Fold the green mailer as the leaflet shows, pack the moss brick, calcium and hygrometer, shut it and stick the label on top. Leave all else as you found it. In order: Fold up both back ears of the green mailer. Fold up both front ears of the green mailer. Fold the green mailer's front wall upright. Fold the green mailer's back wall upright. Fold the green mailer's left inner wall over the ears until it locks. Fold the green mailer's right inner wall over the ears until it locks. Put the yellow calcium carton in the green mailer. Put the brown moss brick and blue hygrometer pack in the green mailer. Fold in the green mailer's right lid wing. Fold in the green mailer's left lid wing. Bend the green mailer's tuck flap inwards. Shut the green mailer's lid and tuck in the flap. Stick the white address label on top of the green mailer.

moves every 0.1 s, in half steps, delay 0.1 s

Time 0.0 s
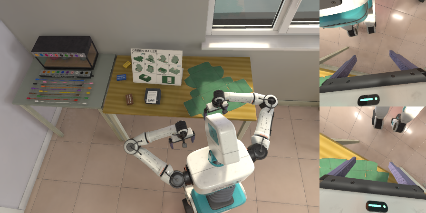C560 R560867430500600500405500469128e634811421 L502858376500600500405500470128e431806356

hold
B500500498
B500500491
B500500482
B500500473
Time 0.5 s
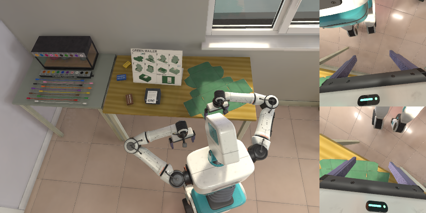C560 R562867430500600500404500471128e635811421 L503858377500600500404500471128e431806358

B500500465
R503500500 L501500501 B500500457
B500500449
B500500443
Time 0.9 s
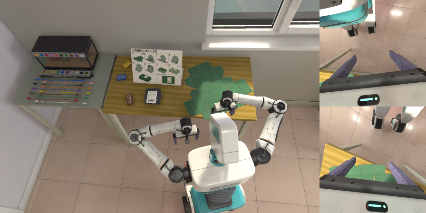C560 R575867428500600500402500482128e645811412 L510858382500600500402500482128e436806370

B500500437
B500500431
B500500427
B500500424
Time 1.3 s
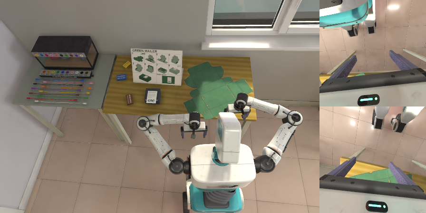C560 R596867422500600500400500502128e661811392 L523858390500600500400500502128e448806391

B500500421
B500500419
R501500499 B500500419
B500500419
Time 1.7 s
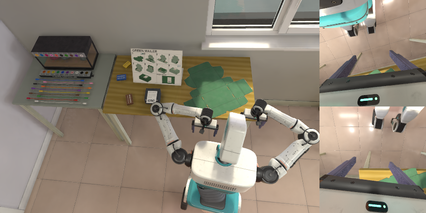C560 R622867406500600500404500529128e678811357 L543858395500600500404500529128e474806420

B500500420
B500500423
B500500427
B500500431
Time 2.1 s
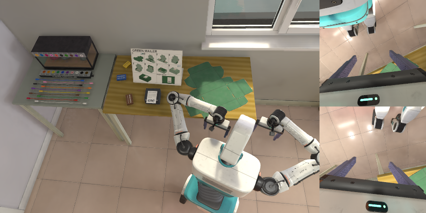C560 R639867390500600500412500548128e683811334 L559858396500600500413500549128e493806433

B500500435
B500500441
R499500501 B500500448
B500500456
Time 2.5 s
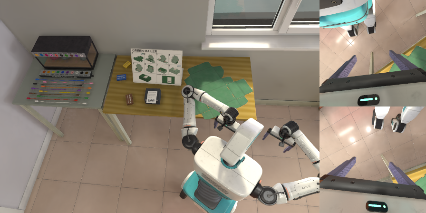C560 R650867373500600500423500564128e683811308 L574858393500600500423500564128e517806442

B500500464
B500500472
B500500480
B500500489
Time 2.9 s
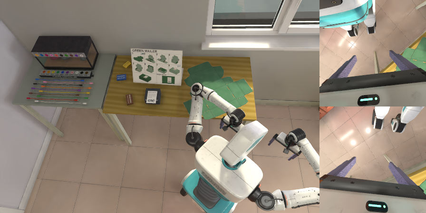C560 R655867362500600500430500572128e681811293 L581858391500600500431500572128e531806446

R500500503 L499500501 B503500497
B512500501
B526500501
B540500500
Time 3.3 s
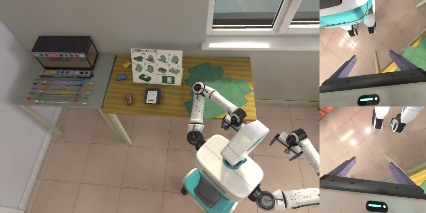C560 R658866364501600500431500572128e681811293 L584858393500600500431500573128e535806448

R503502503 B551500499
B557500500
L500500500 B560500500
B558500500
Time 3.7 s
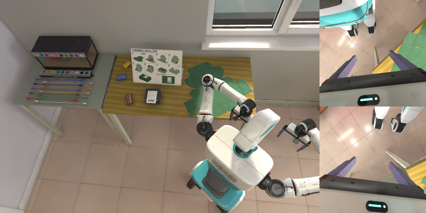C560 R674867380500600500431500572128e696811307 L601858409500600500431500573128e550806462

B552500500
B543500500
B532500500
B518500500
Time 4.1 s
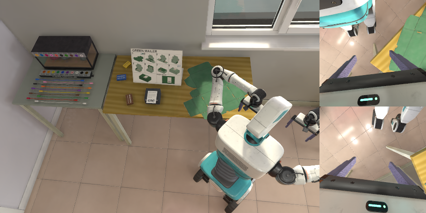C560 R690867395500600500431500572128e713811323 L616858424500600500431500573128e567806478

hold
hold
B500500500
B503500500
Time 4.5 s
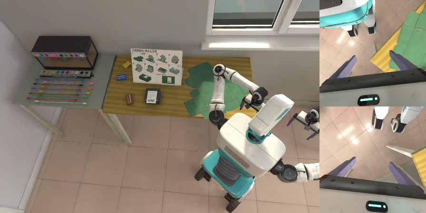C560 R692867396500600500431500572128e717811326 L618858425500600500431500573128e570806481

B504500500
B505500500
B506500500
B507500500
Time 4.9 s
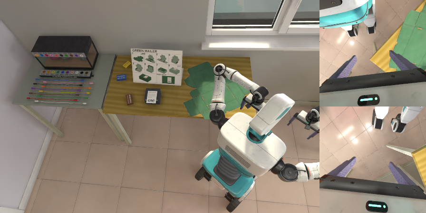C560 R693867397500600500431500572128e718811327 L619858426500600500431500573128e571806482

B507500500
B507500500
B508500500
B509500500
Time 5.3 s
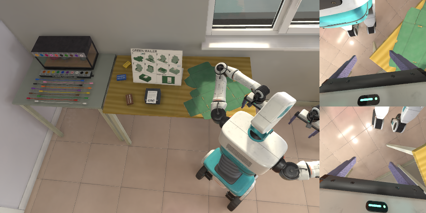C560 R696867399500600500431500572128e720811329 L622858428500600500431500573128e573806484

B510500500
B510500500
B510500500
B510500500
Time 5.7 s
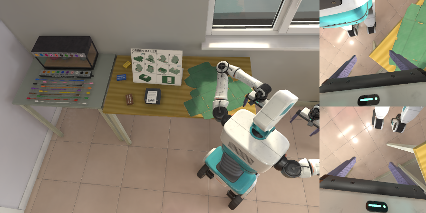C560 R699867402500600500431500572128e723811332 L625858431500600500431500573128e576806487

B510500500
B510500500
B511500500
B511500500
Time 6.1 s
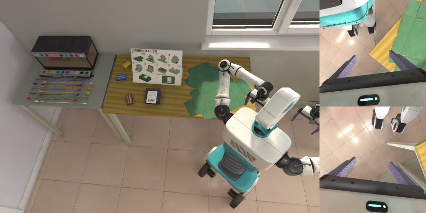C560 R702867406500600500431500572128e727811336 L629858435500600500431500573128e580806491

B511500500
B510500500
B510500500
B510500500
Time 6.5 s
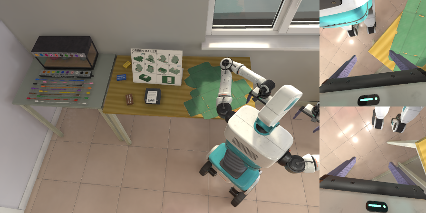C560 R705867409500600500431500572128e730811338 L632858438500600500431500573128e583806493

B509500500
B508500500
B508500500
B508500500
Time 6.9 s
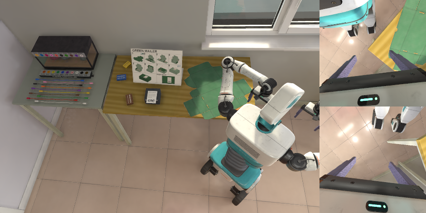C560 R708867411500600500431500572128e732811341 L634858440500600500431500573128e586806496

B507500500
B506500500
B505500500
B504500500
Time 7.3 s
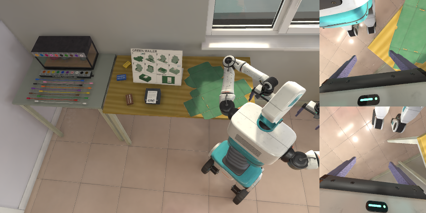C560 R710867413500600500431500572128e735811343 L637858442500600500431500573128e588806498

B504500500
hold
hold
B501500500
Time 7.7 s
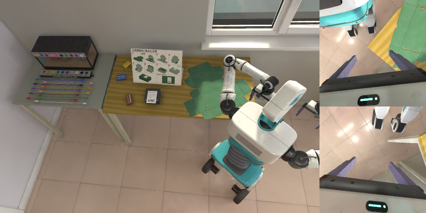C560 R711867414500600500431500572128e736811344 L638858443500600500431500573128e589806499

hold
hold
hold
hold
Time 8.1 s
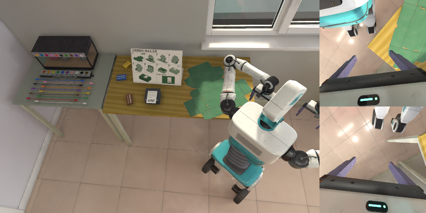C560 R712867415500600500431500572128e736811344 L638858444500600500431500573128e589806499

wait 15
B500500501
B500500506
B500500515
B499500524
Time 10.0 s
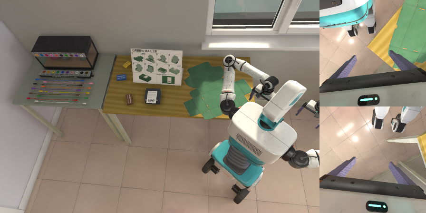C560 R711867416500600500430500572128e736811345 L637858444500600500430500572128e588806499

R499500501 B499500532
B499500540
L499500501 B498500548
B498500555
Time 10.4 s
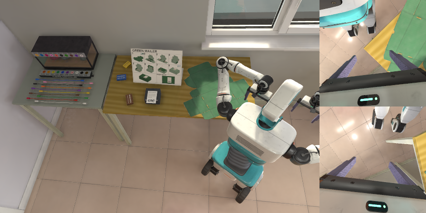C560 R706867426500600500423500564128e738811357 L629858446500600500423500564128e577806496

B498500561
R499500501 B498500566
B498500571
L499500499 B498500575
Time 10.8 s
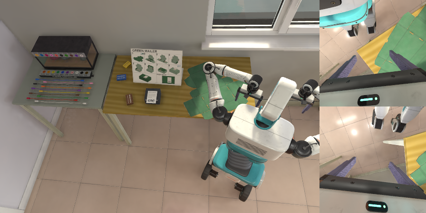C560 R693867443500600500412500548128e738811380 L614858448500600500412500548128e554806487

B498500579
B497499581
B497499581
B498500581
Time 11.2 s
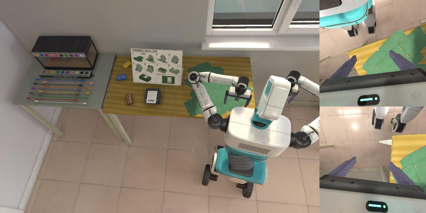C560 R673867460500600500403500525128e732811410 L595858446500600500403500526128e527806470

B498500581
B498500579
B497500576
B498500573
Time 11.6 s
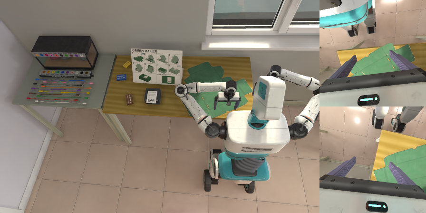C560 R649867472500600500400500501128e718811438 L577858439500600500400500502128e505806446

B498500569
B498500563
B498500557
B499500550
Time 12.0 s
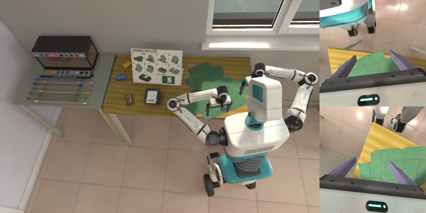C560 R627867477500600500402500481128e702811458 L563858430500600500402500481128e492806422

R501500501 B499500543
B499500535
L501500501 B499500527
B499500518
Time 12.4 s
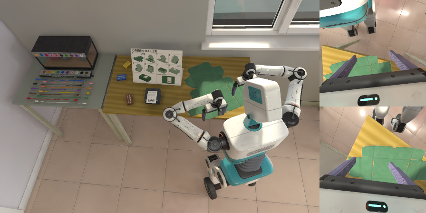C560 R614867478500600500405500469128e689811469 L556858424500600500405500469128e486806405

B499500510
R503500500
hold
hold
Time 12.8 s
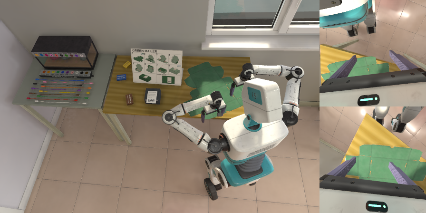C560 R612867478500600500406500466128e686811472 L555858422500600500406500467128e485806400

hold
hold
R502508531501524499460 L481512539501476501460
R505516563504546498460 L460524580502452504460
R505520578504554498460 L451530596502442504460
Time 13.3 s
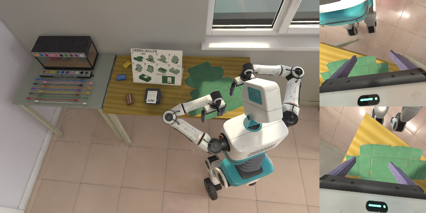C560 R612867480500600501404501473128e685812472 L554859425500600501408500460128e484807401

R505518575504556498500 L453530595502442504500
R505518575504556498460 L452530592503442506460e506510514
R505518575506554500460 L451530593503442506460e511506518
R505518575507554498460 L451528596504440504460e515504522
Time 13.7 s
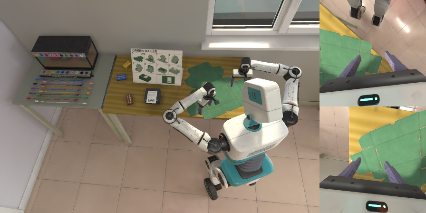C560 R613871497503600502401502515088e683813473 L543865446497600500433497425088e485810403

R505518575506556497460 L453528595504442504460
R505518575504556498460 L451528593505442507460
R507518573506554500471 L453530595503442506464
R507518573507554498500 L454530596504442504500
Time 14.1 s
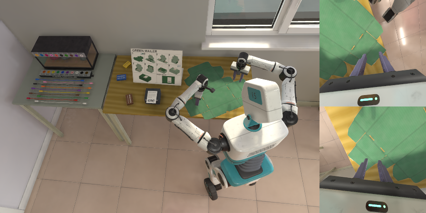C560 R614875513506600504416503555031e676815475 L533871466493600499472497404048e490812409

R505520572507554498500 L454530593504442504500
R503536565504548498500 L455540589503444506500
R504552558504542498500 L460552580503450506500
R502568537504528498500 L473574557504466504500
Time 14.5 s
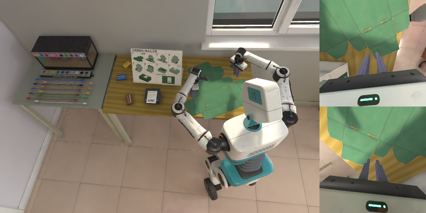C560 R616882530509600504447501585020e664819477 L522880488491600496519498402020e502817422

R501572517503512500500 L486588530504482504500
R500546506 L494560513503492503500
L499520504503498500500
R499500499 L500500500
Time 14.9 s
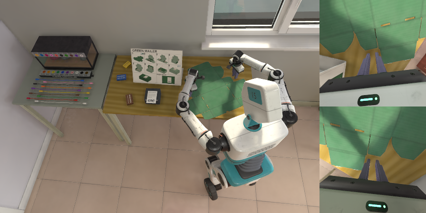C560 R616894534510599504456501590020e662824477 L519894494490599496532499405020e505823425

hold
R500502500 L501504501
R497516500 L500516500
R494528500 L499528501
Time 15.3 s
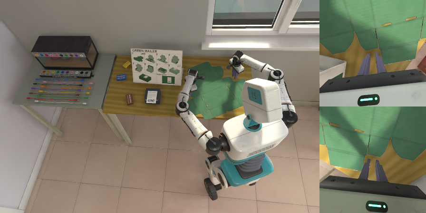C560 R616894534509599504455500590020e662824477 L519894494490599497532500405020e504823424

R496530502 L497530500
R499520501 L500520500
R500512500 L500510500
hold
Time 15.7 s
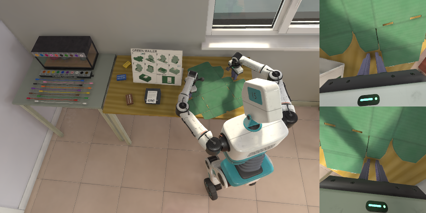C560 R615898534509599505455500589020e661826477 L519898494490599497532500405020e504826424

hold
R497508500 L503508503
R494506497 L507504504
R486504495 L516504506
R478504491 L522504509
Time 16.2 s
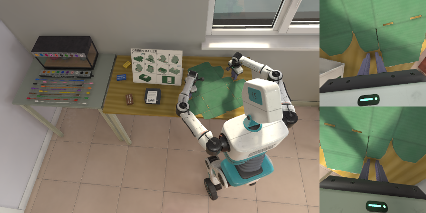C560 R615898534510599505456500590020e660826477 L519898494490599497532500405020e505826425

R478504491 L520504507
R484504494501498501500 L516502506503500500500
R486500495513498506500 L515498508514502505500
R485494492523500513500e568482496 L516494506526502507500
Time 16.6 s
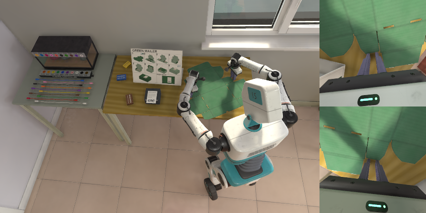C560 R613898534511599506456499590020e660826477 L520898495488599497533501405020e506826426

R485492492519504517500 L517492505526496502500e459488468
R484492491508508518500 L519490503519490493500e470486476
R483490492505510518500 L517488505517488491500e478494483
R481488491502512518500 L517488505515488489500e478496480
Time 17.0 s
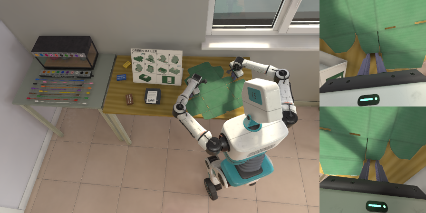C560 R614897533504598519461484591020e672823477 L521897495484598511536517408020e499823420

R478480488497508524500 L522482506515494481500e473498476
R475478489491500525500 L526474510513500474500
R480490493490498508500 L533470514508504467500
R488510495488498486500 L538474515504506466500
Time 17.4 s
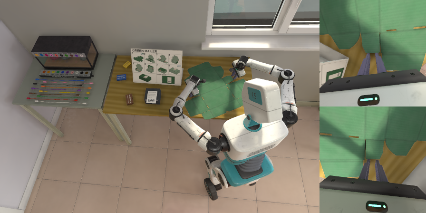C560 R613893533492598519469479593020e678823475 L521893495492598520543521412020e493822415

R493522499488494478500 L539482516497508465500
R493526499486490479500 L543488518491510468500
R499524501486494485500 L545492519488510478500
R501516501485498492500 L552494523485510487500
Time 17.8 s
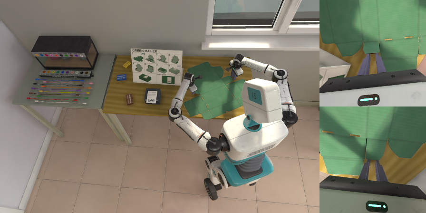C560 R613896533506599511463492593020e666824477 L528888498516597517542509410020e493824415

R503508500490500496500 L567504528492506490500
L577520531501502493500
L565536526
R499502499 L548544522501498499500
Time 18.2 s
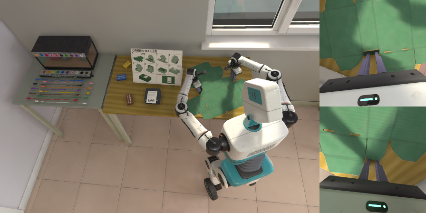C560 R613898533510599504462500592020e659825477 L542889503525596510538500407020e504826424

R497502497497500506500 L527538511
R493498496495500512500 L512528505
R487484494491500522500 L503516503
R477466493487498532500
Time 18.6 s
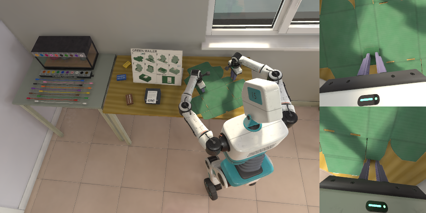C560 R613898533506600502462500593020e661825477 L548896506525596510539500408020e509830427

R465458488485498535500
R452458484487498532500 L504512501
R436466475490498523500
R426482471492498515500
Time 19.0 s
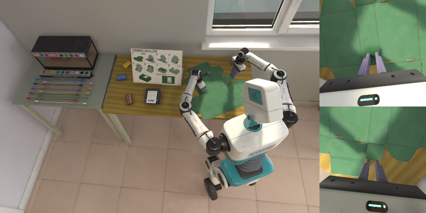C560 R609890531484599494462500593020e667825477 L548896506525596511539500408020e510830427

R420504469495500509500
R420520469498500509500
R433534472497500506500
R452544481
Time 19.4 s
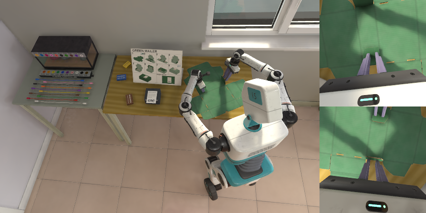C560 R592889524476597490461500592020e661826477 L548896506525596511539500408020e509830427

R473538492
R487526496
R497514500
R503502503 L500506500
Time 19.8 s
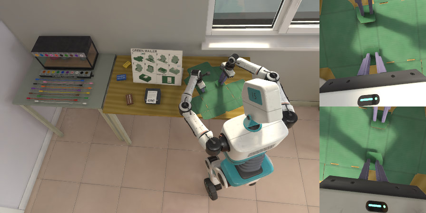C560 R585896521475596489462500592020e657830477 L548896506525596511539500408020e510830427

R522474512500500500500 L483478492
R546442520503500497500 L458446481497500503500
R570438520504500493500 L434436465498500509500
R584458514504500487500 L429456450495500512500
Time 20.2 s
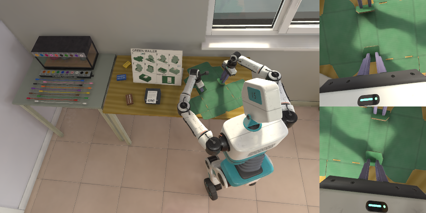C560 R590891524476597490462500592020e660827477 L544891505524597510539500408020e506827426

R584484481505500486500 L452482430494500513500
R574498445505500486500 L484496410494500513500
R570506426505502486500 L503506398492500515500
R567512423505502486500 L507512399492498515500
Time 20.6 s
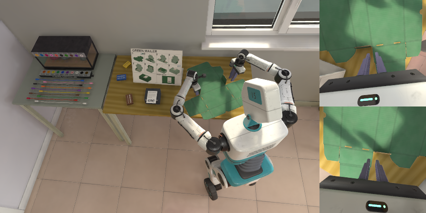C560 R607885520485599494462500592020e676823476 L534885490515599507539500408020e494822416

R562520422503504484500 L512518400492496515500
R561520420505504483500e558490477 L512520400491494516500e476488470
R561520420505504483500 L513522399489494515500
R561520420503506484500 L513520402489496515500
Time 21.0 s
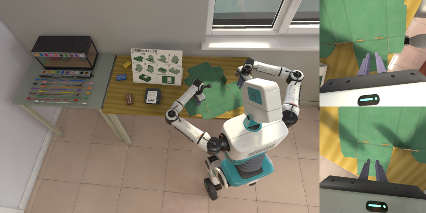C560 R621889503496600500464499593020e692821471 L536889468503600502541501409020e487821408

R562522422502506483500 L513522402491496516500
R557520428503504484500 L511520407492496515500
R536510454502502489500 L507512442
R512504484 L502504480496498502500
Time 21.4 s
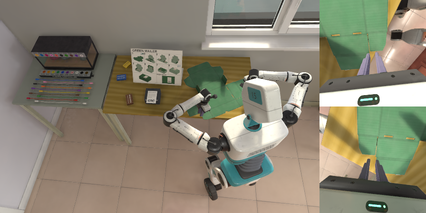C560 R635893486508600503468499595020e702822466 L539893446492600497544501410020e484820404

hold
L501500501
R499502499 L500502500
R493518496 L497518500500502500500
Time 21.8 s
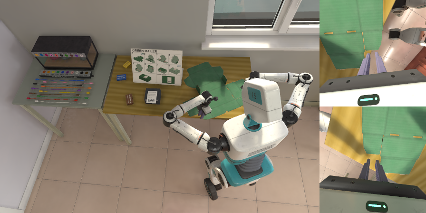C560 R636894484510599503468500595020e702822465 L539894444491599495545500411020e484820404

R490532493500502500500 L493534499
R490528493 L496528502
R490512496 L503512503
R487504496 L514504505
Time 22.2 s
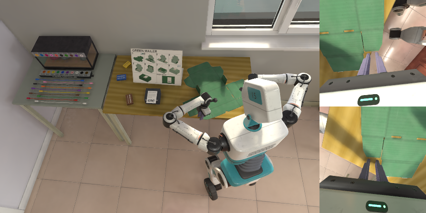C560 R634898483511599503469500595020e701824466 L538898444491599495544500410020e484823404

R481504494 L520504507
R481504491 L517504508
R484502494496498502500 L515502508498502496500
R484498494483498498500 L515498508487500491500
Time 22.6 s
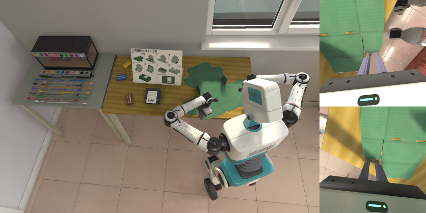C560 R633898482512599504470500595020e699824468 L540898444489599495544500410020e485823406

R484494494471498496500 L515494508477500484500
R483492495473494500500 L516492509482506481500
R483490495482490508500 L516490509492512482500
R481490494486486512500 L517488508498514482500
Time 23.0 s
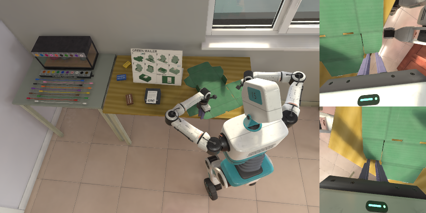C560 R633898483518598490468515593020e694824470 L540898445494598481542485410020e487824408

R481490494485486514500 L517488508499512480500
R477482493484492521500e512494495 L522482509504508474500e488498481
R475476491489496525500 L527474511511504470500
R480488493502498515500 L533470514517500469500
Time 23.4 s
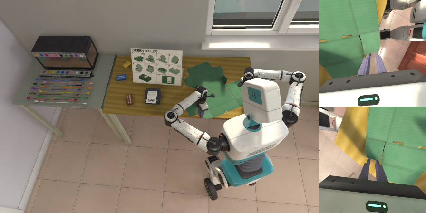C560 R632894483510598481459521589020e696823469 L540894445505598480532479408020e484823404

R490510496517498502500 L538476515523498472500
R496522496522502496500 L542482516527494476500
R496524496521506495500 L545486516529492480500
R500522500520506499500 L546490515524492492500
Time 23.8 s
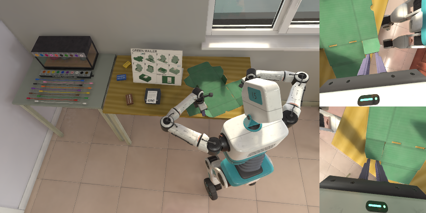C560 R632895482511599492460511591020e697823468 L545889447520598494533488406020e479824397

R504518501517502505500 L551492519518492500500
R504510501509500505500 L567504528513494498500
L577520531505498494500
R499502499 L565536526503500494500
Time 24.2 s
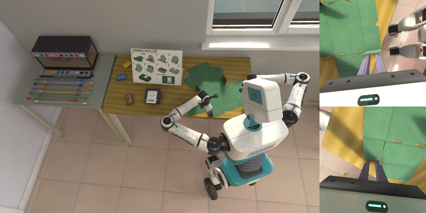C560 R633898482510599504463500593020e700823467 L557888452523597509538500407020e481824400

L546544520e526514537
R494500497497500506500 L527538511e518514522
R490498496495500512500 L513526506e508512510
R486484495491500522500 L504514501
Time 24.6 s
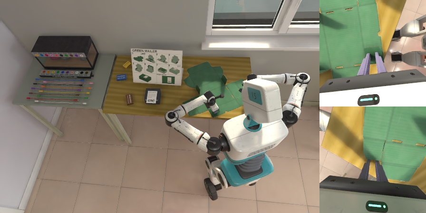C560 R632898482507600503463500593020e701824466 L568896456525596510538500407020e487828409

R480468493487498532500
R468458487486498536500
R454458483487500532500 L503512500
R441466476490500523500
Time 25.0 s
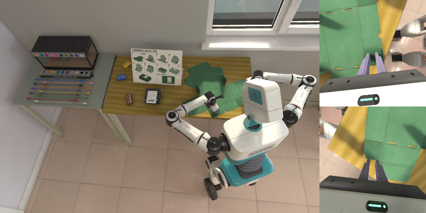C560 R630892481490599496463500593020e709824461 L568896456525596510538500407020e487828409

R429480471492498515500
R422500470495498512500e459498528
R420520469496500510500e455502529
R435536474
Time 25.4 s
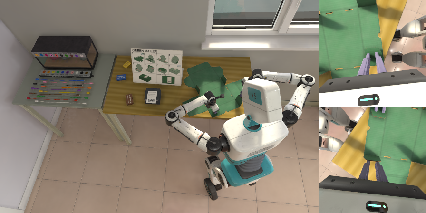C560 R616888476477597491462500592020e704824464 L568896456525596511538500407020e487828409

R452542481
R474538490
R487526496
hold
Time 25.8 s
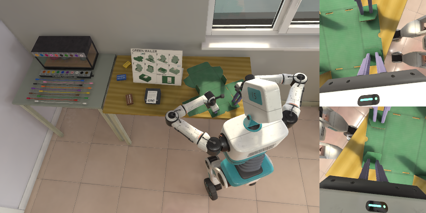C560 R605896471475596490462500593020e696827469 L568896456525596511538500407020e487828409

R501502501 L499506499
R515478508 L478476491499500501500
R533452514501500499500 L452444481497500503540
R551446519503500494500 L428438481497500506500
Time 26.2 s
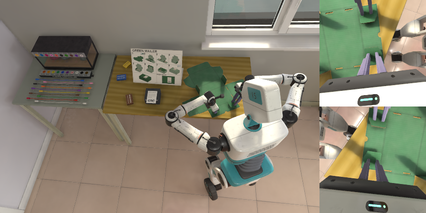C560 R606895472475596490462500593020e697826468 L566895456525596510538500407020e486827408

R560458520502500491480 L416456492496500510500
R561474504501500493500 L424474531
R560486478 L441486571500500500540
R551492455500500500500 L464496591501502496540
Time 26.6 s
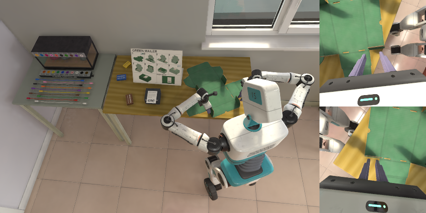C560 R619885474479597492462500593006e708823461 L548884458521597509538500408071e481822400

R541496443500498503500 L486502593501500496531e531502547
R519502452500488503500 L530512578503500497500e541500556
R498506469503478503500 L570524563503500497500
R485508484503474503500 L589530553503500497500
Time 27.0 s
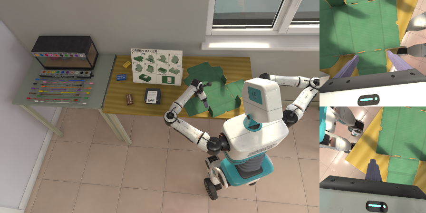C560 R626885463478597491457498590000e715823456 L550885476524597509537499407112e490824412

R478506494506474503500 L593528549503500497500
R476508497506474503500 L593528549504500496500
R476508497506474503500 L586526545
R486504498503484503500 L554516527
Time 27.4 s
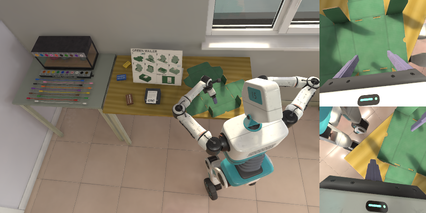C560 R622886462478597491442494581000e712824459 L567890485526596509537499407112e501826422

L519504509
R500500500500500500500 L501500501
hold
L500502500501500499500
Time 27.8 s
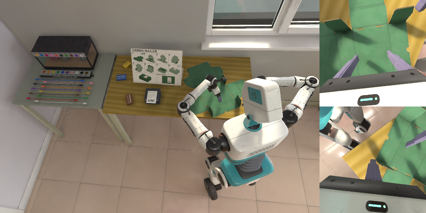C560 R620887462477597491436492577000e710824460 L574892489527596510537500407112e507827426

R499502501 L496512499
R496504502 L493524499
R494506503e490494505 L493526499
R493508505 L497522500
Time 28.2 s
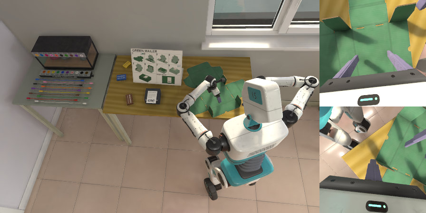C560 R620887462478597491436493577000e710824460 L573896489527596511537500407112e505830425

R493506505 L500520500
R493506505 L500526500
R493502510 L500534500
R494496519 L500540500
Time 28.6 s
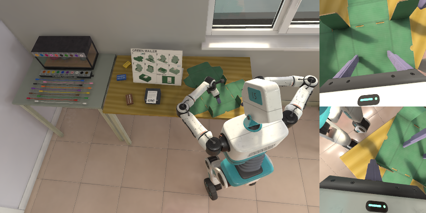C560 R619888463478597491436492577000e708824461 L573897489528595511537500407112e505830425

R493488523 L500542500
R489480530500502500500
R486478536
R485478540
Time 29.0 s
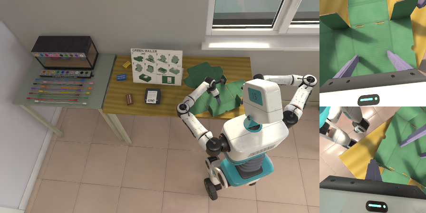C560 R617886466478597490436493577000e707823463 L573897489528595512538500407112e506831425

R483480546 L501542496
R481482551
R482490556
R480498558
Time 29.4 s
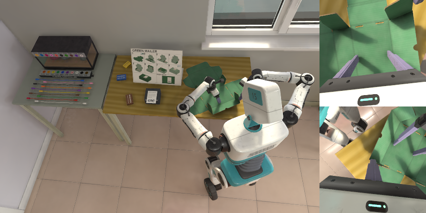C560 R614880473478597490436494577000e703821465 L573897490528595512539500408112e506831425

R480508560
R480516560
R483526555
R484532548e475504513
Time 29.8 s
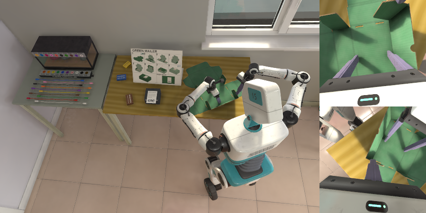C560 R610878484477597491437492577000e697821469 L573897490528595512539500408112e506831425

R489534536
R496532523 L501536493
R502526513 L501500493
L500458494
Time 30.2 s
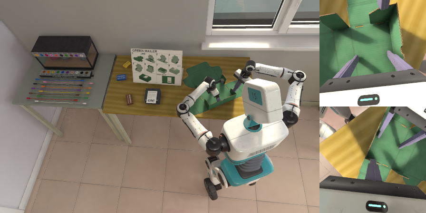C560 R606881491476597491437491577000e692821471 L573897490528595512539500408112e505831425

R506522503 L503416500
L503398500500502500460
L509410487500500500460
L518428468501500499460
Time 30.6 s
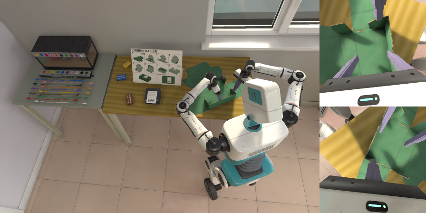C560 R606881492476597491437492577000e692822471 L573883488527596511537500407112e505823425

L531458442501500496500e476474481
L541488424500500494465e473486479
L540520423500500494500
L535542437500502494500
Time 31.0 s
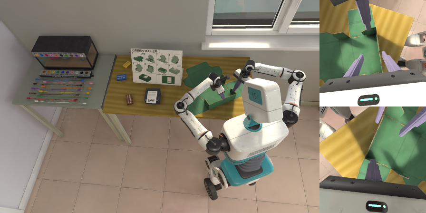C560 R606881492476597491437492577000e692821471 L579872477530595513538501407072e501817422

L520568469
L504586496499500499460
L495576514500500500460
L493552520500500500477
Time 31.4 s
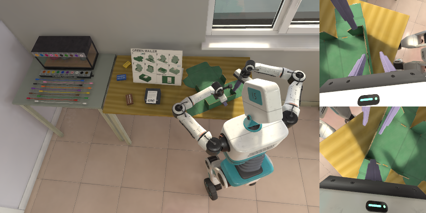C560 R606881492476597491437492577000e692822471 L584887469532594513537500407033e499826420

L495530512
hold
hold
L500500503500500500480
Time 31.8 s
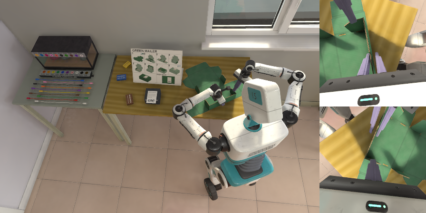C560 R606881492476597491437492577000e692822471 L583892471532594513537500407020e499828420

hold
hold
hold
R504520504501502496540
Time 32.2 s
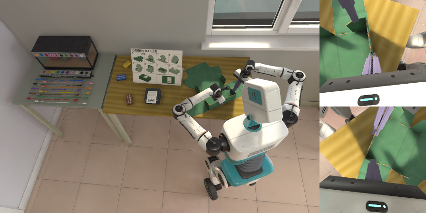C560 R606881491476597490437492577000e692822471 L582892471532594513539499408003e499828420

R503508503501514493540
R502492504498526490540 L505500494
R497478506498532490540 L510500482
R492468512499532489540 L515500471
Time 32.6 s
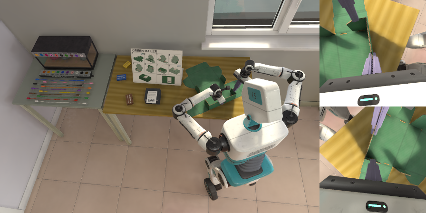C560 R607880492479597491444496583006e691820471 L583892471532594514539500408003e499828420

R486472533502526486540 L517502467
R478484558502518483540 L515502471
R471496577505510483533 L509508481
R469506585508504483500e410482513 L504514493
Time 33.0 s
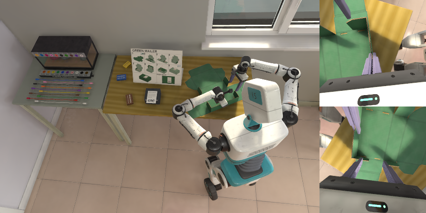C560 R603875501490599495462501593097e676815475 L586892464532594514537501407003e499827420

R472520582508500485500 L501518496
R477530571508498488500 L500524497
R488526540 L500530497
R497512516 L500536497
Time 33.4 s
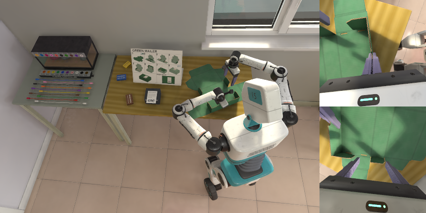C560 R598878515499600499463501593100e662815476 L587892464531594515538502407003e499827420

hold
R500504503500500500500
hold
hold
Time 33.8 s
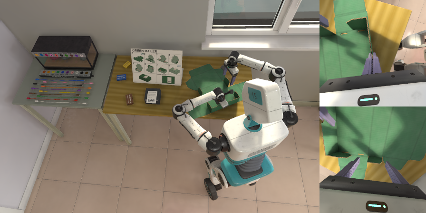C560 R597879517500600500463500593100e661815477 L587892464531594515538502407003e499827420

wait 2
R499502507
R499504507
hold
R499504504
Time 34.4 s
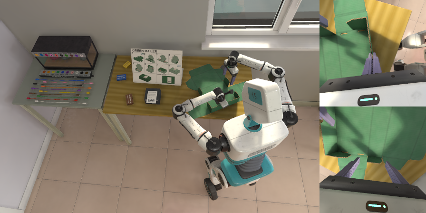C560 R597879517500600500463500593100e660815477 L587892464531594515538502407003e499827420

hold
hold
R503544506
R506580508
R507562501
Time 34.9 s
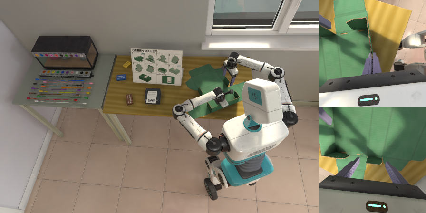C560 R598885518500600500463500593100e660817477 L587892464531594515538502407003e499827420

R505522491
R508502485
R508500483
R509496481
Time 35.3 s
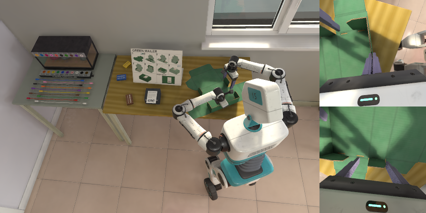C560 R599890516500600501463499593101e663820477 L587892464531594515537502407003e499827420

R509492478497498500500
R510488477496500502500
R510484474494500503500
R511484470492500503500
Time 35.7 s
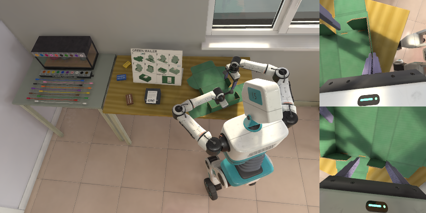C560 R601887512498600502463497593101e668819477 L587892463532594513535501406003e499827420

R513486468492500503500
R515492465
R516494461490498502500
R518498457490498502500
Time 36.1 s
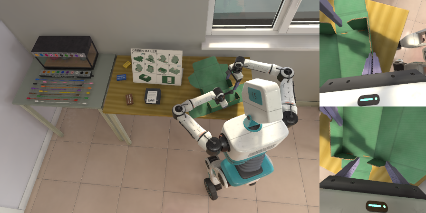C560 R603882507494600502463496593101e675817476 L587892463533594513535501406003e499828420

R519504455490500502500
R520512454490500502500
R520520454487500502491
R519528455
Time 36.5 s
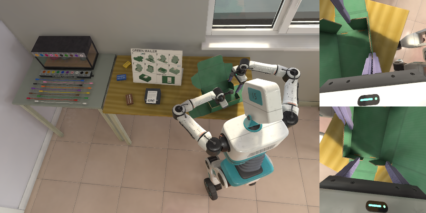C560 R606879499489599501463495593101e683817474 L587892463532594513535501406003e499828420

R518536459489500498500
R511536473
hold
hold
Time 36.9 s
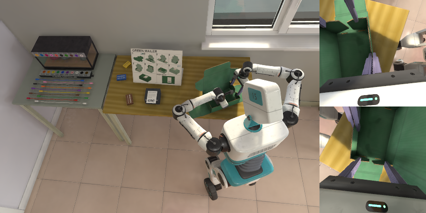C560 R608880493487599500463495593091e688818472 L587892463532594514535502406003e499828420

hold
hold
R508536491490502496500 L496520504
R511540488490504496500 L496506504494494500524
R512542484490504496500 L496504504
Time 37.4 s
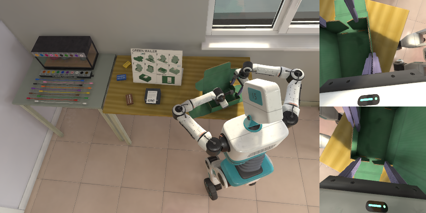C560 R608880493487599500464495593091e689818472 L587892463532594514535502406003e499828420

R513546479488504495492 L496496504
R513546479487502499500 L496460504
R511548485489502503500 L499418504499498501476
R509548490490500508500 L492404503499504501500
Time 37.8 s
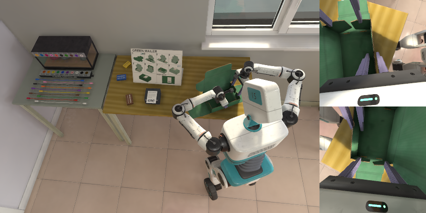C560 R609880492484599497466498594091e690818471 L586886464532594513537500407027e499826420

R507544493493500507500 L479412500499510501500
R507544493493500507500 L452446497500524506500e479472478
R507544493495500506491 L425480494502538510500e472486472
R507546493496500502500 L406498494501546511500
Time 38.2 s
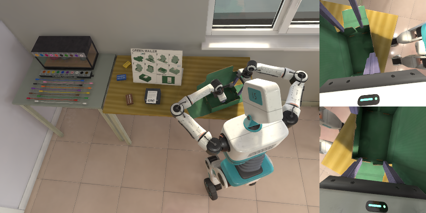C560 R609881492475597493467498594074e696821469 L576870462530595509520503402000e494817416

L398502491499550513500
L395506491501552514500
R507544495 L395506491501554514500
L393504493501554514500
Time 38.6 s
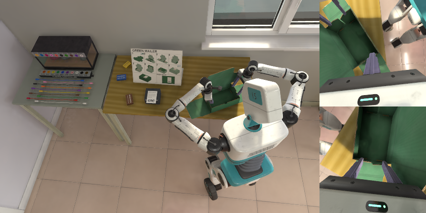C560 R609881492474596493467498594073e696822469 L557870460523597501486504401000e489818410

L395504494501552514500
L395506494502552513500
L395506494501554514500
L398514494502556515500e481500470
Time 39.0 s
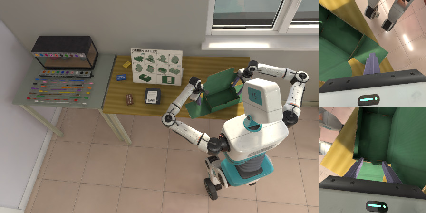C560 R609881492474596493467498594073e696822469 L531871457512599494444502417000e482820401

L404528497502560515500e483502471
L421550498502562515500e486512477
L443572500501562517500
L468590503502560515500
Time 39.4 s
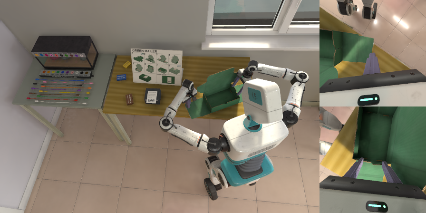C560 R609881492474596493467498594073e696822469 L514878456500600494417497445000e479821396

L488594505504554514500
L497562503502532510500
L502520504500510503500
L500502506
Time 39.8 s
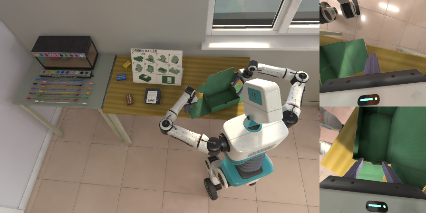C560 R609881492474596493467498594073e696822469 L511894456490599497404489473000e478827395

hold
R500502503500500500500 L500502503
hold
hold
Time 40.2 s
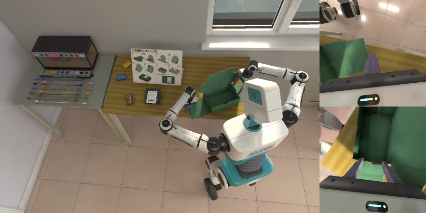C560 R609880492473596493467498594073e696822469 L512894457490599497404490473000e478827395

hold
R500500500500500500500
hold
hold
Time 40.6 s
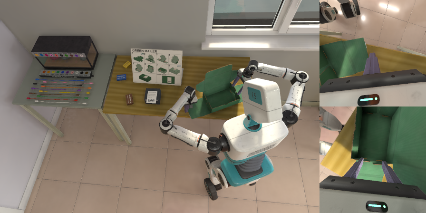C560 R609880492473596493467498594073e696821469 L512893457490599497404490473000e478827395

hold
R500500500
hold
hold
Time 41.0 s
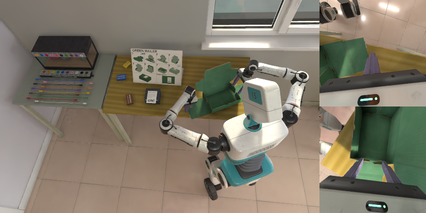C560 R609879492473596493467498594073e697821469 L512893457490599497404490473000e478827395

hold
hold
R504532498497500497506 L501520501
R508554494497500494500 L503534500
R510558492495500493500 L504530504
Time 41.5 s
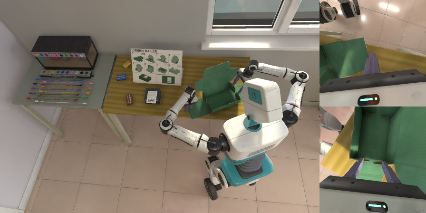C560 R609879492473596493467497594072e697821469 L512895457490599497404490473000e478827395

L507518507
R508556491 L515508511
R505560491494498492500 L522504512
R504560490 L519504512
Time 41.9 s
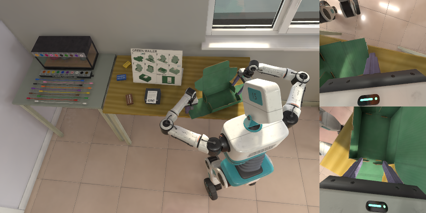C560 R609879492472596494467496594077e697822469 L514899457489599497404489473000e480829397

R501558490 L519502512503502500500
L518498510514504502500
R504560490 L518494510527502503500
L516490509527496500500
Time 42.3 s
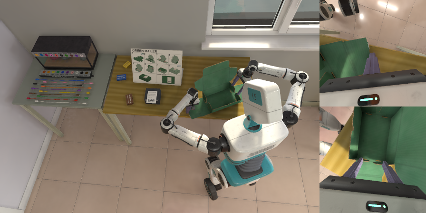C560 R608879492473596494467496594077e696822469 L514898457486599501405487472000e479829397

L519490509519492493500
L522490509514490488500
L523490510512490487500
L526484513513494479500
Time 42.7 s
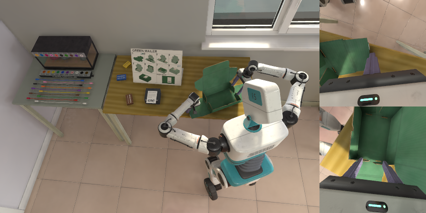C560 R608879492473596494467496594077e696822469 L514896457485598514407491464000e476829391

L530476514513500471500
L532472515507504468500
L536476517501506466500
L539480516495508466500
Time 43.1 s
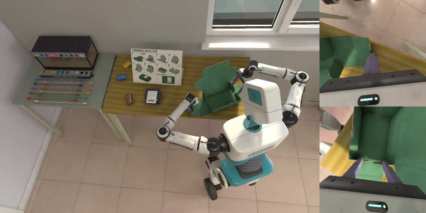C560 R608879492473596494467496594077e696822469 L516891458499598520408507461000e474829384

L542488519491512465500
L552504523490512467500
L549514523493510469500
L539526519499506475500
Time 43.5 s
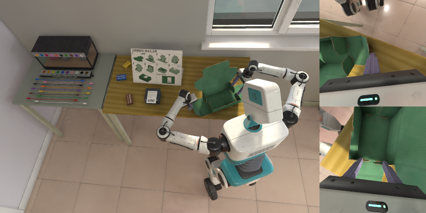C560 R608879492472596494467496594077e696822469 L524888460523596514410527467000e474830385

L525540514502502483500
L518544510502500491500
L516536509501500496500
L512496508501500496500
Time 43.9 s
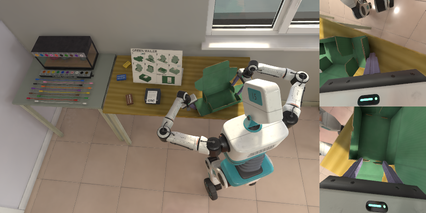C560 R608879492472596494467496594077e696822469 L531895463537592513413539469000e475835386

L513456509501500493500e499482501
L528436514e502476513
L539436519501500499516e507472525
L545450522e512480532
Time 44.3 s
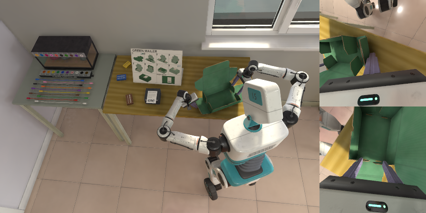C560 R608879492472596494467496594077e696822469 L534888464540591514415542469000e475833387

L548466522500500500527
L552480523
L555492525
L549500523500500497500
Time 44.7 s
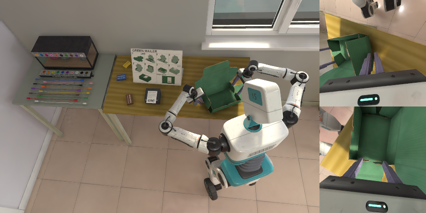C560 R608879492472596494467496594077e696822469 L544879467539591515414542470023e478829395

L539506519501500496500
L533512517
L529516515
L519514512
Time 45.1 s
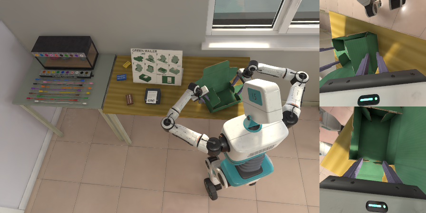C560 R608879492473596494467496594077e696822469 L552879470541590515415543470027e482830401

hold
hold
L510512509499500499500
hold
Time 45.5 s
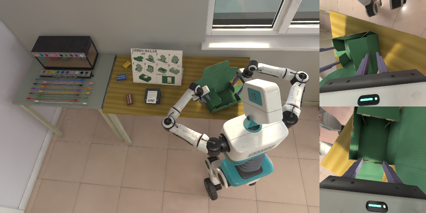C560 R608879491473596494466497594078e696822469 L554880471541590515415543470026e482830402

hold
L509510508
hold
hold
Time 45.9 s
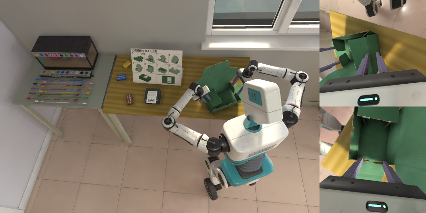C560 R608879491473596494466497594078e696822469 L554880471541590515415543470026e483830402

L510512507500500500505
L514516505497498503500
L514526505492500515500
L514538505489500525500
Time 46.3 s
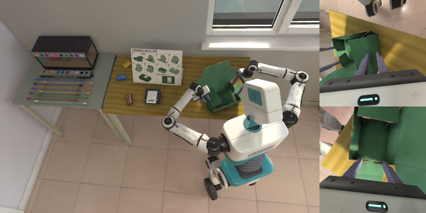C560 R608879491473596494466497594078e696822469 L554880471538591514414541469029e484829404

L514550505487500532500
L512568505485500535500
L510584504483502536500
R502508510497500500500 L502506510497500500500
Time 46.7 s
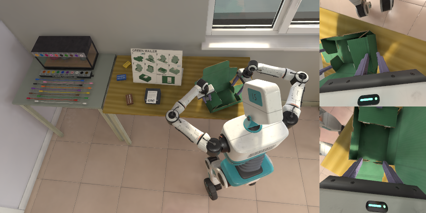C560 R608879491473596494466497594078e696822469 L554881471520598509408522467030e490824412

L499508510498500493500
R496510507
R500510497501500499500 L500514497500500506500
R499510499
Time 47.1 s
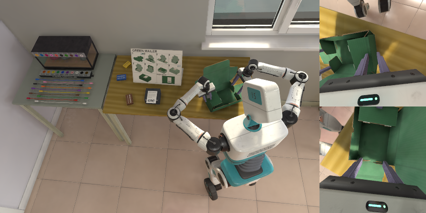C560 R608879493472596493467498594079e696822469 L554880473519598507408520467031e491824413

L497514497
hold
hold
R504516501500500497500 L500516497500500494500
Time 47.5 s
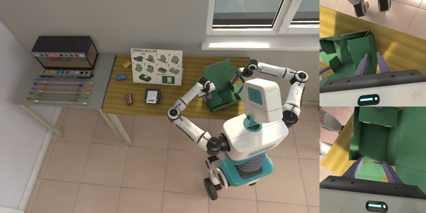C560 R608879492472596493467497594079e696822469 L554880473518598508408520467031e491823413

R510522504498500496500 L501516499502500489500
R514528505498500493500 L503516500502502486500
R516534506498500493494 L507516501502502486500
R513536504497500494500 L507516501503502484500
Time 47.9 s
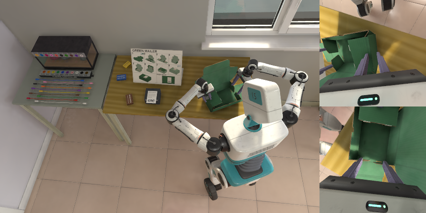C560 R608879493474596493466498594078e696822469 L554880473526596510410528467031e488826410

R511538502497500494488 L509516502503502484500
R507540501 L509516502503502484500
R507542501496500496481 L507516504502502486500
R504538498496500496500 L504514504500500492500
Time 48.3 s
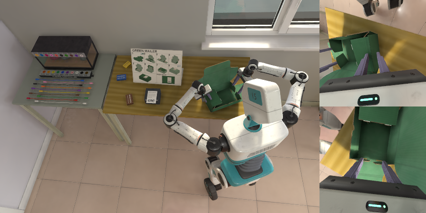C560 R610879493474596493466498594066e696822469 L555881473537592514413540469031e485830405

R504536498497500494495 L503514503500500497500
R504538498
R506538497496500496494
R506540497
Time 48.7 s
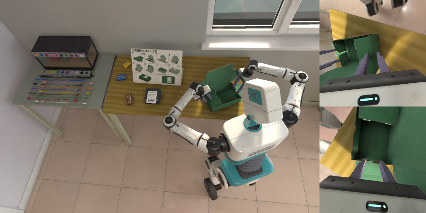C560 R610880493474596494466497594053e696822469 L556881473541590515415544470031e484831404

hold
R504536498 L499510501
R507536498 L500510503
hold
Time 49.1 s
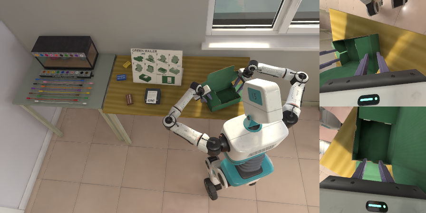C560 R610881493474596493467498594045e696823469 L556881473541590515415544470031e484832404

R504536498 L499510501
R507536498
hold
hold
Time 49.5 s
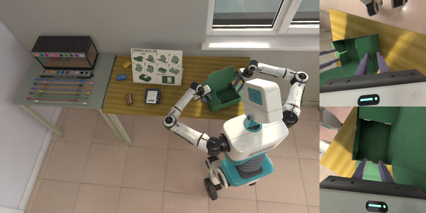C560 R610881493474596493467498594045e696823469 L556881473541590515415544470031e484832404

hold
hold
L504522504492500515500
L506536505486500530500
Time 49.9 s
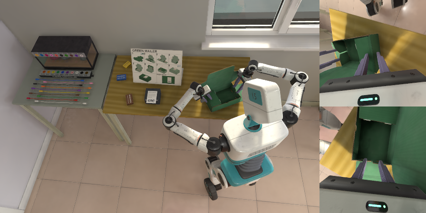C560 R610881493474596493467498594045e696823469 L556881473541590515415544470031e484832404

L506552505485500538500
L504570504484500539500
L502590504482498541500
R500508508497500500500 L500506508497500500500
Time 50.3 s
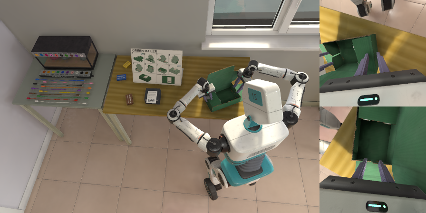C560 R610881493474596494467497594045e696823469 L556881473518598508407519468031e495824417

L500508508502500486500
L498510509
R500510497 L499508499
R499510499
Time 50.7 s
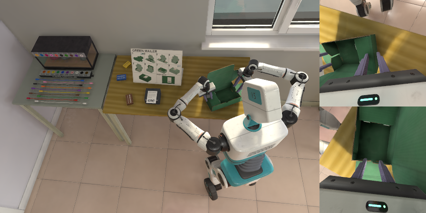C560 R610881495474596494467497595047e697823469 L557881475522597508408523468031e492826414

hold
L496504499
hold
hold
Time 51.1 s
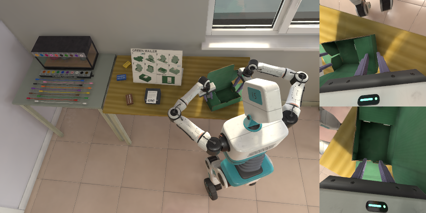C560 R610881494474596494467497594047e696822469 L556881475521597508408523468031e492825414

hold
R500516500 L497496500504500487500
R500522500 L494488500507500477489
R501528499 L477486496507498477500
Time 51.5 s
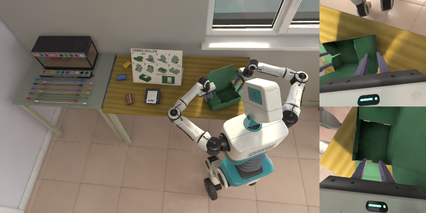C560 R610881494473596494467497594046e696822469 L557880475525596509409526468031e491826413

R501532499 L460492491505498483469
R503532500 L450498487504500490500
L447506484503500494500
L448520486501500496500
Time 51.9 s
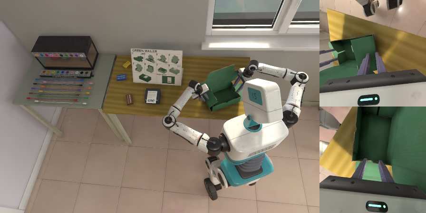C560 R609881494473596494467496594046e697823469 L549878472537592514414540469010e482829402

L451530486
L453536487
L457536488
L473524494
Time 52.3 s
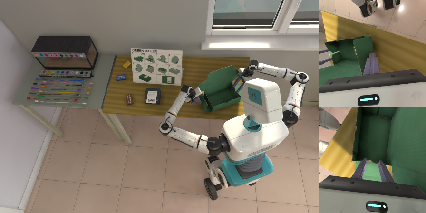C560 R609881494472596494467496594045e697823469 L537884468539591515414542470000e477833391

hold
hold
hold
hold
hold
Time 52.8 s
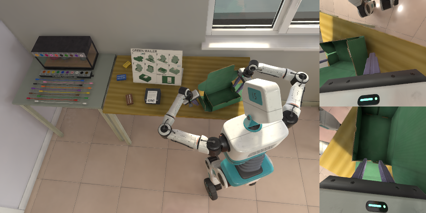C560 R609881494472596494467496594046e697823469 L535886467539591515414542470000e476834390

L500502506
hold
L500504506
hold
hold
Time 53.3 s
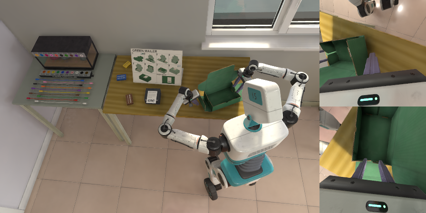C560 R609881494472596494467496594046e697823469 L535886468539591515414542470000e477834391

L509500505501500490512
L520494510505500480526
L532488515509500475500
L541484518509500475536e500512494
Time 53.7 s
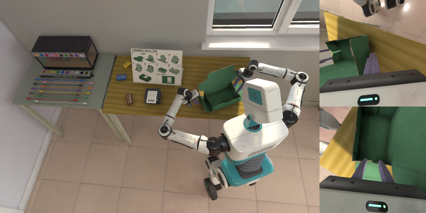C560 R609881494472596494467496594045e697823469 L539884469550585518420553471000e476836389

L548486519507502477500e503510503
L552492520506500481500e506510511
L549490520502500489500
L545486519500500497500
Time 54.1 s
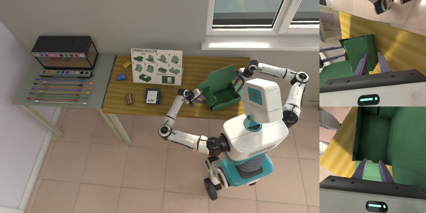C560 R609881494472596494467496594045e697823469 L548881472560577521427564474036e477838390

L542490519496500510500
L539498516491500522495
L525506511489500530500
L510512507489500530500
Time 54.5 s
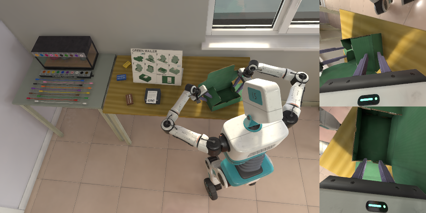C560 R609881494472596494467496594045e697823469 L557879475552584518421555472036e481835399

L502512504493500520500
hold
hold
hold
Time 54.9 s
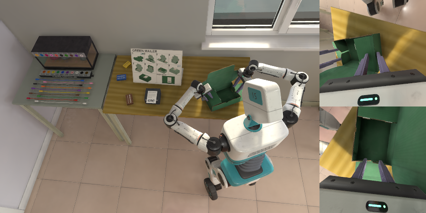C560 R609881494472596494467496594045e697823469 L558880475541590515415544470031e486831406

hold
hold
L500520503494500516500
L500532506489500527500
L502524504493502520500
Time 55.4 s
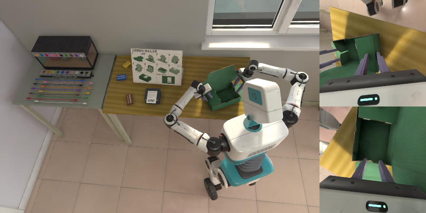C560 R609881494473596494467496594045e697823469 L557882475538592513414540469031e487830408

L499512504
L497506503499500501500
hold
hold
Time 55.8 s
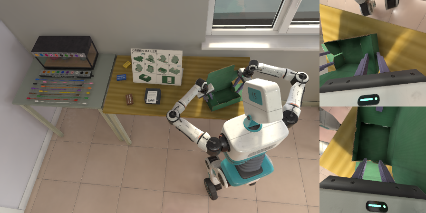C560 R609881494472596494467496594045e697823469 L558884476529595510410531469031e490829412

L499522501494500516500
L497540503489500530500
L497550503486500536500
L492548500486500536500
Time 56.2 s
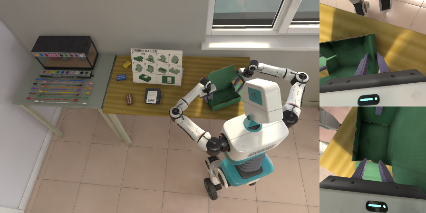C560 R609881494472596494467496594045e697823469 L558889476516599505407517467031e494827416

L486530498488500537500
L483510498488500535500
L481508497491500525468
hold
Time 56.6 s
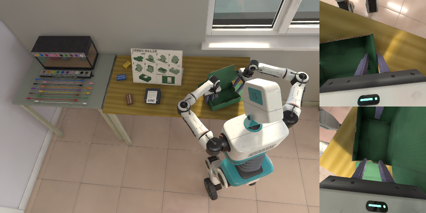C560 R609881494472596494467496594046e697823469 L557893475492600497406491467032e506824425

hold
hold
L490520496492500517500
L483530495486500533500
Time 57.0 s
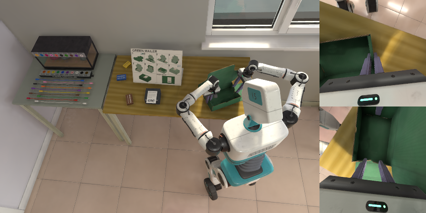C560 R609881494472596494467496594046e697823469 L555892475494600498406494467011e505824425

L477538493483500546500
L475542491480502552500
L477544493481502548500
L478544494485500538500
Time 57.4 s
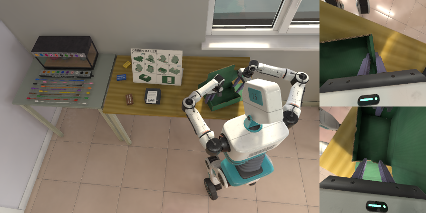C560 R609881494472596495467496594046e696823469 L554892475475596491409474468021e514822430

R507530501 L486538495491500522512
L493524499496502504500
L496518499499502499500
hold
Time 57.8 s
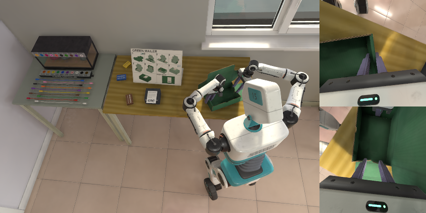C560 R609881494472596494467496594046e697823469 L554892475476597492409475468021e516822431

hold
R506530500
L499498501499500504500
hold
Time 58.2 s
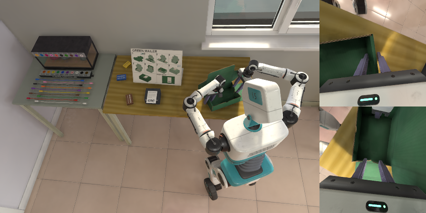C560 R609881494472596494467496594045e697823469 L554894474473596490410471469034e516823431

hold
hold
R504496501 L503472506504500487497
R509466502500496494460 L507442507508500473500
R530462508504474496460 L507428504511500467500
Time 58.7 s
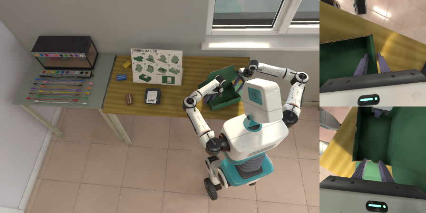C560 R610881494473596493467497594047e696823469 L554892474476597491409474468034e515822430

R560478517507450493460 L506430500511500470500
R576494526507438490460 L493448499507498477500
R578496527508438488475 L478468494504500487500
R575498524509438490500 L475492491501500493500
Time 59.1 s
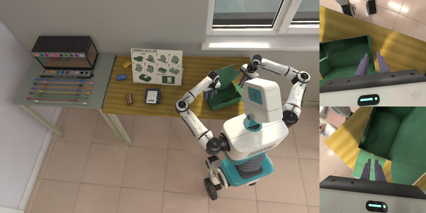C560 R621875498481598490440496580004e698821468 L554878475497600499406497467031e503818423

R572500525508438491500e512490492 L481510491
R568508523507438490500 L490520496
R559516521509438490500 L497520500
R549528517509436490500 L500518500
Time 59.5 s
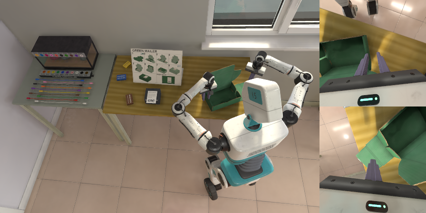C560 R636875503493599490410498544000e701820466 L550878473500600500406500467031e498818419

R542534516508436488500 L499516499
R533544514508438488500 L491514495
R523556510508438491500 L483516492e488496489
R515566508508438491500 L477516490e487496488
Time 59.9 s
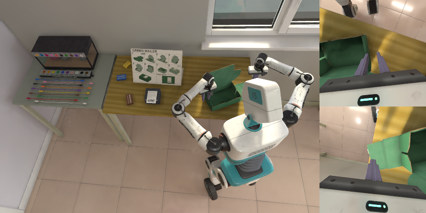C560 R646882506504600496400504498000e703822465 L550879473501600500406501467032e498819419

R507566507508442491500 L477516490e488504489
R502542504505464494500 L484526494e494512495
Re501500499 L488534495e500518503
L490534496e502516504
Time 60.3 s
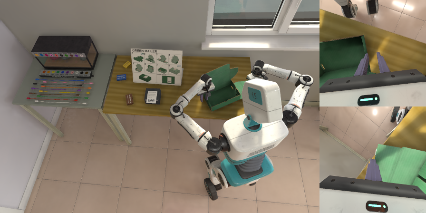C560 R648895508510599504409511460000e704826464 L547880472503600501406503467032e495820416

R499502501 Le503506503
hold
L491534495
hold
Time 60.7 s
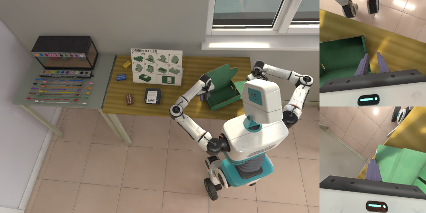C560 R648894507510599504409511460000e704826464 L547880472503600502406504467032e494819416

hold
hold
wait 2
R502502507 L494534497
R506500511 L499534499
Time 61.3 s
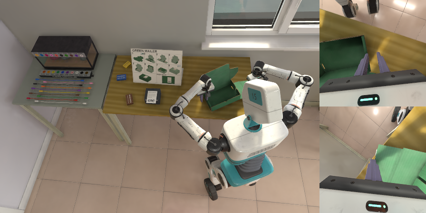C560 R648894507510599504409511460000e704826464 L547880472503600502406504467032e494819416

R509500514 L501534499
R511500515 L503534500
R511500515 L503534500
R509500514 L503534500
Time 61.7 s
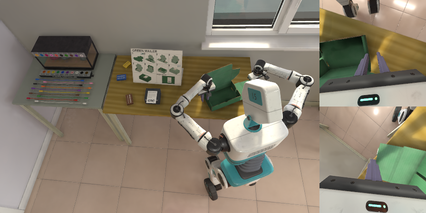C560 R650894510510599504409511460000e705826464 L549880473503600502406504467032e496819417

L501536499
R502502504500500500500 L500536500
hold
L499536499
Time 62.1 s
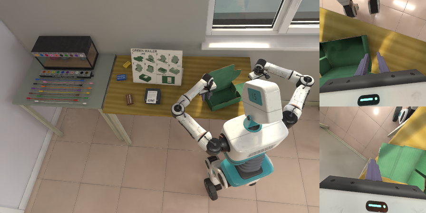C560 R652894511510599504409511460000e705826464 L550880473503600501406503467031e497819418

hold
hold
R500520500
R500536497
R497532497
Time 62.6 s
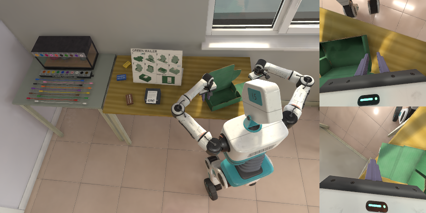C560 R652895511510599504409511460000e705827464 L550880473502600501406503467031e497819418

R493516499
R483506498 L500536500
R470508494
R473506494
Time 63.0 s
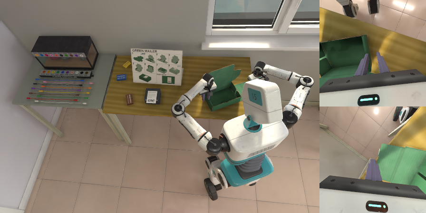C560 R651898510511599505409511461000e705828464 L550880473502600501406502467031e498819419

R477506496502498504500
R479502497513498509500
R479498497522498514500
R480494495519502517500
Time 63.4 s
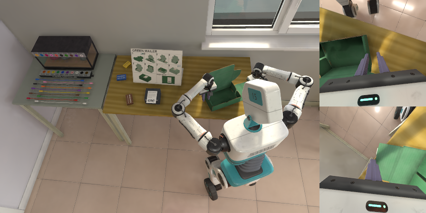C560 R650898509511599510408514462000e706828463 L550880473502600501406502467031e498819419

R480492495509508517500
R477492496504512517500
R474490493503510521500
R471484493498504526500
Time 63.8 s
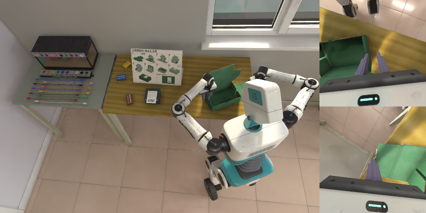C560 R650897509504598520405510470000e712828459 L550880473502600501406502467031e498819419

R467476492492500530500 L501536499
R464474492485496532500
R460476491479494529500
R458480489476490524500
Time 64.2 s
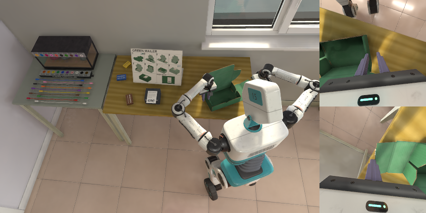C560 R648891508488598516404493473000e717828454 L550880473501600501406502467031e498819419

R455488487471488520500
R444502482470488521500
R448516483474490520500
R464528486483494519500 L503536500
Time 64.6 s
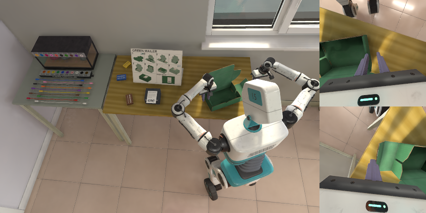C560 R640888505473596496409473469000e713828458 L550880473502600501406502467031e497819418

R475540491491498516500
R484544494e503510497
R483538492499500504500e500504500
R477512490496500504500
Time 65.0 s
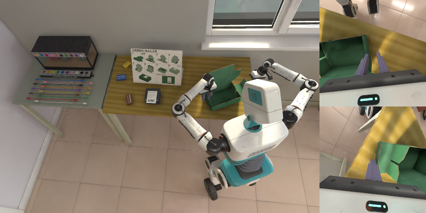C560 R635893504464592488413462469000e712831458 L550880473501600501406501467030e498819419

R471482487493498507510 L503536500
R458460484494498513509
R446446479491498519526
R437458478487496529500
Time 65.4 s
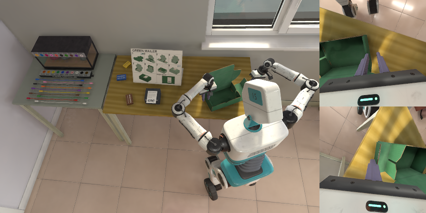C560 R634889503461591487414459471000e712830458 L550880473501600501406501467030e498819419

R437480478488496535533
R451492486490500529500
R451492486491500522500 L506536500
R451492486495500512500
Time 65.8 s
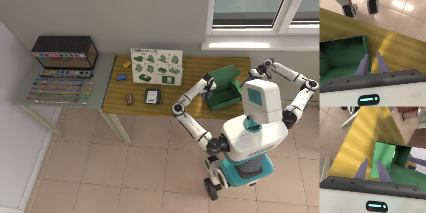C560 R622882498444580481424440473036e712832458 L550880473501600501406501467030e498819419

R455492487499500501500
R458496487502498489500
R460502488506498478495e462480530
R473510492508500470500e459474530
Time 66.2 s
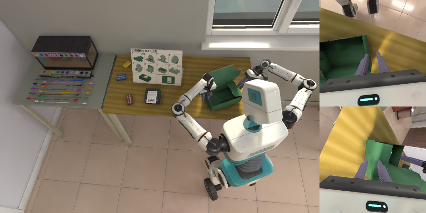C560 R612879495442579480426438474036e709832461 L550880473501600501406502467030e498819419

R489514498510500468500e462474527
R497512503507500480500
R502508504502500491500
R500508503
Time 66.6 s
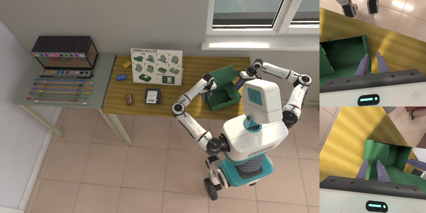C560 R608880493458589486416455470031e702827466 L550880473501600501406502467030e498819419

hold
hold
hold
R497522500503500484500
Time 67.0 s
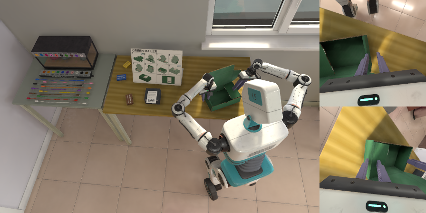C560 R608880493459590486415456470031e701827466 L550880473501600501406501467030e498819419

R494536497508502473500
R496530499506500478500
R497518500502500491500
R497514500499500499497
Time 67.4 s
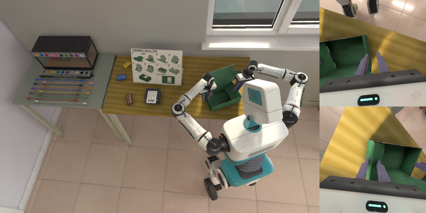C560 R608884493471595490410470469032e696825469 L550880473501600501406502467030e498819419

R497510500499500501509
hold
R496508502
hold
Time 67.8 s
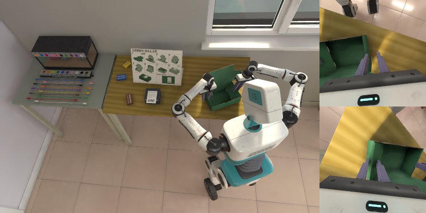C560 R608884493471595491410470469031e696825469 L550880473501600501406501467030e498819419

hold
hold
R496526502503500484500
R499544501508500470500
R500552503510500466500
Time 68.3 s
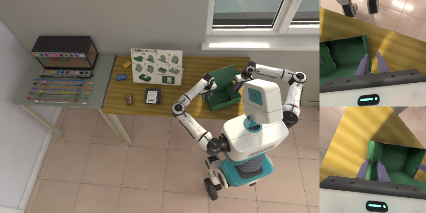C560 R608886493479598493408478468031e694824470 L550880473501600501406501467030e498819419

R503552503510500466500
R510534507511500464500
R518512510511502467500
R516504509509502478500
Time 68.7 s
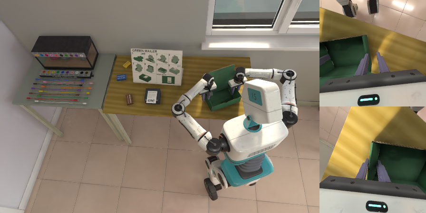C560 R609893493505600501406505467031e680823475 L550880474502600501406502467031e498819419

hold
hold
R505502507499500499490
R505502507499500499490
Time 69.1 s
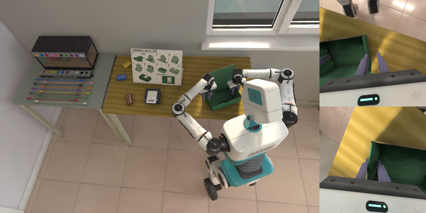C560 R610894493510599504406511468031e676821476 L550880474502600501406502467031e498819419

R503502506501500499490
hold
hold
R497504503499500499490
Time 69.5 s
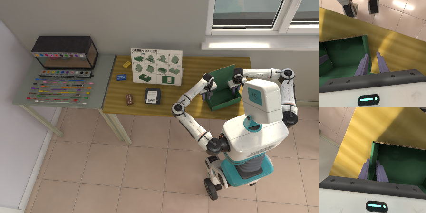C560 R611893494510599504406511467023e677821475 L551880474502600501406502467031e498819419

R497504503500500497490
R492504500500500497492 L500536497
R490504502500500497492
R489506501501500496494 L500536497
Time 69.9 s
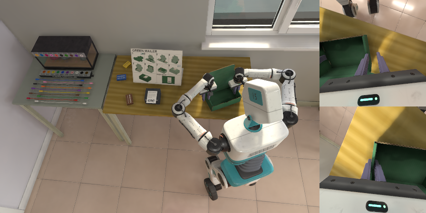C560 R612893494508600503406509468012e679822475 L550880474501600501406502467031e498819419

R492510500502500491494
R500520503507500477494 L500536497
R509530505514500461500e421488513
R512532505517502448500
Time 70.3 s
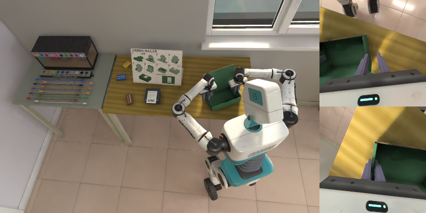C560 R612893494512599504406513467014e676821476 L550880474501600501406502467031e498819419

R512536505518502444493
R509536505515500454491
R506534503510500468512
R499524501502502486500
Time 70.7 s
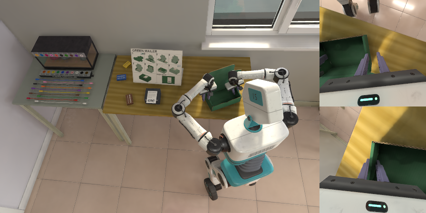C560 R613894495528595510410530469026e667819477 L550880474502600502406502467031e498819419

R490496502500502500500
R490490502500500506500 L500536497
hold
hold
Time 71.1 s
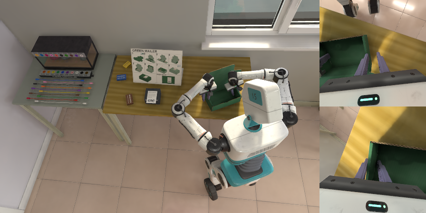C560 R612895494527596510409529469034e667819477 L550880474502600501406502467031e498819419

hold
R493468502494500513497 L500508497
R492438500489500527500 L497480497
R494426500489502533500 L487456488
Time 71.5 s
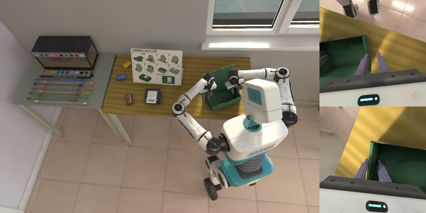C560 R611890494521598507408522468033e669819476 L550879474502600500406501467031e498819419

R496430499490500532500 L473446479
R506446503493500523500 L459464474
R519466509495500512500 L459486474
R523492507 L475498483
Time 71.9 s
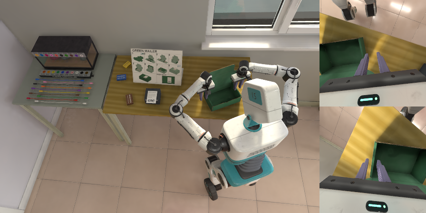C560 R613876495501600500405501467031e684815473 L543870468500600500406500467031e493814413

R519512506 L491500495
R513522504500500500500
R504524501
R500522500
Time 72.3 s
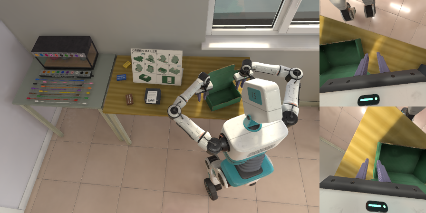C560 R616879496500600500406500467031e687817472 L542870468500600499406500467031e492814413

R500526500
R501536501
R501542501
R501546501
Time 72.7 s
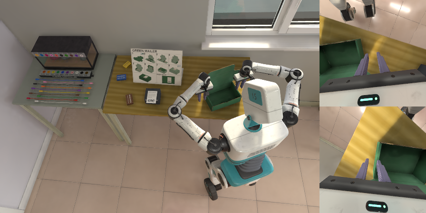C560 R615879496499600500406499467031e687817472 L542870467500600500406500467031e492814413

R501542501
R501514501
R501478501500500494540 L499502504
R496436496501500496540e489464498
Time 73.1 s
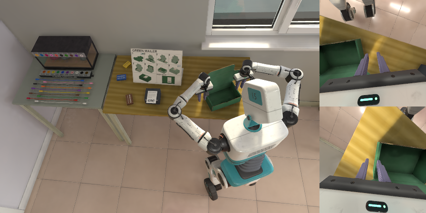C560 R615879496499600499406499467031e687818472 L542871467500600499406500467031e492815413

R489404488501500499540e481450497
R486404482501500499531e481456497 L501500499
R485422484e481462497 L501502501
R491454489
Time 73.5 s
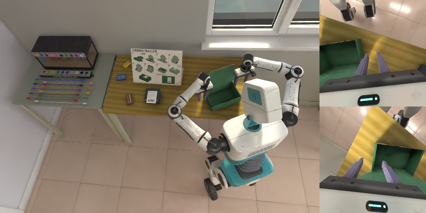C560 R613859493500600500406500467073e683807472 L542870468500600499406500467031e492815413

hold
hold
hold
R497502500 L499500499
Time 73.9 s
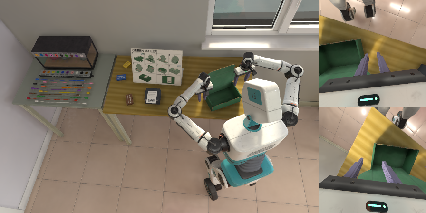C560 R613857492500600500405500467073e683806471 L542870468500600499406500467031e492815413

L500500500 B500500501
R500502500 B499500505
B496500513
B493500523
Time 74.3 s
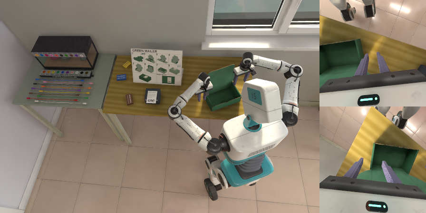C560 R611857492500600500406500466073e682806472 L541870467500600499406500466031e492815412

R499498499 L497500497 B490500532
B488500540
B485499548
R499500499 B483499555
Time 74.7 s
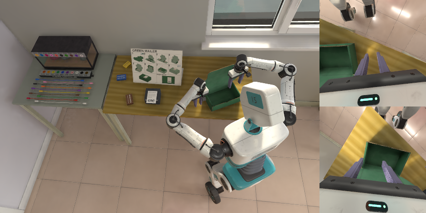C560 R600857487500600500410500457073e673806474 L532870455500600499410500456031e490815397

B481499562
B480499567
L499500499 B478499572
R500500500 B477498576
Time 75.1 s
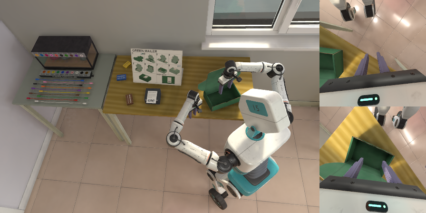C560 R577857473501600500422501438073e650806477 L519870427500600500422500437031e491815358

B476498579
B476498580
B476498581
B476498580
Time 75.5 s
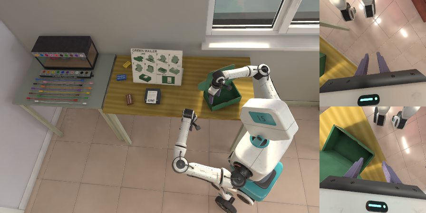C560 R560857456501600500437501423073e633806476 L513870398501600500437500422031e498815330

B476498578
B477499575
B479499572
B480499567
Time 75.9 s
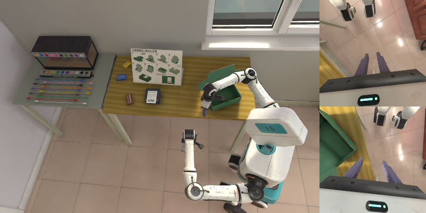C560 R544857430500600501459501409073e607806467 L513870362501600500460500409031e519815288

B482499561
L501500501 B484499554
B486499547
B488499539
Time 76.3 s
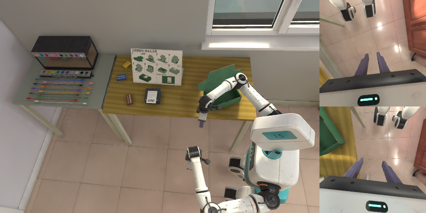C560 R538857413500600501473501404073e595806460 L518870341501600500474500403031e533815271

R501500501 B491500530
B493500521
R500502503 L499502501 B496500512
L500500503 B500500504
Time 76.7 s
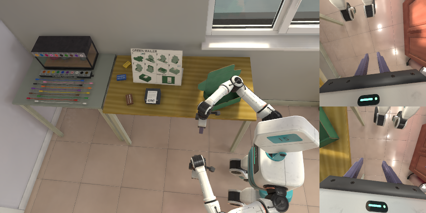C560 R536857404500600501482501402073e588806455 L522870331501600500482500402031e545815261

B504500500
B509500499
B515500499
B521500498
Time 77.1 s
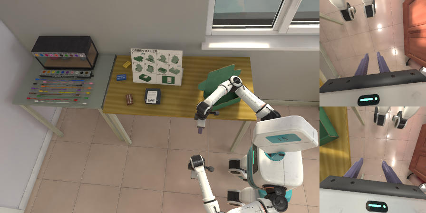C560 R533857405500600501482501402073e586806455 L520870331500600500482500402031e544815261

B526500498
B531500498
B535500497
B540500496
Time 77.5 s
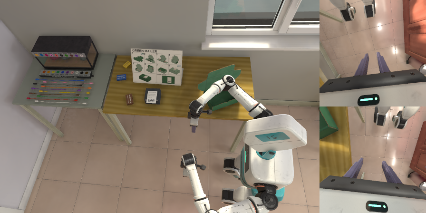C560 R522857407500600501481500402073e576806458 L508870334501600500482500402031e532815263

B545500496
B549500496
B553500496
B556500496
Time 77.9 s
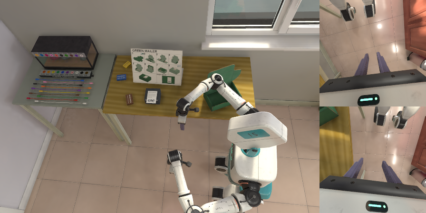C560 R503857413500600501480500402073e559806462 L488870339501600500480500402031e513815268

B560499495
B563499494
B566500494
B568500495
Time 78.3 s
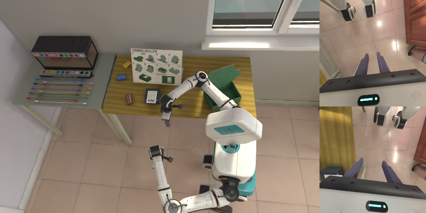C560 R478857420500600500478500402073e535806468 L462870347501600500479500402031e486815275

B570500494
B572499494
B573499494
B573500494
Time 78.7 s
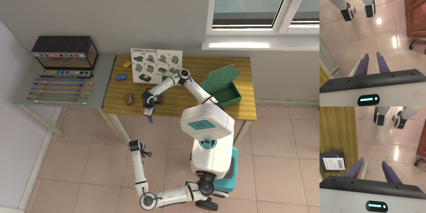C560 R448857429500600501477500403073e507806475 L431870356501600500477500403031e455815283

B573500494
L500500500 B574500494
B574499494
B572499494
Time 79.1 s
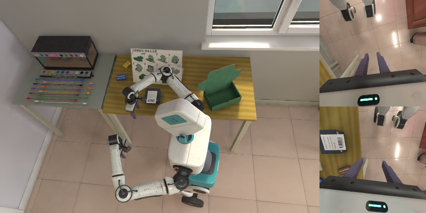C560 R418857438500600500475500403073e478806484 L400870366501600500475500403031e422815293

B571499494
B569500494
B567500494
B565500494
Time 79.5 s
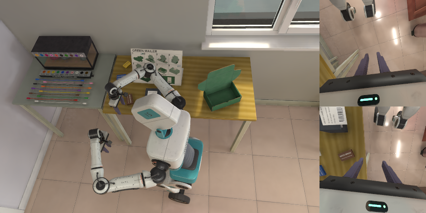C560 R390857448500600500473500404073e450806493 L370870376501600500474500404031e390815303

B562500495
B559500495
B556499495
B552499496
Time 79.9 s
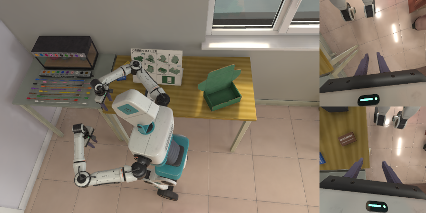C560 R365857457500600500471501404073e425806501 L344870385501600500472500404031e363815312

B547500496
B543500496
B539500497
B534500498
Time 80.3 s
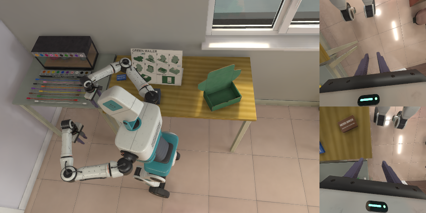C560 R346857464500600500470501405073e407806507 L324870393501600500471500404031e341815319

B529500498
B524500498
B518500498
B513500498
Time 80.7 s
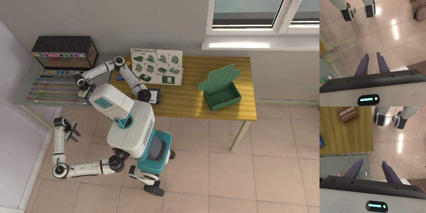C560 R335857468500600500470500405073e395806512 L313870397501600500470500405031e328815324

B507500499
hold
hold
hold
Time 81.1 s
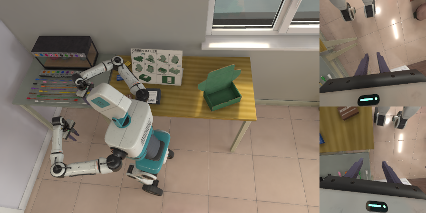C560 R333857469500600500469500405073e392806513 L311870398501600500470500405031e325815325

hold
R515500537503518500500
R529500575504536501500
R537510593504542501500
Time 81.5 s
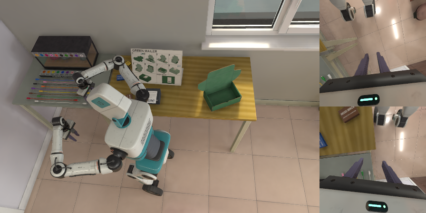C560 R335857474500600502461502408073e394807514 L310870398501600500470500405031e325815325

R539520591504544501500
R537526590506544503500
R537526593507544501500
R537526593506544500500e559514524
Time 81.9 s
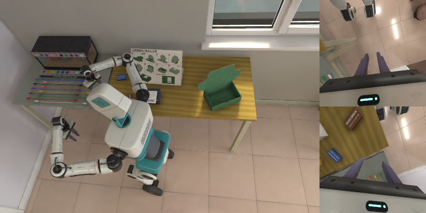C560 R343861494499600505433503426073e408811523 L311870398501600500470500405031e325815325

R539526591506544500500e559516521
R537526590507544501500e555516517
R537526590507542501500
R537526593506542503500
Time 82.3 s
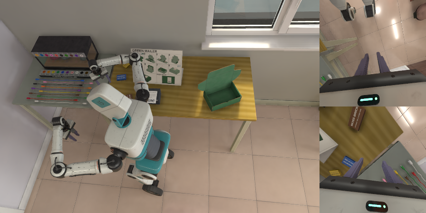C560 R352867515501600509412506452073e421814528 L311870398501600500470500405031e325815325

R539526591506544503500
R539526591507544501500
R539526591506544500500
R539526591506544500500
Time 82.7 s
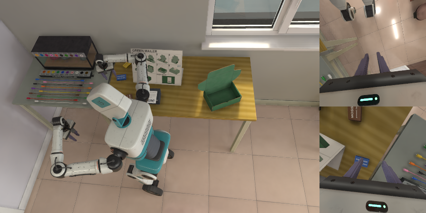C560 R360873535504599512401506484073e431819530 L311870398501600500470500405031e325815325

R539526591507544501500
R537526590507542501500
R537526590506542503500
R537526590506544503500
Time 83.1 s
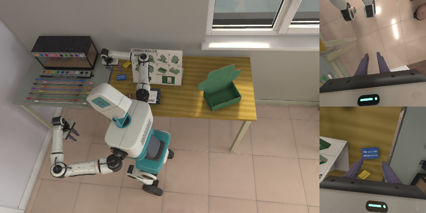C560 R369878555507599514402505517073e436822530 L311870398501600500470500405031e325815325

R540526590507544501500
R540526590507542501500e494498500
R537526590507542501500
R534534585509540502500
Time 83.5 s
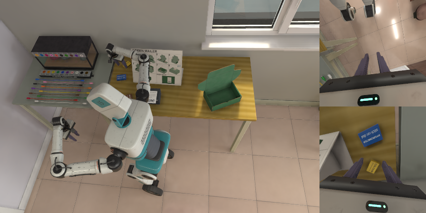C560 R379885577512598515415502552073e436823530 L311870398501600500470500405031e325815325

R531542573507536501500
R518528546504522501500
hold
hold
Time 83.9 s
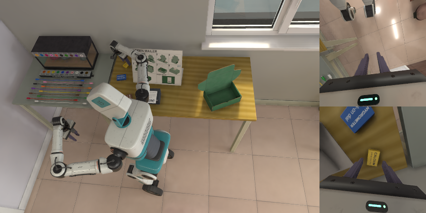C560 R383891587514598515425501567073e433824530 L311870398501600500470500405031e325815325

hold
hold
R500500500
R503498500
hold
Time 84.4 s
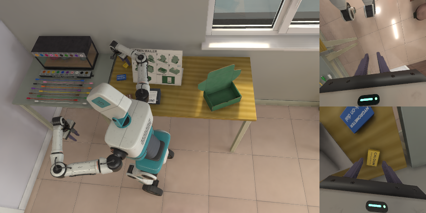C560 R383891587514598516425500566073e433824530 L311870398501600500470500405031e325815325

hold
hold
R500514500500500500497
R500526500
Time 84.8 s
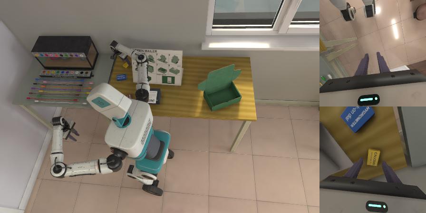C560 R383891587513598516425500566073e433824530 L311870398501600500470500405031e325815325

R501532499
R500530500
R500520500
hold
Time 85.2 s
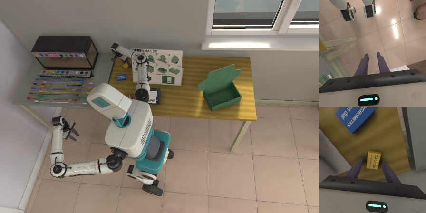C560 R383897587514598516425500566070e433826530 L311870398501600500470500405031e325815325

hold
R500498500500500500471
hold
hold
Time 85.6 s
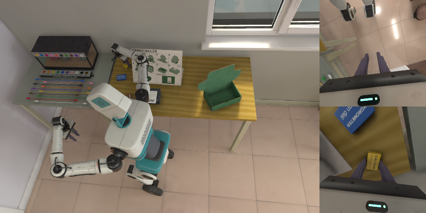C560 R383897587514598516425500566044e433826530 L311870398501600500470500405031e325815325

hold
R496496496
R469480478500494500500
R440462456500488500500
R422460443500484500500
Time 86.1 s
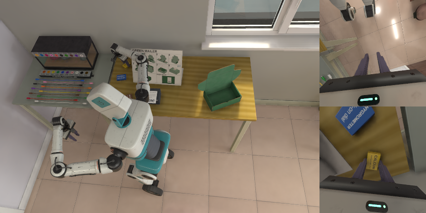C560 R381896585513598516424500565044e432825530 L311870398501600500470500405031e325815325

R419470440500484500500
R418476439500484500500
R416476438500482500500e450482490
R417474436500482500500
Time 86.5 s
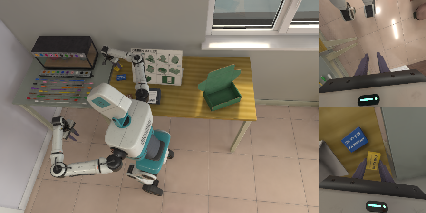C560 R363889572511598518417500555044e424823529 L311870398501600500470500405031e325815325

R420474433499484499500
R424476429497484500500
R428476424499484501500
R434476421500484500500
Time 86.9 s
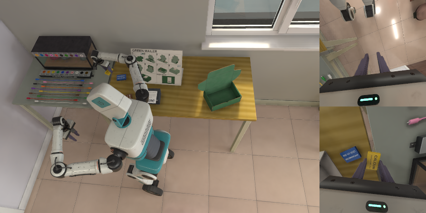C560 R346883558509598518410500544044e412820526 L311870398501600500470500405031e325815325

R435476420500484500500
R438478417499484501500
R440478414499484501500
R444478412500486500500
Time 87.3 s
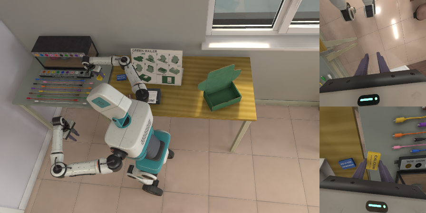C560 R331878540507598519405500532044e402817521 L311870398501600500470500405031e325815325

R447478409500486500500
R450478409500486500500
R451478408500484500500e453480460
R451478408499486501500
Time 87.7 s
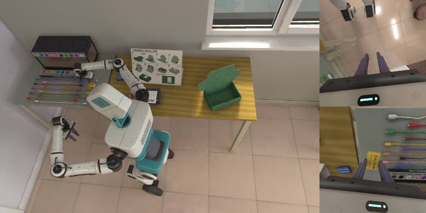C560 R320873520505598520402500522044e391815514 L311870398501600500470500405031e325815325

R451480408499486501500
R453490412500486500500
R458500419500486500500
R473504449
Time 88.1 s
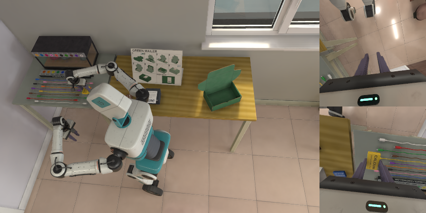C560 R309869500502598521401500511044e380811504 L311870398501600500470500405031e325815325

hold
R500502500
hold
hold
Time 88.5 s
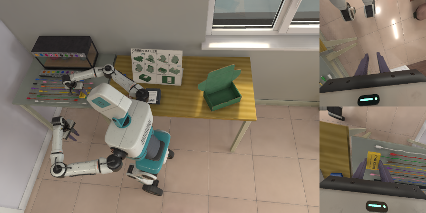C560 R306870494502598521400500508044e377812500 L311870398501600500470500405031e325815325

B496500495
B491500485
B485500474
R503498503 L503498503 B479501464
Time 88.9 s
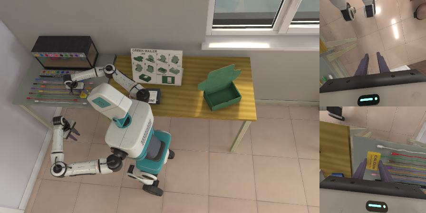C560 R309870495502598521400500510044e380812500 L312870400501600500468500405031e325815327

B473501454
R503498503 B468502446
B463502439
L500500500 B460502432
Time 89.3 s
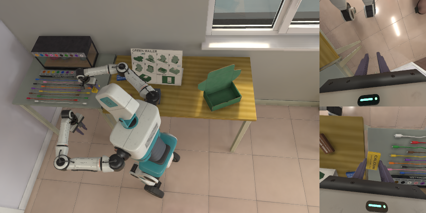C560 R335870507505598520403500523044e406812502 L325870412501600500456500410031e328815338

B457503427
L501500501 B455503424
R501498499 B454503422
B454504421
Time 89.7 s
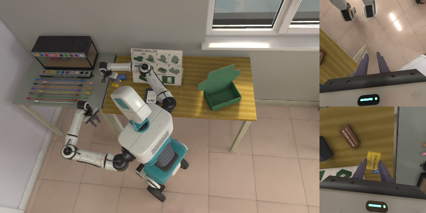C560 R379870518509598518410500543044e448812498 L349870427501600499437500422031e336815354

B454504422
B456503425
B458503429
B461502434
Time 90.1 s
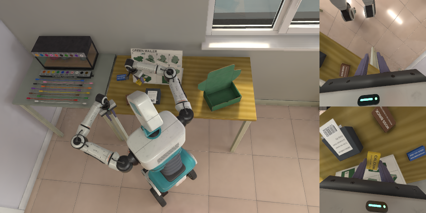C560 R429870518513598516423500563044e491812482 L378870437500600499421500439031e348815369

R499500499 B465502440
B470502448
R497502500 L497500500 B475501457
B480500466
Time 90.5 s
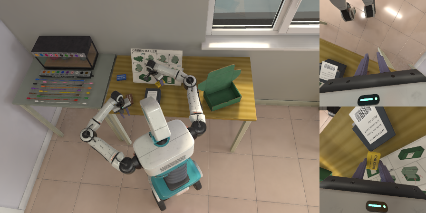C560 R467870510515598513436500577044e521812463 L402870439500600499411500455031e359815379

B486500476
R499500501 B492500487
R494500500 L496502499 B499500493
B505500485
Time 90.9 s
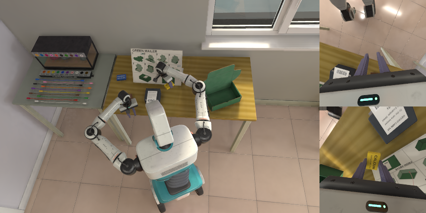C560 R482870504516598512442500581044e532812454 L412870439500600499408500462031e365815382

R501500501 L500502503 B510500467
L504500504 B513499451
R506502503 B516499441
B517499438
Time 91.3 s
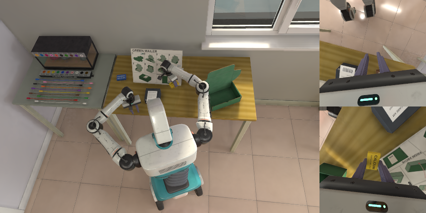C560 R495870507518598511449500586044e540812452 L419870449500600499405500470031e367815396

R500500500 L500500500 B516499442
B512499453
B508500469
R497498497 B503500487
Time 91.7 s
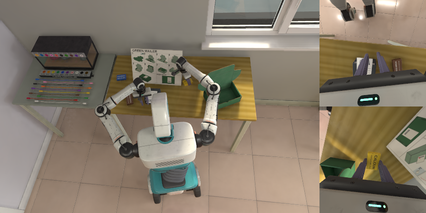C560 R521870510519598507465500594044e557812447 L436870465500600499401500487031e376815421

R494498500 L496500499
hold
L499500499
hold
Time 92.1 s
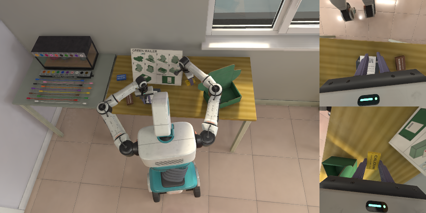C560 R524870509519598507467500594044e558812447 L438870466500600499401500489031e377815424

hold
hold
R507458493 L473488527503478503540
R513416485 L445482552503454506540
R516396482 L431494564505442507540
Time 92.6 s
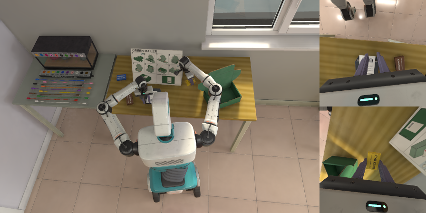C560 R525867509519598507467500594044e559810446 L436869468499600500401499483031e377814424

R516400479e503438479 L428516567506440508540
R521408468501500499500e517426467 L426526568506436508540
R529418453504502498500e534424453 L427526563506434508540
R536436436507502498500e555432442 L432524555508434510540
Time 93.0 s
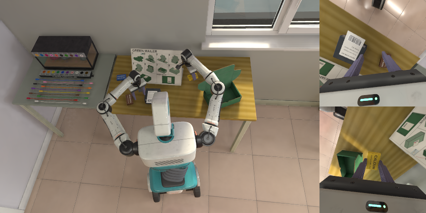C560 R528845504520598508467499594044e561797441 L420871483494600501419496441080e378814424

R544452424507504498500e568450437 L436526544508432510521
R551462422506504497500e570462434 L442526531508432510500
R558466426504502498500e569476436 L447528520508432510500
R572470441e565486437 L452528511508434510500
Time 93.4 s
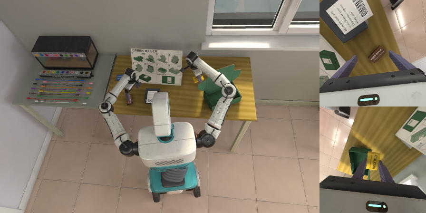C560 R538834488522597513469494595044e575785427 L406877492486599500460495409122e380816426

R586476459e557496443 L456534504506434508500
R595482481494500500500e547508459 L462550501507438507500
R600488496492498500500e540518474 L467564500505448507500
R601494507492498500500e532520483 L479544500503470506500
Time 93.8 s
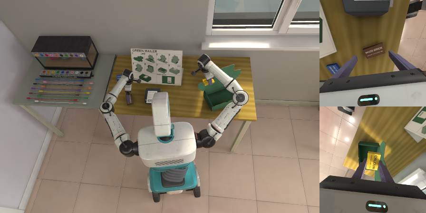C560 R556828479521597513469494595044e588784415 L397885494481598497508499400122e380820427

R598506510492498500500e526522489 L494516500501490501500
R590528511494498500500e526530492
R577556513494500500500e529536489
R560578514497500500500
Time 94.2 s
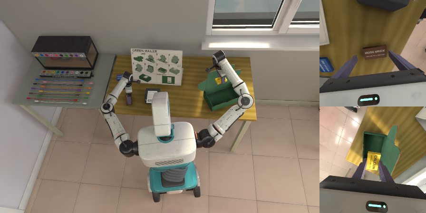C560 R577830481519598508467499594044e595790412 L394891494480598495522500402122e380823427

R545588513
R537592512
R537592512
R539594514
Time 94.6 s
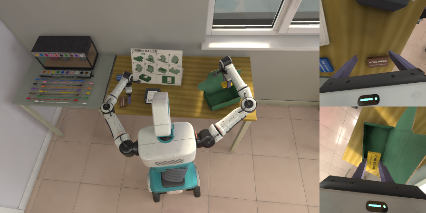C560 R588848483519598506467500594044e601799410 L394891494480598495522500402122e380822427

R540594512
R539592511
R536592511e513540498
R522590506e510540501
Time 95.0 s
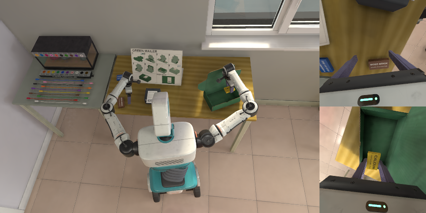C560 R596869486519598506467500594044e605808410 L394891494480598495522500402122e380822427

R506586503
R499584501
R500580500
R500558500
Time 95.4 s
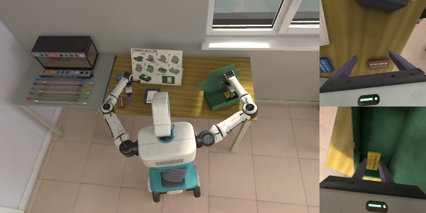C560 R599888487519598506467500594044e606815410 L394891494480598495522500402122e380822427

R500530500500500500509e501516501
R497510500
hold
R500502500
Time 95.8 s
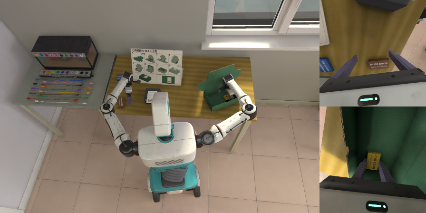C560 R599897487520598506467500594045e606818411 L394891494480598495522500402122e380822427

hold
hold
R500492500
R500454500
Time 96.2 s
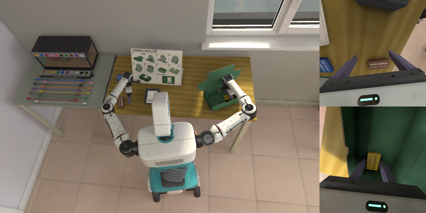C560 R599897487520598506467500594053e606818411 L394891494480598495522500402122e380822427

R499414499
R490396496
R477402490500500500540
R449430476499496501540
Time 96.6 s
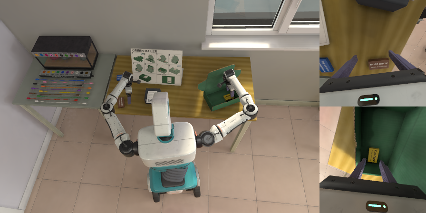C560 R597876486519598507467500594053e606814410 L394891494480598495522500402122e380822427

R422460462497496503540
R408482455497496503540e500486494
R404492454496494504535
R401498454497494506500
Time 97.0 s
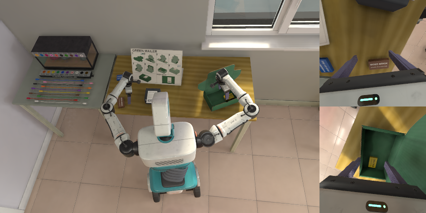C560 R581871478518598507464500593103e606812409 L394891494480598495522500402122e380822427

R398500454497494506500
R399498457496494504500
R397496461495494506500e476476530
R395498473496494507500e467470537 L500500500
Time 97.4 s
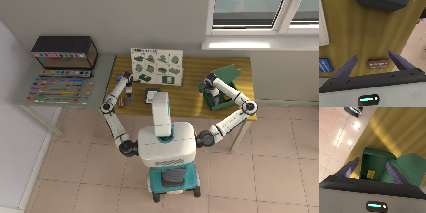C560 R559870469514599506459501591107e604809412 L394891494480598495522500402122e380822427

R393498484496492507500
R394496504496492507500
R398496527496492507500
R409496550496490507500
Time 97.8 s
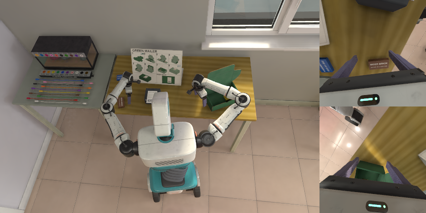C560 R536869467510599504454501589107e594803422 L394891494480598495522500402122e380822427

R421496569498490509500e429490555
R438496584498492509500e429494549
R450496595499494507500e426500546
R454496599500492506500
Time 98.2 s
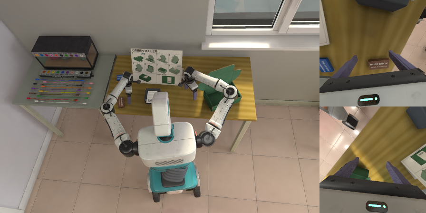C560 R520868483505600501449502586107e578801434 L394891494480598495522500402122e380822427

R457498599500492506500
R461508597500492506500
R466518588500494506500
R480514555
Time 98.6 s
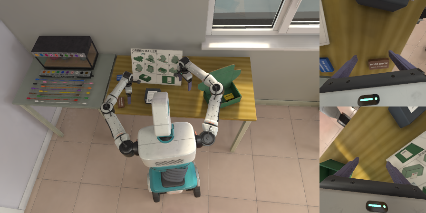C560 R510869503500600499444501583107e560804444 L394891494480598495522500402122e380822427

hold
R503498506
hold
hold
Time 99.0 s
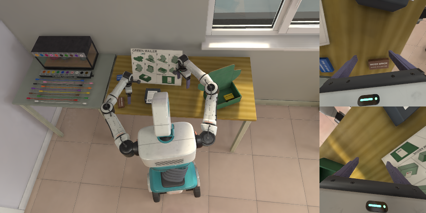C560 R509870508500600500443500582107e552807447 L394890494480598495522500402122e380822427

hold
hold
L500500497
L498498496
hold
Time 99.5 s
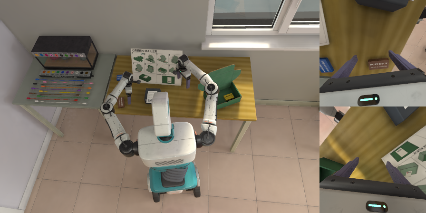C560 R509870508500600500443500582107e552807447 L394891493480598495522500402122e380822427

hold
hold
L475500483500502500497
L447500466500506500497
L434500460500508500500
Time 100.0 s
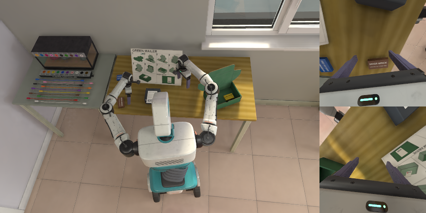C560 R509870508500600500444500583107e552807447 L392890492480598495521500402122e377822425

L441500463500506500500
L465500479
L488500492
hold
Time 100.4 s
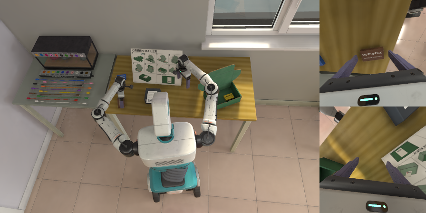C560 R509870508500600500443500582107e552807447 L380890485480598497517501401119e367822417

hold
L499514501
L499528501
L500534500
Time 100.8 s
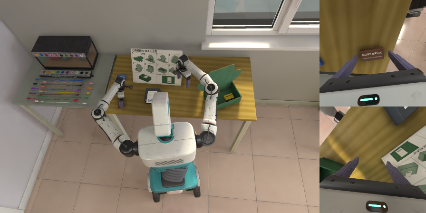C560 R509870508500600500443500583107e552807447 L380892485480598497517500401119e367823417

L500530500
L500518500
hold
hold
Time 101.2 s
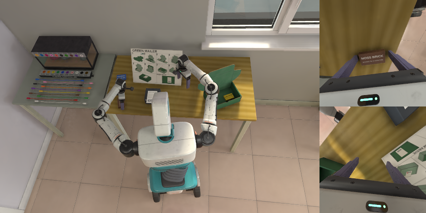C560 R509870508500600500443500582107e552807447 L380897485480598497517500401119e367825417

L500500500500500500473
hold
hold
hold
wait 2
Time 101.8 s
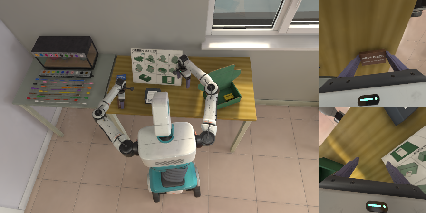C560 R509870508500600500443500582107e552807447 L380897485480598497517500401096e367825417

L501496501
L515474508
L528450517500498500500
L540442525500496500500
L545448527500494500500
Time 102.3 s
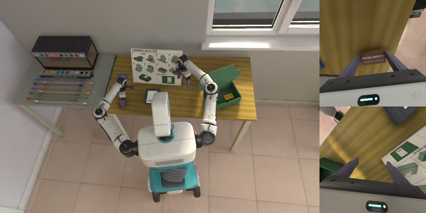C560 R509870508500600500443500582107e552807447 L383892487480598497518500402095e369823419

L547462529500494500500
L544476526500496500500
L528488517
hold
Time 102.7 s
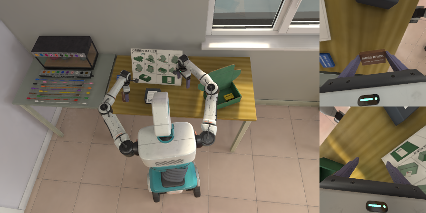C560 R509870508500600500443500583107e552807447 L393883492480598495521500402095e379820426

hold
hold
hold
B501500505
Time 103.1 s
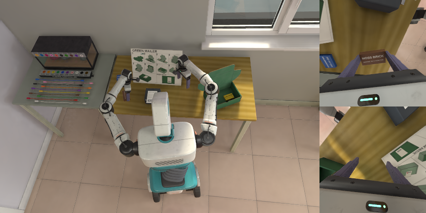C560 R509870508500600500443500582107e552807447 L394883493480598496522500402095e380819426

B504500513
B507500523
L497500500 B510500532
R497500500 B513501540
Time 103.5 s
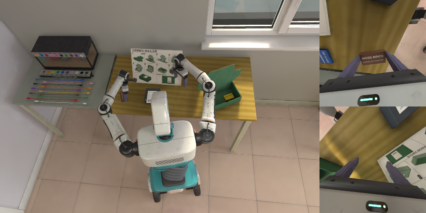C560 R501870511499600500439500580107e549807451 L387883491480598495526500404095e377819424

L499500499 B515501548
B517501555
R499500499500498500500 L499500499500498500500 B519501562
B521501567
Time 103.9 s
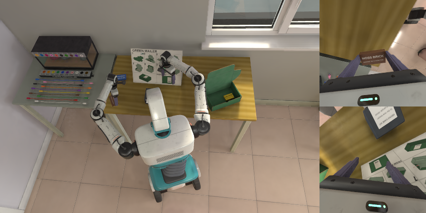C560 R475870519500600500428500569107e533807466 L366883481481598492541500409095e366819415

B523501572
R499500501 L499500499 B524502576
B524502579
B524502580
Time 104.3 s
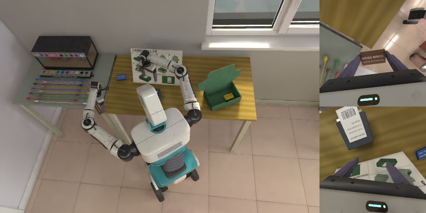C560 R436870524500600500414500551107e505807484 L338883462484598488561500421095e354819398

B525502581
R500500500 B525502580
B524502578
B523501575
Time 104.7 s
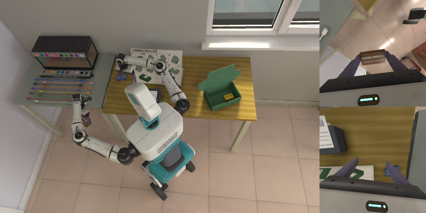C560 R393870519500600500404500528107e470807497 L313883435487598484578500438095e344819376

B522501572
R501500501 B521501567
B519501561
B517501554
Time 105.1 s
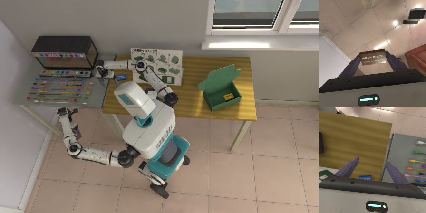C560 R358870506500600500400500507107e437807501 L298883407491598482590500456095e341819355

L501498501 B515501547
B512501539
R501500501 L500500503 B509500530
B507500521
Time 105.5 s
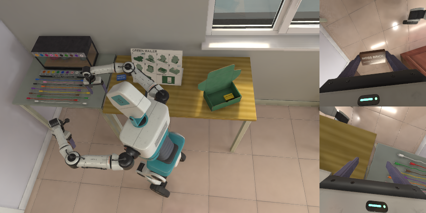C560 R338870493500600500400500494107e415807499 L291883387493598481595500468095e341819341

B504500512
R500500503500502500500 L500500503
hold
hold
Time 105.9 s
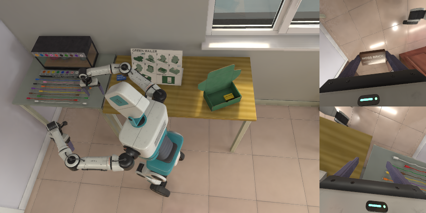C560 R334870491500600500400500491107e408807498 L290883383494598480596500471095e341819338

hold
hold
hold
R522500533 L512464487500524500500
R542502564 L524432473500550500500
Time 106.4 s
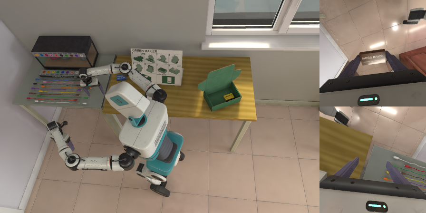C560 R334870491500600500400500491107e409807498 L290882383494598480595500469095e341819338

R552510579 L532434467500562500500
R552522579 L531458469500560500500
R552530579 L517482478499536499500
R552530579 L505494494499512499500
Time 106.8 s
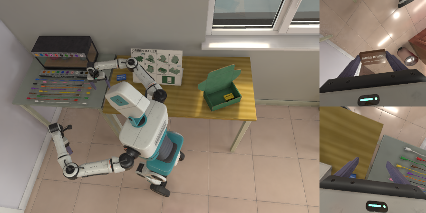C560 R345873509500600500400500492107e419808509 L296870376485598485574501432095e344814323

R552530579 L501500501
R552530579
R552528579
R552528579e544510523
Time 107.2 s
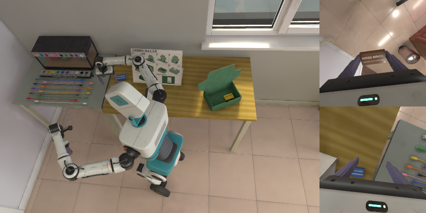C560 R357880526500600500400500491107e430812518 L297870376485598485572500431095e344814322

R552528579
R551528578
R546538574
R542544564
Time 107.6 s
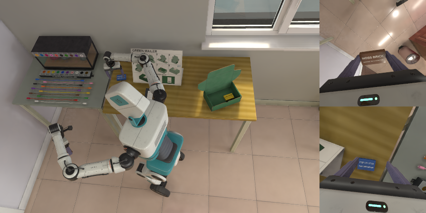C560 R369888545500600499400500491107e441816523 L297870376485598485572500431095e344814322

R525528538
R508508512
hold
R500500500
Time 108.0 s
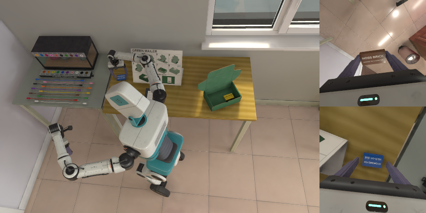C560 R372891550500600499400500491107e443818524 L297870376485598485572500431095e344814322

R500502500
R500514500
R499526501
R499532501
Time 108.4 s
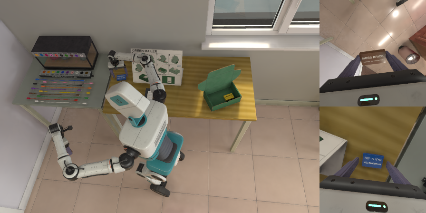C560 R372893550500600500400500492107e443819524 L297870376485598485572500431095e344814322

R500530500
R500518500
hold
hold
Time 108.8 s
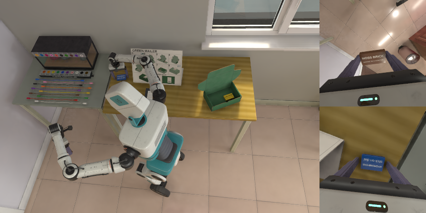C560 R372898550500600500400500491107e442821524 L297870376485598485572500431095e344814322

R500500500500500500472
hold
hold
hold
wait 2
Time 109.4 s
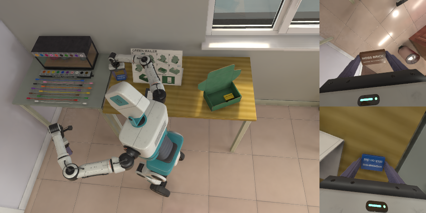C560 R372898550500600500400500491082e442821524 L297870376485598485572500431095e344814322

R500496494
R495476463500490500500
R488456430500480500500
R485452409500474500500e510468498
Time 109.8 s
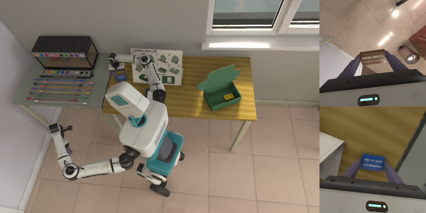C560 R372896547500600500401500489081e443820524 L297870376485598485572500431095e344814322

R485462400500472500500
R486468399500472500500
R485466397499472499500
R485466397499472499500
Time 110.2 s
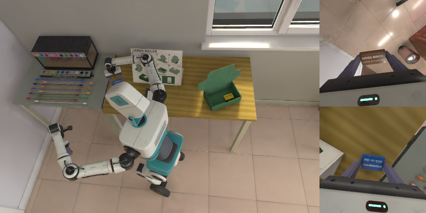C560 R368887526500600501405500469081e444815524 L297870376486598485572500431095e344814322

R483468399497472500500
R485468400497472500500
R485468400499472499500e465472479
R483466399500472500500e462472476
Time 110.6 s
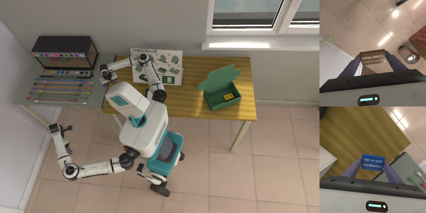C560 R365880504500600500414500449081e439811521 L297870376485598485572500431095e344814322

R483466399500472500500e459478474
R486468399499472499500e455480470
R483470399497472500500e453478466
R483480399499472501500
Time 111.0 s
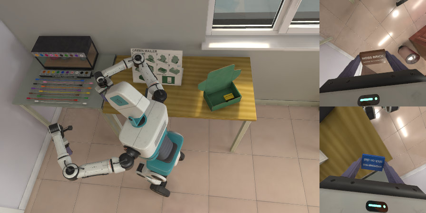C560 R362873482500600501427501432081e429805515 L297870376485598485572500431095e344814322

R485490409500474500500
R491498444499484499500
R498500482
hold
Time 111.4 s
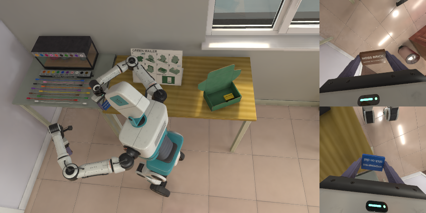C560 R359870464500600501440501420081e420803508 L297870376486598485572500431095e344814322

hold
hold
hold
B498500500
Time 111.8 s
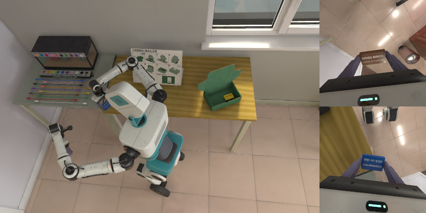C560 R359870464500600500440500420081e420803508 L297870376485598485572500431095e344814322

B494500501
B488500504
B481500506
B474500507
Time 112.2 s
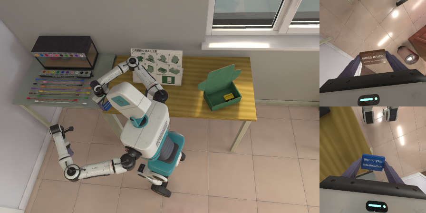C560 R362870462500600500440500420081e422803507 L300870374486598485573500432095e347814321

B468500508
B463500510
B457499512
B452499514
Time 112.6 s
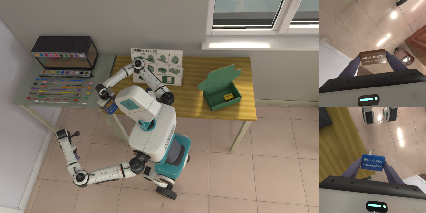C560 R375870452500600500443500418081e434803498 L316870362486598484575500434095e366814310

B447499515
B443499516
B440499517
B436499518
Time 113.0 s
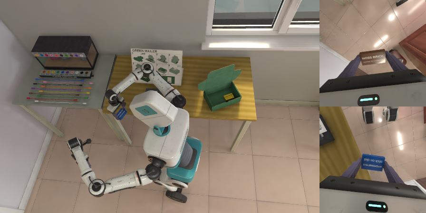C560 R392870441500600500447500415081e447803491 L337870348487598484578500437095e385814300

B433499519
B431499519
B429499520
B428499520
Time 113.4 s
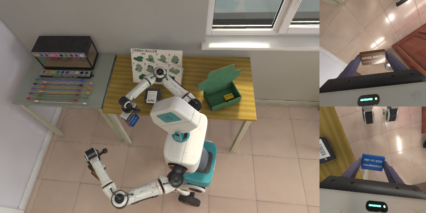C560 R420870424500600500452500412081e474803477 L372870328488598483582500443095e427814282

B428498520
B428498520
R500500500 L500500500 B428499521
B429499520
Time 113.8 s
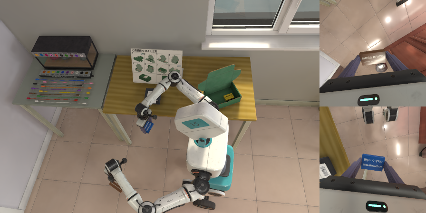C560 R445870412500600500457500410081e492803469 L401870314489598482585500447095e454814272

B431499519
B434499519
B437499518
L499500501 B440499517
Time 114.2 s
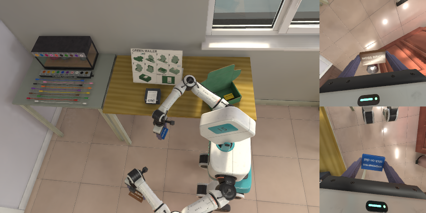C560 R474870399500600500463500407081e521803458 L437870298490598482588500453095e497814258

B444499515
B449499514
B453499513
B458500512
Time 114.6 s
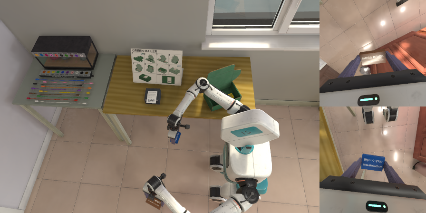C560 R493870392500600500467500406081e536803453 L460870290491598481590500456095e518814253

B464500510
B471500509
B477500507
B483500505
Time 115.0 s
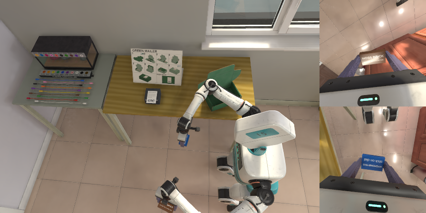C560 R507870387500600500470500405081e548803449 L477870284491598481591500459095e538814249

B489500503
B495500501
B499500496
B502500490
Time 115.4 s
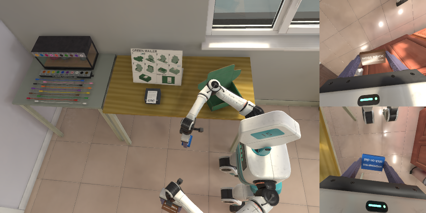C560 R510870386500600500470500405081e553803448 L481870283491598481591500460095e544814248

B503500482
B504500474
R500500503 L499500501 B505499466
B507499459
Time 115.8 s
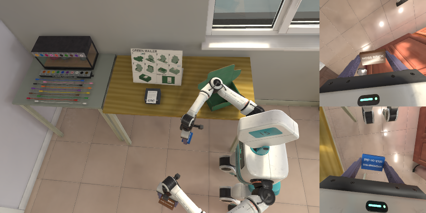C560 R511870394500600500464500407081e557803452 L476870292490598482589500454095e538814252

B508500452
B509500446
L500498500 B509500440
R501500501 L500498503 B510499435
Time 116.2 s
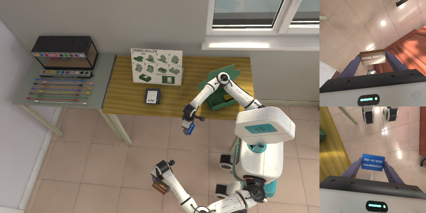C560 R516870411500600500451500413081e569803461 L465870316488598483581500441095e521814266

B511499430
B513499427
B513499423
L500500500 B513499420
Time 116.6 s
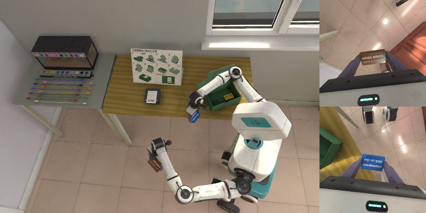C560 R527870434500600500433500426081e589803471 L457870353484598486566500425095e501814291

R501500501 B513499419
B513499418
L500500500 B513499417
B514499418
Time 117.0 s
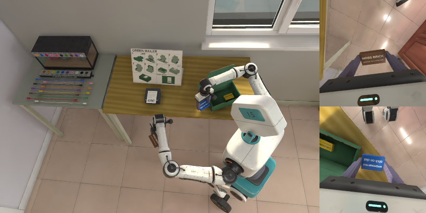C560 R545870457500600500417500445081e614803477 L457870395481598490545500411095e485814324

B514499419
B513499421
B512499424
B511499428
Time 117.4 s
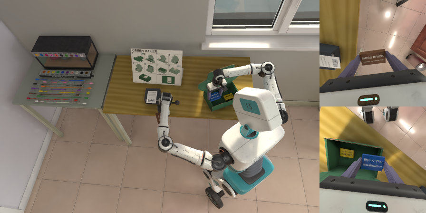C560 R568870474500600500406500467081e641803477 L468870436480598495522500403095e478814360

B511499432
B511500437
B510500442
L499500499 B508500448
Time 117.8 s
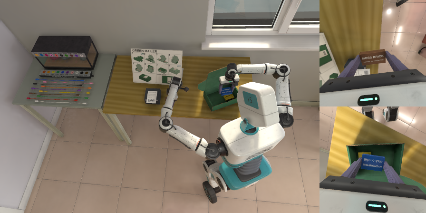C560 R590870483500600500401500486081e662803472 L484870466479598499502500400095e478814391

B507499454
R499498499 B506500461
B505500469
R497500500 L499500499 B504500477
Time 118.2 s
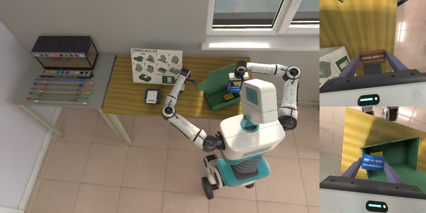C560 R605870487500600500400500500081e676803465 L498870484479598502489500401095e482814412

B503500484
L499500499 B501500492
R499500499
hold
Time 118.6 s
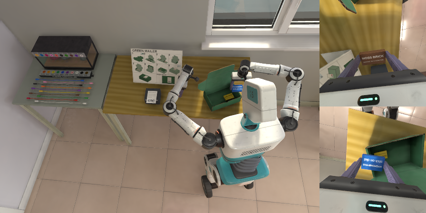C560 R609870488500600500400500504081e680803463 L502870489479598503485500401095e484814419

hold
L500500500
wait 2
R494498497500498500500 L500492500
R468494487500490500500 L500456500
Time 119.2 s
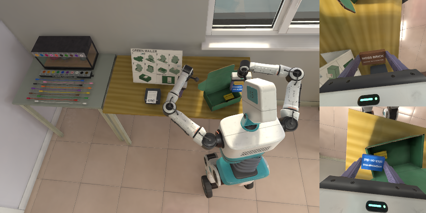C560 R609870487500600500400500504081e680803463 L502870489479598503485500401095e484814419

R441490476500480500500 L500422500
R426498468500476500500 L500440500
R422510467500476500500 L500480500
R419516467500474500500
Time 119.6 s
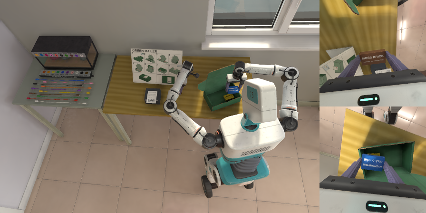C560 R598869483500600500400500491081e671802465 L502859489479598503485500401095e486809419

R419518467501474501500 L500500500
R425526470501476501500e432506501
R435538474499478501500
R461558484499486501500
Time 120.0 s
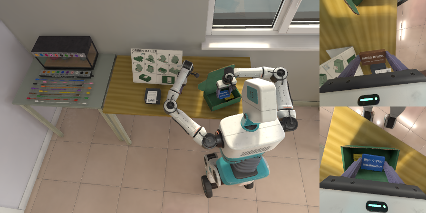C560 R581873476500600500404501473081e655804466 L502859489479598503485500401095e486809419

R486578495
R500586500
R503582500 L500494500
R501558501 L500456500e511462497
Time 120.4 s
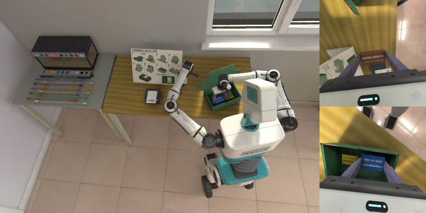C560 R576889474500600499406500467081e650812467 L502859489479598503485500401095e486809419

R500530500501500501509 L500414500e525426493
R500510500 L501394499e535414491
L501394499e542418492
R500500500 L500396500e549424493
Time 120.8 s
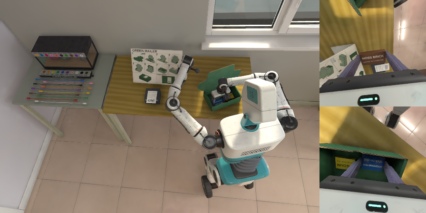C560 R576898474500600500406500467081e650816468 L502843489479598503485500401095e491797418

R500494500 L506400497500502500500e551434495
R501454501 L532426483500510500500e535448485
R500412500 L559460470501518501500e514458472
R500394500 L575502462501524501500e495470466
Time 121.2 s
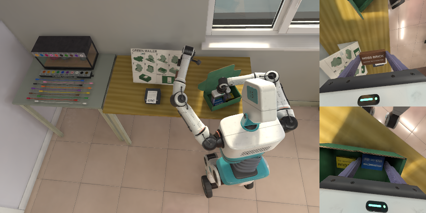C560 R576894474499600500406500467090e650814468 L505823487480598504482500402095e500782416

R501394501499502499466 L580534456500526500500e483486471
R509396502497506500500 L580548456499526499500e481498480
R520400505497510503500 L581550458499526499500e487502488
R543412515495522509500 L586550459499528499500
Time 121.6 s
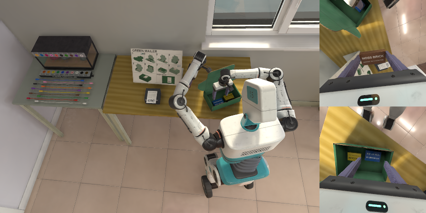C560 R577871474499600499405499469090e652803465 L521828478480598508464500407095e498778410

R563428522492534512500 L586552464499528499500
R578442527489542515500 L585556474499530499500
R582448531491544516500e601492483 L584560484499534499500
R583452537491546516500e595494478 L582564499499536499500
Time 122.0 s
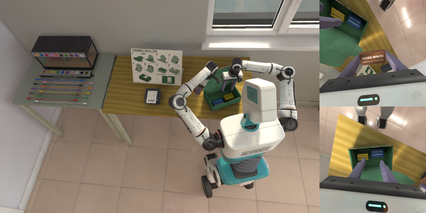C560 R589854479490599496401490492056e668798463 L540839471482598512444500417095e498779411

R579456544489550515500e582500477 L578568511499538499500
R572462557487554515500e566508481 L571570529499538499500
R564466569486558512500e544504484 L562570545501538499500
R555472582486560509500 L555570558501538499500
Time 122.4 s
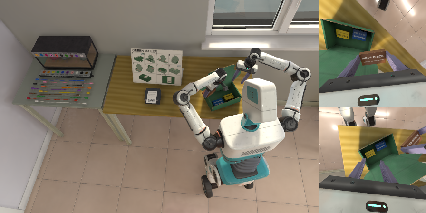C560 R608843490474596494409478535056e689798458 L559856474486598516421499439095e506785423

R544478591485560508500 L550570561501538499500
R534488600486560506500 L544574559500534500500e536542543
R525494603486558504500 L537578552500530500500e533542538
R521500605486558504500 L522582533501518499500
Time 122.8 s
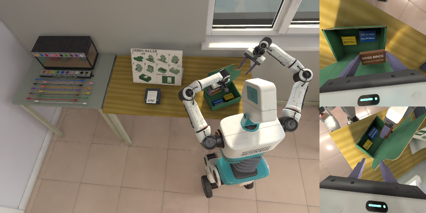C560 R617839508467594497432479570056e688799458 L568870485491598518409499459095e513792431

R517512601486556504500 L505584512
R510544582490544502500 L499586501
R501576555494530500500 L499580499
R496596529500516500500 L500558500
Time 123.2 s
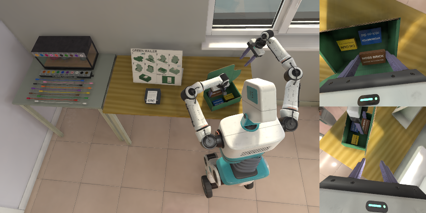C560 R621842528463593500465486593056e676801463 L571888489493598519406500467095e516802437

R492596509 L500532500500500500509
R493560499
R496520499500500500500 L499502499
hold
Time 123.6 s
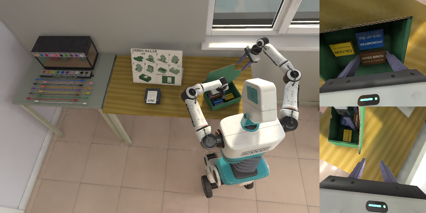C560 R620860532463593502472487595056e679809465 L571897489493598520406500467096e516806438

hold
hold
L500492500
L500454500
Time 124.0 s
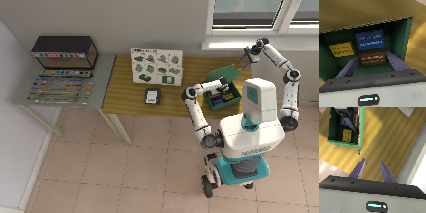C560 R619861532463593502472487595056e679810465 L571897489493598519406500467104e516806438

L500414500500498500500
L498398490500490497500e492446476
L497404476495480493460e487448472
L496434453492462488460
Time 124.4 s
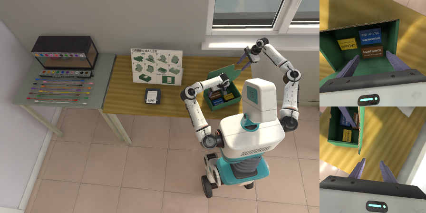C560 R619860532463593502472487595056e679809465 L571882488493598519407501464104e514798435

L492466434490444481460
L491490427489436479461
L491500433489436479500
L489506444489436479500
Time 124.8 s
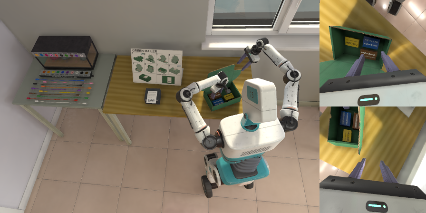C560 R619860532463593502472487595056e679810465 L569872476500599512427508432064e507792428

L484506456489436479500e453498466
L477504469489436479500e453500463
L474504482489436479500e453506463
L470504494488436478500e456512465
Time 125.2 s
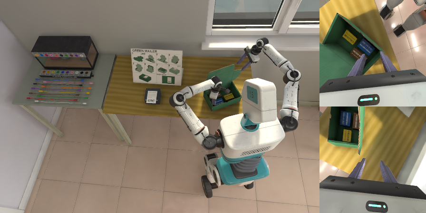C560 R619860532463593502472487595056e679810465 L566873466511599508469511406056e496792421

L466506505489436479500
L465516509489438479500
L467524510490442481500
L479516508495464488500
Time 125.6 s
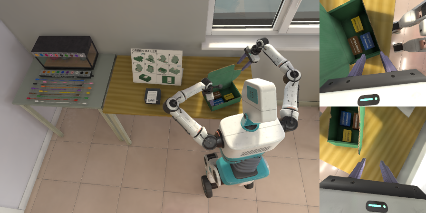C560 R619860532463593502472487595056e679810465 L559875466524597508518504402056e486796413

hold
hold
hold
L499502499
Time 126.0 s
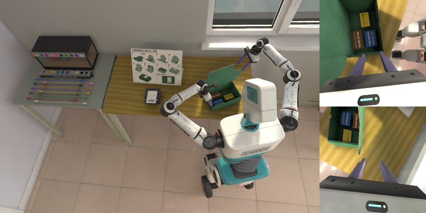C560 R619860532463593502472487595056e679810465 L556877467528595510533500406056e483798410

R498502496 L499506499
R495502490 L499516499
R492504488 L500522500
R489504488 L500524500
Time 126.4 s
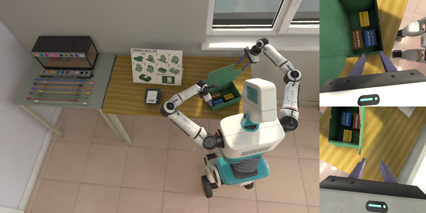C560 R619861531463593502472487595056e680810465 L556879467528596510533500406056e483799411

R489504485 L500524500
R491504486 L499534499
R495506482497500500500e512494495 L499538499
R500508470493498499500e517490491
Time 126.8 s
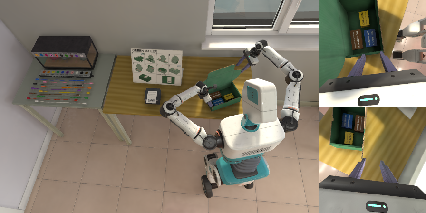C560 R617861527464593502472487595056e682809464 L556880467529595511533500406056e482800411

R505510459491496498500e523494489 L499538499
R504512450491496498500e528500490
R496510448488496495500
R485508451486496495500
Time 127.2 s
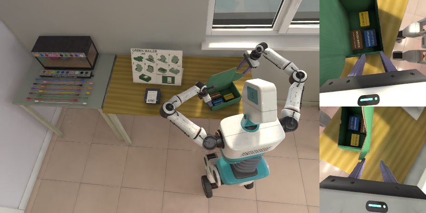C560 R618863519465594498470491595056e687808462 L556880467530595511533500406056e482800410

R465500461487496496500
R448490472491496498500
R435480485
R428474497
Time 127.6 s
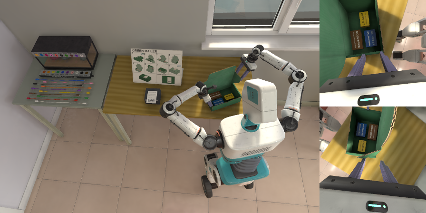C560 R611863509468594490467499594056e684807463 L556880467530595511532500405056e482800410

R431480505499500501464
R441492512
R460500512
hold
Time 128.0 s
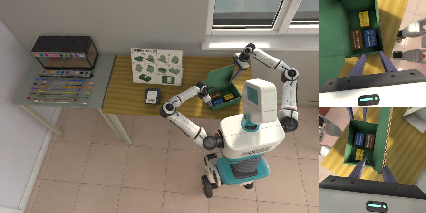C560 R597858509468594489467500594056e672805465 L556880467530595511532500405056e482800410

hold
hold
R502504507500502500490
hold
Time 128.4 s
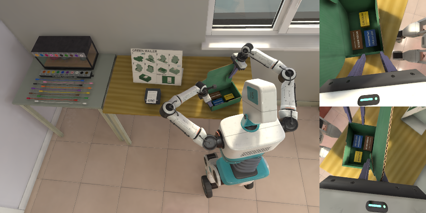C560 R595858509468594489467500594020e670805466 L556880467530595511532500405056e482800410

R500504508500500500497
hold
R508504510501502501540
R519504512501502501540
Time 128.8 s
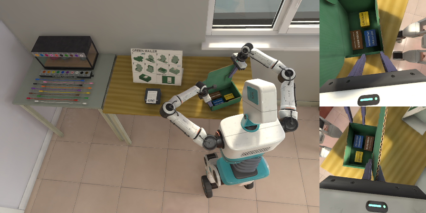C560 R595858509468594487466501594008e670806466 L557880467530595511533500406056e482800410

R538506518503502500540
R554508524503502500540
R562512529503504500540
R555512523500502500528
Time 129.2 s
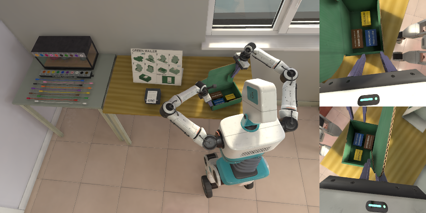C560 R602859511468594488467500594028e674806465 L557880468531594511533500406056e482801411

R539510516
R519506509
R503502506
hold
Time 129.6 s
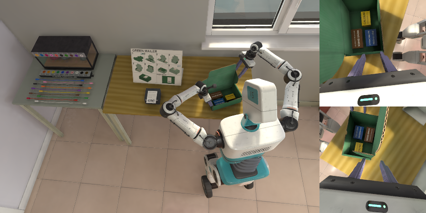C560 R610861514467594488467500595056e679808465 L557880468531594510533499406056e482801411

hold
R499502501
hold
hold
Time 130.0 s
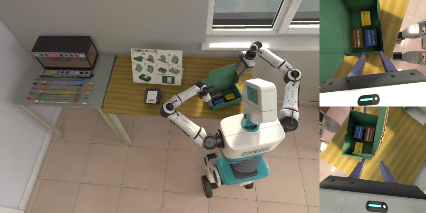C560 R610861514468594489468500595056e679808465 L557880468532594510533499406056e482801411

hold
hold
R499502504
R497504506
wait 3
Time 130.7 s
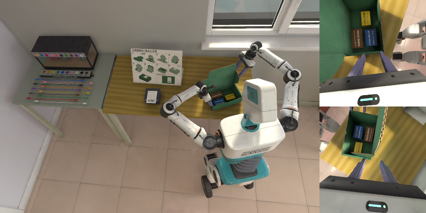C560 R610861515467594489468500595056e679808465 L557880468532594510533499406056e482801411

R520514472500502500500e547494483 L493502499499506510500e512484508
R541528440500504500540 L486468509499510510500
R546538425501504499540 L464452522502506504500
R532546426500504497540 L436458526503502500500
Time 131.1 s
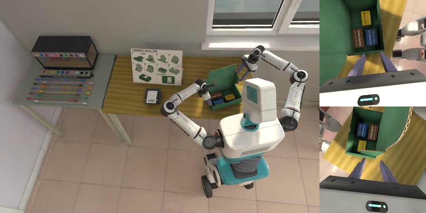C560 R616865507467594490469500595060e688808461 L555876469529595508529499404056e483799411

R504558433500502494540 L417468530503500497500
R484564446501500493520 L418472534501500496500
R486552468501500493500 L426472544504500496500e491504486
R495536490 L436474556507498498500
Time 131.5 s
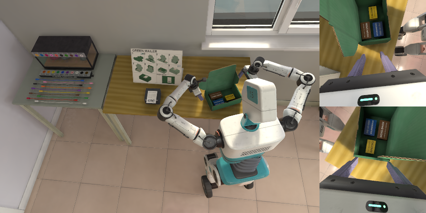C560 R616877494471595492471500596112e698811457 L538869476532594509529500404056e478801405

R500526500 L451476572510496504500
R501524501 L465478584512494505500
R503530500 L471478592514494505500
R503538500 L478484585514494505500
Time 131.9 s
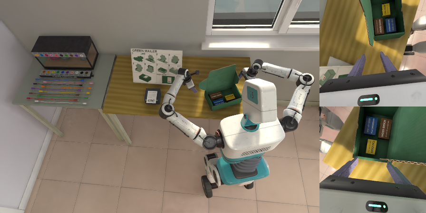C560 R615880493471595492471499596112e698812458 L528863492531594518532507406056e480801409

R504540501 L517494553
L553504516
L550510486497502500500e507488501
L531510469494502497500
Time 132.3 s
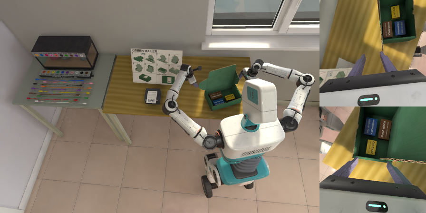C560 R615880493470595491471499596112e698813458 L533861499528593522533512406056e486801415

L526510459493502496500
L530510457490504496500
L542510465487506496500
L550506478484506497500
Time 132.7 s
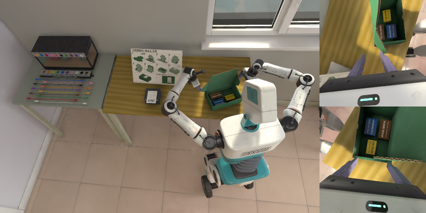C560 R615880493470595491471499596112e698813458 L539863491531594517531507405056e484799413

L558496498
L560486520494500497500
L561480536e549484539
L558478547500500497464
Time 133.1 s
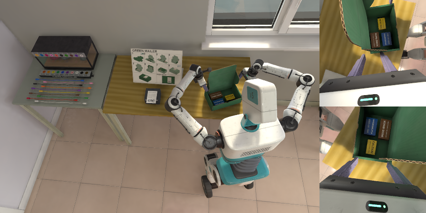C560 R615880493470595491471499596112e698813458 L551861491532594510529500404056e490798419

L549486547
R503540500 L536496541
L518502525
hold
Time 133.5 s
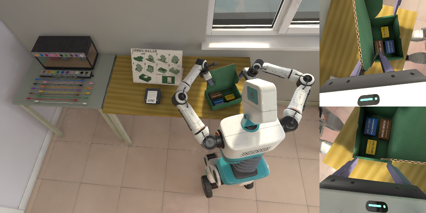C560 R615880493470595491471499596112e698813458 L561858498533594510529500404035e501797427

L499504507
L497504506500500500490
hold
L498504509501498501540
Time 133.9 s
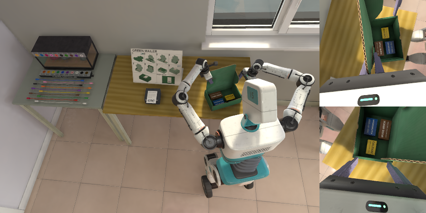C560 R615880493470595491471499596112e698813458 L561858498533594509528499404012e501797428

L498504509501498501540
L496504507501498501540
L496504507501498501540
L499504504500500500528
L502504504500500500500
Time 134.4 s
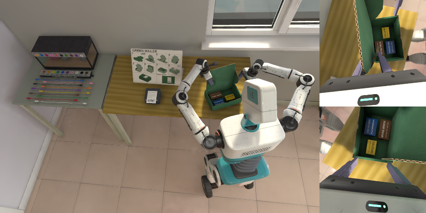C560 R615880493470595491471499596112e698813458 L561858499533594510529500404050e501797427

hold
hold
hold
hold
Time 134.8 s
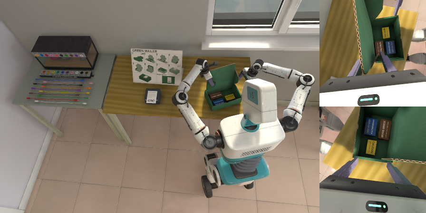C560 R615880493470595491471499596112e698813458 L561858499533594510529500404057e501797427

L500496506
L506466508
L516432509
L527418511499500501500
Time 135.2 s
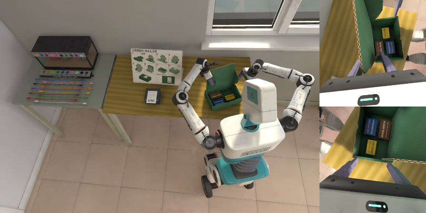C560 R615880493470595491471499596112e698813458 L561855499533594510529500404057e502796428

L536422517496500502500
L546432520492500503500
L552446520492500503500
L536470514494500503500
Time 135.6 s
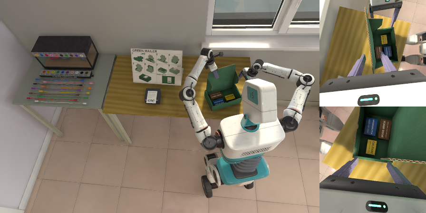C560 R615880493470595491471499596112e698813458 L569838501532595507529498404057e515790431

L510492509
hold
hold
hold
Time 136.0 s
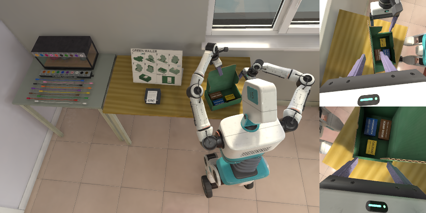C560 R615880493470595491471499596112e698813458 L573833503530595505529496404057e524789434

hold
hold
L499506510
L499508510
hold
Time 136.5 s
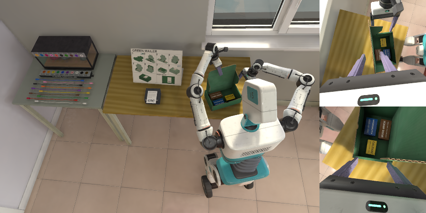C560 R615880493469595491471499596112e698813458 L573834503530595505529496404057e524790434

hold
L499504504500500500460
L499502501501502499460
L497502500504502501460
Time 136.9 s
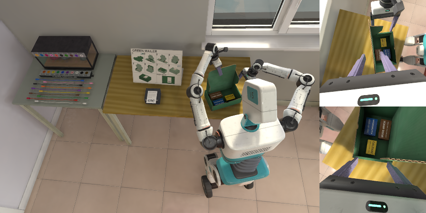C560 R615880493469595491471499596112e698813458 L573834503530595506529496404057e524790434

L495506506520502507460e463474472
L495510514536500511471
L495510517543500512500
L497512519543500512500
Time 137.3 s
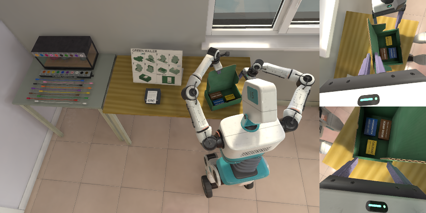C560 R615880493469595491471499596112e698813458 L572835504525594524528516405017e516785428

L497514519542500513500
L494512522543500512500
L493518523545500513500
L494520524545500513500e500468467
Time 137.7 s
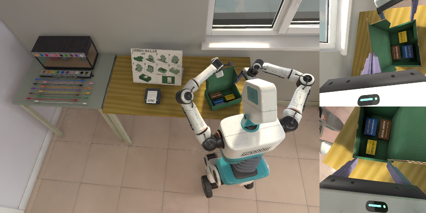C560 R615880493469595491471499596112e698813458 L571837507515581557524553418002e507778418

L493524523543500512500
L493528523542500513500
L493532523539500514500
L491536522539500514500
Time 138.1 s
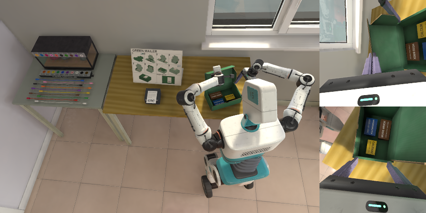C560 R615880493469595491471499596112e698813458 L571840510509561579518577439002e510773414

L490540523537500512500
L494536516533500511500
L504510487507500504500
L512486454484500497500e504462463
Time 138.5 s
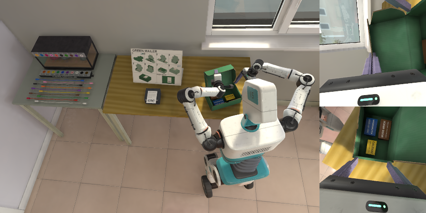C560 R615880493469595491471499596112e698813458 L570844513506535594511593465002e510779421

L518478435474500493500
L518484435474498493500
L518492438476498494500
L515496444478500494540
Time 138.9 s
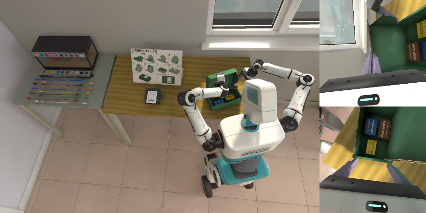C560 R615880493470595491471499596112e698813458 L574838498507550586515585449002e511770411

L510502466484500497540e499486477
L502504491493500499540e502492491
L500502506500500500540
L499502507500500500540
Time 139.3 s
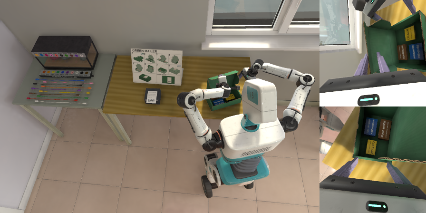C560 R615880493469595491471499596112e698813458 L576838492509557581517580442041e510767406

L499504504500500500534
hold
hold
L500502506
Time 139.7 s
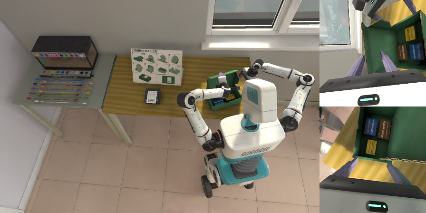C560 R615880493469595491471499596112e698813458 L576838492509557582517580443072e510767406

hold
L500500506496500499500
L503490506483498495500
L507474504470498492500
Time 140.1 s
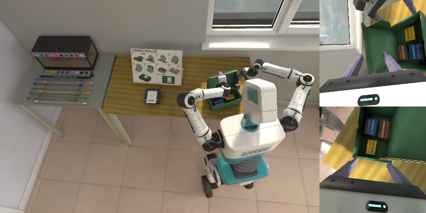C560 R615880493469595491471499596112e698813458 L576838492509559580517578440076e510767406

L511466502461500489500
L511466502460500488500
L509470505460500488500
L506470511461502489500
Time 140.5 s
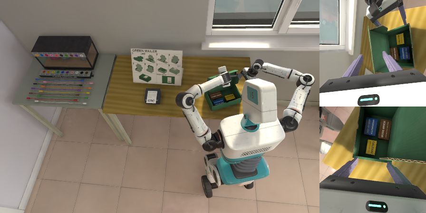C560 R615880493469595491471499596112e698813458 L578830492514578561524557422076e509768406

L501474520461502489500
L494478530460500488500
L488494546461500489500
L485508556466500490500
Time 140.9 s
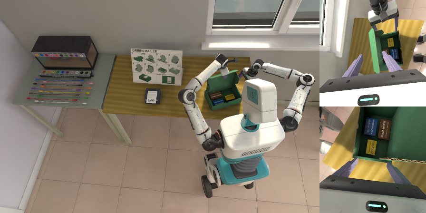C560 R615880493469595491471499596112e698813458 L578824496522591535527529408076e512774417

L489510542478500494500
L495506520493498496500
hold
hold
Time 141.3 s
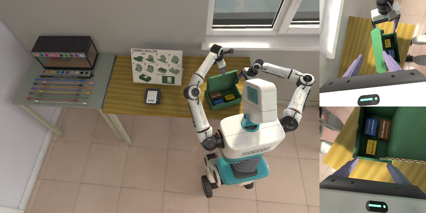C560 R615880493469595491471499596112e698813458 L576825502526594522527515405076e519781426

L496508510496500499500
L495514512489500498500
L499526510489498498500
L500536506491498498500
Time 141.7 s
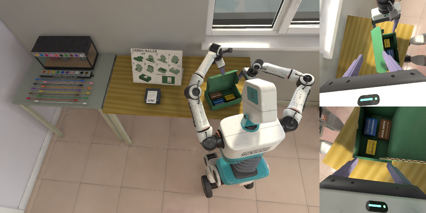C560 R615880493469595491471499596112e698813458 L576826503527595518528510405076e521782428

L500552500491500498500
L501566496491500498500
L504574490490500499500
L504568487491500498500e483516504
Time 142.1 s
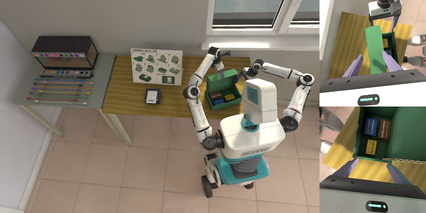C560 R615880493469595491471499596112e698813458 L576838501529595512529504404076e519786430

L502544491
hold
L499504504499500501500
hold
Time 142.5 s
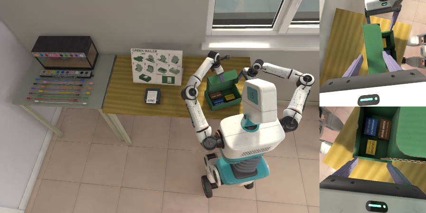C560 R615880493469595491471499596112e698813458 L577844499530595509529500404076e516789430

hold
L500504506500500500486
hold
hold
hold
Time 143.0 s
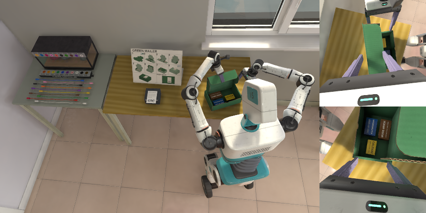C560 R615880493469595491471499596112e698813458 L577844499530595509529500404068e516789431

L500508500
L510526471
L518546441501502501500
L519558437
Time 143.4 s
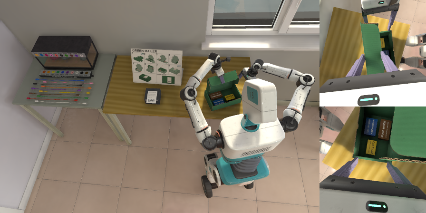C560 R615880493469595491471499596112e698813458 L578848494530595509529500404062e514788430

L516562450
L511566464501500501500
L508566473506500503500
L506566478512500505500e492492490
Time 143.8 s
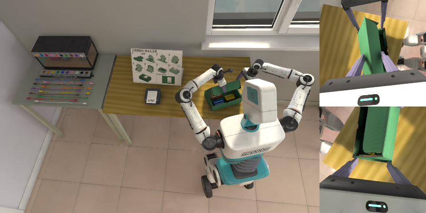C560 R615880493469595491471499596112e698813458 L582860483529595512528503404062e507788426

L506564481517500508500e501482487
L505562483520500507500e507480490
L505556483516500506527e512480492
L502538491507500504500
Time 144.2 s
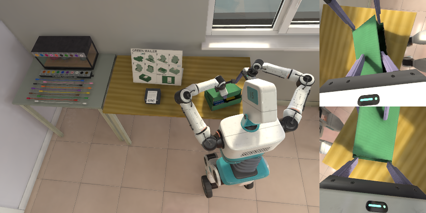C560 R615880493469595491471499596112e698813458 L583871478525593526528519406063e506785423

L500520500
hold
L499508507497500500500
L499502507
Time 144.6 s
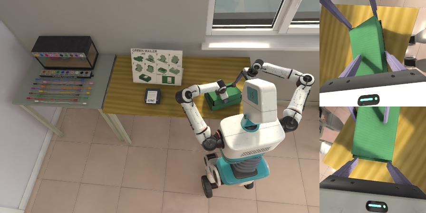C560 R615880493469595491471499596112e698813458 L583875476524593528528521406090e508783422

L500504506497500500500
L503514497487500496500
L505526488477500493500
L505538486473500492500
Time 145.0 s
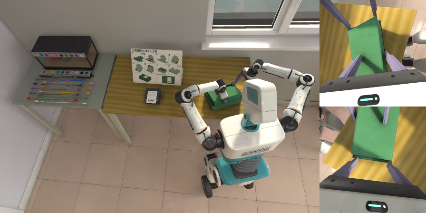C560 R615880493469595491471499596112e698813458 L584876476526594523528515405090e507785423

L505542486474500493500
L504532493484500497500
L501522496
L501492496
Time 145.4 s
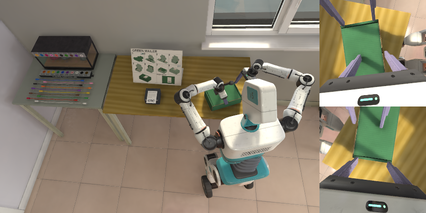C560 R615880493470595491471499596112e698813458 L584879474529595512529504404090e506791427

L501464496
L501460501
hold
hold
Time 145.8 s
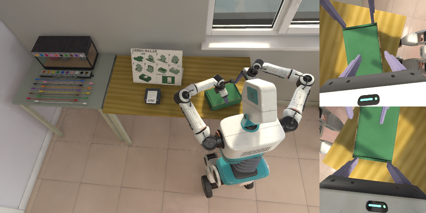C560 R615880493469595491471499596112e698813458 L584874473529595510528501404090e505790426

hold
R506510500e493490502 L468488517495484488460
R506482505501500493460e487476502 L435476527495468476460
R502458534502504486460 L415480531494460471460
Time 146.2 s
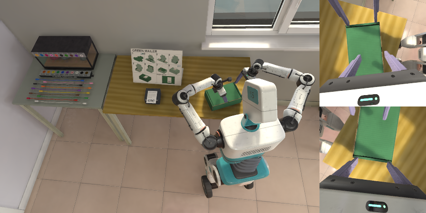C560 R616880493471595491471500596112e698812458 L580872475534593510536497407090e502791424

R504446568506508478460 L414486530496458469500
R506458589507510474460 L411494533494456468469e426538439
R506470597507510474460 L411498533493456469500
R506484595507510474460 L414504533496458472500
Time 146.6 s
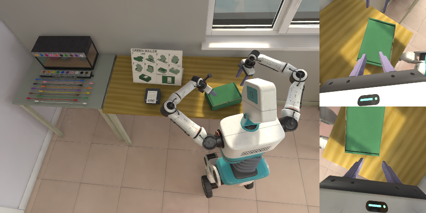C560 R617870508486599496477501597062e686806462 L561869482551584520561481423050e483799411

R507496587507510474460 L424514528496464475500
R504502555505506483468 L454514518498478485500
L485506508498492496500
hold
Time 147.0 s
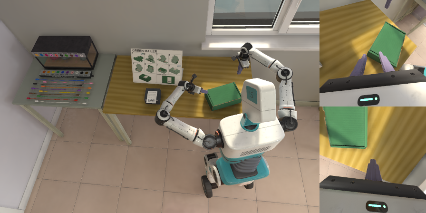C560 R617868523500600499482501598000e666805466 L547871487558576530572469438040e474807401

R501502501
hold
hold
hold
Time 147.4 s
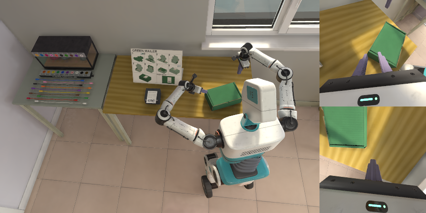C560 R618868523500600500482500598000e666805466 L548871487557576529573469439040e474807402

hold
hold
L500500497
R501500499 L501498496
hold
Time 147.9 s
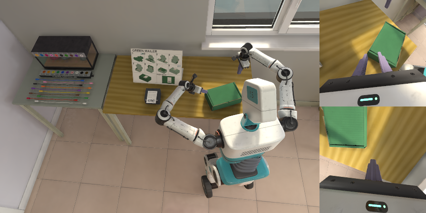C560 R618869523500600500482500598000e666805466 L548870487557577529573469438040e474807401

R501500499
hold
R500500500
hold
B492500505
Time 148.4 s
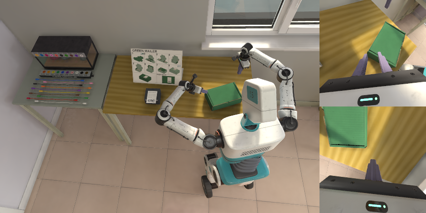C560 R618868523500600500482500598000e667805466 L548870486557577529573469438040e474807401

B477500514
B462499523
R498494493 L500496492 B453499528
B453499528
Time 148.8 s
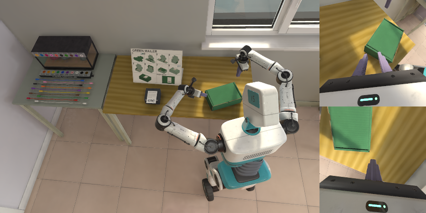C560 R614869515500600499478501598000e665805460 L545870476556577531575469441040e475807388

B462499522
B478499513
L500502506
hold
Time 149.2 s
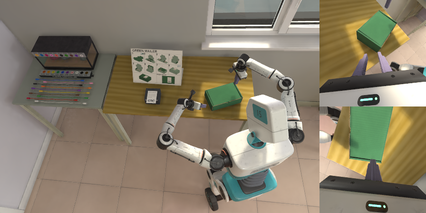C560 R608868498500600500472500596000e663805447 L542870454554576536579470446040e478807362

R500504503
L501500499
R501498499
hold
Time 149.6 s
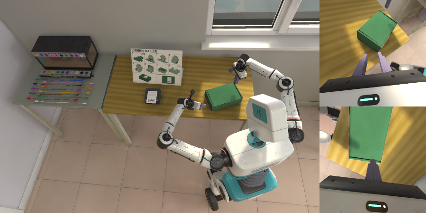C560 R608868500500600500472500596000e663805448 L542870456554577535579469446040e478807364

hold
hold
L463492505499484489500
L423486511499466475500
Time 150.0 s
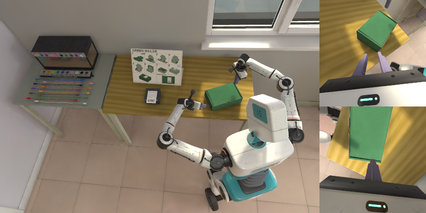C560 R608868500500600500472500596000e663805448 L542870456554576536579469447040e478807363

L403492512497458468500
L403504512497456468500
L403508515498456469500
L400510515498456469500
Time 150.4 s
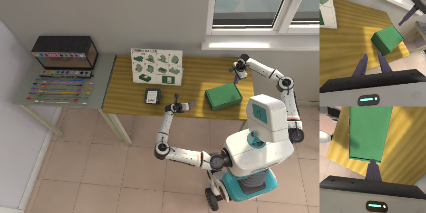C560 R608868499500600500472500596000e663805448 L521869459557564552582449474040e472815351

L399510514498456469500
L397510512498456469500e495520466
L397510512497458470500
L397510512497458470500
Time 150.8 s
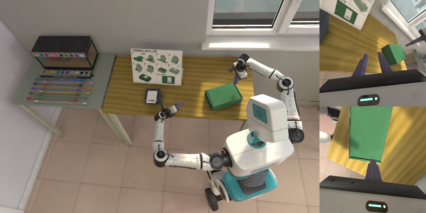C560 R608868499500600500472500596000e663805448 L499871462550552569571430501040e471821342

L397510512497456468500
L397510512497456468500
L397512512498456469500
L396512511497456470500
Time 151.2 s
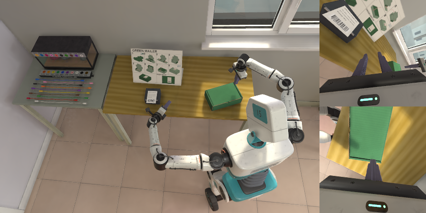C560 R608868499500600500472500596000e663805448 L476873464537543582548415522040e470825339

L394512510497456470500
L394514510498456469500
L398524508499458472500
L411530509499462475500e500506521
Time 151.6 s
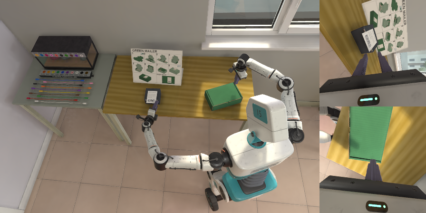C560 R608868499500600500472500596000e663805448 L453876466518538591517408535040e470828339

L448522504498478485500e502504515
L482508502498492496500e500502506
hold
L503500500
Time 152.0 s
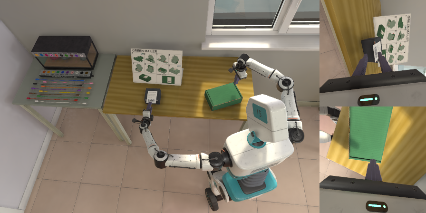C560 R608868499500600500472500596000e663805448 L443880467509538592503407537040e470829343

L501500501
L501500514
L501502528
L502504534
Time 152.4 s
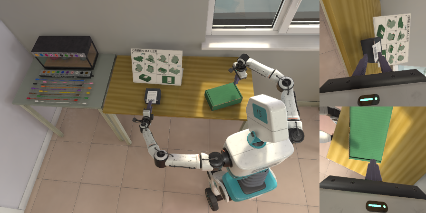C560 R608868499500600500472500596000e663805448 L444880469509538592503407537040e470829344

L500502533500498500474
L500498518
L499496504
L499496499
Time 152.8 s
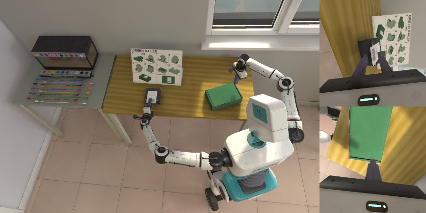C560 R608868500500600500472500596000e663805448 L444880475508538592503407538036e471830350

hold
hold
L500500500500500500486
hold
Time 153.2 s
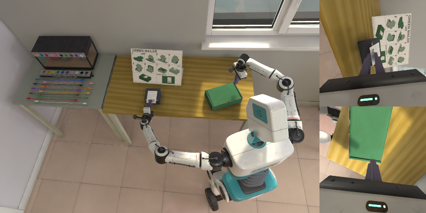C560 R608868499500600500472500596000e663805448 L444880475508538592503407537005e471830350

hold
hold
L500514497
L500504492
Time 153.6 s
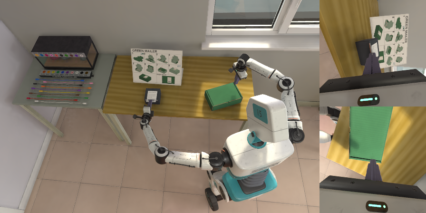C560 R608868499500600500472500596000e663805448 L444878475508536593503407536000e471830349

L505490488
L538474494497498500500
L576462509497496500500
L607470516496496499500
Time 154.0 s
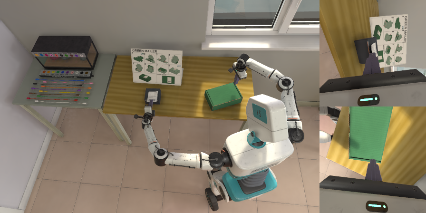C560 R608868499500600500472500596000e663805448 L449875474506537592503407537000e471827345

L604478516499494499500
L606486514499494499500
L607486513497494500500
L604484513497494500500e516440533
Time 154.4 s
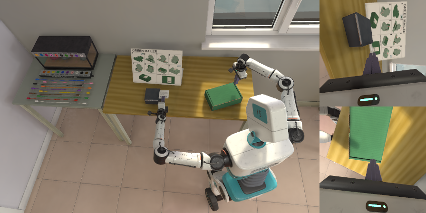C560 R608868499500600500472500596000e663805448 L472870477502539592500408539000e471816345

L603486512496494499500e516460539
L603490512496494499500e515474540
L604486513499494499500e512488543
L605488512499494499500e512500549
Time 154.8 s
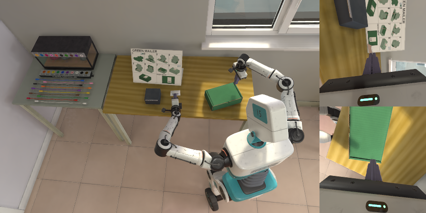C560 R608868499500600500472500596000e663805448 L495867480498541591498409541000e475806353

L607488510497494500500e514510556
L605490509497494500500e517514561
L604490507499494499500e529500569
L605488506499492499500e542488579
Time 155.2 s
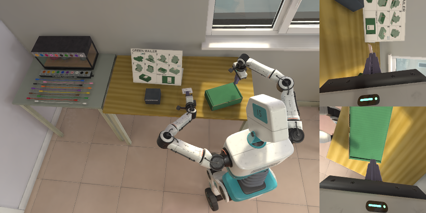C560 R608868499500600500472500596000e663805448 L518864482493543590496410542000e478807365

L606488504499492499500e554482584
L606490502499492501500e564480584
L606492502499494501500e574480583
L605494500497492500500e581484578
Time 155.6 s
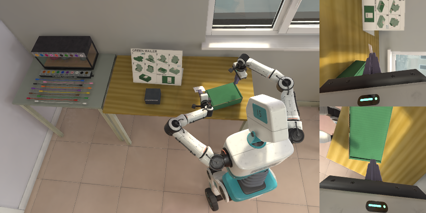C560 R608868499500600500472500596000e663805448 L542862482488544589493410543000e489804383

L605492500499492499500e587488573
L606494496499492499500e596490567
L606494496499492501500
L606496496499492501500
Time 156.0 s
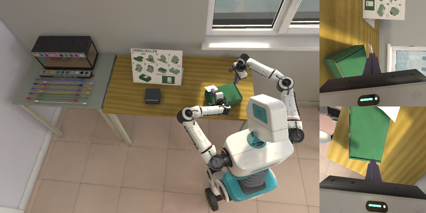C560 R608868499500600500472500596000e663805448 L565861482482545587490411544000e508800399

L606498496497492500500
L602506495497494500500e605510536
L593514495499494499500e599514527
L556512497
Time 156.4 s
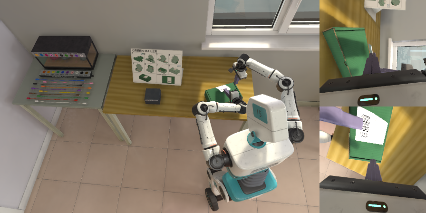C560 R608868499500600500472500596000e663805448 L587861481477547585488412545000e531802409

L518506498500498500500
hold
hold
L500498503500502500500
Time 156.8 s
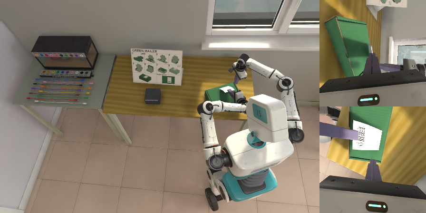C560 R608868499500600500472500596000e663805448 L592862480475547585487412545000e540804411

hold
R484504497 L500506497
R454510491 L500520492
R431514487 L499534486
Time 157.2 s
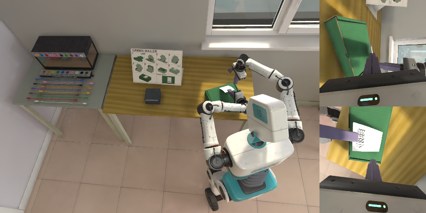C560 R606869499500600500472500596000e662805448 L592863480476547585487412545000e539804411

R427516485 L500540482
R434526486 L506542481
R447540490501502501500 L506540481
R464544495 L504530487
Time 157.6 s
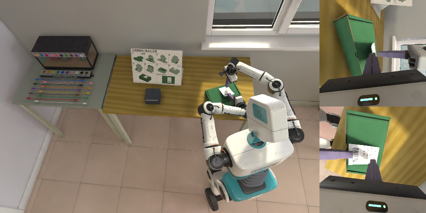C560 R590875496500600500472500596000e647809448 L593873476476547585487412545000e541809413

R486534498 L503514494
R497520500 L501504499500500500512
R500508500500500500500 L500500500
hold
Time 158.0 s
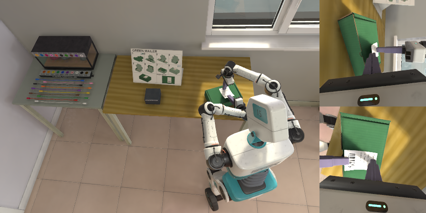C560 R588879495500600500473500596000e646811448 L593875475476546585487411545002e542810413

hold
L502496491
L506488476
R500510500 L510478456500500500540e510480495
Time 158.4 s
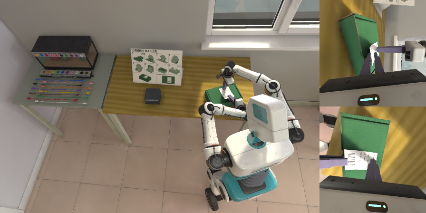C560 R588879495500600500473500596000e646811448 L594873472476547585487412545012e542810413

R500514500 L510472439500500500540e511474494
R503506497 L496470442500500500527
R505492488 L470474462
R510486471 L453476477
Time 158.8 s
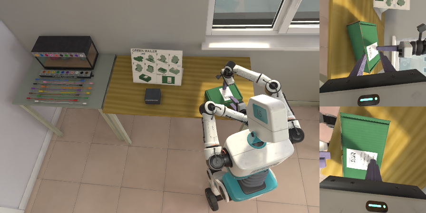C560 R588879495500600500473500596000e646811448 L594868461477547585487411545052e542806412

R513488450 L449474481
R514504448 L451474483
R510522471 L450478484
R504524490 L460484488
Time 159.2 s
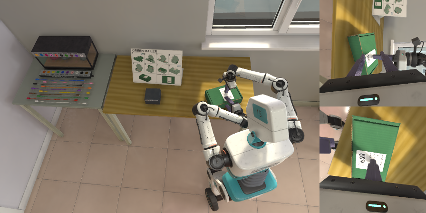C560 R590879486500600501473499596000e655808448 L583863457477547585487412545060e532801409

R501516499
R503506494 L497500500
R504490490
R507484474
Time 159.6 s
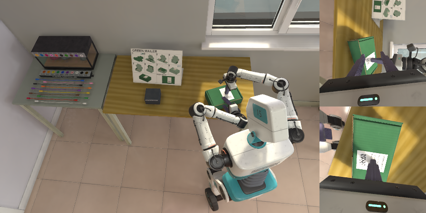C560 R591879485500600500473500596000e657807449 L579861456476547585487412545060e527800407

R512488451e531476496
R514504451
R510520471
R504524490
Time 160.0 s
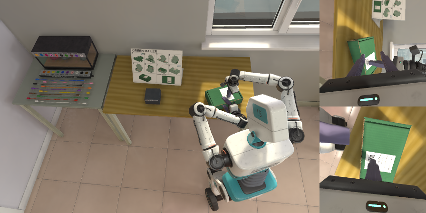C560 R593879476500600501473499596000e662804448 L579861456476547585487411545060e527800407

R500516497
R501494499
R501458499
R511428502500500500540
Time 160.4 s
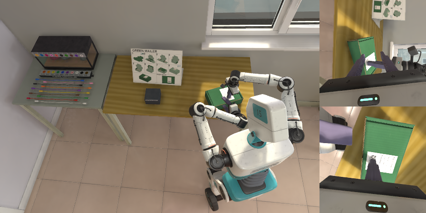C560 R594879476500600500473500596000e663805448 L579861456476547585487412545060e527800407

R533424505500500500540
R553438510500500500540
R564450512499500499540
R573456512499500499530
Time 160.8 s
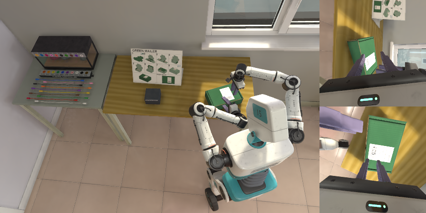C560 R602864477500600501473499596040e669799446 L579861456476547585487412545060e527800407

R576458512e557482481
R559468510
R526484504
R504498501
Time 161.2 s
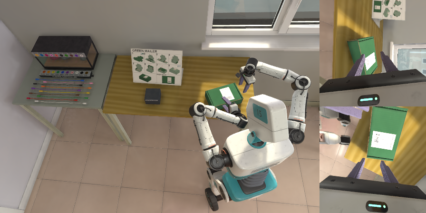C560 R615856479500600500473500596060e680796442 L579861456476547585487412545060e527800407

hold
hold
L465478488
L431456475e427466456
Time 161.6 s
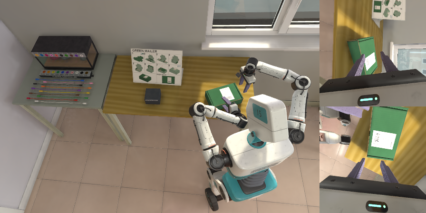C560 R615856479500600500473500596060e680796442 L578861456476547585487412545060e527800407

L416448470e412462439
L425452473
L455472484
L486490495
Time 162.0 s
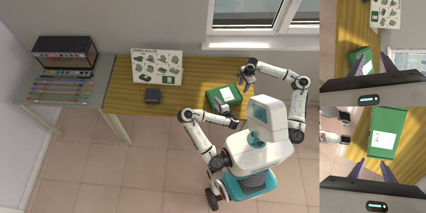C560 R615856479500600500473500596060e680796442 L562850450476547585487412545060e509793395

hold
hold
hold
hold
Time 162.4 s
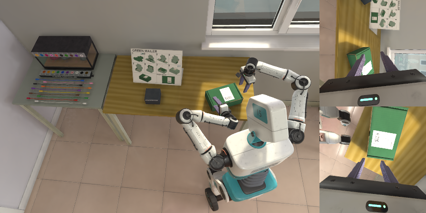C560 R615856479500600500473500596060e680796442 L561850450476547585487412545060e507793393

L500502500
hold
hold
hold
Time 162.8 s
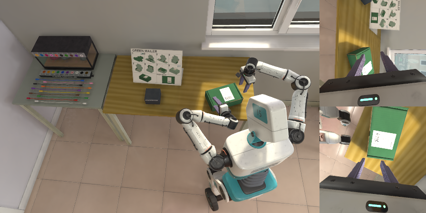C560 R615856479500600500473500596060e680796442 L561850450476547585487412545060e507793394

hold
hold
hold
hold
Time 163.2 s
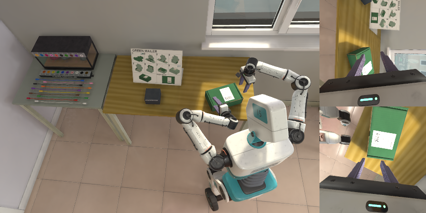C560 R615856479500600500473500596060e680796442 L561850450476547585487412545060e507793394

done
